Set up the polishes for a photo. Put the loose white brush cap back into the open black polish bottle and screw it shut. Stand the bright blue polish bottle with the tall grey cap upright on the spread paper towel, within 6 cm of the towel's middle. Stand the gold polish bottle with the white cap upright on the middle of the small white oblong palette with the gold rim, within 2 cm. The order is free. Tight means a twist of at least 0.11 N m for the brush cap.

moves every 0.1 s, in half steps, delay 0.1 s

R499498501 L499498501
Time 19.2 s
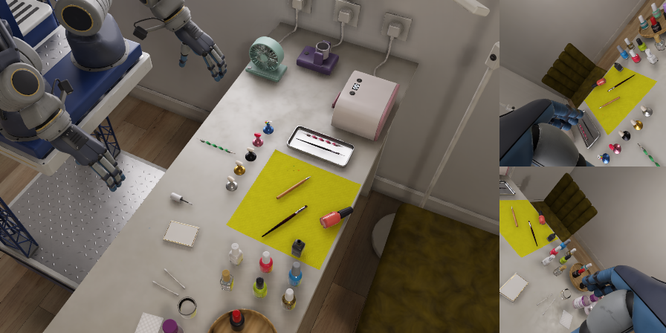C553 R422691389500600500589500454081t513490603i518589604m503590605r489590602e359589444 L467694464500600500411500546080t513510603i518411604m503411605r489410602e395589505

R499492501 L499492501
R499480501e499482501 L497478500e499482501
R497462500e500464500 L497462500e500464500
R496450502e496456502 L499450504e497456500
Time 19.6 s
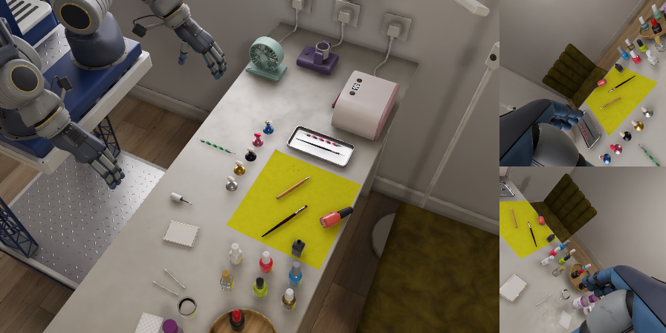C553 R422688389500600500589500454081t513490603i518589604m503590605r489590602e359588444 L467691464500600500411500546080t513510603i518411604m503411605r489410602e395588506

R497448503e492458503 L499448504e493458504
R499452501e496460502 L499452501e496458502
R499462501e504460498 L499462501e504460496
R499476501e513464495 L499478501e511466491
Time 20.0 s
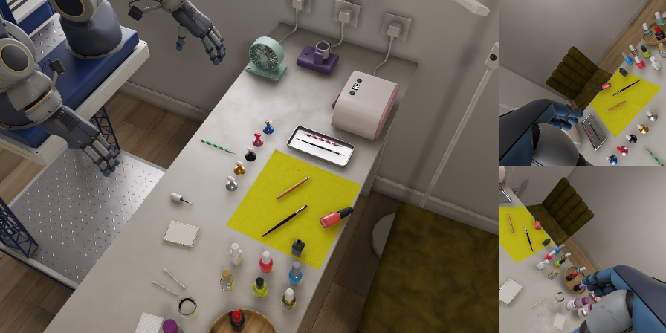C553 R422677389500600500589500454081t513490603i518589604m503590605r489590602e358578445 L467680464500600500411500546080t513510603i518411604m503411605r489410602e394578506

hold
hold
hold
hold
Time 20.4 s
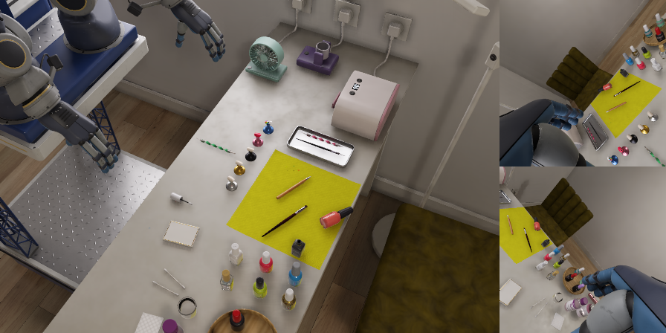C553 R422676389500600500589500454081t513490603i518589604m503590605r489590602e360574444 L467679464499600500411500546080t513510603i518411604m503411605r489410602e396574505

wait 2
Ri501500500r500493501
Rm501500500r500468497
Ri502500500m502500500r501447475
Rr502454458
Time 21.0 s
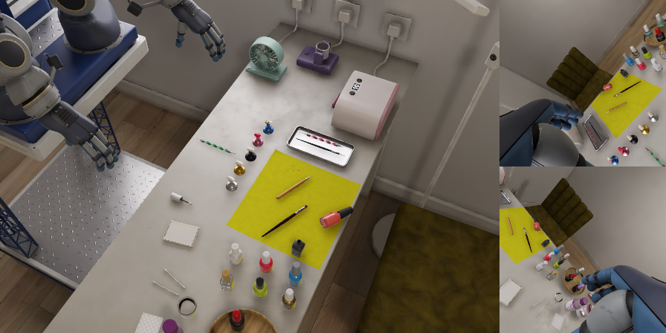C553 R422676389500600500589500454081t513490603i519589604m504590605r489570602e359574444 L467679464500600500411500546080t513510603i518411604m503411605r489410602e395574505

Rr502476461
Rr501494478
hold
Rr500500495
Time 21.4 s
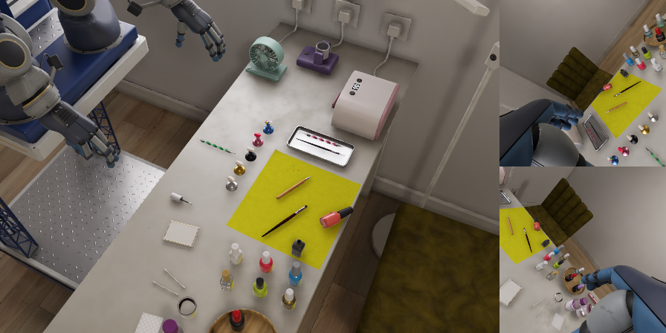C553 R422676389500600500589500454081t513489603i520589604m505590605r492533560e359574444 L467679464500600500411500546080t513510603i518411604m503411605r489410602e395574505

hold
Li501500500r500507501
Lm501500500r500532497
Li502500500r501553476
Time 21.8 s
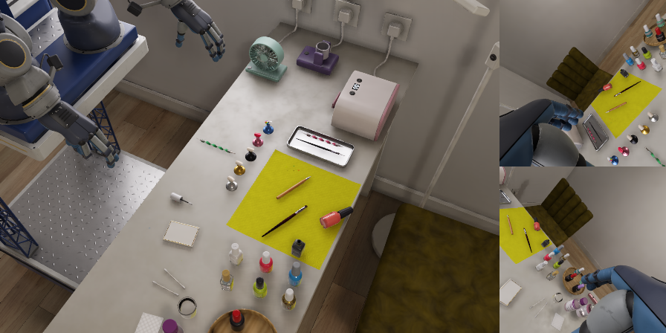C553 R422676389500600500589500454081t513489603i520589604m505590605r492533556e359574444 L467679464500600500411500546080t513510603i518411604m503411605r489414603e395574505

Lm502500500r502547460
Lr501524458
hold
Lr501499491
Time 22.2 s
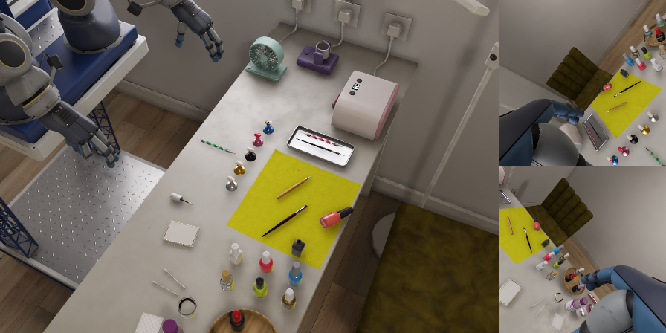C553 R422676389500600500589500454081t513489603i520589604m505590605r492533556e359574444 L467679464500600500411500546080t513510603i520411604m505411605r491467562e395574505

Lr501500497
R504500496500504500500t500512501i500486501m500488500 L500502503501504499500t500489501i500514501m500512500
R514500488500510500500 L506508506506510497500t500488501
R533504474501520499500t500513501i500487500m500488500 L514520508510520495500t500487501i500513500m500512500
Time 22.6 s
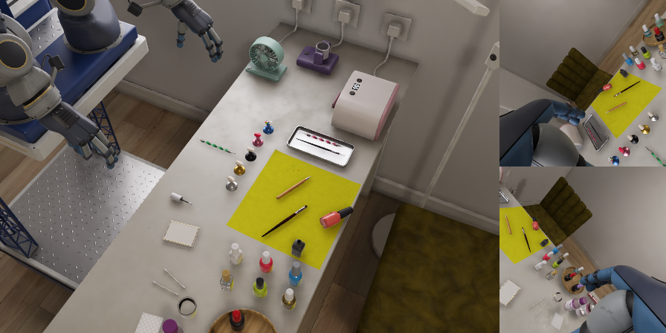C553 R423676388500600500588500452075t513495604i520581606m505584605r492533556e360574444 L468679464500600501412500548075t513505604i520419606m505416605r492466556e396574505

R557506457501534496500t500511500i500490500m500488500 L523534514515532493500t500488500i500510500m500512500
R579512448500546494500t500511500i500495500m500488500 L530548518520544491500t500488500i500512500m500512500
R596516445500552492500t500505500i500495500m500495500 L533558520521554490500t500488500i500512500m500512500
R587518455500546492500t500504500i500496500m500496500e587524472 L526554516517548491500t500499500i500500499m500502500
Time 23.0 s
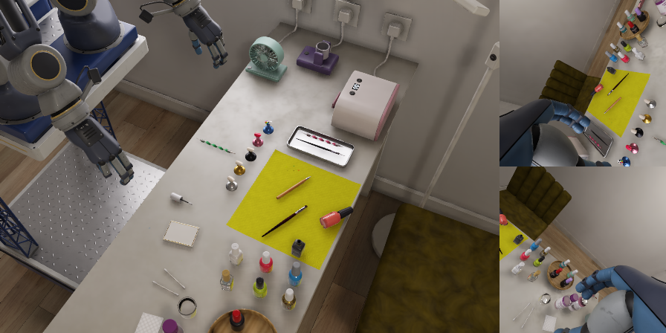C553 R437678378503600501571499430048t513509605i520570605m505569605r492533556e376575441 L474688467508599512428497569045t513490605i520434606m505431605r492466556e408575505

R559512473500530492500t500503500i500498500e537516464 L513536510510532495500t501490499i500504499m500505499r500500498e551514499
R535502484497518492500t501514498i500494499m500493498r500500498e509508467 L503520506506520497500t500497500i500503500m500505500r500500499
R529502489498514493500t500503500i500498500m500498500r500500499e512508478 L503516506503516497500t500496500m500505500
R531504494498514493500t500499500i501500500 L503518506503516497500t500493499i500503500m500504499
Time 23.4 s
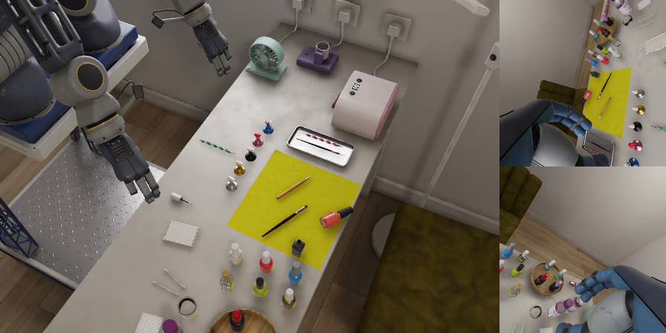C553 R450681372508600499554495416035t513517604i520565605m505564605r492534555e387579434 L477696469515597517446494584032t513483604i520439605m505438605r492466555e420578505

R529506492500514494500i500502501m500502501r500500501 L504518504504516498500t501479495i499509498m500509497r500500498
R528506491498512496500i500501500 L504516504506516497500t500495499i500503499m500503499r499500500
R535510489498516493500m500501500 L503522506504520496500t499505501i500498501m500498501r500500501
R565524487497528486500 L503544508506538494500
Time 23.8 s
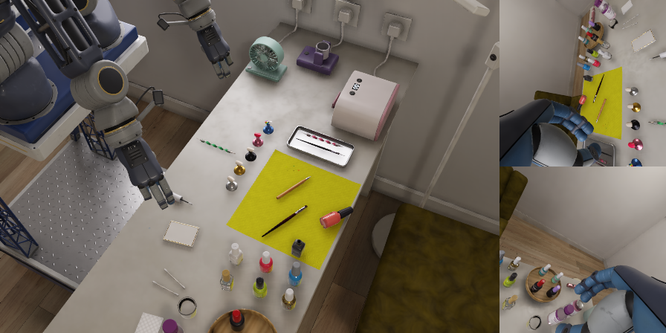C553 R457683370512599498545492411040t513513604i520566606m505566605r492533555e393581432 L479700470519596518457492590015t513472602i519444604m505444603r492466554e426581506

R593538483497538477500 L500564511506554494500r500500501
R604550492495540473500 L493572510503562494500
R602554500495538470500 L483572506498564493500
R598560510496536466500 L472572506493564493500
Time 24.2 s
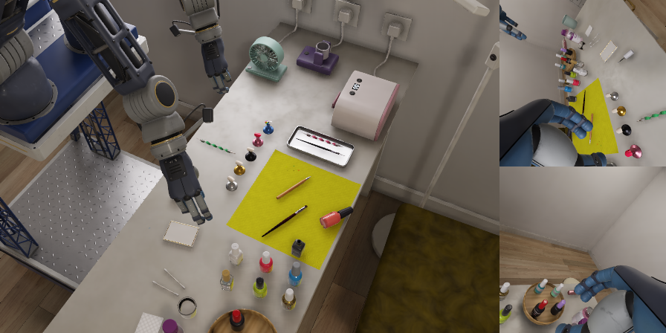C553 R477693367527596490518485403041t513513604i520566605m505566605r492534556e409591427 L478714472529595511496490599029t512481604i520440606m505440605r492466555e441588509

R592568519496536463500 L465570505491560495500
R587578527496536460500 L463560504489554495500
R582586536497534459500 L463550504487546496500
R572594543497532456500 L470534502490534499500
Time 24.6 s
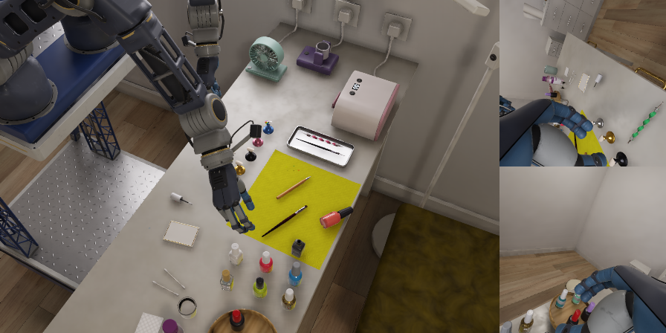C553 R498708371547585478486482403041t513513604i520566605m505566605r492534556e428608426 L472728472534593489538497593029t512481604i520440606m505440605r492466555e457602514

R561602549499532455500 L480520501493520499500
R547606553500530453500 L489508500497510500500
R535606553500526453500 L494502500500502500500
R527604542500522462500
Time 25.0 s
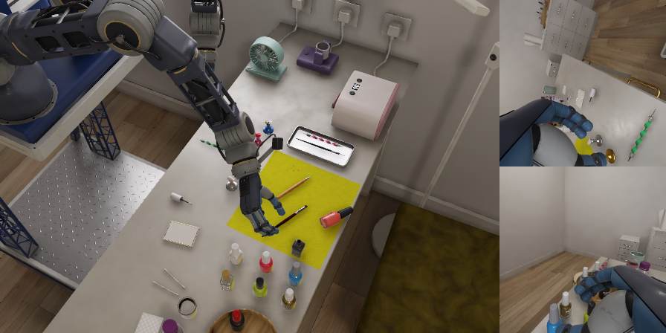C553 R511730381566566464460491409041t513513604i520566605m505566605r492534556e444633430 L468732472532593481550500586029t512481604i520440606m505440605r492466555e463608517

R522598529502516472500
R517582514501508482500
R514562502500504492500
R508540497
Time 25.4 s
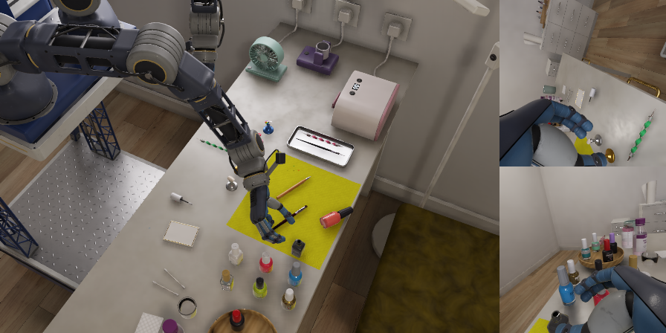C553 R517751386573553457449500414041t513513604i520566605m505566605r492534556e451661435 L468732472533593481550500587029t512481604i520440606m505440605r492466555e463608517

R506524497
R501510499
hold
L499498501
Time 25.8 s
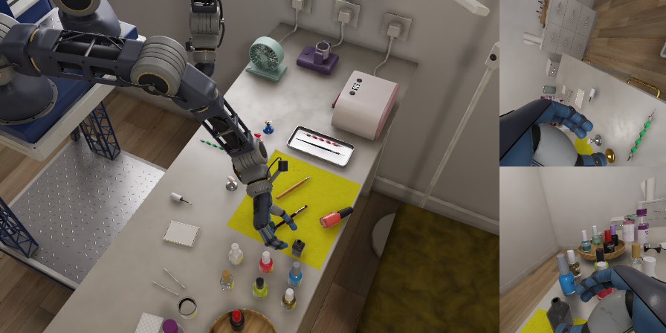C553 R518755386573553457449500414041t513513604i520566605m505566605r492534556e451666434 L468732472533593481550500587029t512481604i520440606m505440605r492466555e463608517

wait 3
R497496500
L497496500
hold
hold
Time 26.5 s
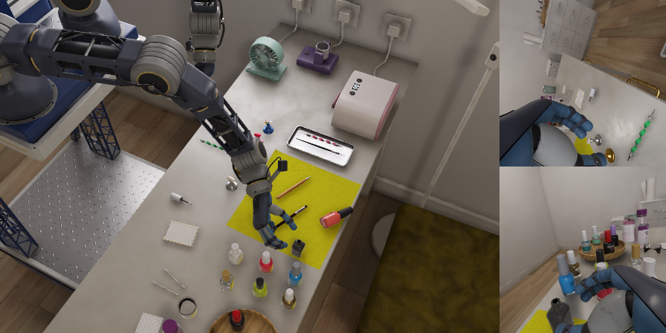C553 R518755386573553457449500414041t513513604i520566605m505566605r492534556e451665434 L468732472533593481550500587029t512481604i520440606m505440605r492466555e463608517

R500498500
R506506497500502500500
R513516493500504500500
R518522487500504500500
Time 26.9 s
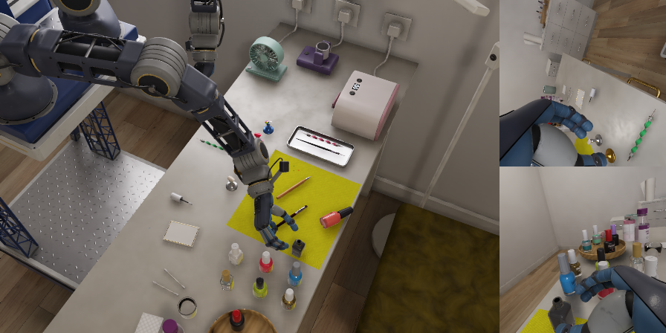C553 R519756385573553456449500414041t513513604i520566605m505566605r492534556e451666434 L468732472533593481550500587029t512481604i520440606m505440605r492466555e463608517

R521524484500504500500
R518520487
R511514491
R506506497
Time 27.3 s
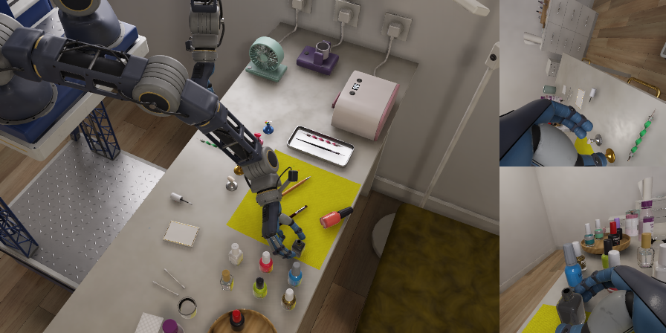C553 R523761382571553455447500415041t513513604i520566605m505566605r492534556e450677433 L468732472533593481550500587029t512481604i520440606m505440605r492466555e463608517

hold
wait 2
Rt500505500i500495500m500495500
hold
Rt500505500i500495500m500495500
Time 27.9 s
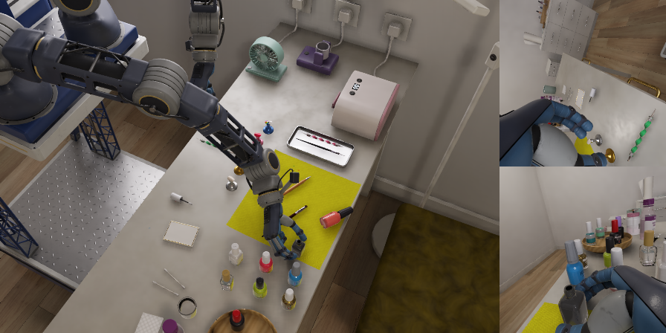C553 R524762382572553455447500415039t513514604i520565605m505565605r492534556e449679433 L468732472533593481550500587029t512481604i520440606m505440605r492466555e463608517

Rt500504500i500495500m500495500
Rt500504500i500495500m500495500
Rt500504500i500495500m500495500
Rt500504500i500495500m500495500
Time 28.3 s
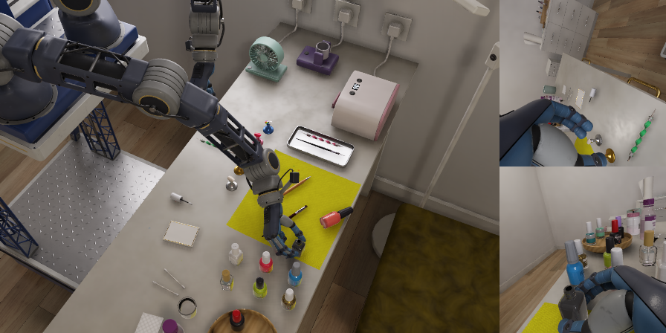C553 R524762382572553455447500415027t513519605i520558605m505559605r492534556e449679433 L468732472533593481550500587029t512481604i520440606m505440605r492466555e463608517

Rt499500500i500497500m500495500
Rt500505499i500498499m500498499
Rt501510498i499497499m500497498r500500498
Rt501515496i499495498m500496497
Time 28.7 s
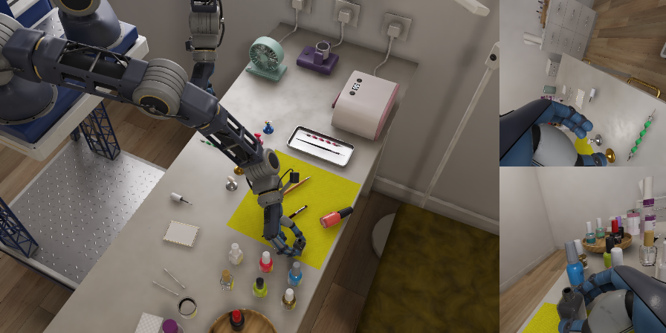C553 R524762382572553455447500415024t513519605i520555605m505555606r492534556e449679433 L468732472533593481550500587029t512481604i520440606m505440605r492466555e463608517

Rm500495498r500500497
R499494499t501514496i499493498m500493498
R499486499t501513497r500500498
R494478506499498499500r500500498
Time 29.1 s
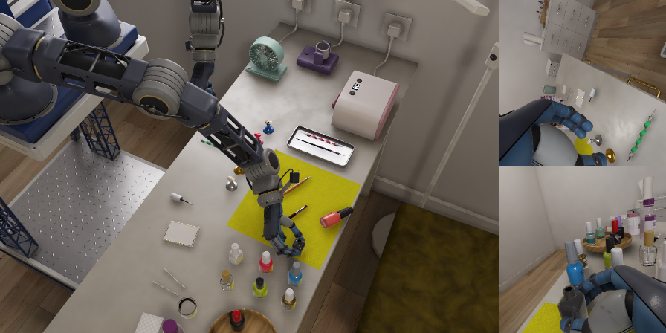C553 R524762382572553455447500415022t513522604i520556605m505556605r492534553e449679433 L468732472533593481550500587029t512481604i520440606m505440605r492466555e463608517

R488472516499494499500
R480472527500482500500r500500498
R466478539500470500500
R457486545500458500500r500500498
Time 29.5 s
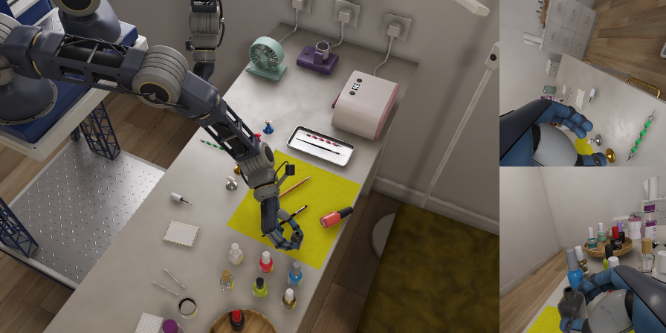C553 R522757385575553459452500412022t513521604i520555605m506555605r492534551e450669434 L468732472533593481550500587029t512481604i520440606m505440605r492466555e463608517

R457492542500448500500
R460496536500444500500e495460487
R464498532500444500500r500501499
R468498528500442500500 L496502493
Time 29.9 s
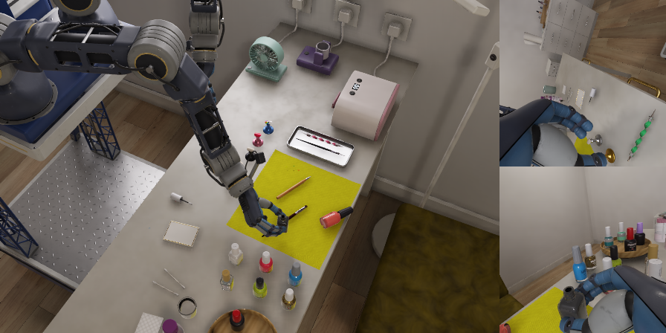C553 R513755395584553488487499401022t513521604i520555605m506555605r492534549e451657436 L468732472533593481550500587029t512481604i520440606m505440605r492466555e463608517

R471498528500440500500 L490506482
R474498525500438500500 L482514461500498500500
R477498522500438500500r500501499 L471522434500496500500
R478498520500438500500 L464530416500496500500
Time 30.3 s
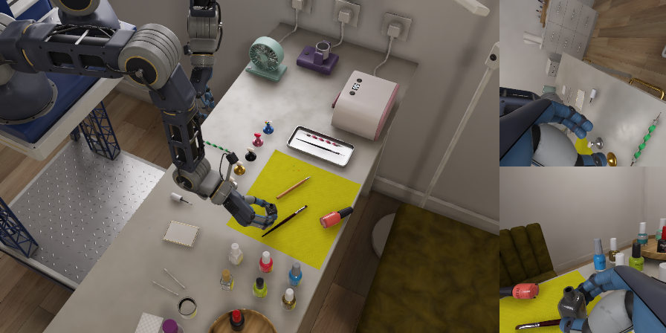C553 R507755402581553525530500405022t513521605i520555605m506555605r492535548e449654428 L466734467533593481549500587029t512481604i520440606m505440605r492466555e465610514

R479498519500438500500e488508458 L459534406500496500500
R481500517501438499500e489514465 L458534405500496500500
R481500517500438497500e491520469 L458534405500494497500
R483500517499438499500e494524478 L459534406500494497500
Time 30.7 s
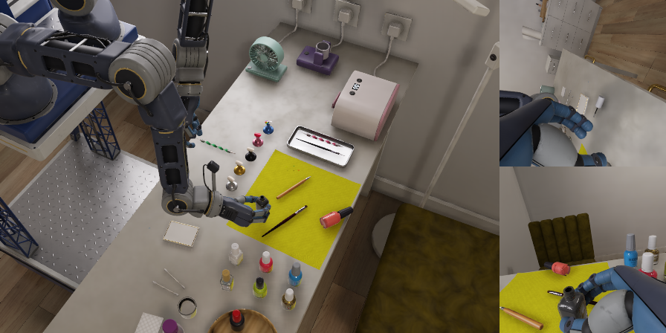C553 R502755408561553559569500428022t513521605i520555605m506555605r492535547e446655419 L458741448533593483546500589029t512481604i520440606m505440605r492466555e469618494

R483500517500440500500 L459536406500496500500
R485504519500442500500 L464540416500496500500
R488504516499446499500 L467544430
R489506512500458500500 L476542450499498499500
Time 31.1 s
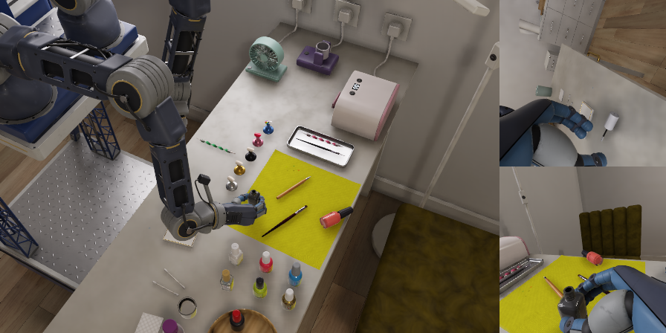C553 R497756412530553580594500465022t513521605i520555605m506555605r492535547e445661415 L450750428534593484543500590029t512481604i520440606m505440605r492466555e465627471

R492510509500474500500 L484532471
R494516506500486500500 L493518487
R497518503 L497506497
R499516501 L497500500
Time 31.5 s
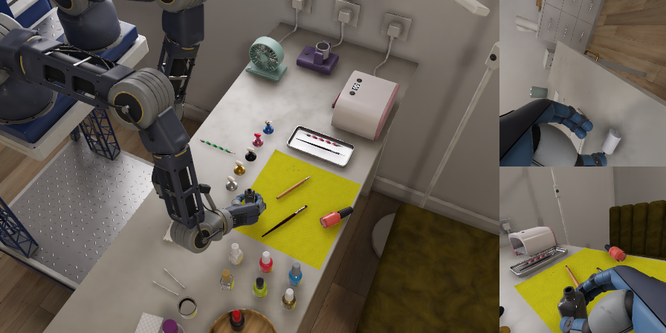C553 R495759415511553584599500487022t513521605i520555605m506555605r492535547e444667413 L447757420534593484542500591029t512481604i520440606m505440605r492466555e464635462

R500510500
R500506500
hold
hold
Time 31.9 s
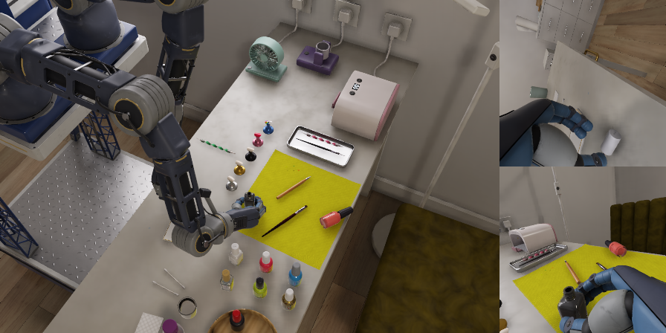C553 R495762414511553584599500487022t513521605i520555605m506555605r492535547e444670413 L446757420534592484542500591029t512481604i520440606m505440605r492466555e464635462

L499508501500502500500
L497518503500506500500
R499498501 L499524504500506500500
L499528504500506500500
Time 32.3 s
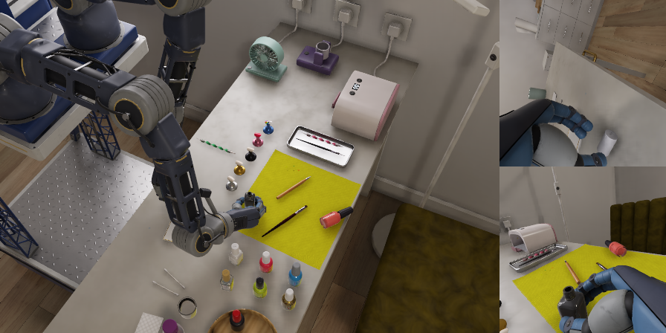C553 R495762414511553584599500487022t513521605i520555605m506555605r492535547e444670413 L446759420534593483544500590029t512481604i520440606m505440605r492466555e464637462

Ri500494499r500501499 L497524503
L499516501
hold
R499498501 L500504503
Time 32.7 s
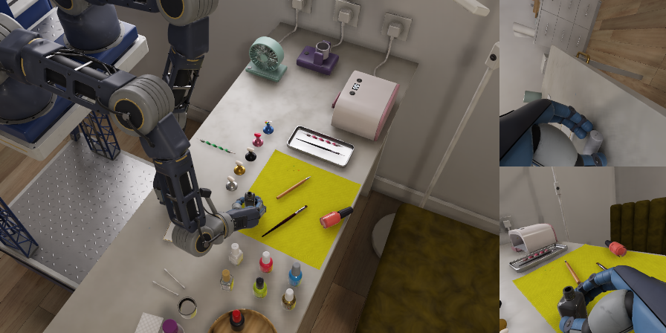C553 R495762414511553584599500487022t513521605i520555605m506555605r492536547e444670413 L446764421533593482547500588028t512481604i519441605m505440605r492466555e466642461

Li501498500
hold
Lt501495500i501504500m500504500
Li501503500
Lt500495500i501504500m500505500
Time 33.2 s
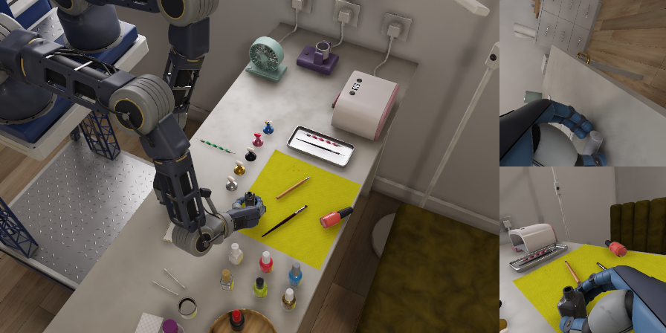C553 R495762414511553584599500487022t513521605i520555605m506555605r492536546e444670413 L446764421533593482547501588027t512481604i519441605m505440605r492466555e466642462

Lt500496500i500504500m500505500
Lt500496500m500505500
Lt500496500i500505500m500505500
Rt502512497i499495499m499494498 Lt500496500i501505500m500505500
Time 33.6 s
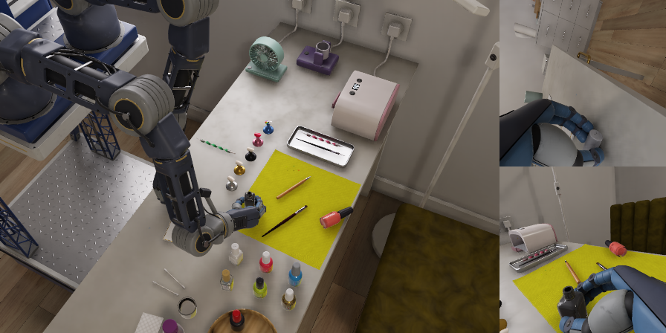C553 R495762414511553584599500487022t513521605i520555605m506555605r492536546e444670413 L446764420533593482547501588018t513475605i519442605m505447605r492466555e466642461

Lt500501500i501506500m500499500
Li500507500m500499500
Li500508499
Rt501512497 Li500509499
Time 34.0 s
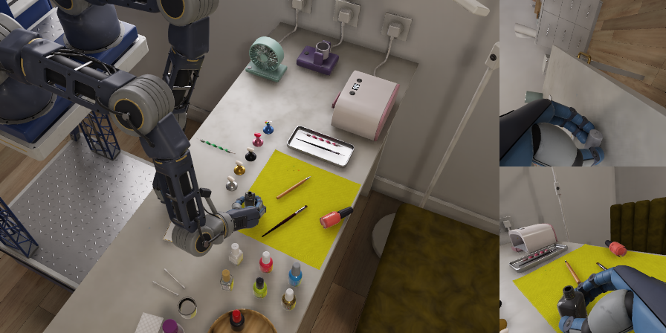C553 R495762414511553584599500487022t514521605i520556606m505555605r492536546e444670413 L446764420533592481547501588017t513475605i520444607m505447606r492466555e466642462

Li500510499
hold
Li500507499
Lt500494499i499505498m500503499
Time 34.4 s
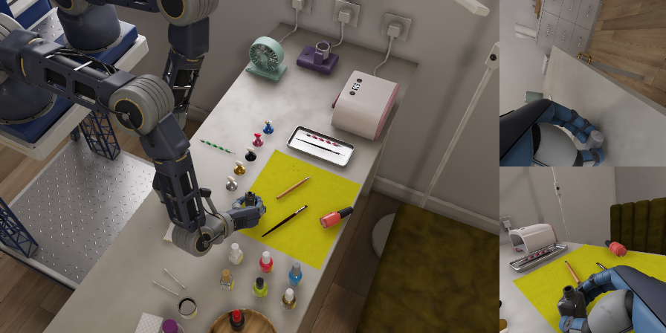C553 R495762414511553584599500487022t514521605i520556606m505555605r492536546e444670413 L446764420533592481547501588016t512476605i520448607m505447606r492466555e466642462

Lt501489497i499507497m500505498r500500498
L502504507t501486496i499508496m500506497
L502494507t502488497i499509497r500500497
L502480504t502489497
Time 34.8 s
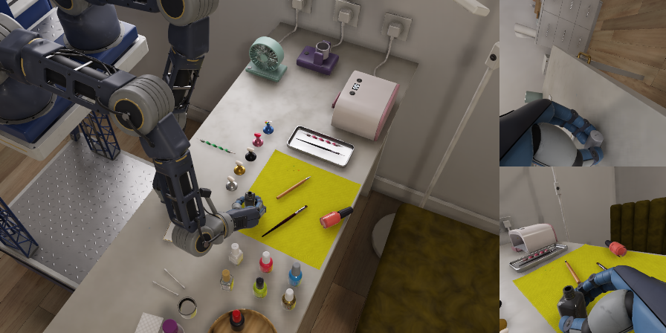C553 R495762414511553584599500487022t514521605i520556606m505555605r492536546e444670413 L446764420533593482547501588012t512474604i520449606m506449605r492466554e466642462

Rt500512497i499494498 L503456500501496501500t502490497i499507498m499503499r500500498
L506440500502490507500t502492498i499506498m499502500r500500498
L517442497505476515500r500500498
L530450495508464524500m500503499r500500498
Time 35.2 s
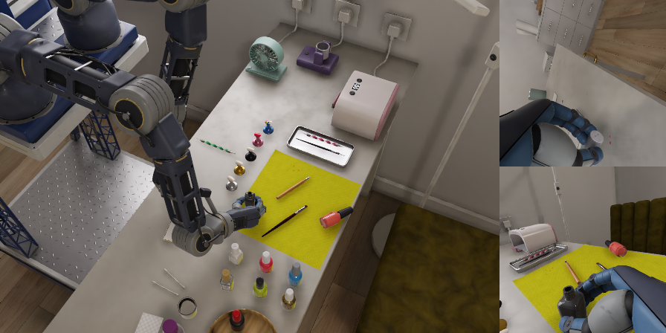C553 R495762414511553584599500487022t513521605i520555605m505555605r492536546e444670413 L447756421532593484544501590012t512474604i521450606m505449605r492466552e465634464

L538456495508456532500r500500498
L541462495508452535500
L542468496504450537500
L544472497501450537500r500499499
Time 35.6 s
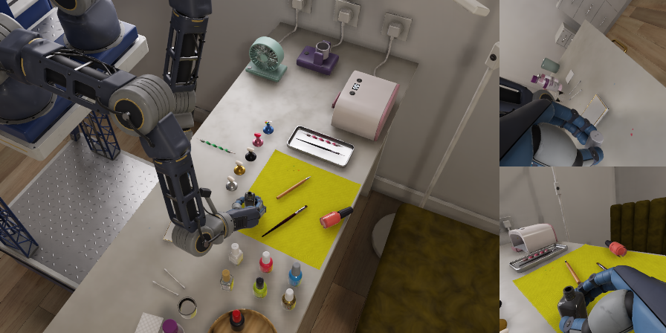C553 R495762414511553584599500487022t513521604i520555605m505555605r492536546e444670413 L454747420513599497513501599012t512474605i521450606m505449605r492466549e466625474

L542476499495450537500t502491497
L542476499492450537500
L544480500490450534500
L542482499487450534500t502491498r500499499
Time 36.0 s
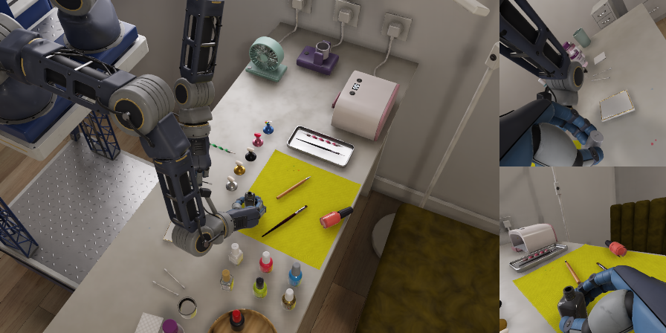C553 R495762414511553584599500487022t513521604i520555605m505555605r492536546e444670413 L463741419486599495475502597012t512474604i521450606m505449605r492465548e472626488

L541486500482448533500
L540488502481448532500
L540490502478450529500e525556576
L540492502474450525500e523568580
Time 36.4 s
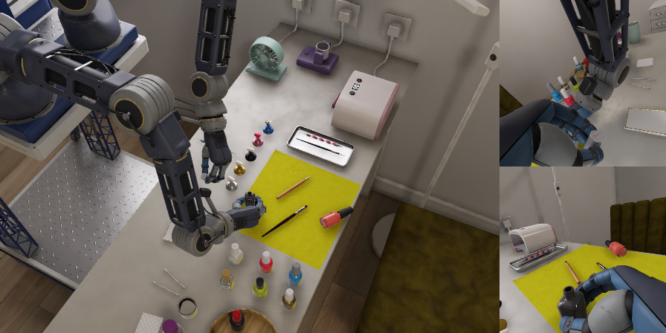C553 R495762414511553584599500487022t513521604i520555605m505555605r492536546e444670413 L472738419468591474440501580012t512474604i521450606m505449605r492464547e477633502

L538496503471450522500i498507498e519576576
L537498502468450522500i498506498e513582565
L535500503467450518500e509592563
L534502502466448515500e503606561
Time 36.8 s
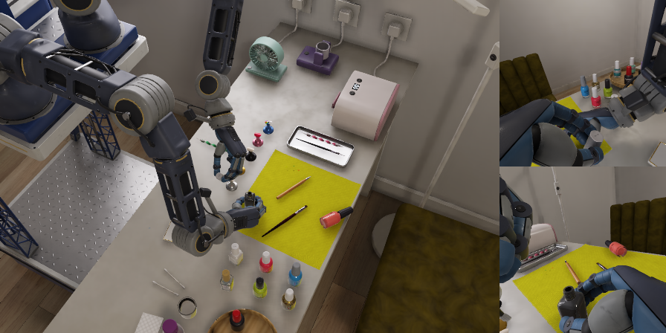C553 R495762414511553584599500487022t513521604i520555605m505555605r492536546e444670413 L481737418468576444414501551012t512474605i520450606m505449605r492464547e481648518

L534504502464448512500
L533506501463450509500t503489497i499507498
Rt499512497m500495498 L530504501465452505500t503488497i499508498m500503499
L528508499466454501500t503487496
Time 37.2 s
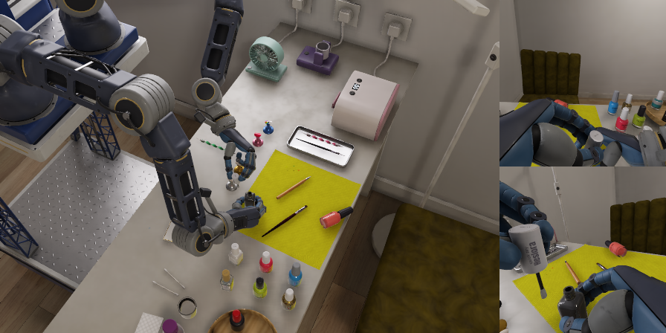C553 R495762414511553584599500487022t513521604i520555605m505555605r492536546e444670413 L489737417488555417401501515012t512474605i520450606m505449605r492464547e480672530

L520506499475464501500t502488496i499509497
L513504501483476500500m499504499r500499499e488544489
L506500500t502490497i499508497m499503499e497512489
Lt502492498i499507498
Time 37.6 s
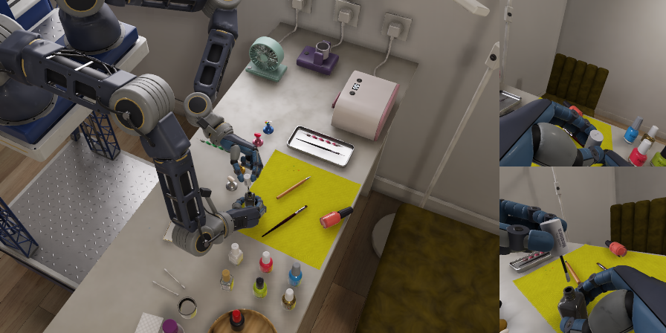C553 R495762415511553584599500487022t512521604i520555605m505556605r492536546e444670413 L495738417511538408401500488011t513474604i520450606m505449605r492464547e477690530

L497500500500498500500m500502499
Lr500500501
hold
hold
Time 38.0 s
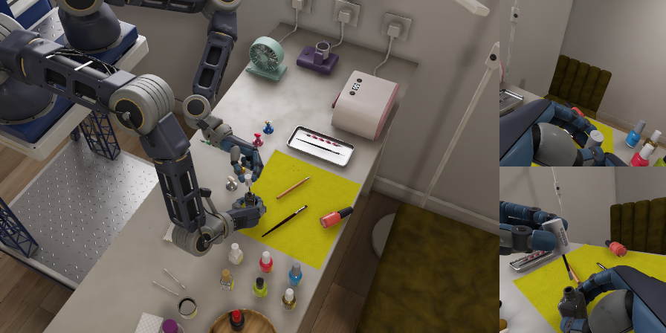C553 R495762414511553584599500487022t512522604i520555605m505556605r492536546e444670413 L495738417513537408401500486012t513474605i521450606m505450605r492463547e477691529

L499500501504502501500
L500502503507502504500
L500506503510500504500
Rt501512497m500494498 L500508503510500504500
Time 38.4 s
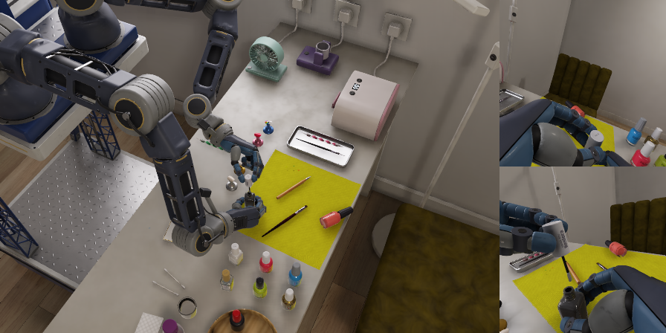C553 R495762414511553584599500487022t512522604i520555605m505556605r492536546e444670413 L495739417512540409401499487012t513474605i521450606m505450605r491463547e477689529

L500510503506500503500
L499512501
L499514501
L499514501
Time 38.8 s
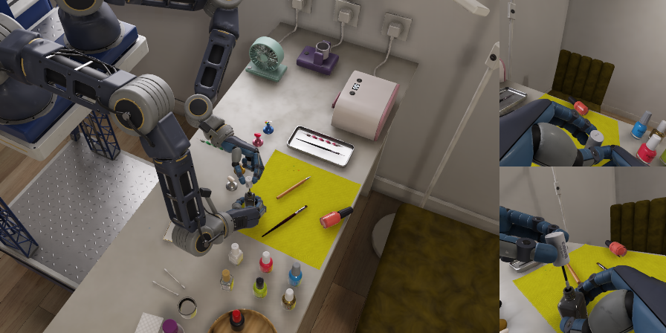C553 R495762415511553584599500487022t512521604i520555605m505556605r492536546e444670413 L495741417511544411401497486012t513474605i521450606m505450605r491463547e478687528

L499516501
L497520500
L499524499
L499524499e501506487
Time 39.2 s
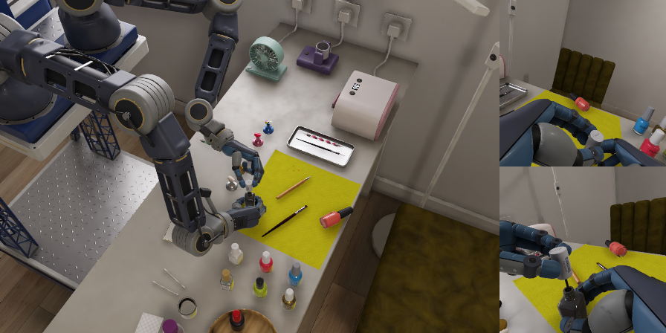C553 R495762415511553584599500487022t512521604i520555605m505556605r492536546e444670413 L495746418511544411401497486012t513474605i521450606m505450605r491463547e477690528

L497520500e504498484
L499514501e505492486
L499510501
L499506501t500490497i498508497
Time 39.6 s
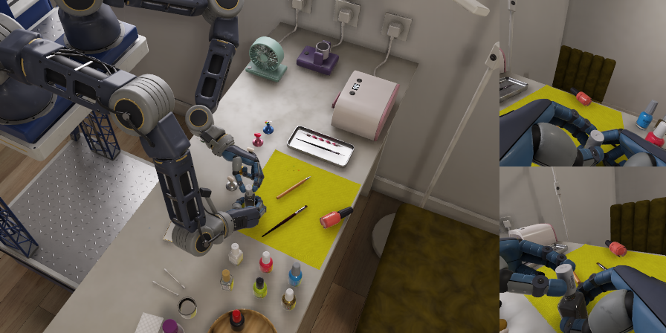C553 R495762415511553584599500487022t512522604i520555605m505556605r492536546e444670413 L495750417511544411401498487012t514474605i521450606m505450605r491463547e478690525

L499506501t500489497
Rt502512497 Lt499488496i497509497m500502499
Lt499487496r500500499
hold
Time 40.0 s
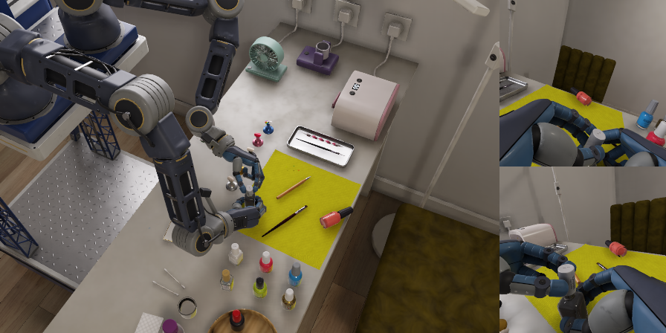C553 R495762415511553584599500487022t513521604i520555605m505556605r492536546e444670413 L496751417511544411401498487012t515474605i521450606m505450604r491463547e478691525

hold
hold
hold
hold
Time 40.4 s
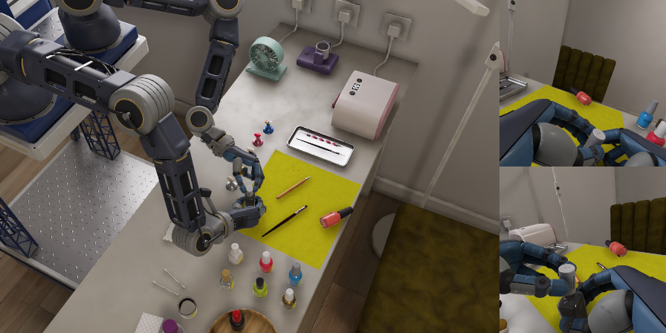C553 R495762415511553584599500487022t513521604i520555605m505556605r492536546e444670413 L496751417511544411401498487011t514474604i520449606m505450604r492463547e478691524

hold
Lt498488497m500502500
hold
hold
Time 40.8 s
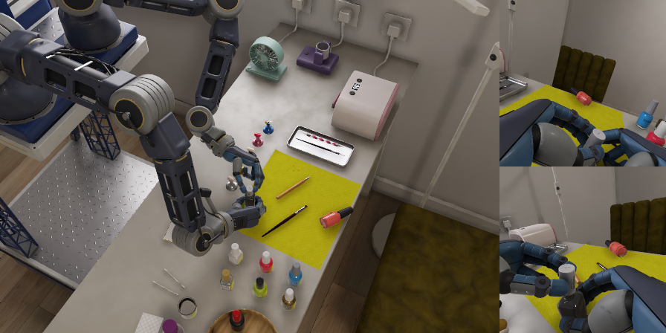C553 R495762415511553584599500487022t513521604i520556605m505556605r492536546e444670413 L496751417511544411401498487012t514474604i520449606m505450604r492463547e478691524

hold
hold
Lt497488496
hold
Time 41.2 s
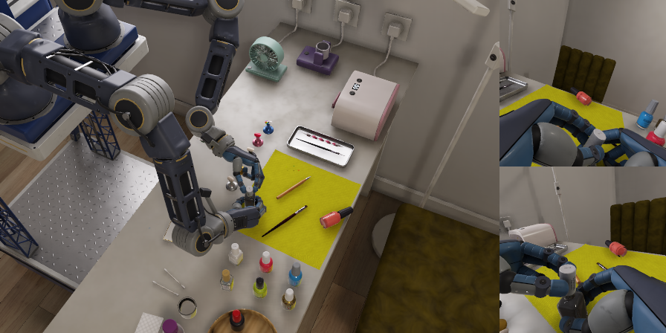C553 R495762415511553584599500487022t513521604i520556605m505556605r492536546e444670413 L496751417511544411401498487012t514474605i520449606m505450605r492463547e478691524

hold
hold
hold
hold
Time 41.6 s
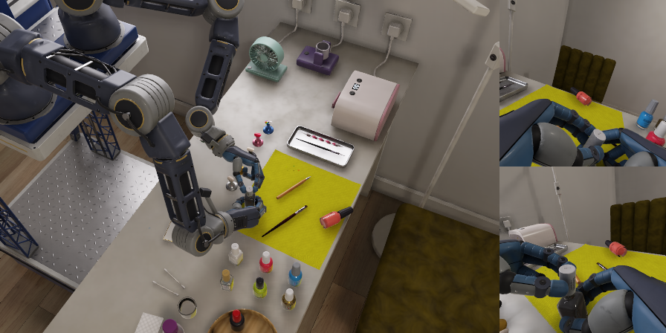C553 R495762415511553584599500487022t513521604i520556605m505556605r492536546e444670413 L496751417511544411401498487012t514474605i520449606m505450605r492463547e478691524

hold
hold
hold
hold
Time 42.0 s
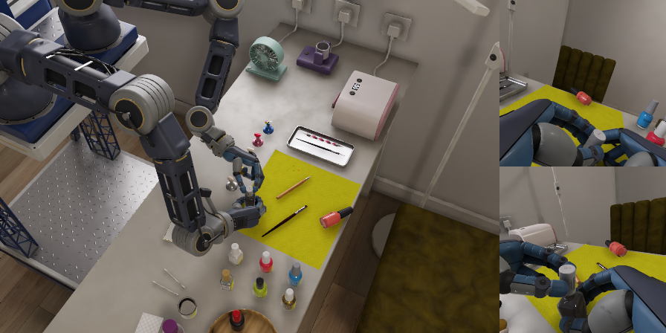C553 R495762415511553584599500487022t513521604i520556605m505556605r492536546e444670413 L496751417511544411401498487012t514474605i520449606m505450605r492463547e478691524

hold
hold
hold
hold
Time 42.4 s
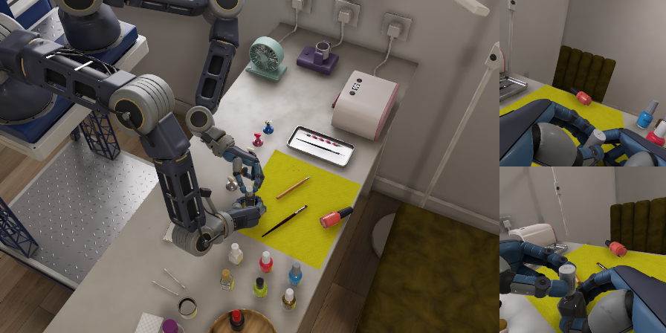C553 R495762415511553584599500487022t513521604i520556605m505556605r492536546e444670413 L496751417511544411401498487012t514474605i520449606m505450605r492463547e478691524

Lt496488496
hold
hold
hold
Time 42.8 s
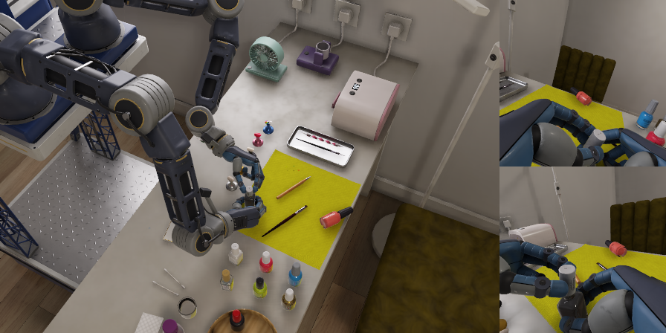C553 R495762415511553584599500487022t513521604i520556605m505556605r492536546e444670413 L496751417511544411401498487011t513474605i520449606m505450605r492463547e478691524

L499502501
L499498501
L499496501
L499496501
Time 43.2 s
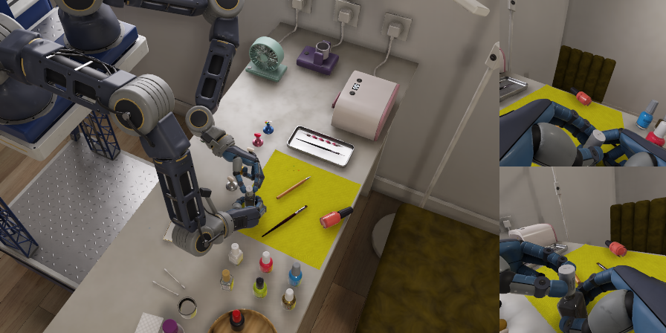C553 R495762415511553584599500487022t513521604i520556605m505556605r492536546e444670413 L496750417511544411401498487011t512474605i520450606m505449605r492463547e478690525

hold
L499498501
hold
Lt501488496i499508497m500503499
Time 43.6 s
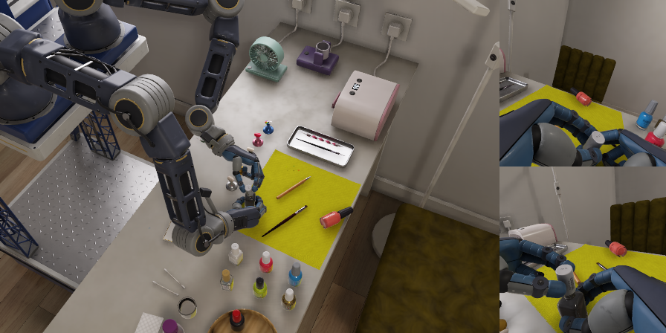C553 R495762415511553584599500487022t514522604i520556605m505556605r492536546e444670413 L495750417511544411401497487011t510474604i520450606m505449605r492463547e478690525

Rt499512497
hold
hold
hold
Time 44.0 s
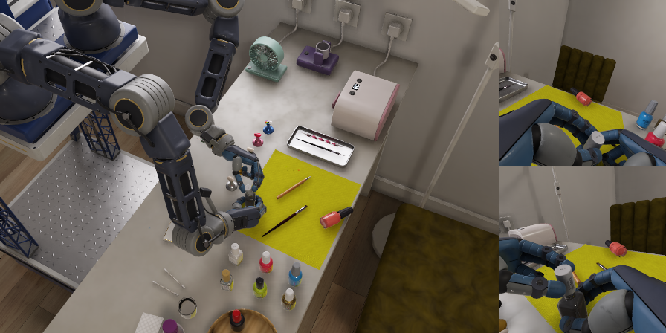C553 R495762415511553584599500487022t513522604i520556605m505556605r492536546e444670413 L495750417511544411401497486011t510474604i520451606m505449605r492463547e478690525

hold
Lt502488496
hold
hold
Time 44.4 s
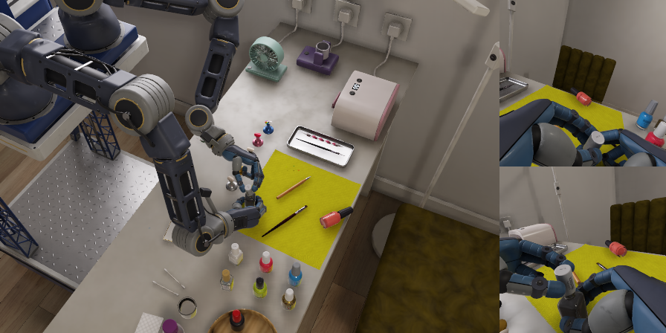C553 R495762415511553584599500487022t513522604i520556605m505556605r492536546e444670413 L495750418511544411401497486011t510474604i520451606m505449605r492463547e478690525

Lt502491498i498506498m500502499
Lt503491498
hold
Li499506498r500500501
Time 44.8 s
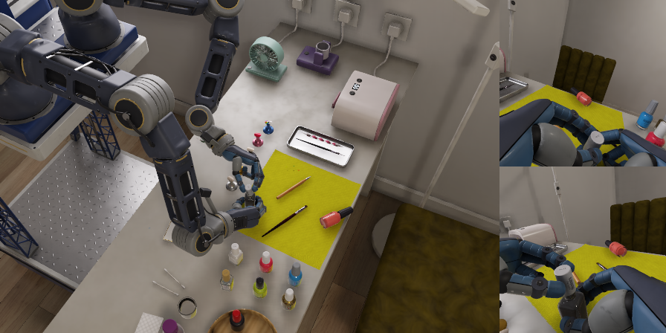C553 R495762414511553584599500487022t513522604i520556605m505556605r492536546e444670413 L495750418511544411401497486012t511474604i520450606m506449605r492463547e478690525

hold
hold
hold
hold
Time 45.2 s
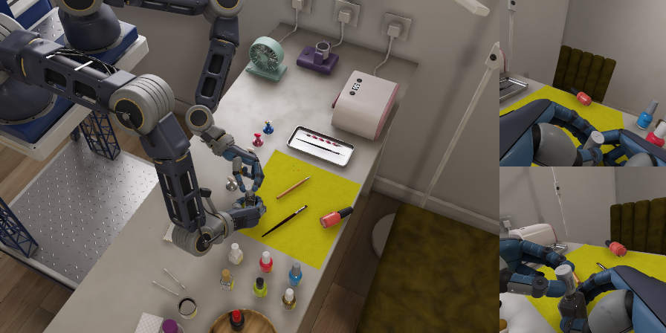C553 R495762415511553584599500487022t513522604i520556605m505556605r492536546e444670413 L495750418511544411401497486012t511474604i520450606m506449605r491463547e478690525

hold
hold
hold
Rt501511497i500494499m499494498
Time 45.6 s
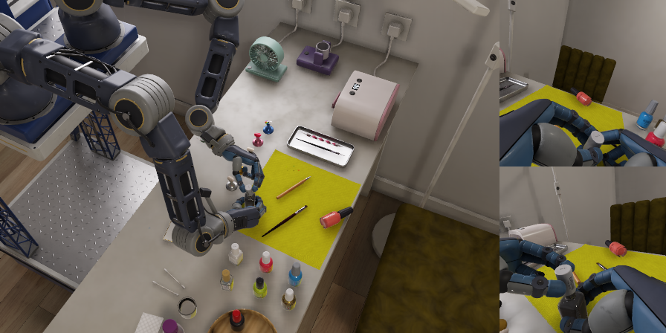C553 R495762415511553584599500487022t513522604i520556605m505556605r492536546e444670413 L495750418511544411401497486012t511474604i520450606m506449605r491463547e478690525

hold
Lt503490497
hold
hold
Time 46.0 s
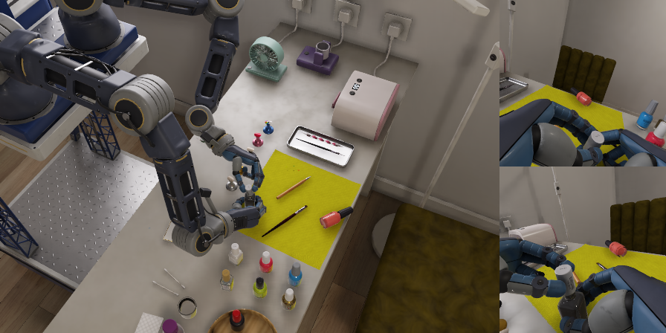C553 R495762415511553584599500487022t513522604i521556606m505556605r492536546e444670413 L495750418511544411401497486012t511474604i520450606m506449605r491463547e478690525

hold
hold
hold
hold
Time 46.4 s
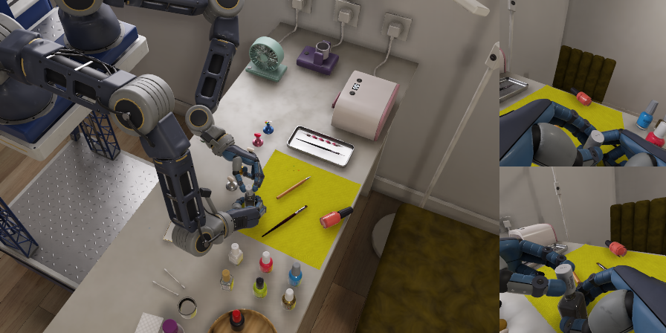C553 R495762414511553584599500487022t513521604i521555606m505556605r492536546e444670413 L495750418511544411401497486012t512474604i520450606m506449605r491463547e478690525

hold
L499498501496500504500t503491498
L499500501492500506500
L499500501487500507500
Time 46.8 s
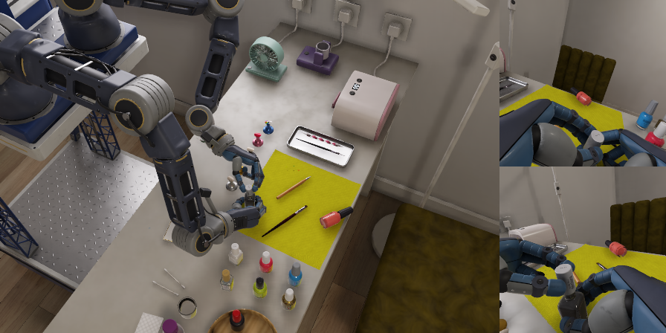C553 R495762415511553584599500487022t513521604i521555606m505556605r492536546e444670413 L495750418510543411401496486012t512474604i520450606m506449605r491463547e478690525

L500502503485500510500e495510511
L500504500488500510500e500500500
L500504500493500504500
L499506501496500502500e501500496
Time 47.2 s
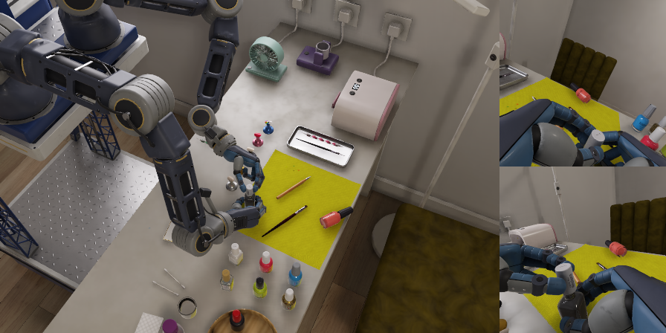C553 R495762414511553584599500487022t513521604i521555606m505556605r492536546e444670413 L496750418508535407402488487012t513474604i520450606m506449605r491463547e477692527

L499506501t501489497i499508497m500503499e501500496
Lt501488496e500502497
L497504500t500487496r500500499
hold
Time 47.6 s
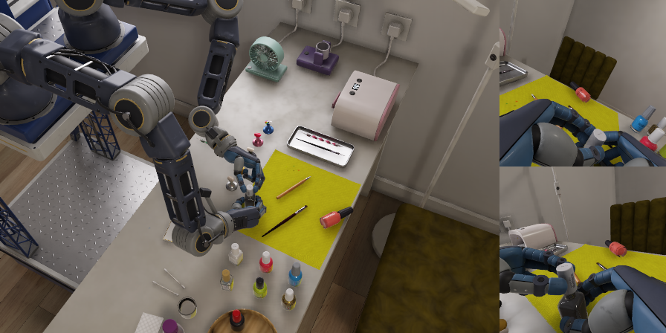C553 R495762414511553584599500487022t513522604i521556606m505556605r492536546e444670413 L496751418508533406402487487012t514474605i520450606m506450605r491463547e477692527

Li498508497
hold
hold
L496502502
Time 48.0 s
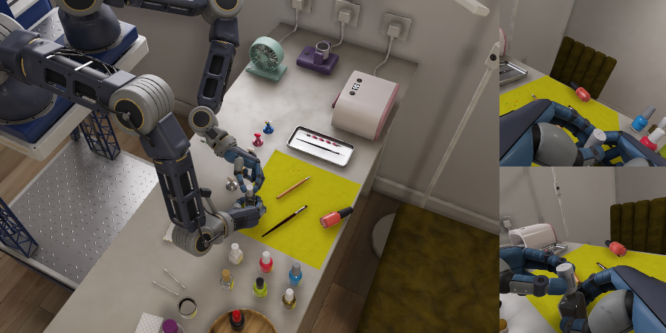C553 R495762414511553584599500487022t513522604i521556606m505556605r492536546e444670413 L496751418508533406402487487012t514474604i521450606m506450605r492463547e477692527

L496500502
L496500502
L496500502
L496502502
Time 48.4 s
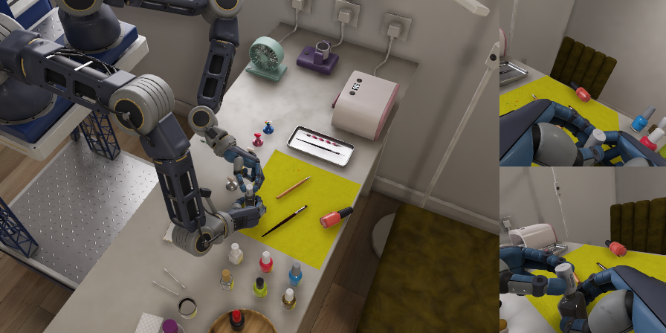C553 R495762415511553584599500487022t513521604i521555606m505556605r492536546e444670413 L496751418508533406402487487012t514474604i520450606m506450605r492463547e477692527

Rt502512497i499494498m500494498 L496504502
hold
L497506500
hold
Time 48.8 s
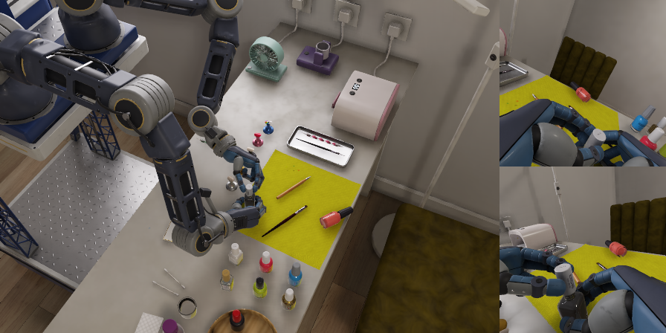C553 R495762415511553584599500487022t513521604i521555605m505556605r492536546e444670413 L495751418508533406402487487012t514474604i520450606m506449605r492463547e477692527

Lt499487496
hold
hold
hold
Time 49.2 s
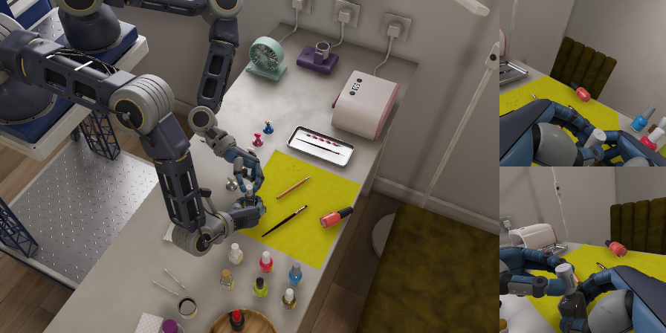C553 R495762415511553584599500487022t513521604i521555605m505556605r492536546e444670413 L495751418508533406402487487012t514474604i520450606m506449605r492463547e477692527

hold
L497502503
L496498502
L496496502
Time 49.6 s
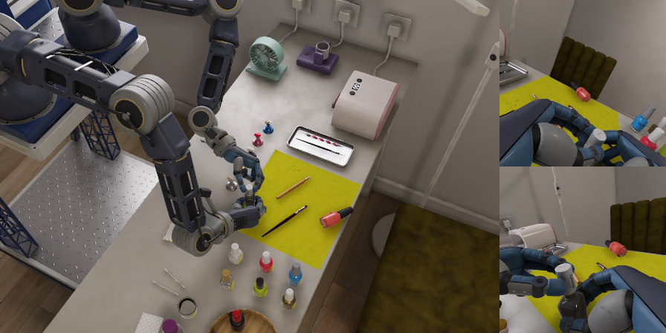C553 R495762415511553584599500487022t513521604i521555605m505556605r492536546e444670413 L495751418508533406402487487012t514474604i520450606m506449605r492463547e477692527

L497494500
hold
L497496500t500490497i499507498
Lt501491498i499506499m499503499
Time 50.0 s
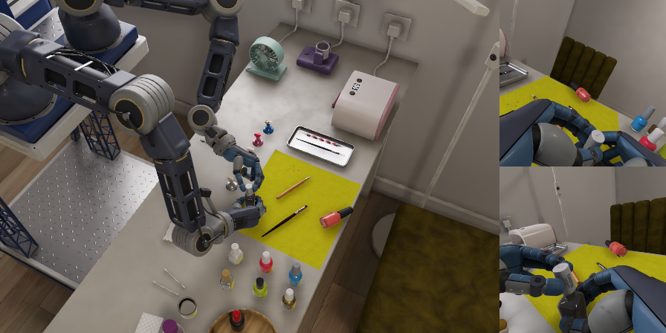C553 R495762415511553584599500487022t513521604i521555605m505556605r492536546e444670413 L495750418508534406402487487011t512473604i520450606m506449605r492463547e477691527

hold
Lr500500501
Li498506498
hold
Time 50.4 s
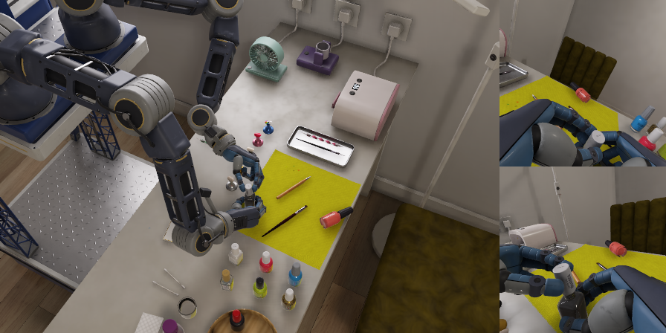C553 R495762415511553584599500487022t513521604i521555605m505556605r492536546e444670413 L495750418508534406402487487012t511474604i520450606m505449605r492463547e477691527

L500498500504500504500
L500496500509500505500
L500496500509500505500
L500498500506500506500
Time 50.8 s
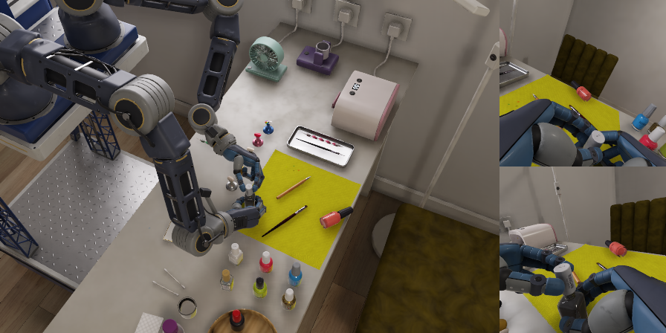C553 R495762415511553584599500487022t513521604i521555605m505556605r492536546e444670413 L495750418507537407402485487012t511474604i520450606m505449605r491463547e478689526

L499500501
L499502501
L499504501t503491497
L499506501
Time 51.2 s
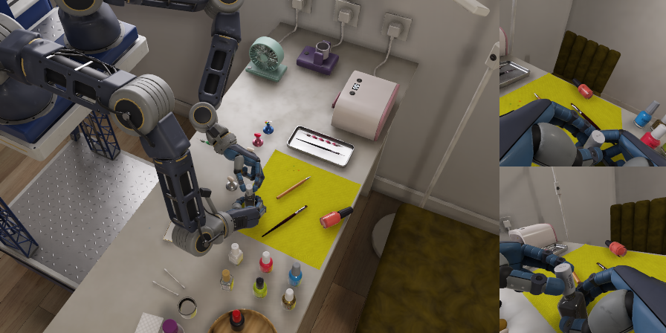C553 R495762415511553584599500487022t513521604i521555605m505556605r492536546e444670413 L495750418506539408402483487012t511474605i520450606m505449605r491463547e479687525

L499506501t502489497i499507498m500504499
L499506501t501488496i499508497m500504498
Lt500487496r500500499
hold
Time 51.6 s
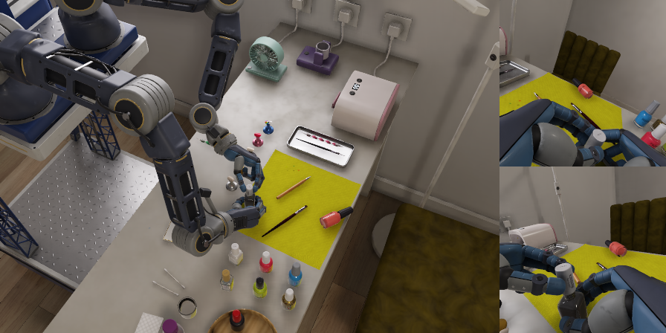C553 R495762414511553584599500487022t513521604i520555605m505556605r492536546e444670413 L496751418506539408402483487012t513474604i520450606m505449605r491463547e479687525

hold
hold
hold
hold
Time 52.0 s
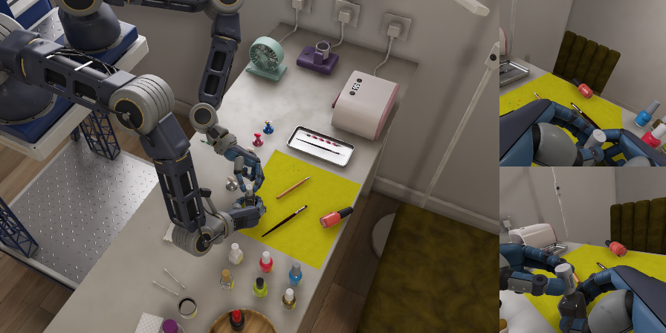C553 R495762415511553584599500487022t513521604i520555605m505556605r492536546e444670413 L496751418506539408402483487012t513474604i520450606m505449605r492463547e479687525

hold
hold
hold
hold
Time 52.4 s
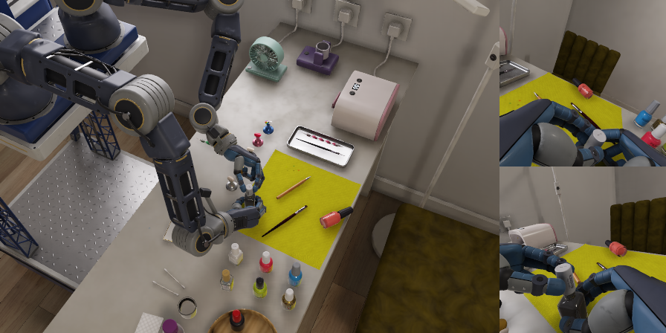C553 R495762415511553584599500487022t513521604i520555605m505556605r492536546e444670413 L496751418506539408402483487012t513474604i520450606m505449605r492463547e479687525

hold
hold
hold
hold
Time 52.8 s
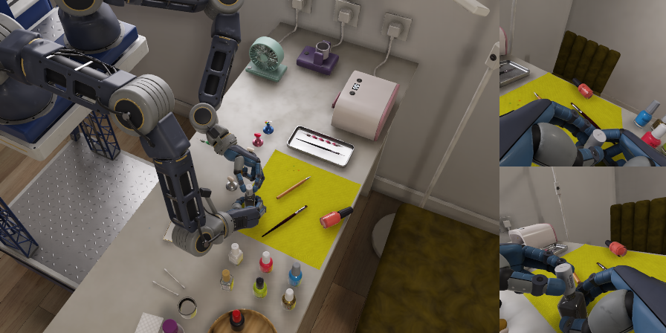C553 R495762415511553584599500487022t513521604i520555605m505556605r492536546e444670413 L496751418506539408402483487012t513474604i520450606m505449605r492463547e479687525

hold
Rt500511497i498493498
hold
hold
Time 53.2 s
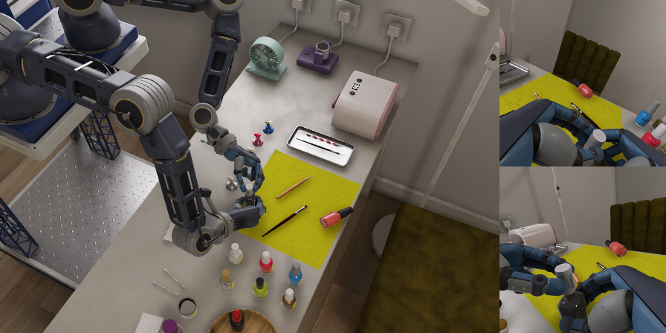C553 R495762415511553584599500487022t513521604i520555605m505556605r492536546e444670413 L496751418506539408402483487012t513474604i520450606m505449605r492463547e479687525

hold
hold
hold
hold
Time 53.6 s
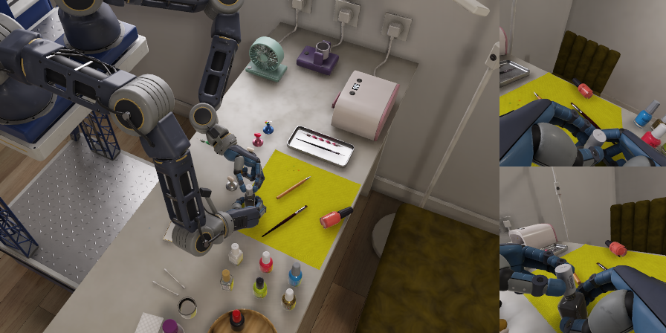C553 R495762415511553584599500487022t513521604i519555605m505555605r492536546e444670413 L496751418506539408402483487012t513474604i520450606m505449605r492463547e479687525

hold
hold
hold
hold
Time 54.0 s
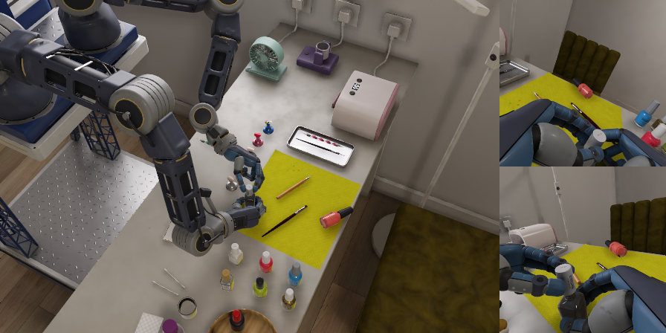C553 R495762415511553584599500487022t513521604i519555605m505555605r492536546e444670413 L496751418506539408402483487012t513474604i520450606m505449605r492463547e479687525

hold
L499504501
hold
hold
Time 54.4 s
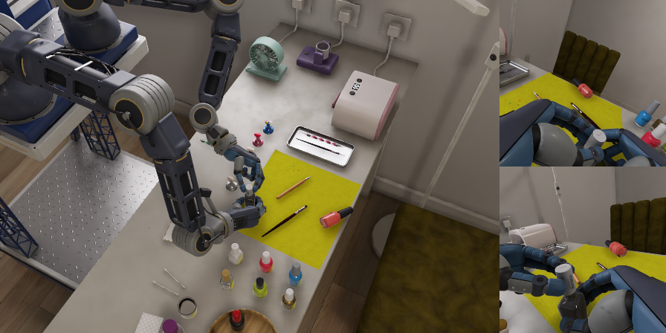C553 R495762415511553584599500487022t513521604i519555605m505555605r492536546e444670413 L496751418506539408402483487012t513474604i520450606m505449605r492463547e479687525

hold
hold
hold
L499498501500500500500
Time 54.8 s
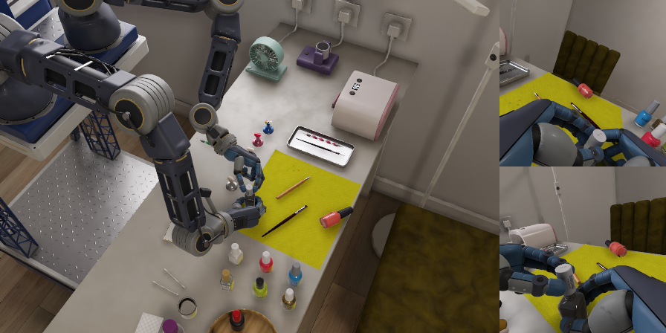C553 R495762415511553584599500487022t513521604i519555605m505555605r492536546e444670413 L496751418506539408402483487012t513474604i520450606m505449605r492463547e479687525

hold
hold
hold
L499498501
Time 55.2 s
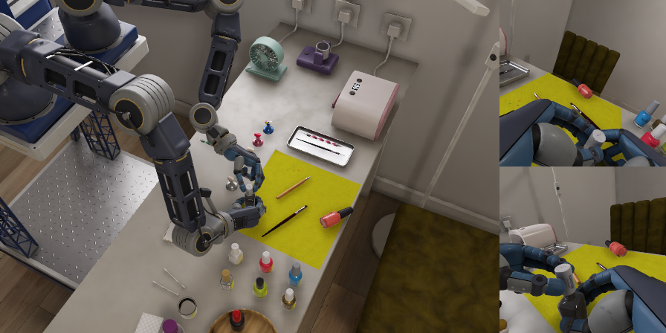C553 R495762415511553584599500487022t513521604i519555605m505555605r492536546e444670413 L496750418506539408402483487011t512474604i520450606m505449605r492463547e479687525

hold
hold
hold
hold
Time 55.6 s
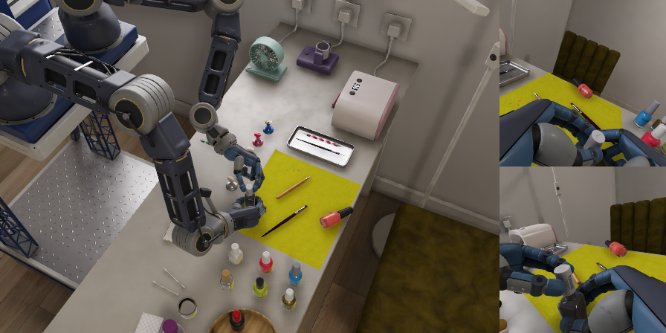C553 R495762415511553584599500487022t513521604i519555605m505555605r492536546e444670413 L496751418506539408402483487011t512474604i520450606m505449605r492463547e479687525

Rt501516496i499492498m500492497r500500501 Lt501492498i499505499m500503499
Rt502525492i499487496m500488495 Lt500498500i500501500m500501500
Rt503528490i499486495m500487494 Lt500502500i500499500m500498500
Ri498485495 Lt500504500i500497500m500496500
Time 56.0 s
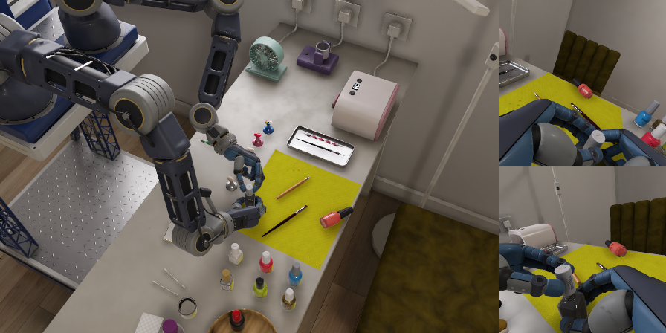C553 R495762415511553584599500487021t513522604i519555605m505555605r492536547e444670413 L496750418506539408402483487012t512474604i520450606m505449605r492463547e479687525

Rm499486494 Lt500506500i500491500m500493500r500500501
Lt501508500i500489499m500493500r500501504
Rt503528489i499486495 Lt501504500i500493499
Lr500501504
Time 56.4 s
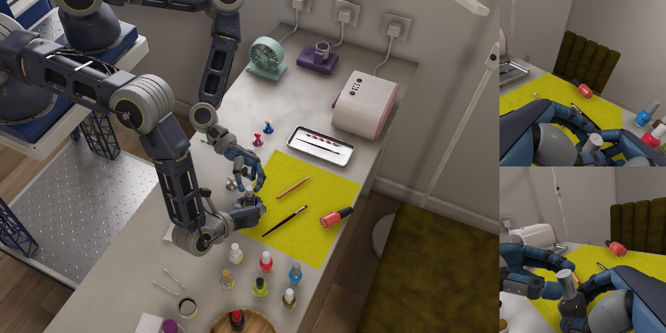C553 R495762415511553584599500487020t513522604i519554605m505554605r492536547e444670413 L496750418506539408402483487025t511480605i520442606m505442605r492464548e479687525

Lr500501504
Lr500501504
L499498499506500497500r500501504
L497500497518496490500
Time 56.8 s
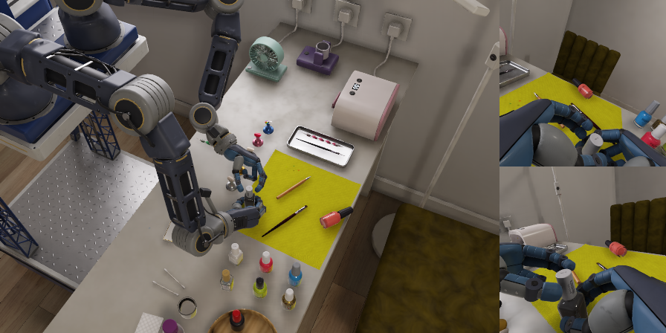C553 R495762415511553584599500487020t513522604i520554605m505555605r492536547e444670413 L496750418506539408402483487029t512482604i520439605m505440605r492465553e479687525

L496500493534492488500
L495494490552486494500
L498490490564480503500e514416392
L498488490567474514500e503434398
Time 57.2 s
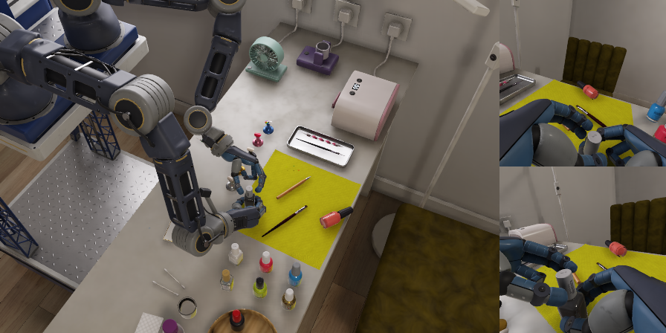C553 R495762414511553584599500487020t513522604i520554605m505555605r492536547e444670413 L496751417514559421403493478029t512482604i520439605m505440605r492466555e482677513

L500490492564468525500e495450407
L500492492562464534500e487460403
L500494492559458542500e482478403
L500492492549450544500
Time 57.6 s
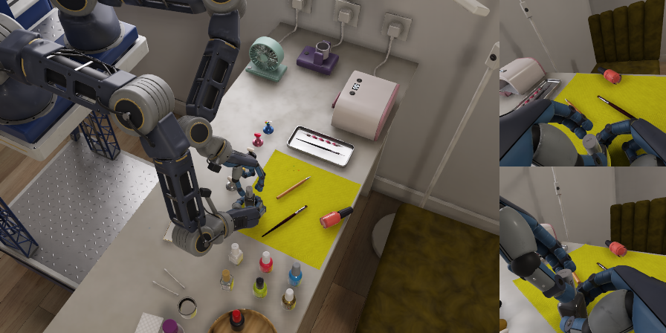C553 R495762415511553584599500487020t513522604i520554605m505555605r492536547e444670413 L496751417514591460411494454029t512482604i520439605m505440605r492466556e481665492

L501494493539440540500
L497498497523428530500e474540431
L494498500509420514500
L497500503503426503500
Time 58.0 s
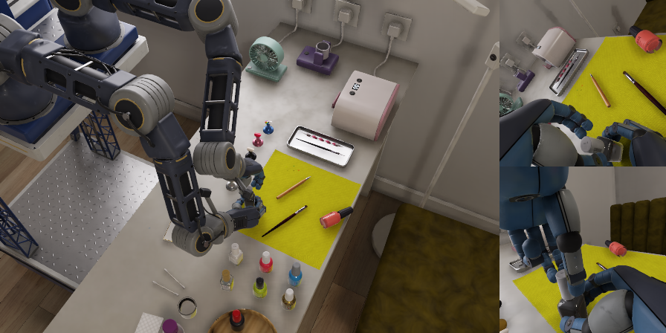C553 R495762414511553584599500487020t513522604i520554605m505555605r492536547e444670413 L496750416496599490443489419029t512482604i520439605m505440605r492466556e476668475

L497498500500442500500
L497498500500466500500
L497498503500486500500
hold
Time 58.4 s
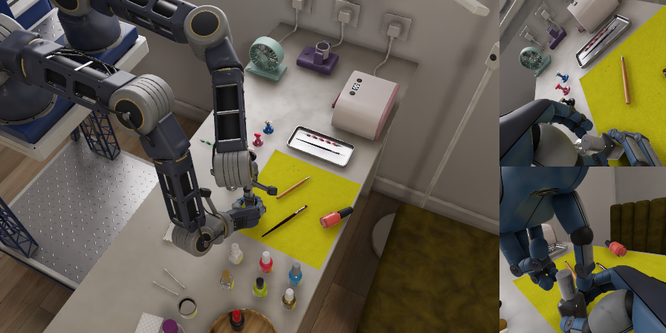C553 R495762414511553584599500487020t513522604i520554605m505555605r492536547e444670413 L495750416498599490482490402029t512482604i520439605m505440605r492466556e473673470

hold
hold
hold
hold
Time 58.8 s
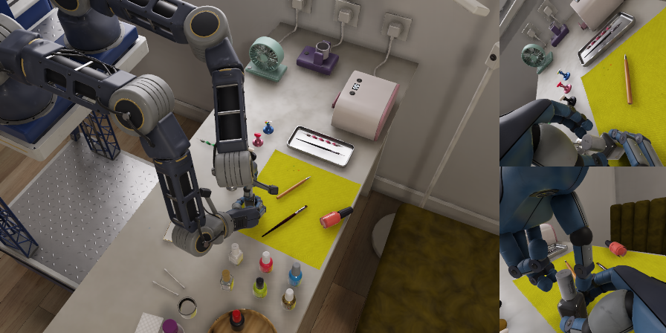C553 R495762414511553584599500487020t513522604i520554605m505555605r492536547e444670413 L495750416498599490484490402029t512482604i520439605m505440605r492466556e473673470

hold
hold
hold
hold
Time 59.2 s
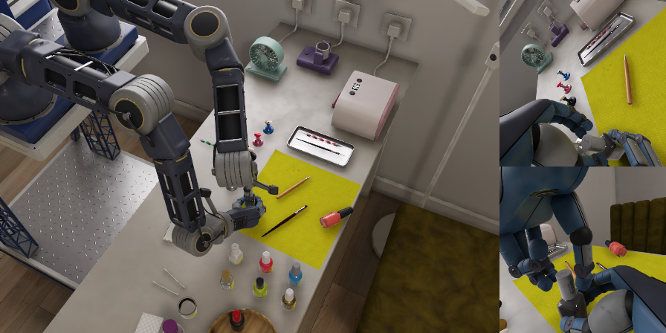C553 R495762414511553584599500487020t513522604i520554605m505555605r492536547e444670413 L495750416498599490484490402029t512482604i520439605m505440605r492466556e473673470

hold
hold
hold
R499498501
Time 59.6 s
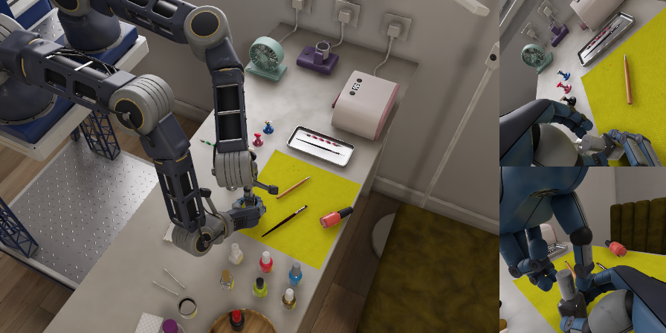C553 R495762414511553584599500487020t513522604i520554605m505555605r492536547e444670413 L495750416498599490484490402029t512482604i520439605m505440605r492466556e473673470

hold
hold
Lt500495500i500505500m500504500
hold
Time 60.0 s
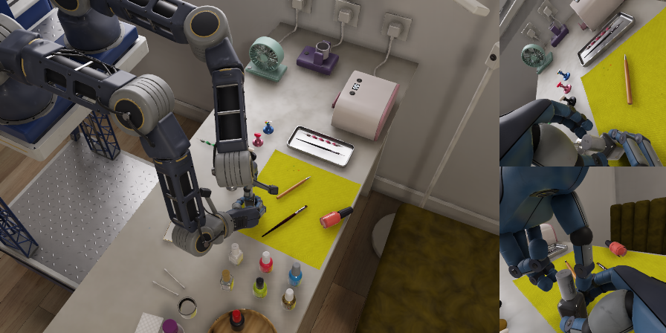C553 R495762415511553584599500487020t513522604i520554605m505555605r492536547e444670413 L495750416498599490484490402029t512482604i520439605m505440605r492466556e473673470

Lt500495500i500505500m500504500
Lt500496500i500505500m500504500
Lt500496500i500505500m500504500
Lt500496500i500505500m500504500
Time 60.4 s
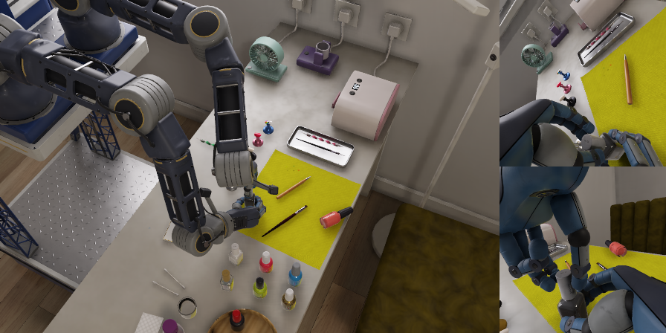C553 R495762415511553584599500487020t513522604i520554605m505555605r492536547e444670413 L495750416498599490484490402019t512476604i520445605m505445605r492466556e473673470

Lt500496500i500505500m500505500
Lt500501500m500505500
Li499500500m500505500
Lt501493498i499503499m500501499
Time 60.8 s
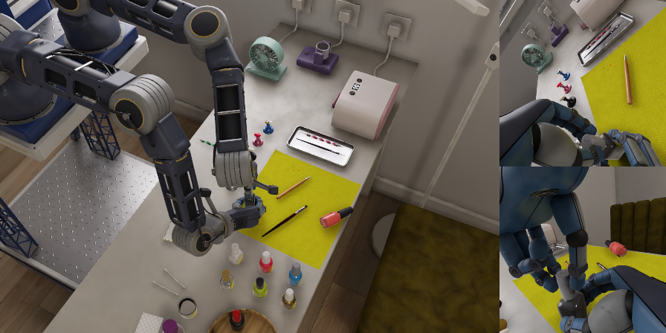C553 R495762415511553584599500487020t513522604i520554605m505555605r492536547e444670413 L495750416498599490484490402012t512475605i521450606m505450605r492466556e473673470

Lt501485496i499505498m500502498r500500497
Li499506498
Lm499504498
Li499507498m499505498r500500498e495474487
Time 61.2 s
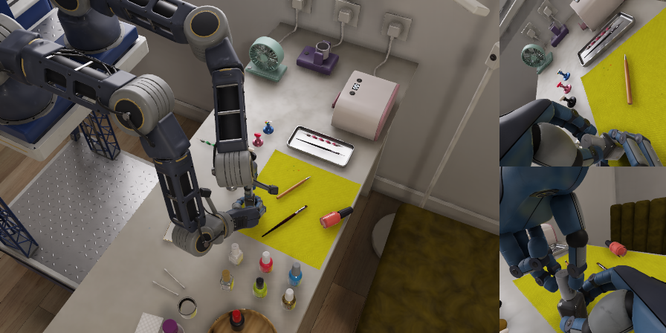C553 R495762415511553584599500487020t513522604i520554605m505555605r492536547e444670413 L495750416498599490484490402011t512473604i520450606m506449605r492466553e473673470

Rt504528489i498485495m500488495 Lr500500498e492456479
R499500501 Lr500500498e489454473
Re500504500 Lr500500498e485456472
Lt501487496m500505498r500500498e481454468
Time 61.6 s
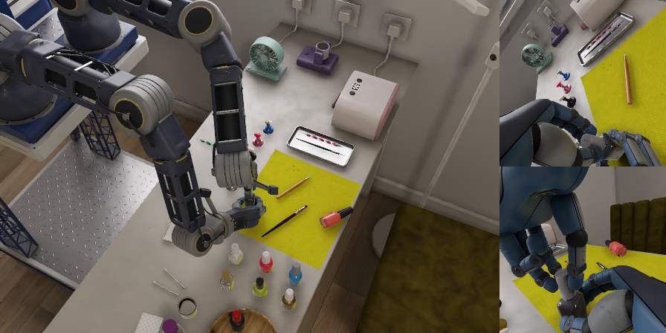C553 R495762415511553584599500487020t514522604i521554605m506555605r492536547e444670413 L495750416498599490484490402010t512473604i521450606m505450605r492466551e472665466

Lr500500498e478458468
Lr500499498e478466471
Li498508497e476472467
Lt502486495r500499499e471470464
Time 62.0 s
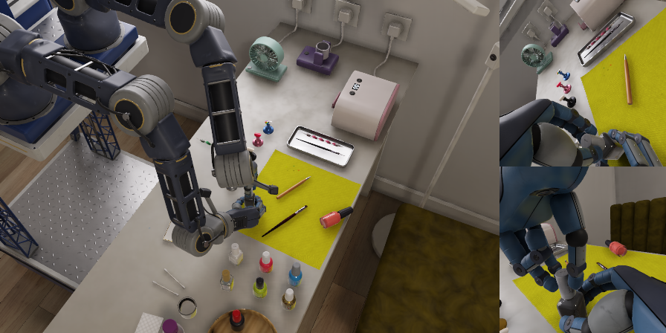C553 R495762415511553584599500487020t514522604i521554605m506555605r492536547e444670413 L495750416498599490484490402010t512473604i521450606m505450605r492466549e467656460

Lr500499499e471474467
Lm500506497e471480467
Le469484465
L500498500500512500500t501485495e474484475
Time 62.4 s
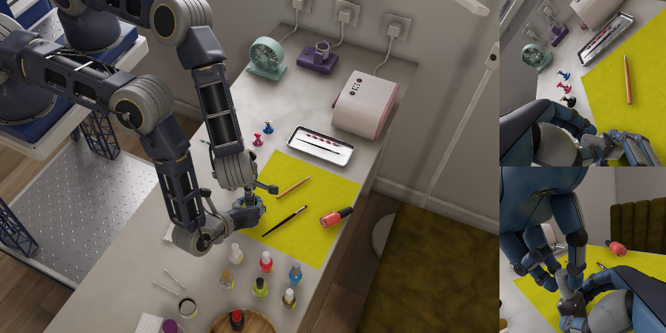C553 R495762415511553584599500487020t514522604i521554605m506555605r492536547e444670413 L495750416498599490484490402010t512472604i521450606m505450605r492464547e461650453

L501498501500530500500i498509497
L501498501500552500500
L503500500500574500500
L501498499500586500500
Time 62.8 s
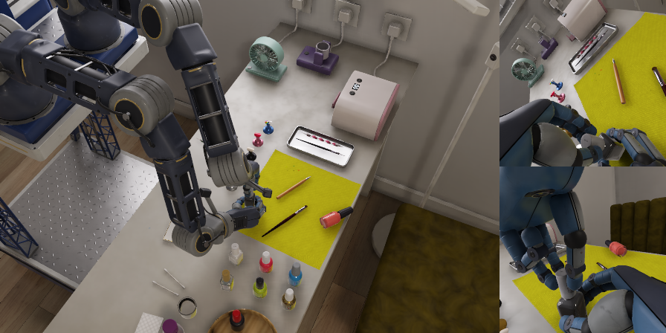C553 R495762415511553584599500487020t514522604i521555605m506555605r492536547e444670413 L496750416496599490463490408010t512473604i521450605m505450605r492464547e457645450

L500498500499588499500
L500500500499590499500
L501498499500590500500e490462507
L500498497500588500500
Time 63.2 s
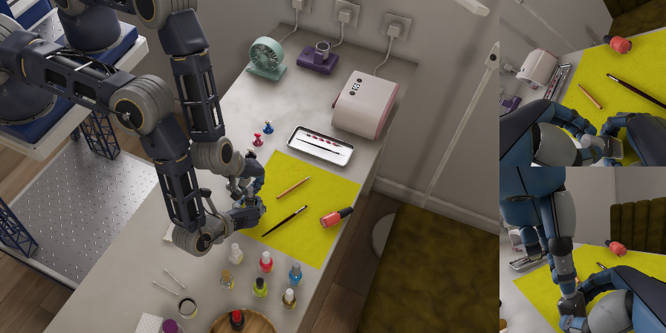C553 R495762415511553584599500487020t514522604i521555605m506555605r492536547e444670413 L496750416491599495414490450010t512473604i520451605m505450605r492464547e456636452

L500498497499588499500
L499498499500588500500e509482522
L499500499500588500500
L499500499500590500500
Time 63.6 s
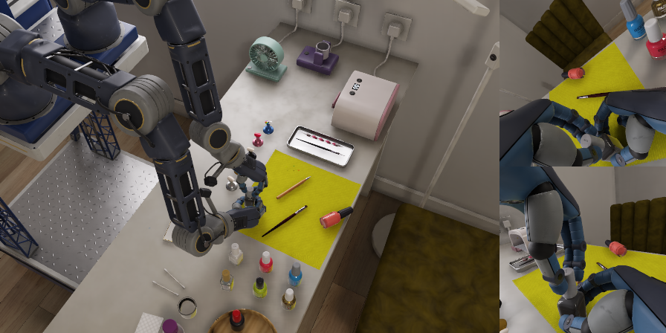C553 R495762415511553584599500487020t515522604i521555605m506555605r492536547e444670413 L496750416490599502402490514010t512473604i520451605m505450605r492464547e455630455

L496498499500590500500
L497498497500590500500
L499498499497588500500
L499500499497588500500
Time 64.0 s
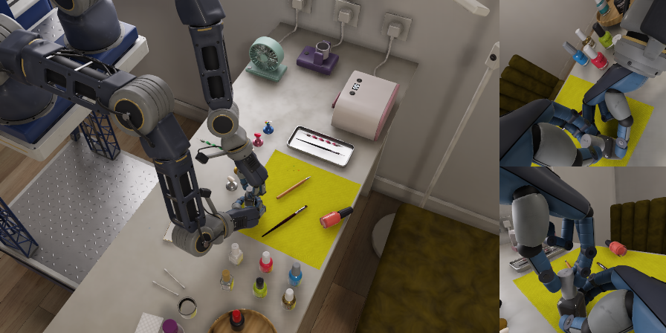C553 R495762415511553584599500487020t514522604i521555605m506555605r492536547e444670413 L496750415493599509432489572010t512473604i520451605m505450605r492464547e465630468

L497498500500590500500
L497498500500590500500t503485495
L497500500499588501500e528548537
L497498500499588501500
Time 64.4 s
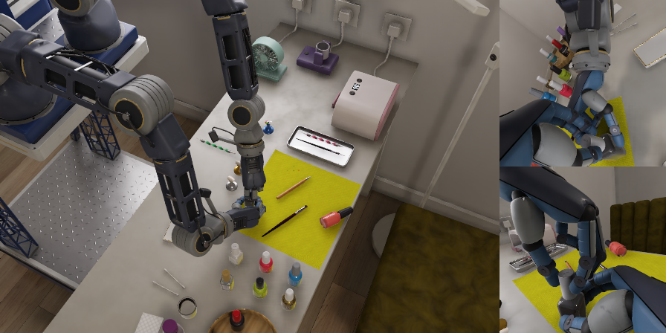C553 R495762414511553584599500487020t514522604i521555605m506555605r492536547e444670413 L495750415500599511492489599010t512473604i520451605m505450605r492464547e474638482

Rt501528489 L494498500500590500500
R499498501 L496500502500590500500
L496500502500588500500
L496498502500588500500
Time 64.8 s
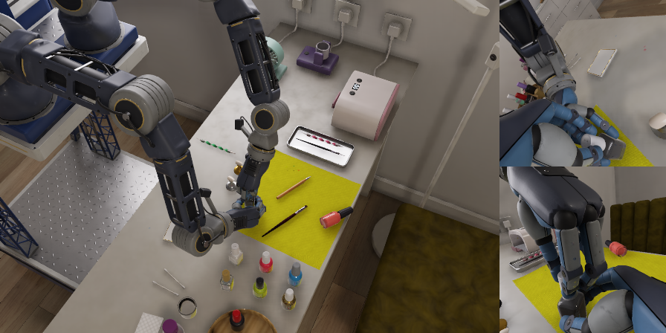C553 R495762415511553584599500487020t513522604i521555605m506555605r492536547e444670413 L495750415506599509556489582010t513473604i520451606m505450604r492464547e478648484

L496498502500590500500
L496498502500590500500
L496498502501588499500
L497498503501588499500
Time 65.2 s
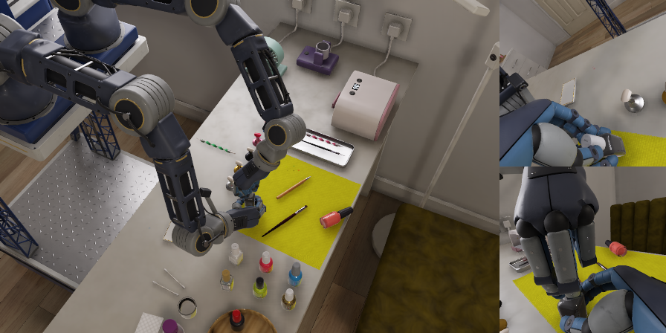C553 R495762415511553584599500487020t513522604i521555605m506555605r492536547e444670413 L495750416510599502595490530010t513473604i520450606m505450604r492464547e476659476

L497498503501590499500
L499498501503580500500
L499498501501562499500
L499498501500538500500
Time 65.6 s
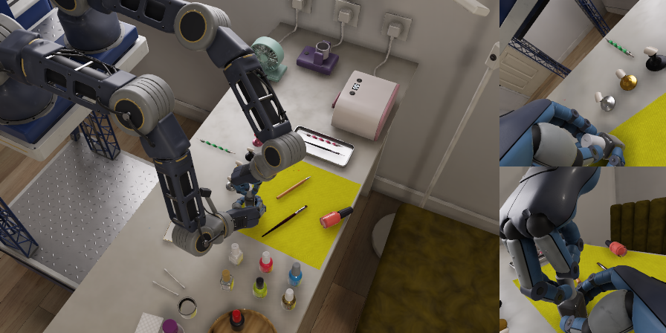C553 R495762415511553584599500487020t513522604i521555605m506555605r492536547e444670413 L495751416510599497594490467010t513473604i521450606m505450604r492464547e470665464

R499498501
hold
L497498500
hold
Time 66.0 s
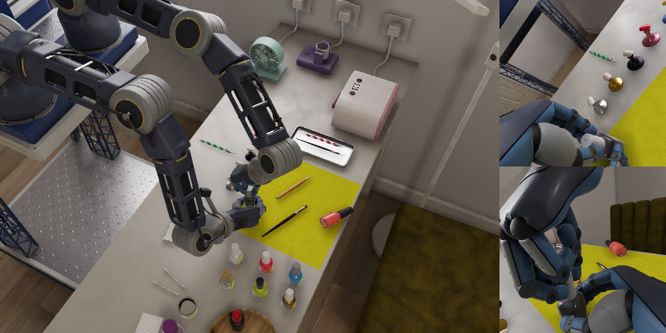C553 R495762415511553584599500487020t513522604i521555605m506555605r492536547e444670413 L495751416509599495587490452010t513473604i521450606m505450604r492464547e469666461

Lt500485495m500505498
Rt504528489
hold
hold
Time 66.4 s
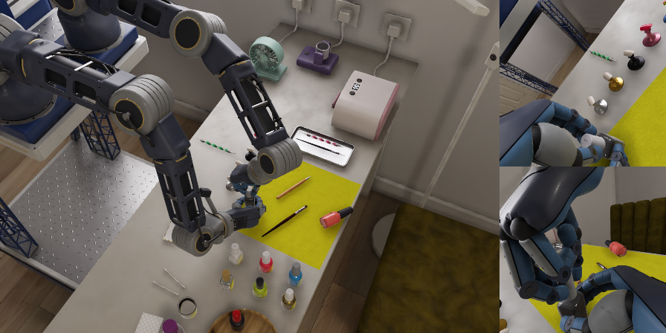C553 R495762415511553584599500487020t513522604i521555605m506555605r492536547e444670413 L495751416509599495587490452010t512473604i521450606m505450605r492464547e469666461

R499498501
hold
hold
hold
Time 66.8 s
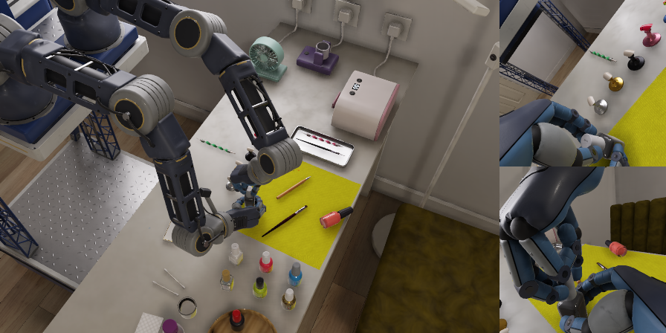C553 R495762415511553584599500487020t513522604i521555605m506555605r492536547e444670413 L495751416509599495587490452010t512473604i521450606m505450605r492464547e469666461

hold
hold
hold
hold
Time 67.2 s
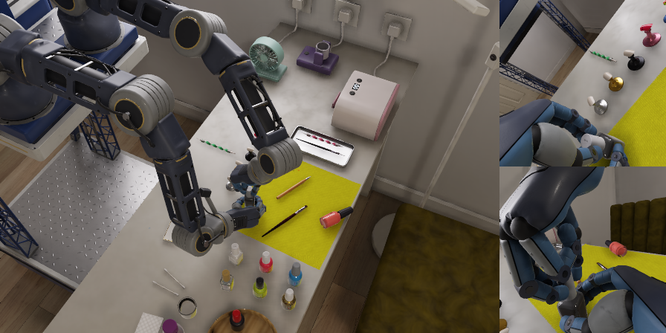C553 R495762415511553584599500487020t513522604i521555605m506555605r492536547e444670413 L495751416509599495587490452010t512473604i521450606m505450605r492464547e469666461

hold
hold
hold
hold
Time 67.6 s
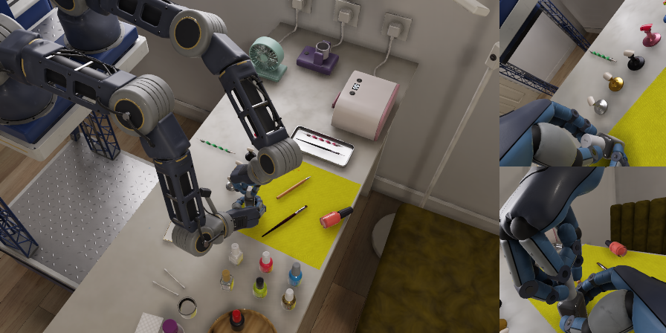C553 R495762415511553584599500487020t513522604i521555605m506555605r492536547e444670413 L495751416509599495587490452010t512473604i521450606m505450605r492464547e469666461

hold
hold
hold
hold
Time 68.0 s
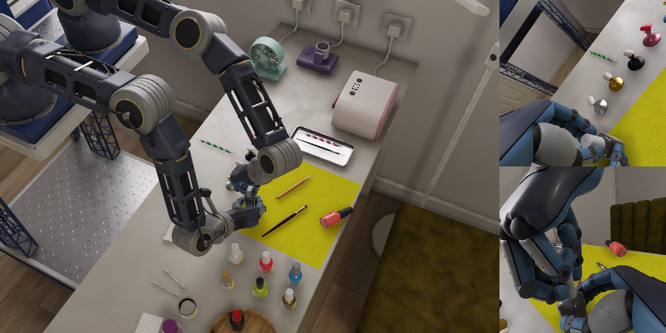C553 R495762415511553584599500487020t513522604i521555605m506555605r492536547e444670413 L495751416509599495587490452010t512473604i521450606m505450605r492464547e469666461

hold
hold
hold
hold
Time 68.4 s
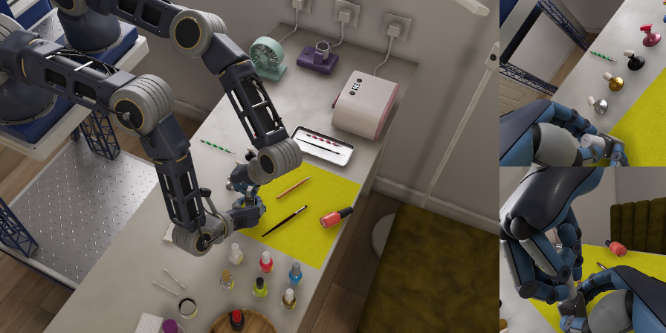C553 R495762415511553584599500487020t513522604i521555605m506555605r492536547e444670413 L495751416509599495587490452010t512473604i521450606m505450605r492464547e469666461

hold
hold
hold
hold
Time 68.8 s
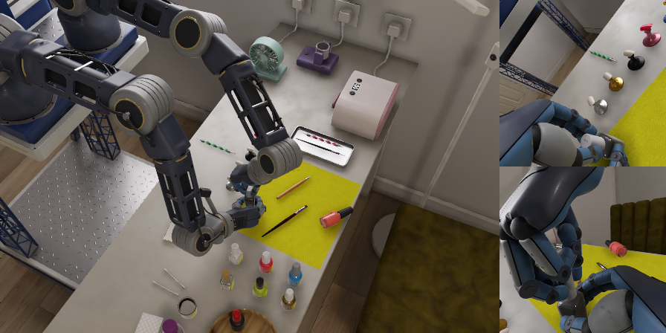C553 R495762415511553584599500487020t513522604i521555605m506555605r492536547e444670413 L495751416509599495587490452010t512473604i521450606m505450605r492464547e469666461

hold
Lt502486495
Lt501493498i499504498m500502499
Lt500501500i500499500m500499500
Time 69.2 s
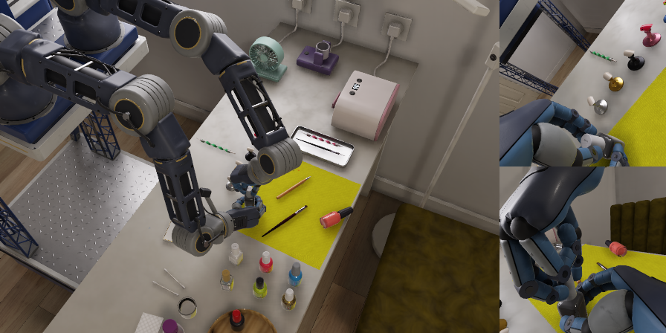C553 R495762415511553584599500487020t513522604i521555605m506555605r492536547e444670413 L495751416509599495587490452010t512473604i521450606m505450605r492464547e469666461

Lt500502500i500497500m500497500
Lt500504500i500496500m500496500
Lt500507500i500491500m500492500r500501502
Lt500507500r500501504
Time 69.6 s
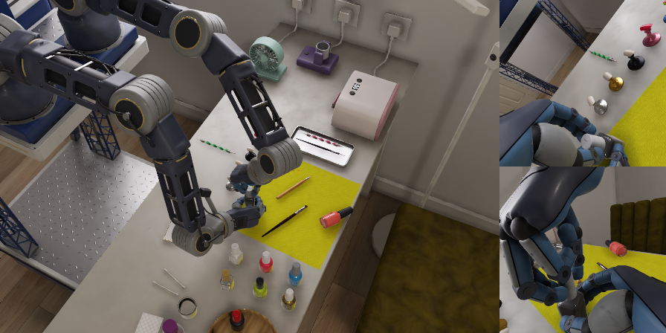C553 R495762415511553584599500487020t514522604i521555605m506555605r492536547e444670413 L495751416509599495587490452015t512475604i521448605m505447605r492464547e469666461

Lt500504500i499495500r500501504
Lt500501500r500501505
Lr500501504
Lr500501504
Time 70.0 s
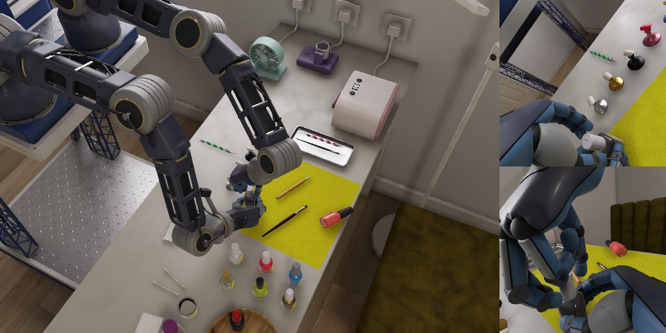C553 R495762415511553584599500487020t514522604i521555605m506555605r492536547e444670413 L495751416509599495587490452028t512481604i520441606m505441605r492465552e469666461

hold
hold
Le494496489
L499498501500496500500
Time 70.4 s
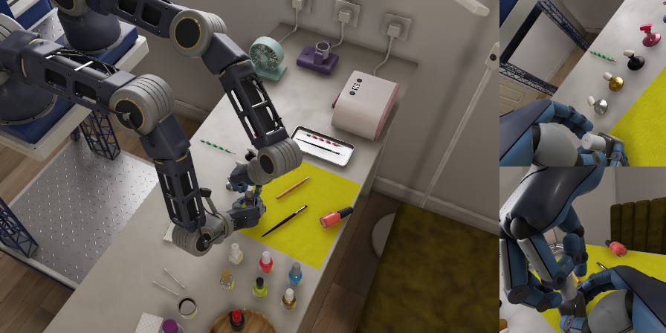C553 R495762415511553584599500487020t514522604i521555605m506555605r492536547e444670413 L495751416509599495587490452028t512481604i520441605m505441605r492466555e469666461

L497498500500480500500
L499500501500458500500
L499498499499434499500
L496498499499418499500
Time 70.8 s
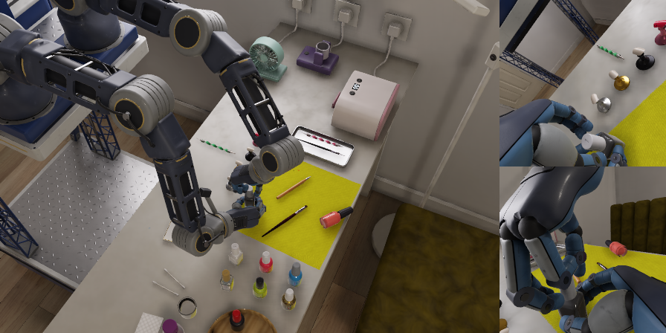C553 R495762415511553584599500487020t514522604i521555605m506555605r492536547e444670413 L495751416510599497594490467028t512481604i520441605m505441605r492466556e470665462

Rt505528489i497484494 L497496500500412500500
L499496499499410501500
L501498499499410501500
L500498500500410500500
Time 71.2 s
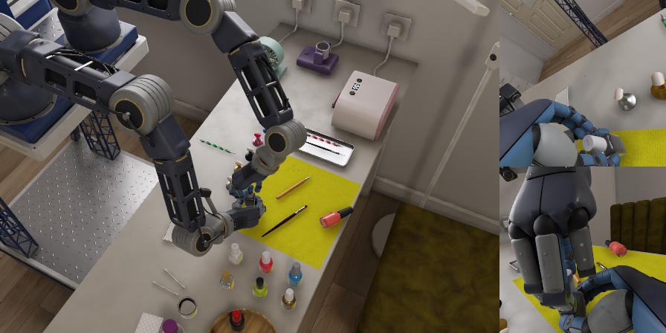C553 R495762415511553584599500487020t515522604i521555605m506555605r492536547e444670413 L495751415510599503595489530028t512481604i520441605m505441605r492466556e475657473

L499498499500412500500
L500496500499412499500
L501498501499412499500
Rt502528489 L501498501497410500500
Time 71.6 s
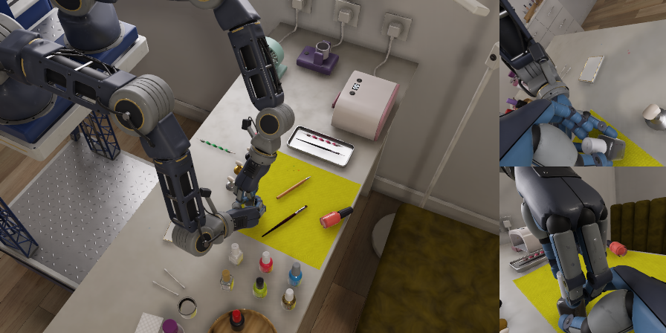C553 R495762415511553584599500487020t515522604i521555605m506554605r492536547e444670413 L495751415506599509556489582028t512481604i520441605m505441605r492466556e477647482

L500498500499410501500
L501498499500412500500
L501498499499412499500
L501498501499412499500
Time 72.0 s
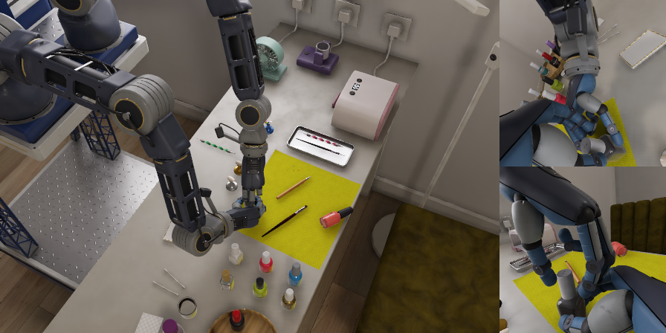C553 R495762415511553584599500487020t515522604i521555605m506555605r492536547e444670413 L495751415499599510492489599028t512481604i520441605m505441605r492466556e474638482

L501498501501412499500
L501498501501412499500e457476432
L500496503500412500500
L499498504500410500500
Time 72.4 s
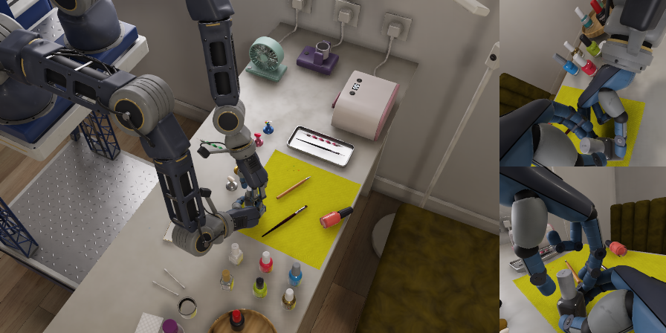C553 R495762415511553584599500487020t515522604i521555605m506555605r492536547e444670413 L496751415493599507432490573028t512481604i520441605m505441605r492466556e467631471

L500496500501410499500e446496424
L500496500501412499500
L499498501500412500500
L497500500500412500500
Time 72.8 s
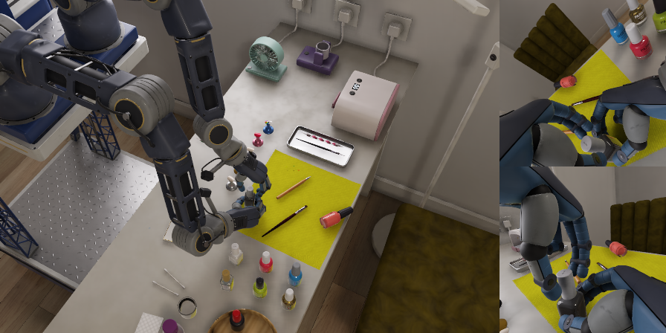C553 R495762415511553584599500487020t515522604i521555605m506555605r492536547e444670413 L496750416490599501402490514028t512481604i520441605m505441605r492466556e457630456

L497500503500412500500e510534490
Rt501528489 L496498504500410500500
L496498504500410500500
L494500500500412500500
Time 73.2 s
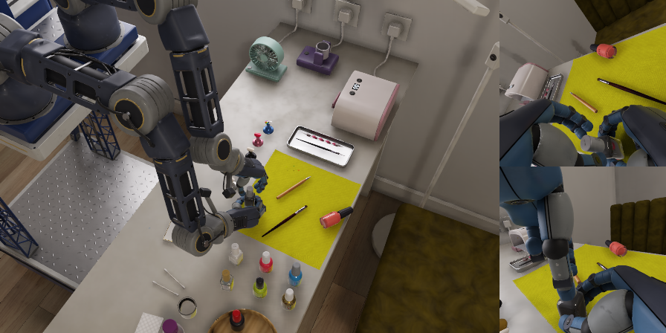C553 R495762415511553584599500487020t514522604i521555605m506555605r492536547e444670413 L496750416491599494414490450028t512481604i520441605m505441605r492466556e457636452

L496498502500412500500
L497498503500416500500
L497498503500432500500
L499498501500454500500
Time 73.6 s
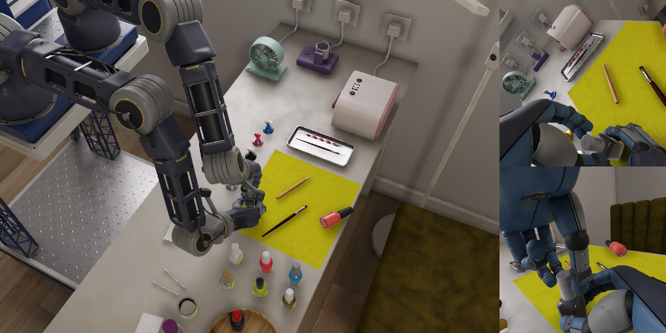C553 R495762415511553584599500487020t514522604i521555605m506555605r492536547e444670413 L496751416496599490463490408028t512481604i520441605m505441605r492466556e458646450

L499498501500478500500
L499498501500494500500
hold
hold
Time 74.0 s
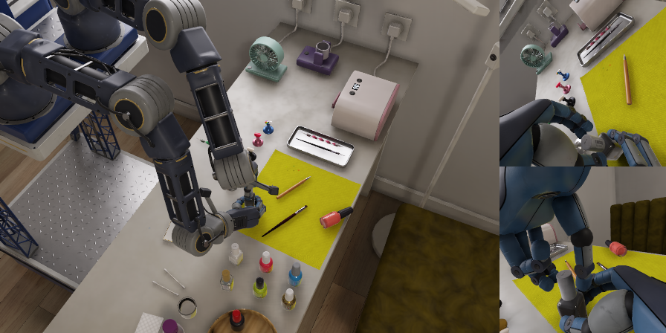C553 R495762415511553584599500487020t514522604i521555605m506555605r492536547e444670413 L496750416498599490484490402028t512481604i520441605m505441605r492466556e459649450

hold
hold
Lt500495500i500506500m500504500
hold
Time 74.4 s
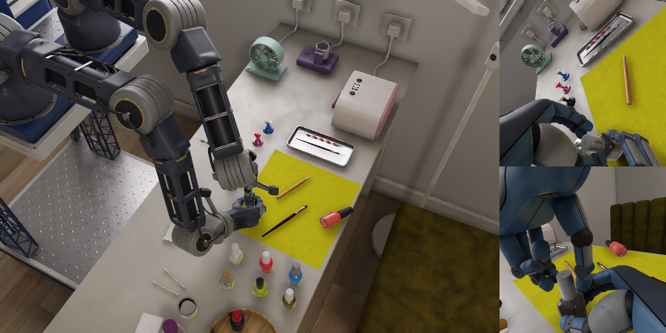C553 R495762415511553584599500487020t514522604i521555605m506555605r492536547e444670413 L496751416498599490483490402028t512481604i520441605m505441605r492466556e459649450

Lt500495500i500506500m500504501
Lt500496500i500506500m500504500
Lt500496500i500506500m500505500
Lt500496500i500506500m500505500
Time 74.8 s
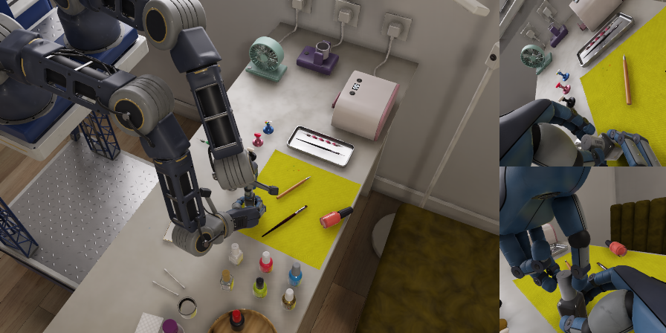C553 R495762415511553584599500487020t514522604i521555605m506555605r492536547e444670413 L496751416498599490483490402017t512476604i520447606m505445605r492466556e459649450

Lt500501500i500501499m500505500
Lm500505500
Lt501491498i499506499m500502499r500500499
Lt502484495i499509498m500504497r500500497
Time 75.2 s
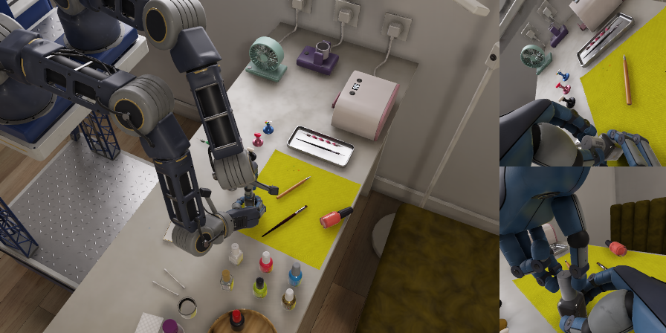C553 R495762415511553584599500487020t513522604i521554605m506555605r492536547e444670413 L496750416499599490483490402013t512476605i520450605m505450606r492466556e459649450

L497500500500508500500i499508498
L500500500500528500500t501485495i498509497m499506497
L500498500500552500500r500500498
L500498500500574500500t501485495i498509496r500500498
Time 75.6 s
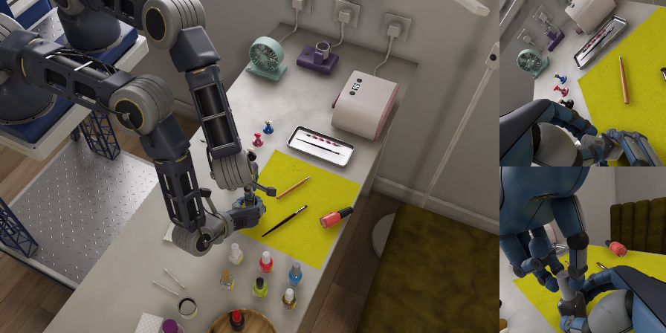C553 R495762415511553584599500487020t513522604i521555605m506555605r492536547e444670413 L496751416498599490474490404010t513473604i520451606m506450605r492466553e459648450

L500500500500590500500i498510496r500500498
L501498499500594500500t502484495r500500498
L501498499500594500500r500500498e490456510
L500498500500594500500t502483494m500506497r500500498
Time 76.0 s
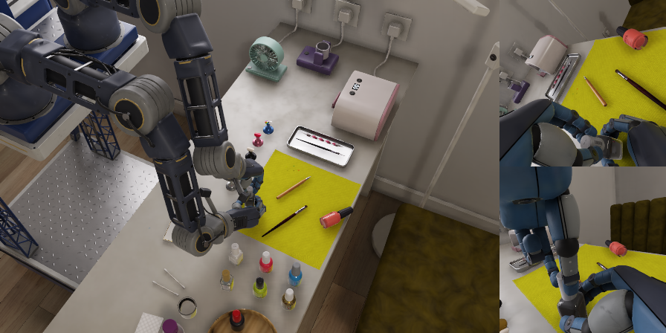C553 R495762415511553584599500487020t514522604i521555605m506555605r492536547e444670413 L496751416492599494418490444010t512473604i520452606m505450605r492466550e457636452

L499498499500594500500r500499498
L499498499500594500500t502482494i498510496
L499500499500594500500
L499500499499594501500t502480493i498511496m500507497r500499499e535494550
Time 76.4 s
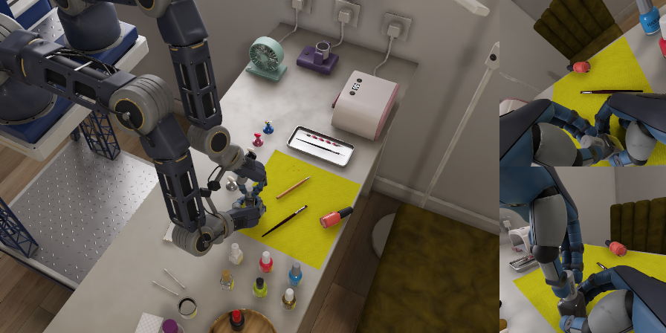C553 R495762415511553584599500487020t514522604i521555605m506555605r492536547e444670413 L496751416490599501401490503009t512473604i520452606m505450605r492466548e456631455

L499500499499594501500
L499498499499594499500r500499499
L497500497499596499500
L499500499500596500500
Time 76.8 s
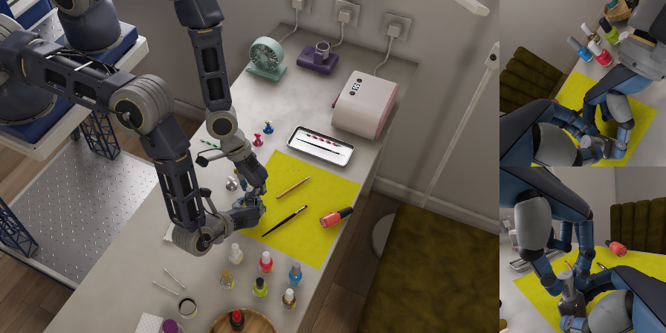C553 R495762415511553584599500487020t514522604i521555605m506555605r492536547e444670413 L495751415492599508427489567009t512473604i520452606m505450605r492465547e465631467

L499500499499594501500
L499500499499594501500
L497500500499594499500e529546542
L497500500499594499500t503480493i497512495
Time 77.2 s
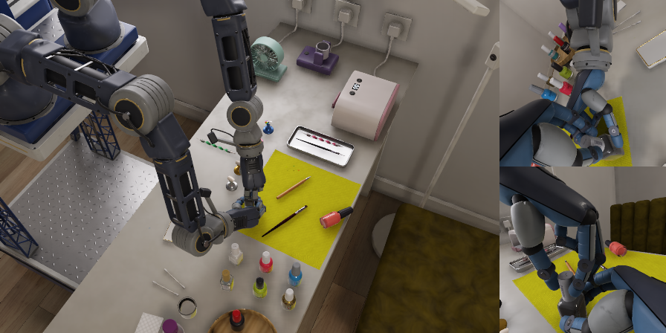C553 R495762415511553584599500487020t513522604i521554605m506555605r492536547e444670413 L495751416500599511498489599009t512473604i520452606m505450605r492464547e475640483

L499500499499594501500
Rt504528489 L500500500499596501500
L499500501500594500500
L497500500500592500500
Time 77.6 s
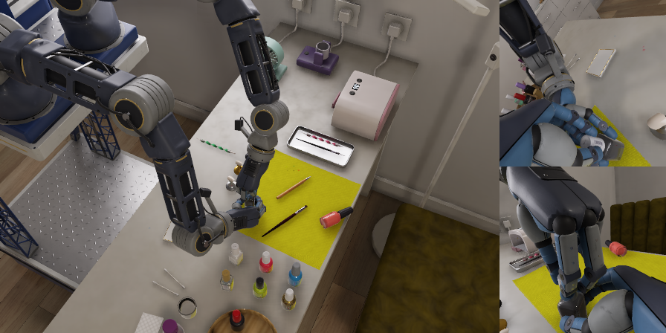C553 R495762415511553584599500487020t513522604i521554605m506555605r492536547e444670413 L495751416506599509556489582009t512473604i520452606m505450605r492464547e478649484

L499500499500586500500
L499500499500572500500
L497500497500558500500
L497500497500548500500
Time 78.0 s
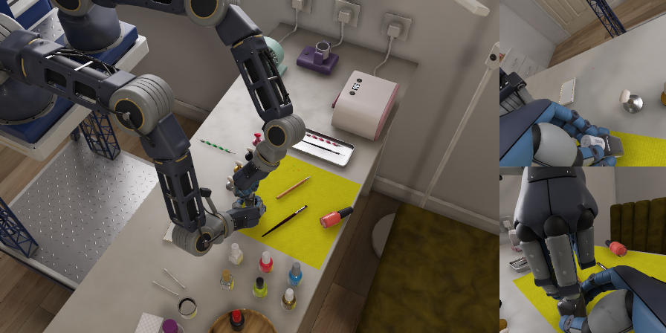C553 R495762415511553584599500487020t514522604i521554605m506555605r492536547e444670413 L495751416510599504594489533009t514473605i520452606m505451605r492464547e476658476

L499500499500544500500t498480493m500505498
L499500499500544500500
L497500500499544499500
L497500500499542499500t495481493
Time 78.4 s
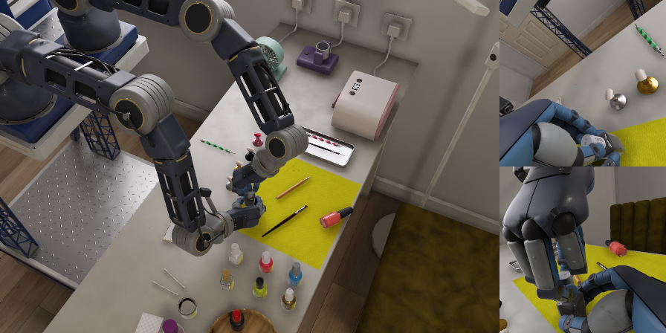C553 R495762415511553584599500487020t515522605i521554605m506554605r492536547e444670413 L495751416510599500599490499009t517473605i520451606m505452605r492464547e473663469

Rt502528489i497485494m499489496 L499500499500542500500
L499500499500544500500
L497500500500540500500t493481492i498514494
L497500500499532499500
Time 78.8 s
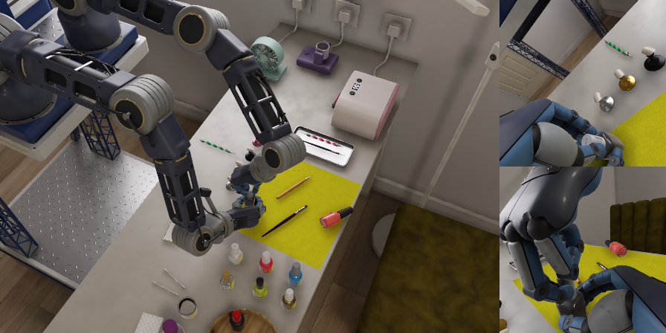C553 R495762415511553584599500487020t515521605i520554605m506554605r492536547e444670413 L495751416510599497594490467009t517473605i520451606m504452604r492464547e470666464

L499500499499522499500
Rt500529489m499491497 Lt491481493m501503499
hold
hold
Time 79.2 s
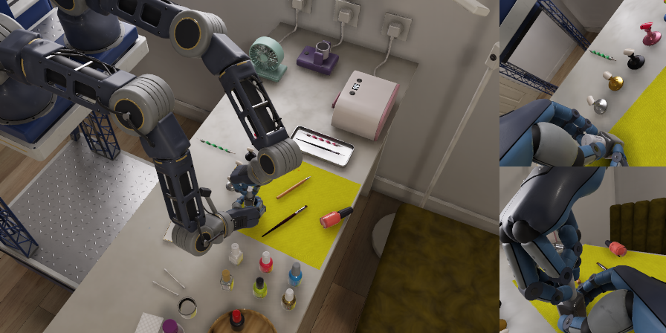C553 R495762415512553584599500487020t515521605i519554605m506553605r492536547e444670413 L495751416509599495587490452008t518473604i521452605m504453604r492464547e469666461

Lt490481492
hold
hold
Rt499529488 L499500501501504499500
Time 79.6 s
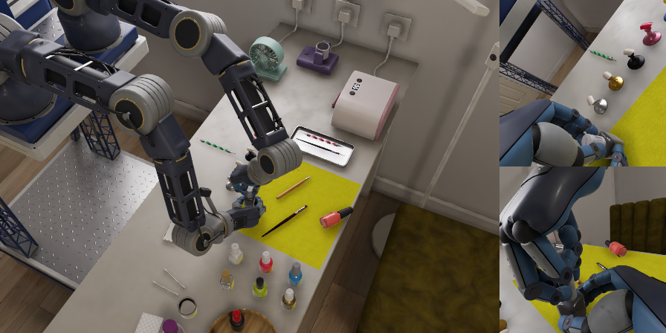C553 R495762415512553584599500487020t515521605i519554605m505553605r492536547e444670413 L495751416509599495587490452008t517473605i522452605m505452605r492464547e469666461

L499500501501510499500
L499500501499514499500
L499500501499514499500
L500500500501510499500
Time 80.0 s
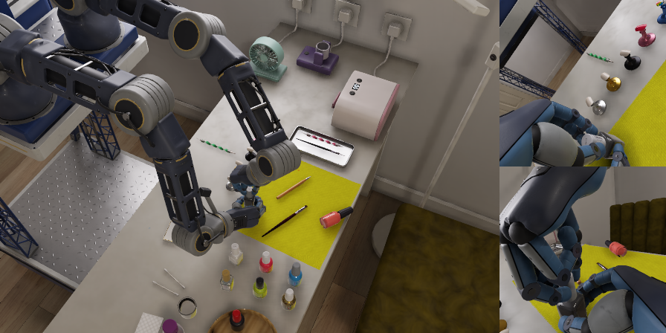C553 R495762415512553584599500487020t514521605i519554605m505553605r492536547e444670413 L495751416509599494584490447008t517473604i522452605m505452604r492464547e468666461

L500500500501506499500
hold
hold
hold
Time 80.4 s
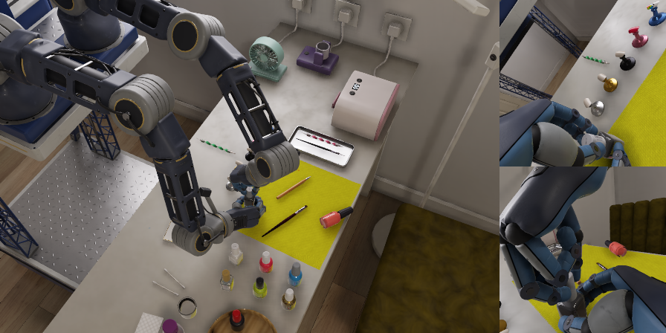C553 R495762415512553584599500486020t514521605i519554605m505553605r492536547e444670413 L495751416508599494582490443008t518473604i522451605m505453604r492464547e468666460

Rt498529488i499486495
hold
hold
hold
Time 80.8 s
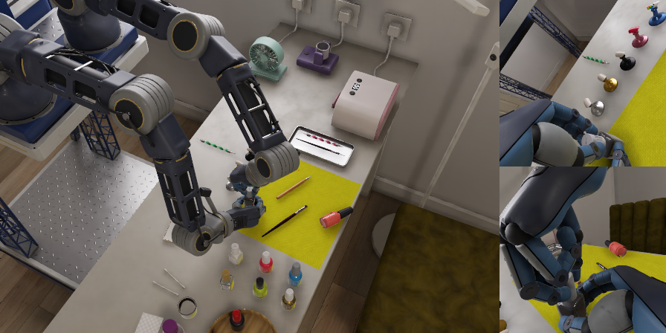C553 R495762415512553584599500486020t514521605i520554605m505554605r492536547e444670413 L495751416508599494582490443008t518472604i522451605m505453604r492464547e468666460

hold
hold
hold
hold
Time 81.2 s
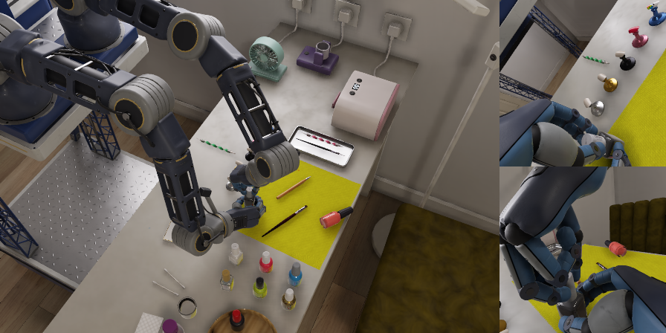C553 R495762415512553584599500486020t514521605i520554605m505554605r492536547e444670413 L495751416508599494582490443008t518472604i522451605m505453604r492464547e468666460

hold
hold
hold
hold
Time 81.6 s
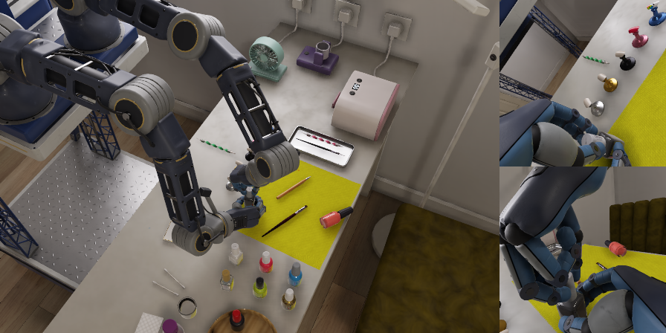C553 R495762415512553584599500486020t514521605i520554605m505554605r492536547e444670413 L495751416508599494582490443008t518472604i522451605m505453604r492464547e468666460

hold
hold
hold
Rt497529488i498486496
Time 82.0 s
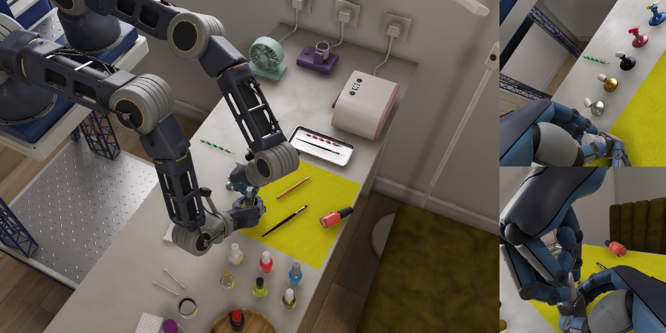C553 R495762415512553584599500486020t514521605i520554605m505554605r492536547e444670413 L495751416508599494582490443008t518472604i522451605m505453604r492464547e468666460

hold
hold
hold
hold
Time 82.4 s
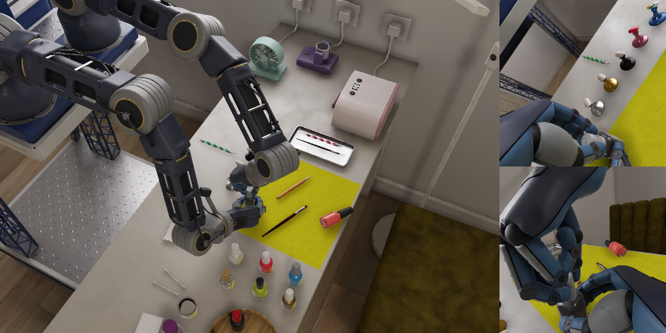C553 R495762415512553584599500486020t513521605i520554605m505554605r492536547e444670413 L495751416509599494582490443008t518472604i522451606m505453604r492464547e468666460

hold
hold
hold
hold
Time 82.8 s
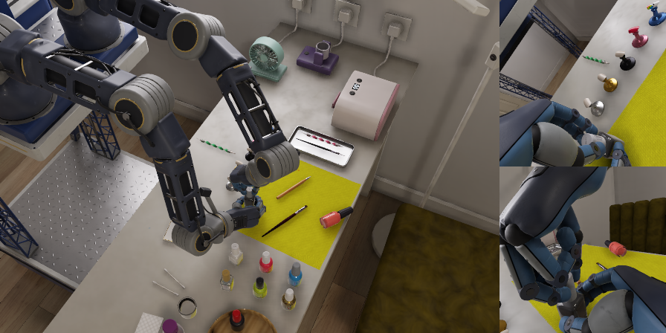C553 R495762415512553584599500486020t513521605i520554605m505554605r492536547e444670413 L495751416509599494582490443008t518472604i522451606m505453604r492464547e468666460

hold
hold
hold
hold
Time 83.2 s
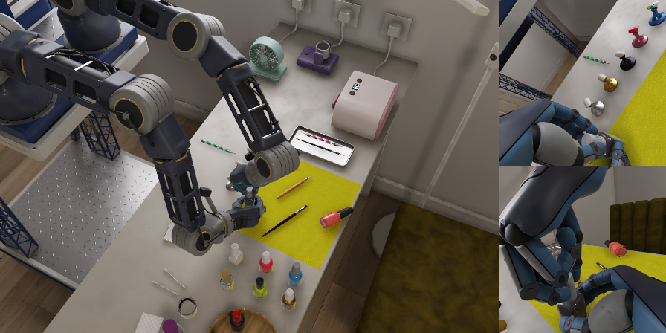C553 R495762415512553584599500486020t513521605i520554605m505554605r492536547e444670413 L495751416509599494582490443008t518472604i522451606m505453604r492464547e468666460

L499498501500500500500
hold
hold
hold
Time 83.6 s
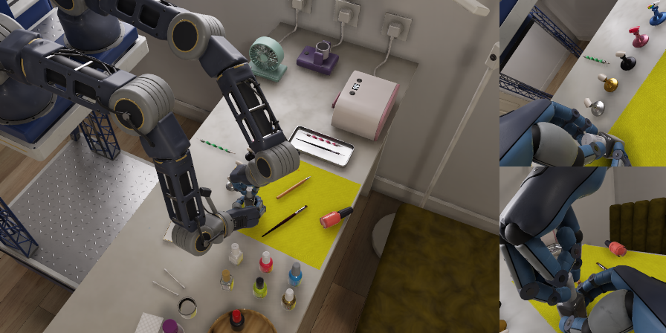C553 R495762415512553584599500486020t513521605i520554605m505554605r492536547e444670413 L495751416508600494582490444008t518472604i522451606m505453605r492464547e468666460

L499498501500500500500
hold
hold
hold
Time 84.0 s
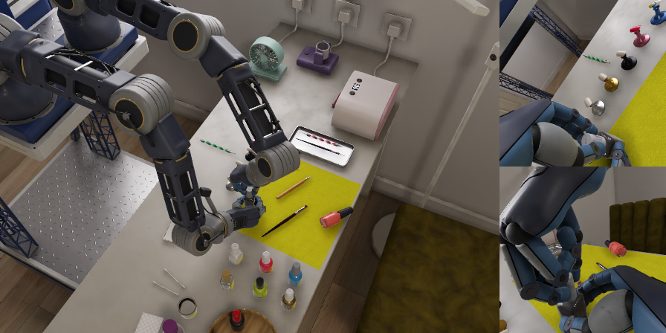C553 R495762415512553584599500486020t513521605i520554605m505554605r492536547e444670413 L495751416508600494583490444008t518472604i522451606m505452605r492464547e468666460

Rt497527490i498487496m500492498 Lt492487495i497510496
Rt496524491i499489496m500494498 Lt497496499i499503499m500501500
Rt496522493i499490497 Lt500501500i500499500m500499500
Rt496520493i499491497m499495498 Lt499504500i500497500m500496500
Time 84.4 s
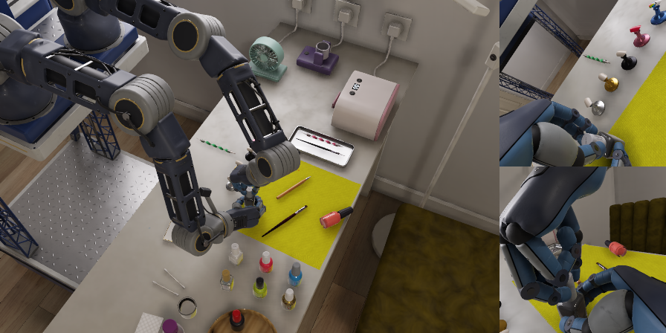C553 R495762415512553584599500486021t513521605i520555605m506554606r492536547e444670413 L495751416508600494583490444008t519472604i522450606m505453605r492464547e468666460

Rt497518494 Lt498506500i500494499m500492500
Rt498517495 Lt495514500i500486499m500484500r500501504
Rt499515496i498491498m500492498 Lt495510500i499489500m501486500r500502505
Lt496505500m501492500r500502507
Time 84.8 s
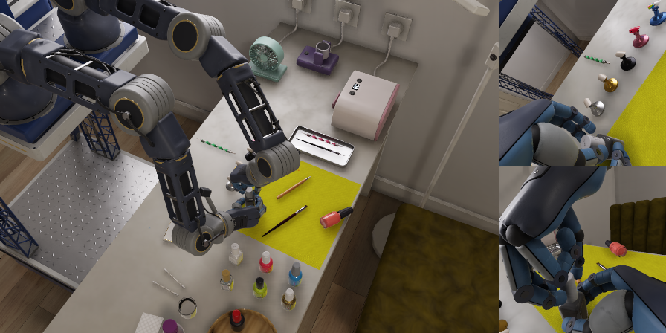C553 R495762415511553584599500487021t510523604i521555605m505557606r492536547e444670413 L495751416508600494582490444022t518479604i522444605m504445605r492465548e468666460

Ri499492498m500493498 Lt497500500i498499500
Rt500515496 Lr500500503
L497496500r500500502
L499486501
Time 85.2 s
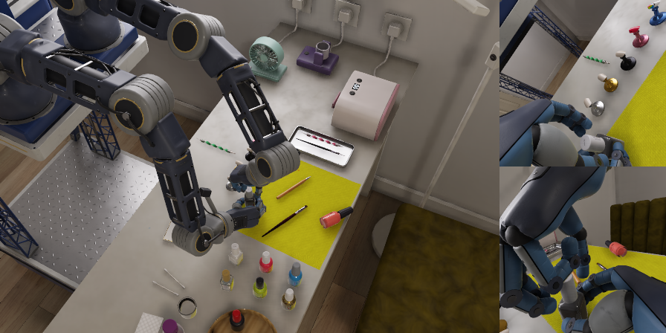C553 R495762415511553584599500487021t510522604i521555606m506556606r492536547e444670413 L495751416508600494582490444034t513484604i520437605m505437605r492466554e468666460

Rt501515496 L500474503
L502456510499492499500
L502444521500478500500
L505442541501456501500
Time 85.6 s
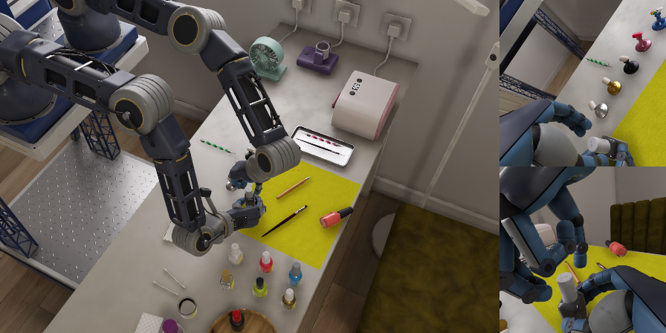C553 R495762415511553584599500487021t511522604i521555606m506556606r492536547e444670413 L495746417509599494583490446034t513484604i520437605m505437605r492467556e469661462

R499498501 L510448559500436503500
R499492501 L515452572500422503500
R499484501500502500500 L513456576500414503500
R501474499500510500500t503515496 L513460579499412504500
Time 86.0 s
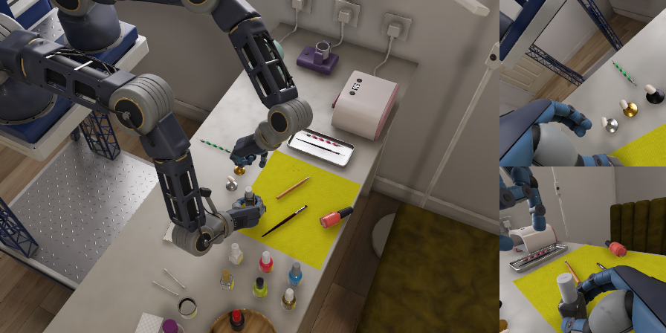C553 R495761414511553584599500487021t510522604i521555605m506556606r492536547e444669413 L498735428509600499599491487034t513484604i520437605m505437605r492467556e476647479

R504472496499520499500 L516462579499414504500
R508478491499536499500 L516462579499414504500
R511486486500550500500 L515464577497414503500
R511492483500558500500e502470507 L513466579497414503500
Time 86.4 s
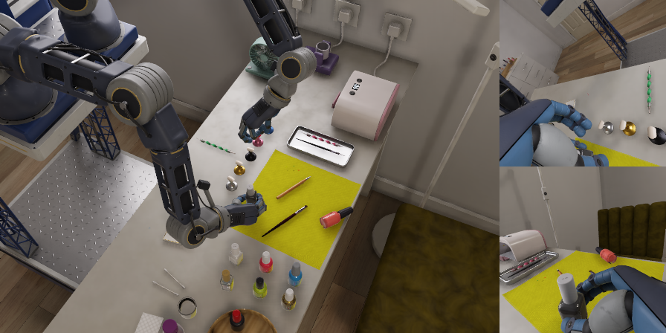C553 R497757413524553581596500472021t511522604i521555605m506556606r492536547e444662413 L501727445506600503586493550034t513484604i520437605m505437605r492467556e477632503

R512494484501560499500t504515496e505476515 L513468579497412503500
R515496484500560500500e509484525 L516470579496412502500
R517496483500560500500 L516472579496414502500
R517496483500560500500 L513474579496414502500
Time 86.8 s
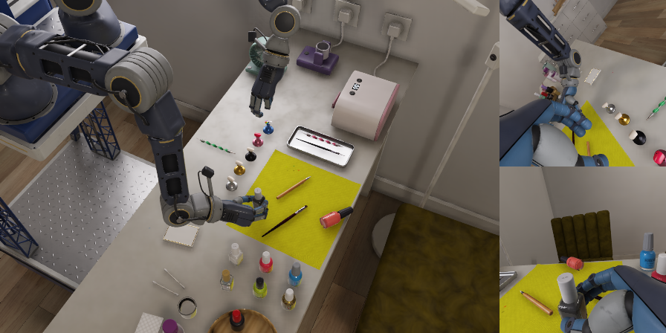C553 R501756409557553563575500433021t512522604i521555605m506556606r492536547e445656417 L505720462502600504537496593034t513484604i520437605m505437605r492467556e469619523

R518496481500562500500 L515474577496414499500
R519496480500562500500 L515476575497418497500
R523496478499562499500 L512480569497426500500
R526496475499560499500e516510553 L508484552497444500500
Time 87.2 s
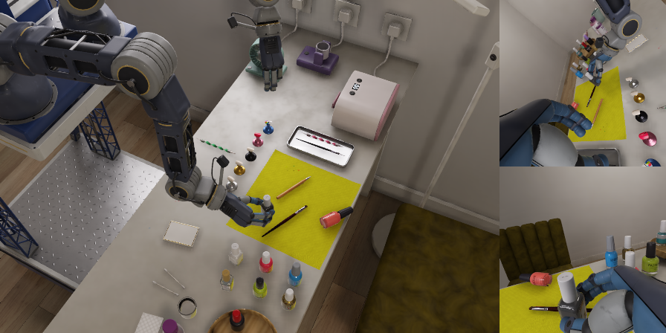C553 R506755404578553532538500407021t512522604i521555605m506556606r492536547e447653423 L508715479500600501474499596034t513484604i520437605m505437605r492467556e458609538

R526498475500560500500e514514552 L504490534499464499500
R529496472500560500500 L502494516500482500500
R533498468499560499500
R537500464499558499500
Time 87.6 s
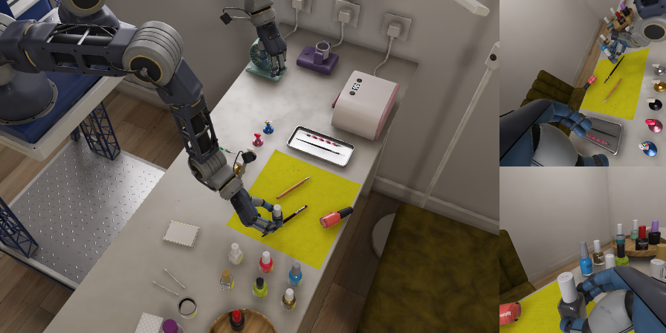C553 R512755397585553495494500400021t513522604i521555605m506556606r492536547e450655433 L510713487500600500446500584034t513484604i520437605m505437605r492467556e453606542

R540502461500554500500
R540504455501546499500 L497498500
R534508455501536499500t504515496i498492497m499493497
R522512468500522500500
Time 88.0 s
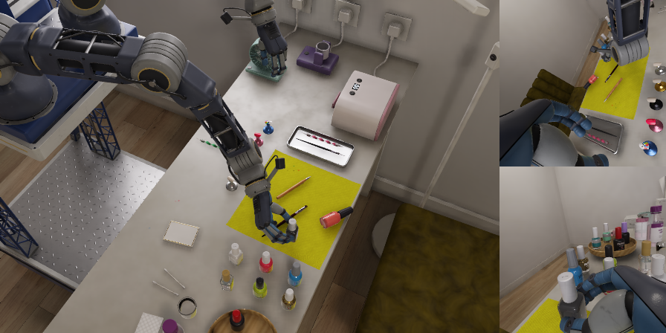C553 R521756387576553463456500410021t513522605i521555605m506556606r492536547e451667435 L510713487500600500446500584034t513484604i520437605m505437605r492467556e453606542

R509514484500510500500
R501516493
R498516496
R499512499
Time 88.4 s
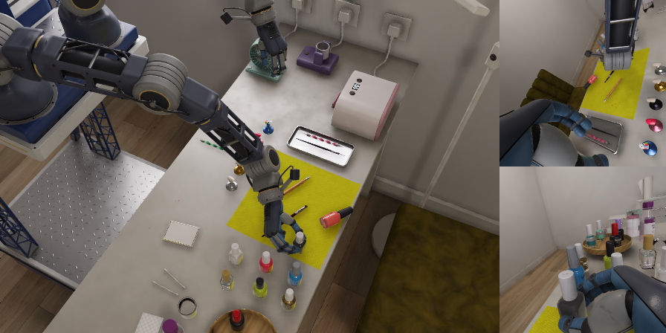C553 R524760382572553455447500415021t515521605i520555605m505555605r492536547e450677433 L510713487500600500446500584034t513484604i520437605m505437605r492467556e453606542

R499508501t500516496m500495499
hold
hold
hold
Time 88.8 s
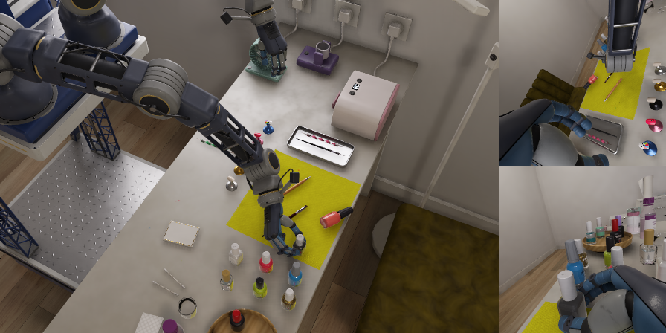C553 R524762382572553455447500415021t514522605i520555605m505555606r492536547e449679433 L510713487500600500446500584034t513484604i520437605m505437605r492467556e453606542

hold
hold
hold
hold
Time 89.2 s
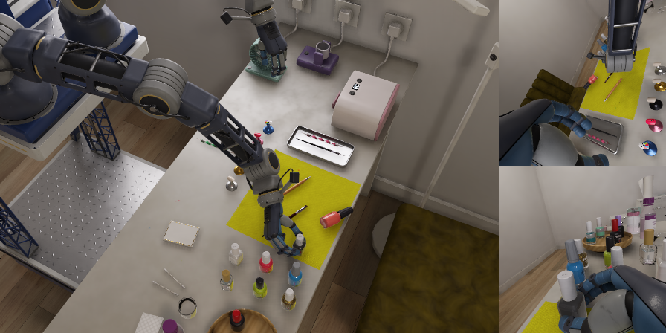C553 R524762382572553455447500415021t514522605i520555605m505555606r492536547e449679433 L510713487500600500446500584034t513484604i520437605m505437605r492467556e453606542

hold
hold
hold
hold
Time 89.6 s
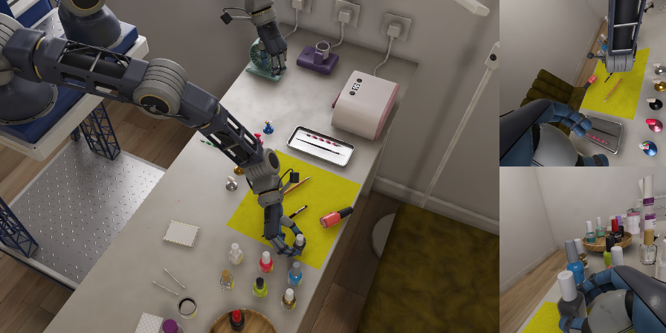C553 R524762382572553455447500415021t514522605i520555605m505555606r492536547e449679433 L510713487500600500446500584034t513484604i520437605m505437605r492467556e453606542

Rt499515496m500494498
hold
hold
hold
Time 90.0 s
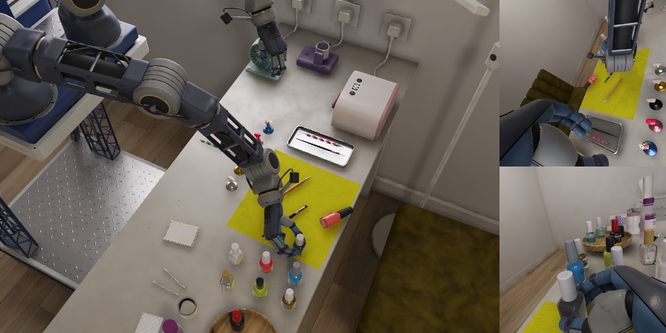C553 R524762382572553455447500415021t513522605i520555605m506555606r492536547e449679433 L510713487500600500446500584034t513484604i520437605m505437605r492467556e453606542

hold
hold
hold
hold
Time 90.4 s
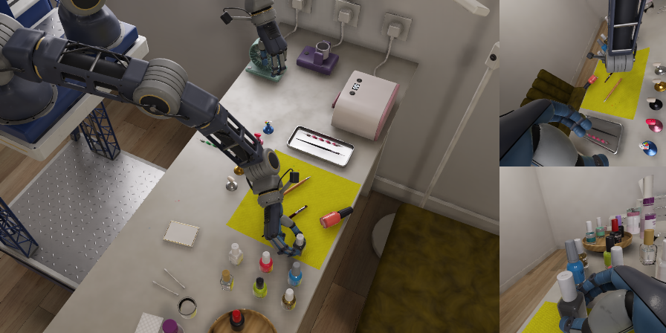C553 R524762382572553455447500415021t513522605i520555605m506555606r492536547e449679433 L510713487500600500446500584034t513484604i520437605m505437605r492467556e453606542

hold
hold
hold
hold
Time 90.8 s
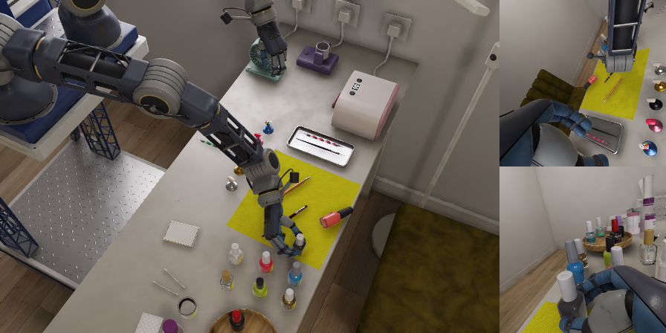C553 R524762382572553455447500415021t513522605i520555605m506555606r492536547e449679433 L510713487500600500446500584034t513484604i520437605m505437605r492467556e453606542

hold
hold
hold
hold
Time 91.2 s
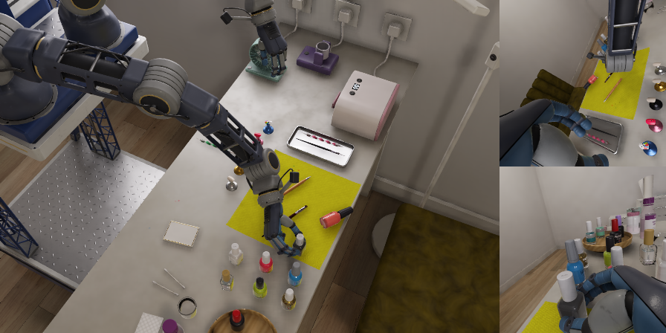C553 R524762382572553455447500415021t513522605i520555605m506555606r492536547e449679433 L510713487500600500446500584034t513484604i520437605m505437605r492467556e453606542

hold
hold
hold
hold
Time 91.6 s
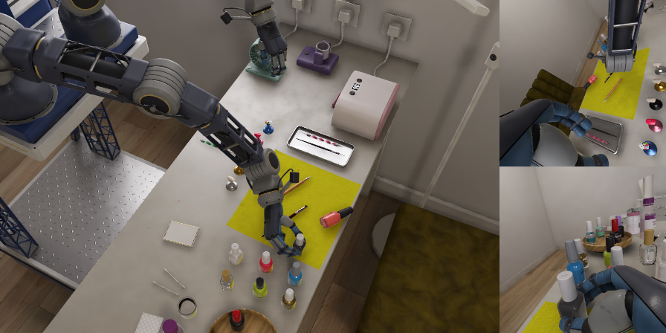C553 R524762382572553455447500415021t513522605i520555605m506555606r492536547e449679433 L510713487500600500446500584034t513484604i520437605m505437605r492467556e453606542

Rt500514496i499493498
Rt500507499i500496500m500497499
Rt500499500i500501500m500501500
Rt500498500i500502500m500502500
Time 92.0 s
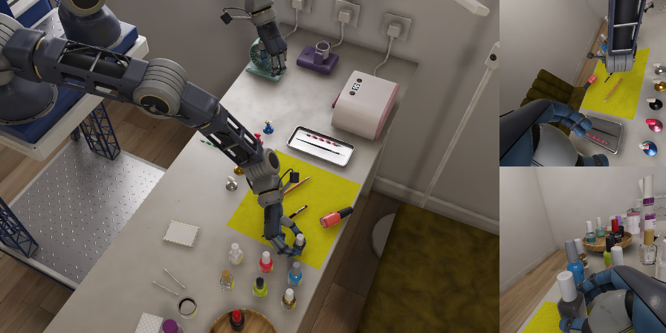C553 R524762382572553455447500415022t513521605i520555605m506555606r492536547e449679433 L510713487500600500446500584034t513484604i520437605m505437605r492467556e453606542

Rt500496500i500504500m500504500
Rt499492500i500510500m500511500r500499502
Ri500507500m500508500r500499504
Rt499496500r500499504
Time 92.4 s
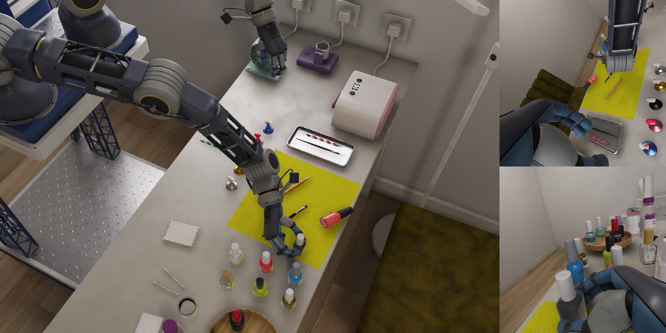C553 R524762382572553455447500415031t513517605i520560605m506560606r492536548e449680433 L510713487500600500446500584034t513484604i520437605m505437605r492467556e453606542

Rr500499505
Rm500500499r500499504
Rr500499503
R497496500t500501500i500501500r500499502
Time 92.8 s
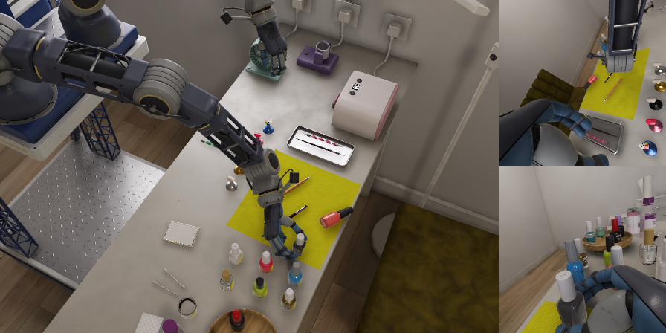C553 R524762382572553455447500415040t512513605i520564605m506565606r492535553e449680433 L510713487500600500446500584034t513484604i520437605m505437605r492467556e453606542

R496496502
R490488505
R482476510
R472462515
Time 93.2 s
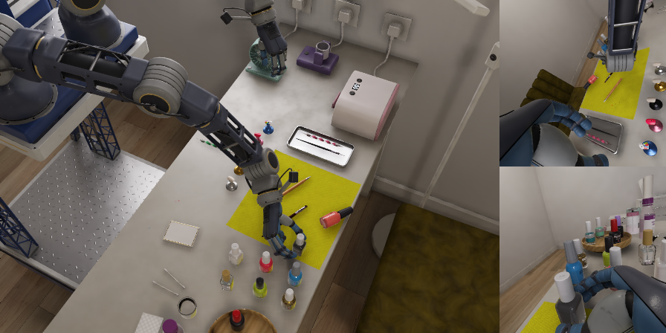C553 R523761383572553455447500415039t513513605i520565605m506565605r492534555e450678434 L510713487500600500446500584034t513484604i520437605m505437605r492467556e453606542

R468450519
R471436516500498503500
R475426512500496503500
R486424500503484508500
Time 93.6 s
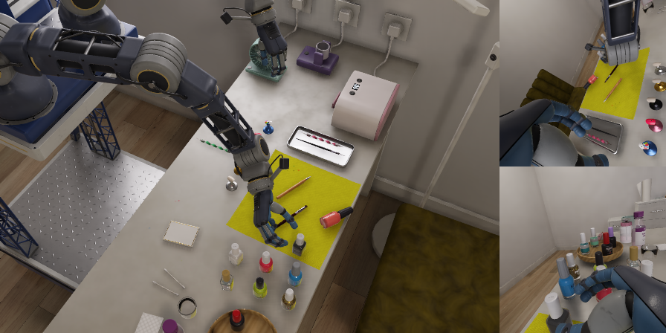C553 R517751386572553456447500415039t513513605i520565605m506565605r492534555e451662435 L510713487500600500446500584034t513484604i520437605m505437605r492467556e453606542

R495432487506468517500
R499440475508456524500
R502448469509448528500
R506458467506444531500
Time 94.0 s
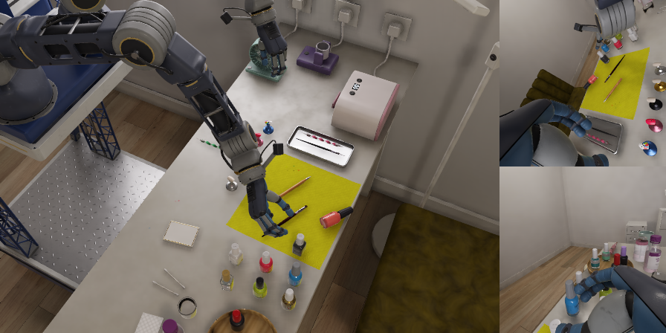C553 R516737385573563473467498406039t513513605i520565605m506565605r492534555e447641431 L510713487500600500446500584034t513484604i520437605m505437605r492467556e453606542

R508466466502444532500
R508476469499444533500
R509482470497442533500
R509488467494442533500
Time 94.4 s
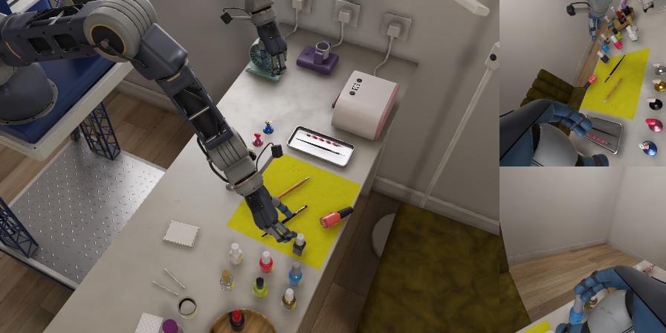C553 R517730379560580504509498400039t513513605i520565605m506565605r492534555e440630422 L510713487500600500446500584034t513484604i520437605m505437605r492467556e453606542

R510490469491444530500
R511494471487444529500
R509498473485444527500
R509502473482444525500
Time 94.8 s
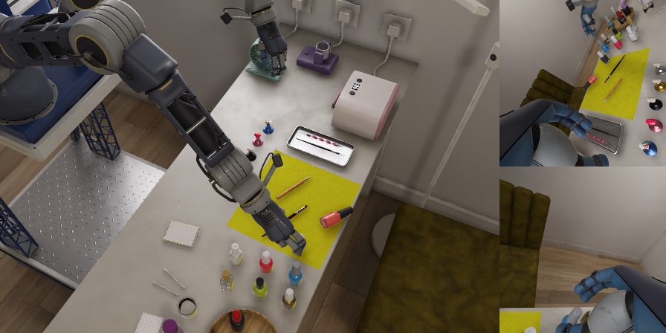C553 R519729373534592518550498414039t513513605i520565605m506565605r492534555e437630413 L510713487500600500446500584034t513484604i520437605m505437605r492467556e453606542

R509506473478444523500
R511510474475444520500
R511514477475444518500
R507524481478452512500
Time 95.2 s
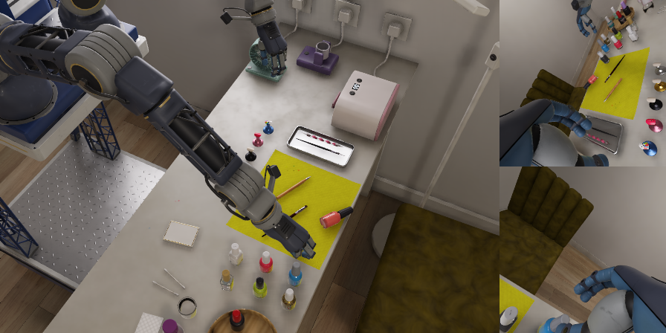C553 R521731366510599512582499442039t513513605i520565605m506565605r492534555e435638405 L510713487500600500446500584034t513484604i520437605m505437605r492467556e453606542

R504534484483464509500
R501534490490478505500
R500530497496492502500
R499518501
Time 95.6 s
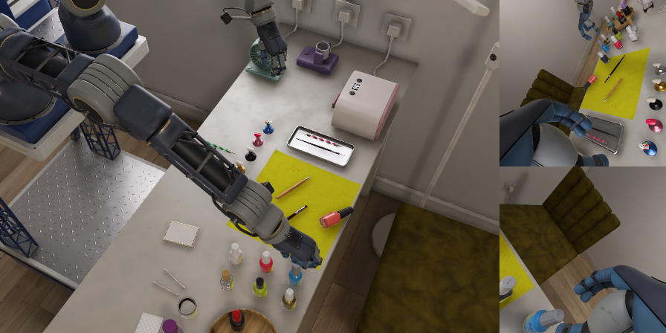C553 R522738362500600500595500468039t513513605i520565605m506565605r492534555e434648399 L510713487500600500446500584034t513484604i520437605m505437605r492467556e453606542

R499506501500500500500
hold
hold
hold
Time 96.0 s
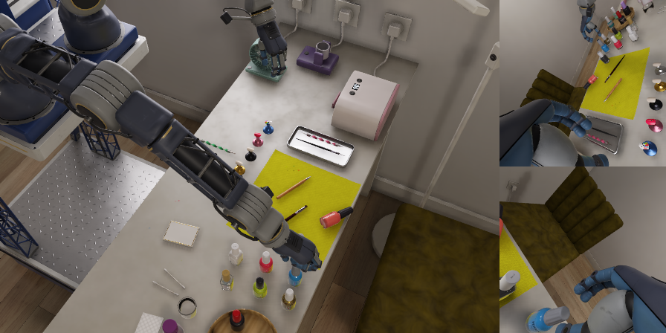C553 R522741362500600500595500468039t513513605i520565605m506565605r492534555e435650399 L510713487500600500446500584034t513484604i520437605m505437605r492467556e453606542

hold
hold
hold
hold
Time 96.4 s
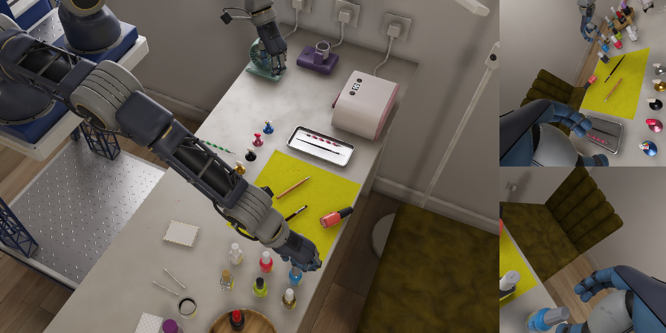C553 R522741362500600500595500468039t513513605i520565605m506565605r492534555e435650399 L510713487500600500446500584034t513484604i520437605m505437605r492467556e453606542

hold
R499498501
hold
hold
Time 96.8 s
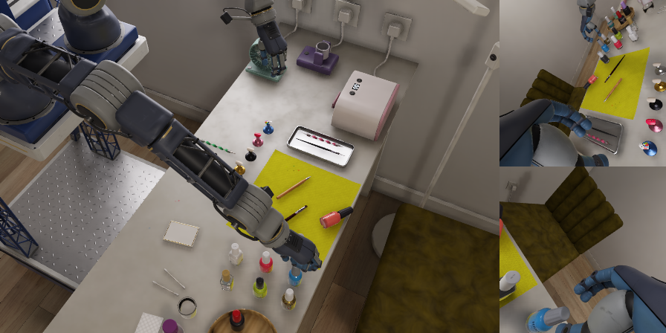C553 R522741362500600500595500468039t513513605i520565605m506565605r492534555e435650399 L510713487500600500446500584034t513484604i520437605m505437605r492467556e453606542

hold
hold
hold
hold
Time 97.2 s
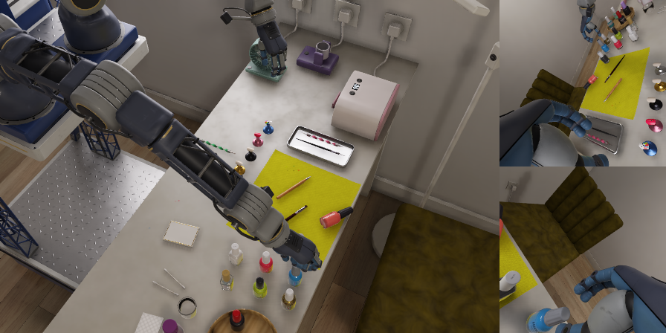C553 R522741363500600500595500468039t513513605i520565605m506565605r492534555e435650399 L510713487500600500446500584034t513484604i520437605m505437605r492467556e453606542

hold
hold
hold
hold
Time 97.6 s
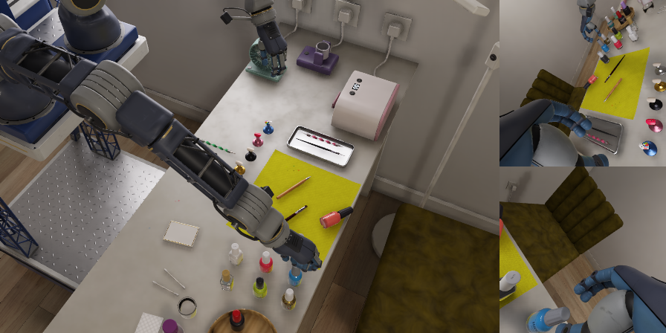C553 R522741363500600500595500468039t513513605i520565605m506565605r492534555e435650399 L510713487500600500446500584034t513484604i520437605m505437605r492467556e453606542

hold
hold
hold
hold
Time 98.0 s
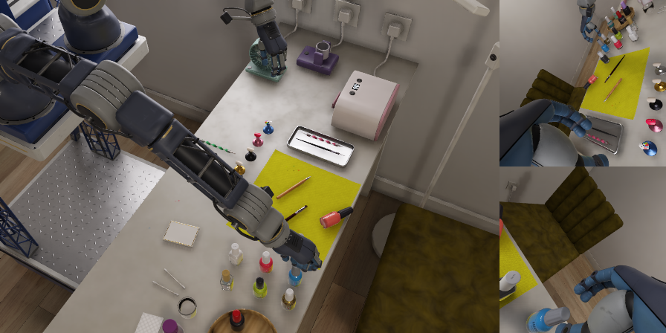C553 R522741363500600500595500468039t513513605i520565605m506565605r492534555e435650399 L510713487500600500446500584034t513484604i520437605m505437605r492467556e453606542

hold
hold
hold
hold
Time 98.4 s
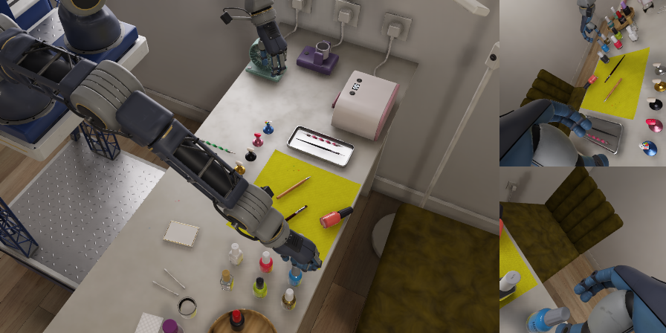C553 R522741363500600500595500468039t513513605i520565605m506565605r492534555e435650399 L510713487500600500446500584034t513484604i520437605m505437605r492467556e453606542

hold
hold
hold
hold
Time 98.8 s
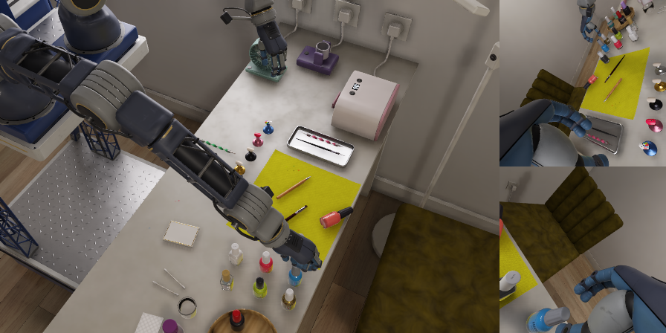C553 R522741363500600500595500468039t513513605i520565605m506565605r492534555e435650399 L510713487500600500446500584034t513484604i520437605m505437605r492467556e453606542

R497506500
R497516500
R497524500
R497528500
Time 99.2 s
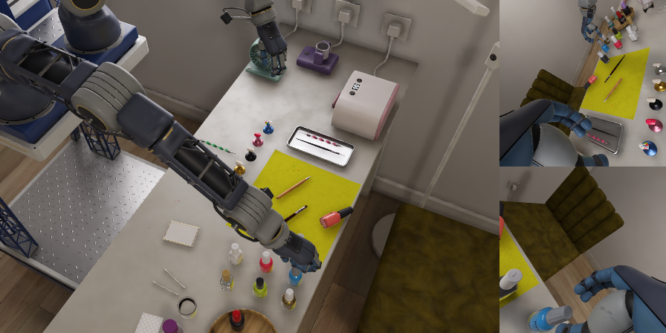C553 R522743362500600500595500468039t513513605i520565605m506565605r492534555e435652398 L510713487500600500446500584034t513484604i520437605m505437605r492467556e453606542

R497526500
R497516500
R499508501
hold
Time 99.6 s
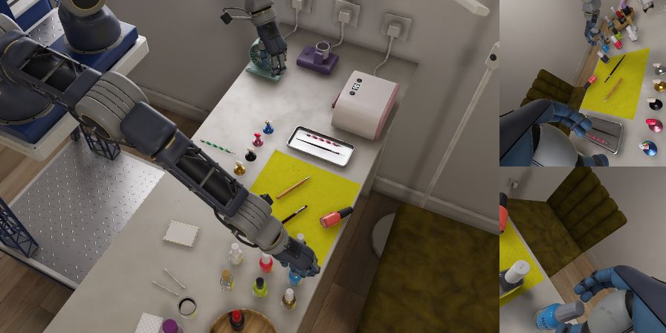C553 R522748362500600500595500468039t513513605i520565605m506565605r492534555e435656398 L510713487500600500446500584034t513484604i520437605m505437605r492467556e453606542

hold
hold
hold
hold
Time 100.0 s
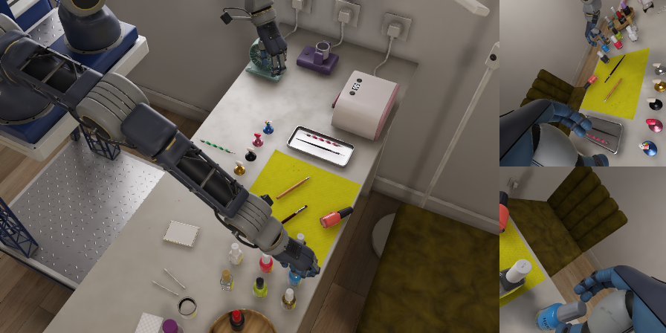C553 R522749362500600500595500468039t513513605i520565605m506565605r492534555e435657398 L510713487500600500446500584034t513484604i520437605m505437605r492467556e453606542

R497496500
hold
hold
hold
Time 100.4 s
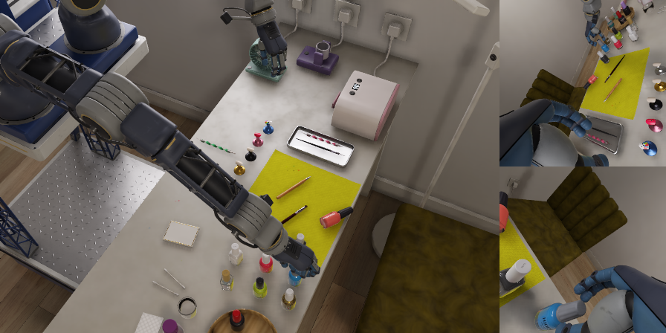C553 R522748362500600500595500468039t513513605i520565605m506565605r492534555e435656398 L510713487500600500446500584034t513484604i520437605m505437605r492467556e453606542

Rt500506499i500495500m500495500
hold
Rt500505500i500495500
Rt500504500i500495500m500495500
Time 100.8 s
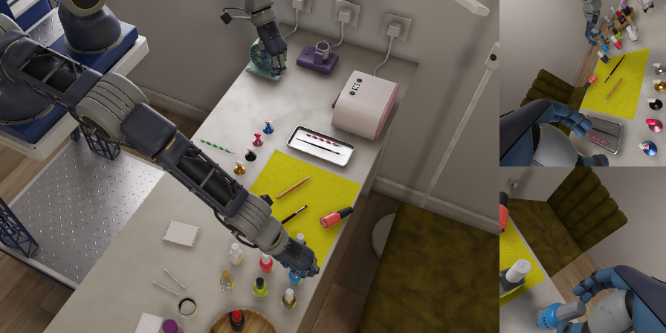C553 R522748362500600500595500468032t513517604i520562605m506562605r492534555e435656398 L510713487500600500446500584034t513484604i520437605m505437605r492467556e453606542

Rt500503500i500495500m500495500
Rt500504500i500495500
Rt500504500i500495500m500495500
Rt500504500i500495500m500495500
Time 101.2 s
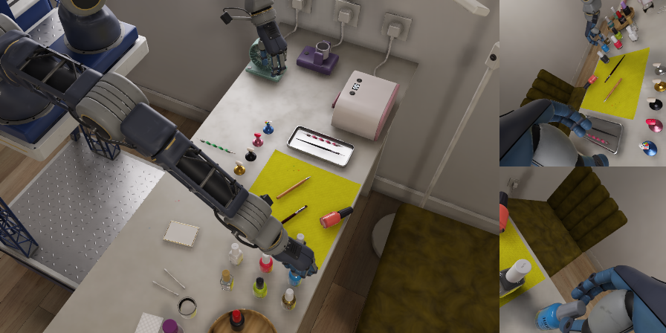C553 R522748362500600500595500468023t513521604i520556605m506557605r492534555e435656398 L510713487500600500446500584034t513484604i520437605m505437605r492467556e453606542

Rt500504500i500495500m500495500
Rt500504500i500494500m500495500
Rt500499500i500494500m500495500
Rt500503499i499498499m499499499
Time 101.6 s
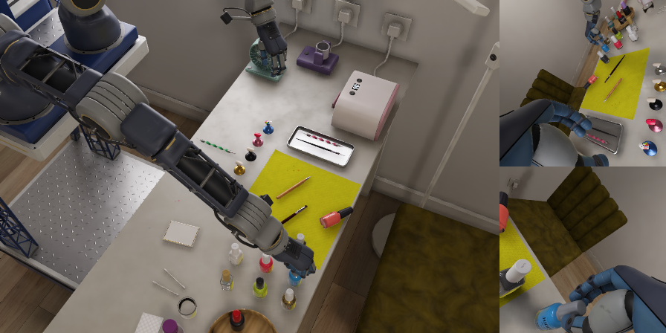C553 R522748362500600500595500468014t513524605i521551606m506552605r492534555e435656398 L510713487500600500446500584034t513484604i520437605m505437605r492467556e453606542

Rt501510497i499497498m499498498r500500499
Rt501516495i498496498m499497498r500500497
R499494499t501514496m500496498
R499480499t501509498i499495499
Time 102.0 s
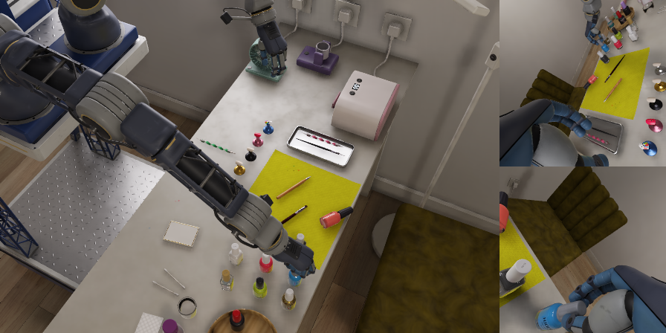C553 R522748362500600500595500468012t513526604i520550605m505551605r492534554e435656398 L510713487500600500446500584034t513484604i520437605m505437605r492467556e453606542

R499460501i499495498r500500498
R497434503r500500498
R499416510r500500498
R498416531500496500500
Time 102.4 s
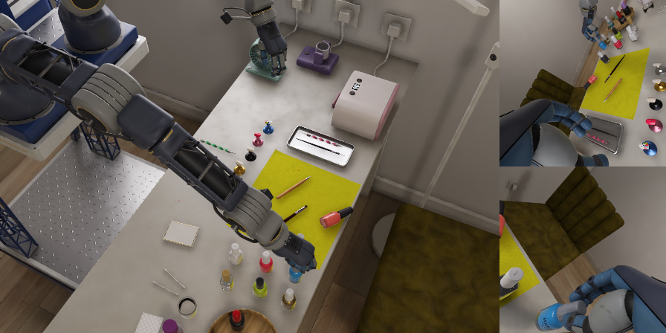C553 R522741362500600500595500468012t513526604i520550605m505551605r492534551e435650398 L510713487500600500446500584034t513484604i520437605m505437605r492467556e453606542

R500432558500492500500t501511497r500500498
R502454585500490500500t501512496i499494498m500495498
R503474605500490500500t501513496i499493498m500494498r500501498
R503488613500488500500
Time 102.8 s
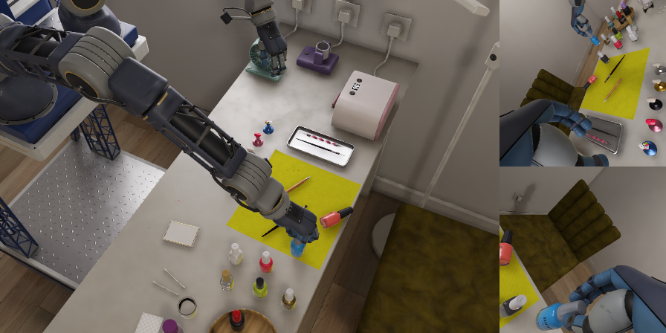C553 R522726374500600500596500473012t513526604i520550605m505551605r492534549e434634404 L510713487500600500446500584034t513484604i520437605m505437605r492467556e453606542

R504496614500486500500r500501499
R504506612501488501500t500510497i499494498r500501499
R504518603501488501500t500508497i499495498m500496498
R502544588500490500500r500501499
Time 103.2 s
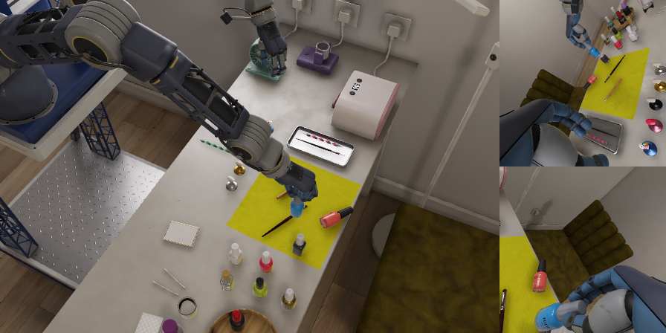C553 R523726398500600500598500482012t513526604i520550605m506551605r492535548e437627416 L510713487500600500446500584034t513484604i520437605m505437605r492467556e453606542

R502568571500492500500
R499578554500494500500t501509498i499496499
R500570538
R499552521 L497498500
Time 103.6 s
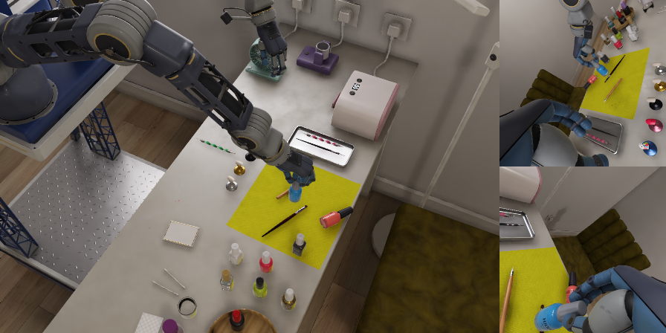C553 R524739414500600500599500488012t512526604i520549605m506551605r492536547e442633423 L510713487500600500446500584034t513484604i520437605m505437605r492467556e453606542

R500532508500498500500
R500516500
R497510500
hold
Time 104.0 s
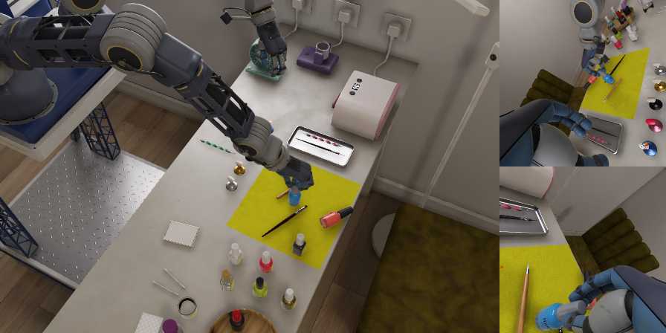C553 R524748417500600500599500489012t512526604i520550605m506551605r492536547e445640424 L510713487500600500446500584034t513484604i520437605m505437605r492467556e453606542

hold
hold
hold
hold
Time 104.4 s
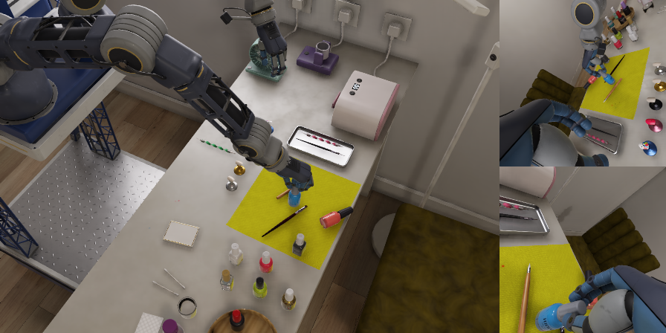C553 R524748417500600500599500489012t512526604i520550605m506551605r492536547e445640424 L510713487500600500446500584034t513484604i520437605m505437605r492467556e453606542

R499500499
hold
R497500500
Rt501511497i499495498m499495498
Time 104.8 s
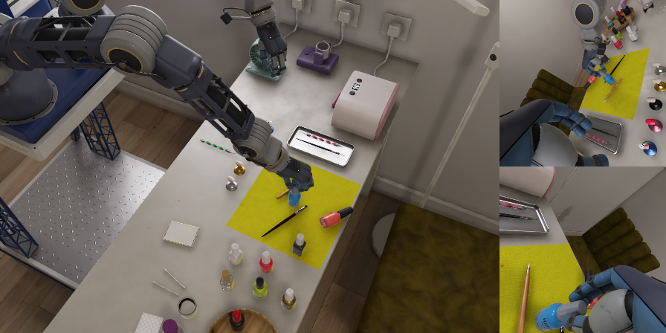C553 R524748417500600500599500489012t512526604i520550605m506551605r492536547e445641424 L510713487500600500446500584034t513484604i520437605m505437605r492467556e453606542

Rt502512496i499494498m499494498
hold
Rt501505498i499498499m500498499
Rt500499500i500501500m501501500
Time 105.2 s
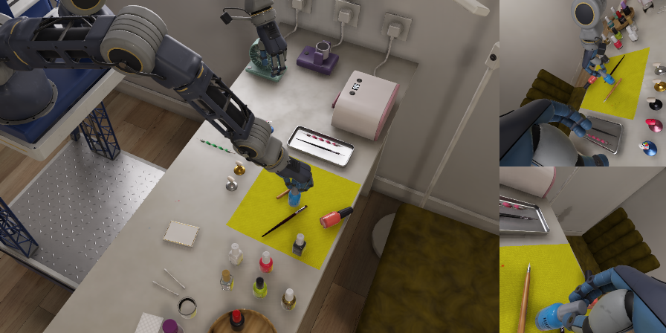C553 R524748417500600500599500489011t513526604i520549605m505551605r492536547e445641424 L510713487500600500446500584034t513484604i520437605m505437605r492467556e453606542

Rt500497500i500503500m501503500
Rt500496500i500505500m501505500
Rt500490500i501513500m500511500r500499503
Rt500492500i500511500r500499504
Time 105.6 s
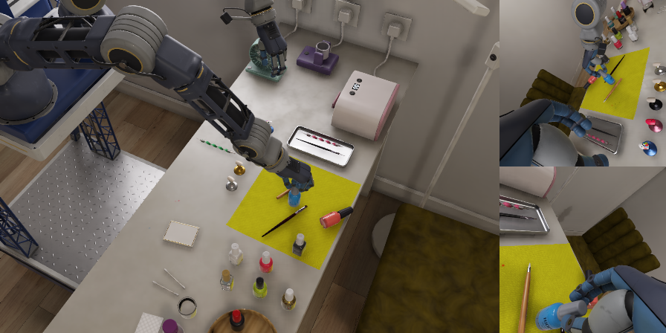C553 R524749417500600500599500489017t513523604i520552605m506554605r492536547e445641424 L510713487500600500446500584034t513484604i520437605m505437605r492467556e453606542

Rr500500505
Rt500499500i499502500r500499505
Rr500499504
Rr500499503
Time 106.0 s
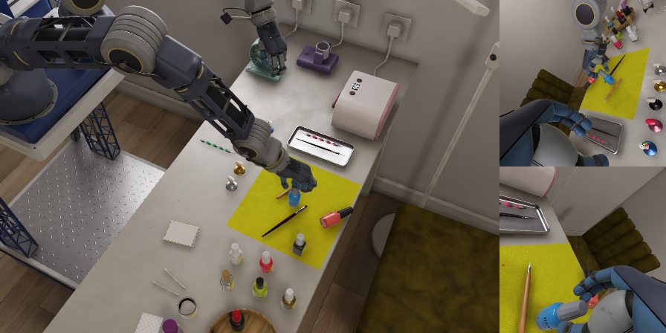C553 R524749417500600500599500489035t512516604i520563605m506563605r492535552e445641424 L510713487500600500446500584034t513484604i520437605m505437605r492467556e453606542

R497488500
R497474500
R497460489
R496452472
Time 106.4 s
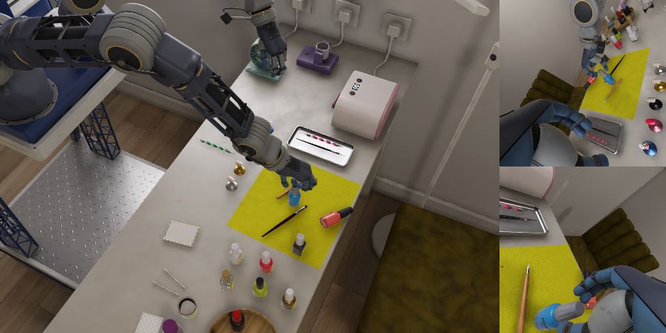C553 R524746417500600500599500489034t513516604i520563605m506563605r492534555e444639424 L510713487500600500446500584034t513484604i520437605m505437605r492467556e453606542

R493458444
R489476415500502500500
R489488396
R487494391
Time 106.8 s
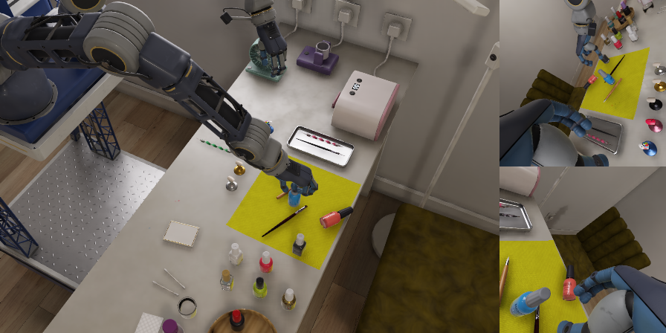C553 R523739405500600500599500489034t513516604i520563605m506563605r492534555e440635416 L510713487500600500446500584034t513484604i520437605m505437605r492467556e453606542

R486496390
R487496389501502499500
R487496389
R487496389
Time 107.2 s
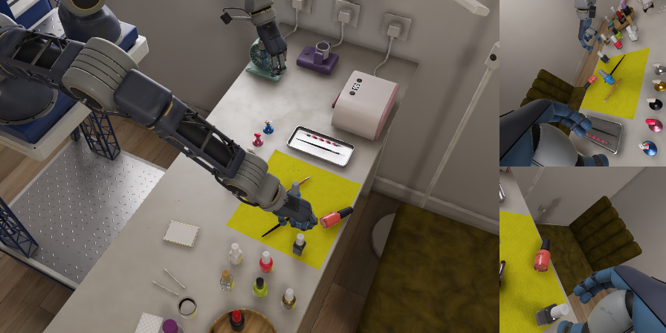C553 R521738382500600500599500488034t513516604i520563605m506563605r492534555e433641399 L510713487500600500446500584034t513484604i520437605m505437605r492467556e453606542

R487496391499502499500
R487498394
R489510413
R491526437
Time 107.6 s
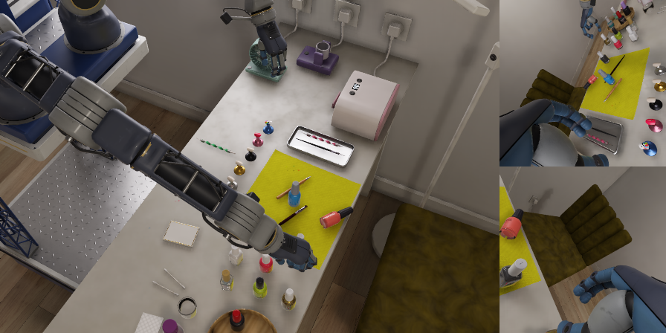C553 R519738358500600500599500487034t513516604i520563605m506563605r492534555e427652389 L510713487500600500446500584034t513484604i520437605m505437605r492467556e453606542

R496530466
R498526487
R499516499
hold
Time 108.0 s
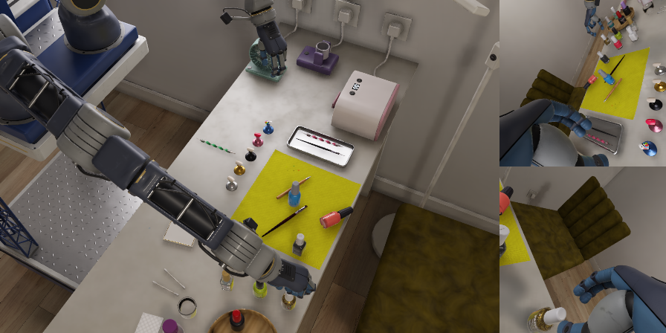C553 R518744348500600500599500487034t513516604i520563605m506563605r492534555e427665387 L510713487500600500446500584034t513484604i520437605m505437605r492467556e453606542

hold
hold
hold
hold
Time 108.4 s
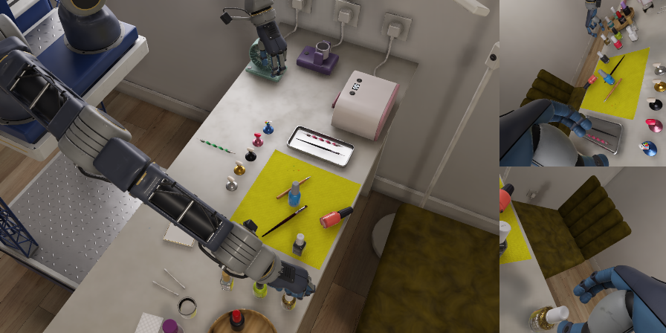C553 R518745348500600500599500487034t513516604i520563605m506563605r492534555e427666387 L510713487500600500446500584034t513484604i520437605m505437605r492467556e453606542

R499498504
hold
hold
hold
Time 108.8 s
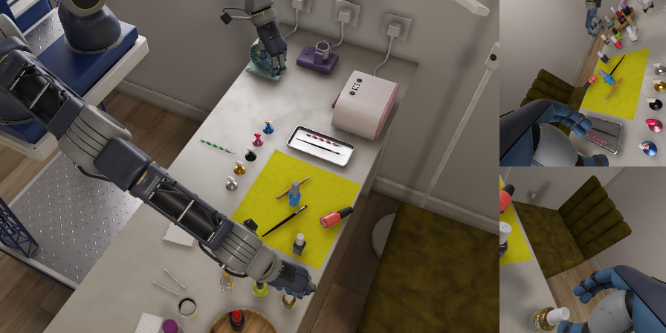C553 R518745349500600500599500487034t513516604i520563605m506563605r492534555e427665387 L510713487500600500446500584034t513484604i520437605m505437605r492467556e453606542

hold
hold
hold
hold
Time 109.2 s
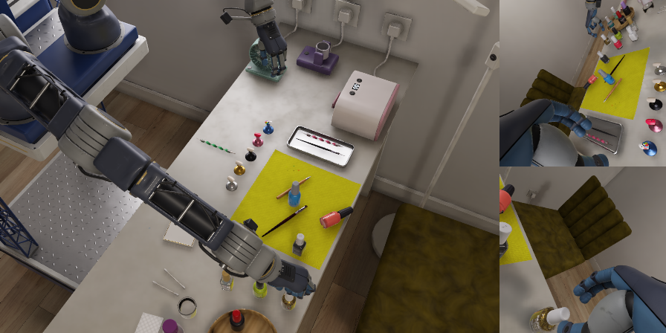C553 R518745349500600500599500487034t513516604i520563605m506563605r492534555e427665387 L510713487500600500446500584034t513484604i520437605m505437605r492467556e453606542

hold
hold
hold
hold
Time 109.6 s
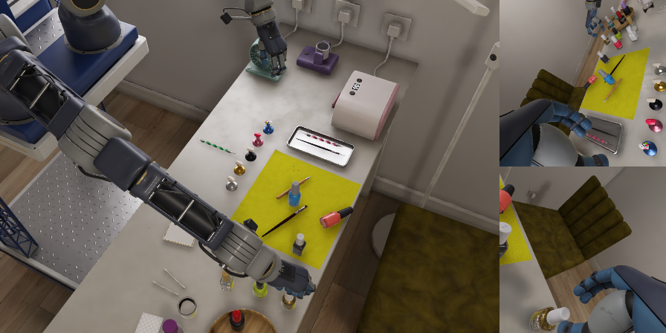C553 R518745349500600500599500487034t513516604i520563605m506563605r492534555e427665387 L510713487500600500446500584034t513484604i520437605m505437605r492467556e453606542

hold
hold
hold
hold
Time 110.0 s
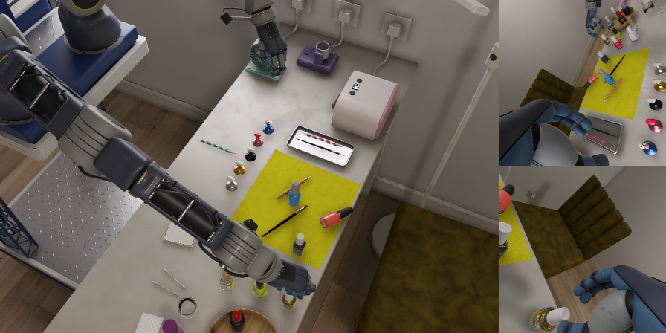C553 R518745349500600500599500487034t513516604i520563605m506563605r492534555e427665387 L510713487500600500446500584034t513484604i520437605m505437605r492467556e453606542

hold
hold
hold
hold
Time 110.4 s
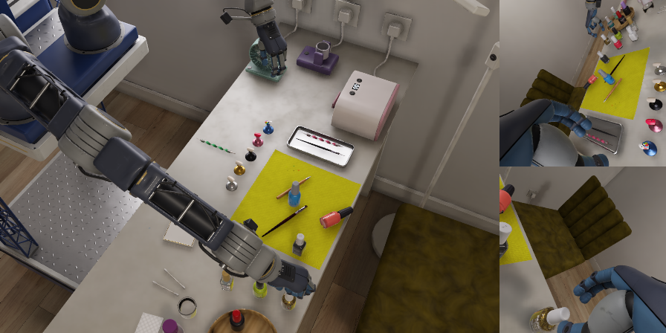C553 R518745349500600500599500487034t513516604i520563605m506563605r492534555e427665387 L510713487500600500446500584034t513484604i520437605m505437605r492467556e453606542

hold
hold
hold
hold
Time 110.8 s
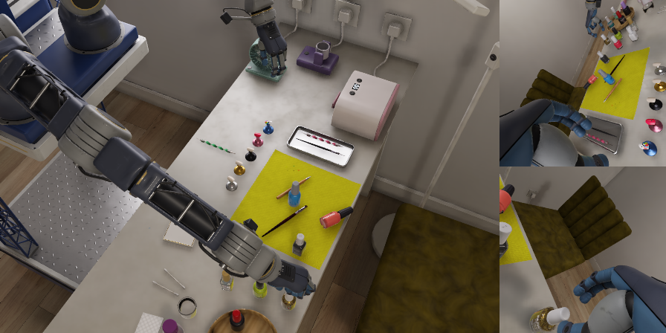C553 R518745349500600500599500487034t513516604i520563605m506563605r492534555e427665387 L510713487500600500446500584034t513484604i520437605m505437605r492467556e453606542

hold
hold
hold
hold
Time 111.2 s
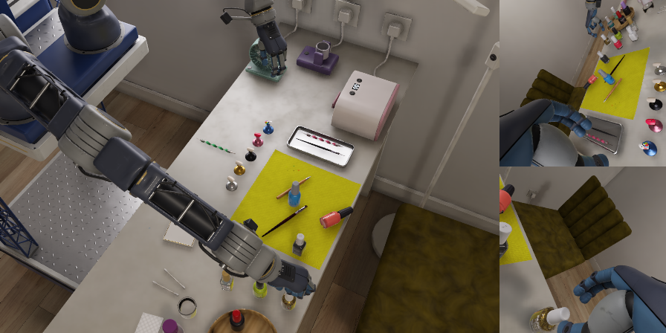C553 R518745349500600500599500487034t513516604i520563605m506563605r492534555e427665387 L510713487500600500446500584034t513484604i520437605m505437605r492467556e453606542

hold
hold
hold
hold
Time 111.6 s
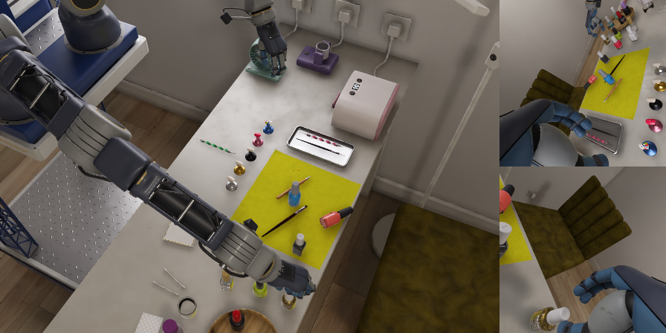C553 R518745349500600500599500487034t513516604i520563605m506563605r492534555e427665387 L510713487500600500446500584034t513484604i520437605m505437605r492467556e453606542

hold
hold
hold
hold
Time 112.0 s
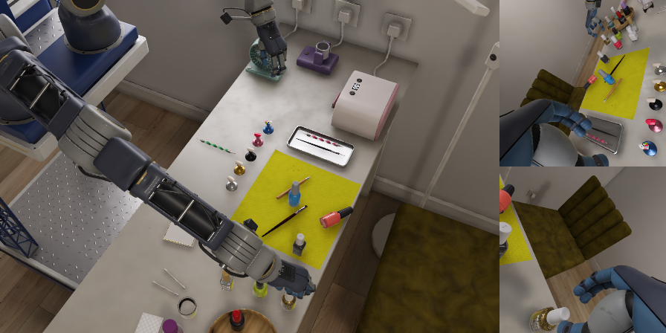C553 R518745349500600500599500487034t513516604i520563605m506563605r492534555e427665387 L510713487500600500446500584034t513484604i520437605m505437605r492467556e453606542

hold
hold
R497506500
R497516500
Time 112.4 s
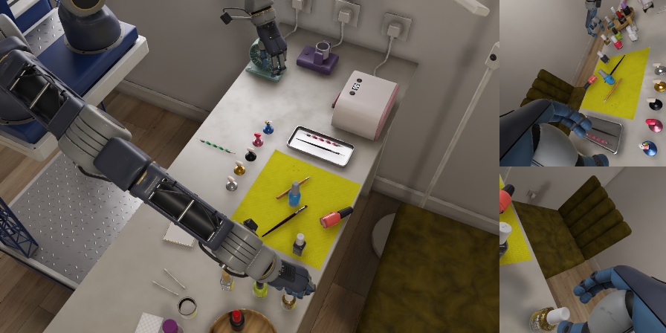C553 R518745349500600500599500487034t513516604i520563605m506563605r492534555e427665387 L510713487500600500446500584034t513484604i520437605m505437605r492467556e453606542

R497524500
R499528499
R499526501
R499516501
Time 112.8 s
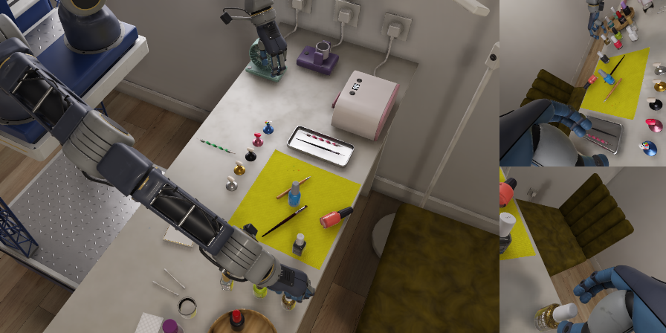C553 R517750348500600500599500487034t513516604i520563605m506563605r492534555e427671388 L510713487500600500446500584034t513484604i520437605m505437605r492467556e453606542

R499506501
hold
hold
hold
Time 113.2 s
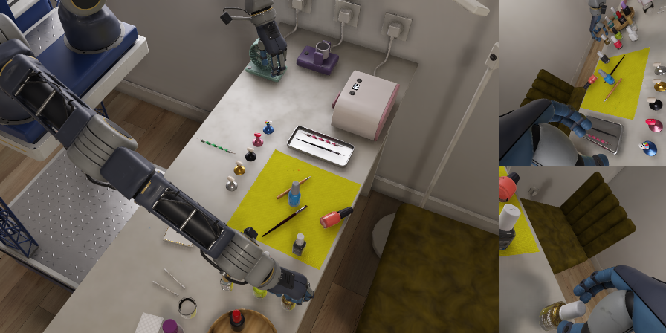C553 R518753349500600500599500487034t513516604i520563605m506563605r492534555e428674389 L510713487500600500446500584034t513484604i520437605m505437605r492467556e453606542

Rt500504500i500495500m500496500
hold
Ri500495500m500496500
Rt500503500i500495500m500496500
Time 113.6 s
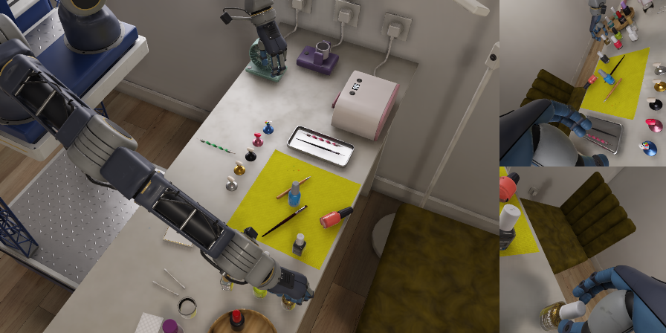C553 R518753349500600500599500487029t513519604i520559605m506560605r492534555e428674389 L510713487500600500446500584034t513484604i520437605m505437605r492467556e453606542

Rt500503500i500495500m500496500
Rt500503500i500495500m500496500
Rt500503500i500495500m500496500
Rt500503500i500495500m500496500
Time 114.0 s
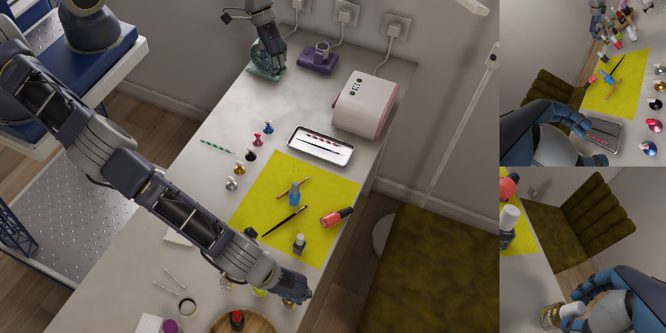C553 R518753349500600500599500487020t513522604i520554605m506556605r492534555e428674389 L510713487500600500446500584034t513484604i520437605m505437605r492467556e453606542

Rt500503500i500495500m500496500
Rt500504500i500495500m500496500
Rt500499500i500499500m500496500
Rm500496500
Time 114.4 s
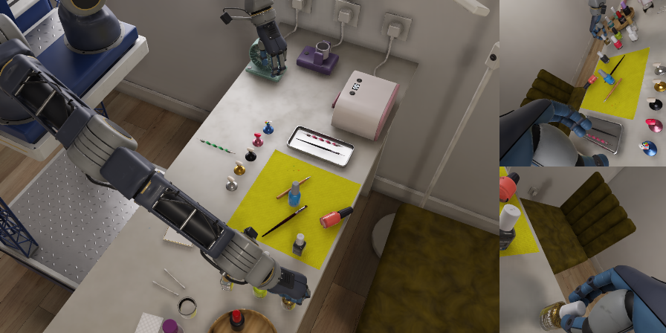C553 R518753349500600500599500487014t513524604i520549606m506551605r492534555e428674389 L510713487500600500446500584034t513484604i520437605m505437605r492467556e453606542

Rt500501500i499498499m500499500
Rt500508498i499495498m499499499
Rt501513497i499493498m499498498r500500497
Rm500497498
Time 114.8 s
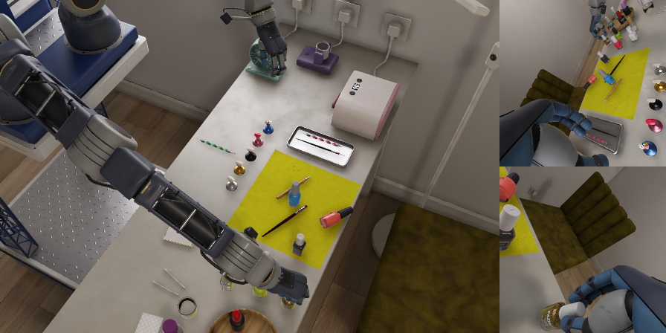C553 R518752349500600500599500487013t513523605i520548605m506549605r492534555e428674389 L510713487500600500446500584034t513484604i520437605m505437605r492467556e453606542

R497494500
R497480500m500496499r500500498
R497460500r500500498
R496432502500502500500t501511497i498493497r500500498
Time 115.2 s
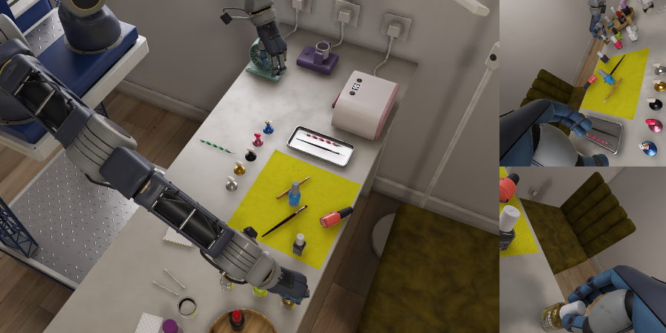C553 R517751349500600500599500487011t512525604i521548606m506550605r492534552e427672388 L510713487500600500446500584034t513484604i520437605m505437605r492467556e453606542

R490416507m500496498r500500498
R474416519500504500500r500500498
R453430532500508500500t502512497r500501498
R433452544500512500500t502513496i498493498m499495498
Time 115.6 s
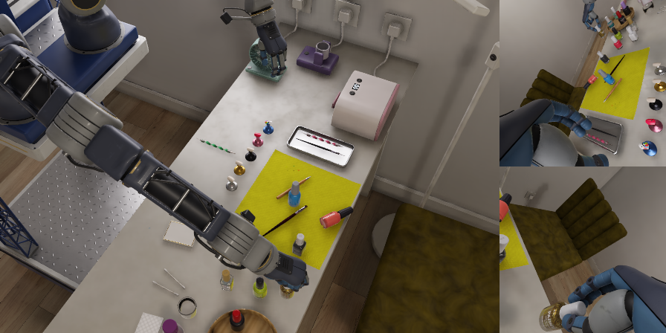C553 R515736350500600500599500485011t512525604i520548605m505549605r492534549e424653386 L510713487500600500446500584034t513484604i520437605m505437605r492467556e453606542

R421474554501514501500t502514496i498492498r500501499
R411488562501516501500r500501499
R406494565501516501500i498491497
R403496568501516501500
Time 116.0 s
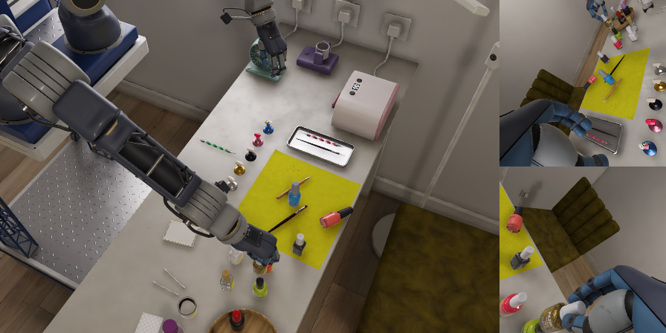C553 R499729361501600500597499475011t512526604i520548606m505549605r492535548e417628388 L510713487500600500446500584034t513484604i520437605m505437605r492467556e453606542

R403498568501516501500
R404498566500516500500e481444529
R404498566500518500500e482452527
R407504563501516501500e486464523
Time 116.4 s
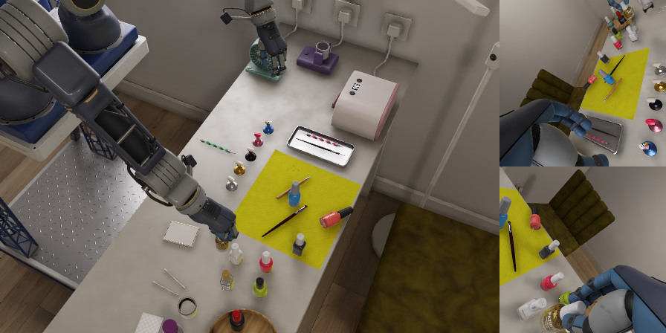C553 R479728376501600500593499463011t512526604i519548606m505549605r492536547e412613395 L510713487500600500446500584034t513484604i520437605m505437605r492467556e453606542

R412514560501514501500e493480516
R425540553500514503500e510510498
R439566544500512503500e526544481
R453576532500508500500e533564471
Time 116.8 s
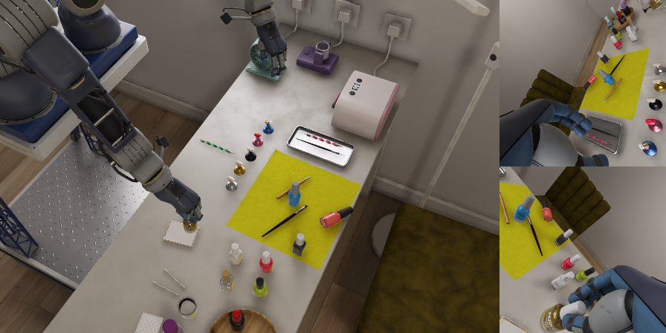C553 R460733388500600500588500452011t512526604i519548606m505549605r492536547e410609398 L509713487500600500446500584034t513484604i520437605m505437605r492467556e453606542

R464572524500506500500
R478556515
R490538507
R497520503
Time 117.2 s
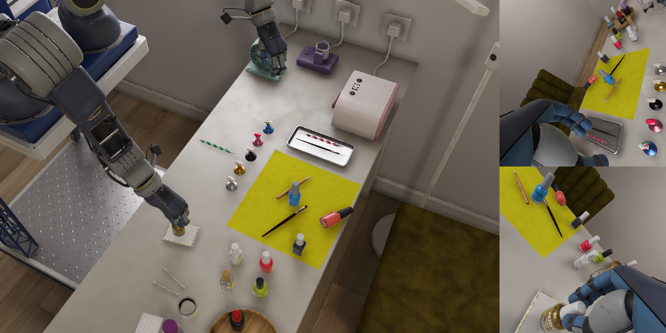C553 R452748394500600500585500448011t512526604i519548606m505549605r492536547e417622392 L510713487500600500446500584034t513484604i520437605m505437605r492467556e453606542

R499510501
R499504499
hold
hold
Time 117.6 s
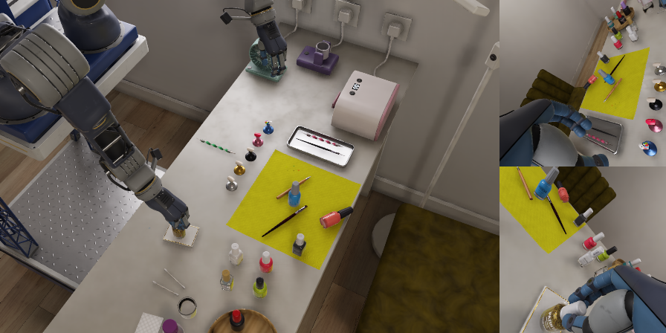C553 R452751394500600500585500448010t512526604i519548606m505549605r492536547e418625391 L509713487500600500446500584034t513484604i520437605m505437605r492467556e453606542

hold
R499498501
hold
hold
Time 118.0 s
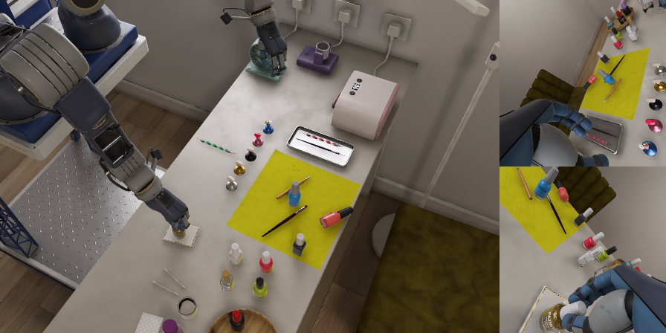C553 R452751394500600500585500448010t512526604i519548606m505549605r492536547e418625391 L510713487500600500446500584034t513484604i520437605m505437605r492467556e453606542

hold
hold
hold
hold
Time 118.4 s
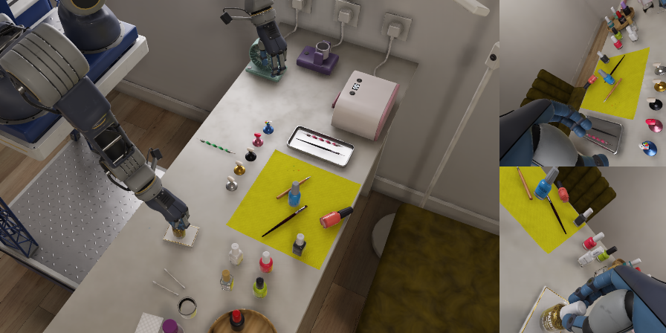C553 R452751394500600500585500448010t512526604i519548606m505549605r492536547e418625391 L510713487500600500446500584034t513484604i520437605m505437605r492467556e453606542

hold
Rt501512497
Rt500505499i500496499m500498499
Rt500499500i500501500m500501500
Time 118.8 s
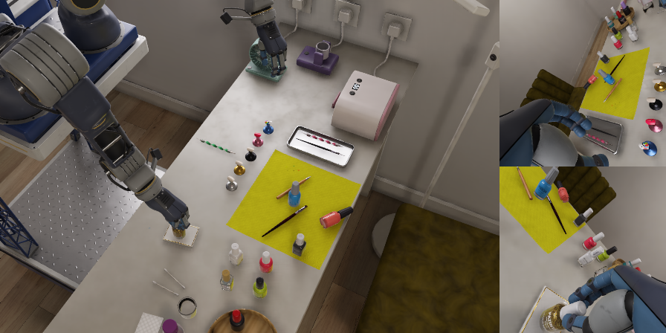C553 R452751394500600500585500448011t512525604i519548606m505549605r492536547e418625391 L510713487500600500446500584034t513484604i520437605m505437605r492467556e453606542

Rt500498500i500503500m500503500
Rt500496500i500505500m500505500
Rt501488499i501517499m500514500r500499503
Rt501487499i500517499m500514500r500499504
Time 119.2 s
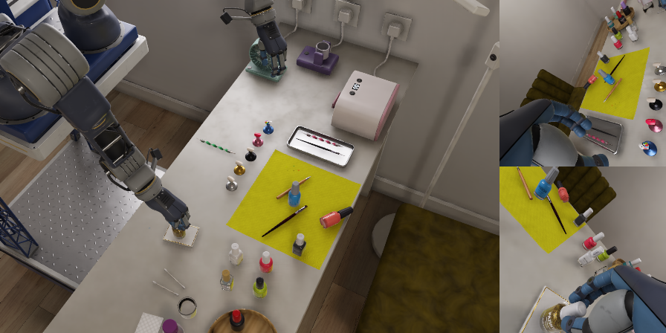C553 R452751394500600500585500448016t512523605i520550606m505552605r492536547e418625391 L510713487500600500446500584034t513484604i520437605m505437605r492467556e453606542

Rt501491500i500512499r500499505
Rt500498500m501505500r500499505
Rr500499504
hold
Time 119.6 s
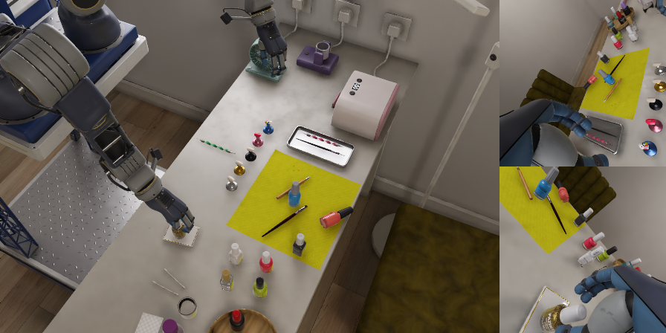C553 R452751394500600500585500448042t513511604i520566605m505565605r492534553e418625391 L510713487500600500446500584034t513484604i520437605m505437605r492467556e453606542

R499490501
R499480501
R498460496
R501438487
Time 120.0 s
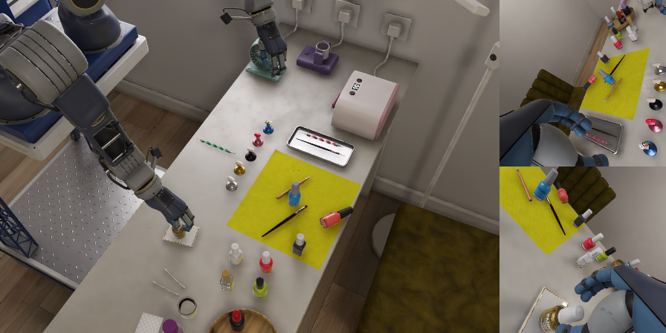C553 R452749394500600500585500448041t513513604i520566605m506566605r492534555e418623392 L510713487500600500446500584034t513484604i520437605m505437605r492467556e453606542

R503424467
R506422445
R508426430
R509428426
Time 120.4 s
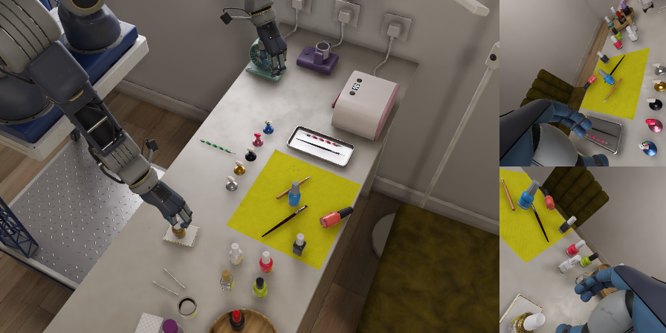C553 R453734387500600500585500448041t513513604i520566605m506566605r492534555e409609396 L510713487500600500446500584034t513484604i520437605m505437605r492467556e453606542

R507442438
R505460457
R502478477
hold
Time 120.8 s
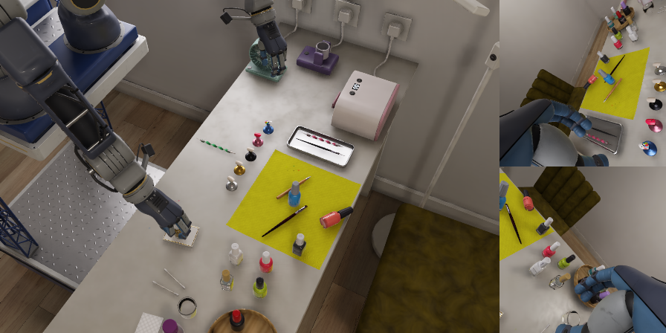C553 R455722374500600500585500448041t513513604i520566605m506566605r492534555e400602397 L510713487500600500446500584034t513484604i520437605m505437605r492467556e453606542

hold
hold
R497498500
hold
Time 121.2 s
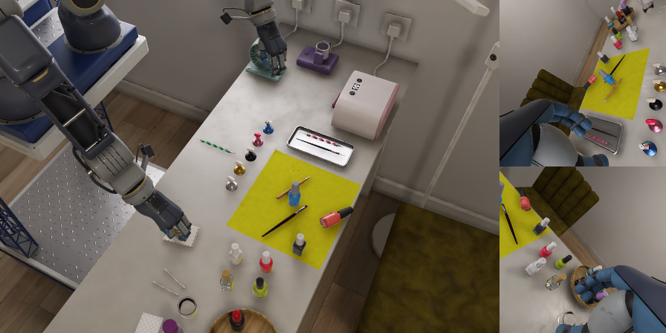C553 R455721373500600500585500448041t513513604i520566605m506566605r492534555e399601397 L510713487500600500446500584034t513484604i520437605m505437605r492467556e453606542

hold
hold
hold
hold
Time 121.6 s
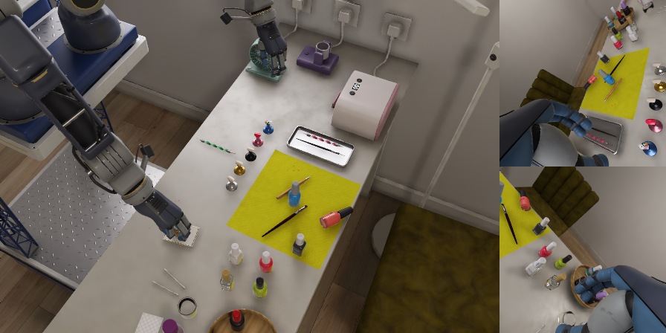C553 R455721373500600500585500448041t513513604i520566605m506566605r492534555e399601397 L510713487500600500446500584034t513484604i520437605m505437605r492467556e453606542

hold
hold
hold
hold
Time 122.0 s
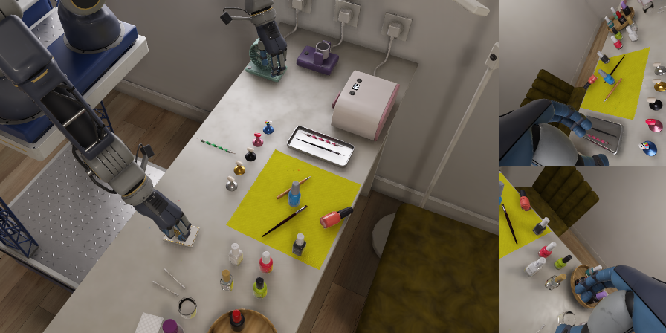C553 R455721373500600500585500448041t513513604i520566605m506566605r492534555e399601397 L510713487500600500446500584034t513484604i520437605m505437605r492467556e453606542

hold
hold
hold
hold
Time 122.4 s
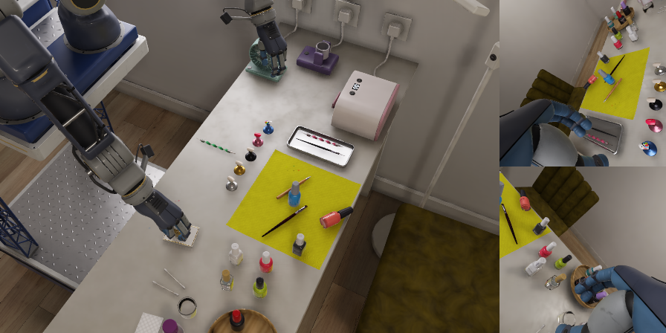C553 R455721373500600500585500448041t513513604i520566605m506566605r492534555e399601397 L510713487500600500446500584034t513484604i520437605m505437605r492467556e453606542

hold
hold
hold
hold
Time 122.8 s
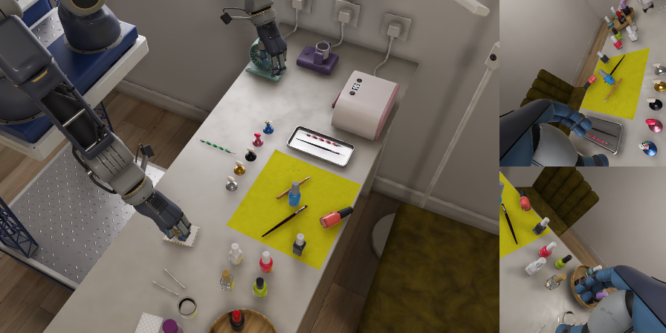C553 R455721373500600500585500448041t513513604i520566605m506566605r492534555e399601397 L510713487500600500446500584034t513484604i520437605m505437605r492467556e453606542

hold
hold
hold
hold
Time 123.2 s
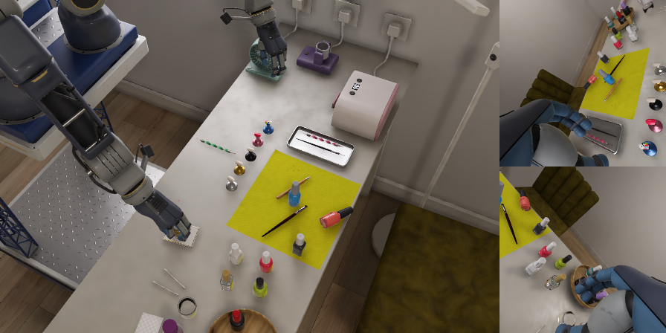C553 R455721373500600500585500448041t513513604i520566605m506566605r492534555e399601397 L510713487500600500446500584034t513484604i520437605m505437605r492467556e453606542

hold
hold
hold
hold
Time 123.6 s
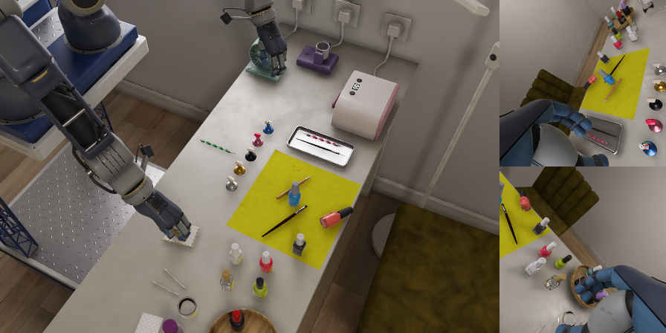C553 R455721373500600500585500448041t513513604i520566605m506566605r492534555e399601397 L510713487500600500446500584034t513484604i520437605m505437605r492467556e453606542

done
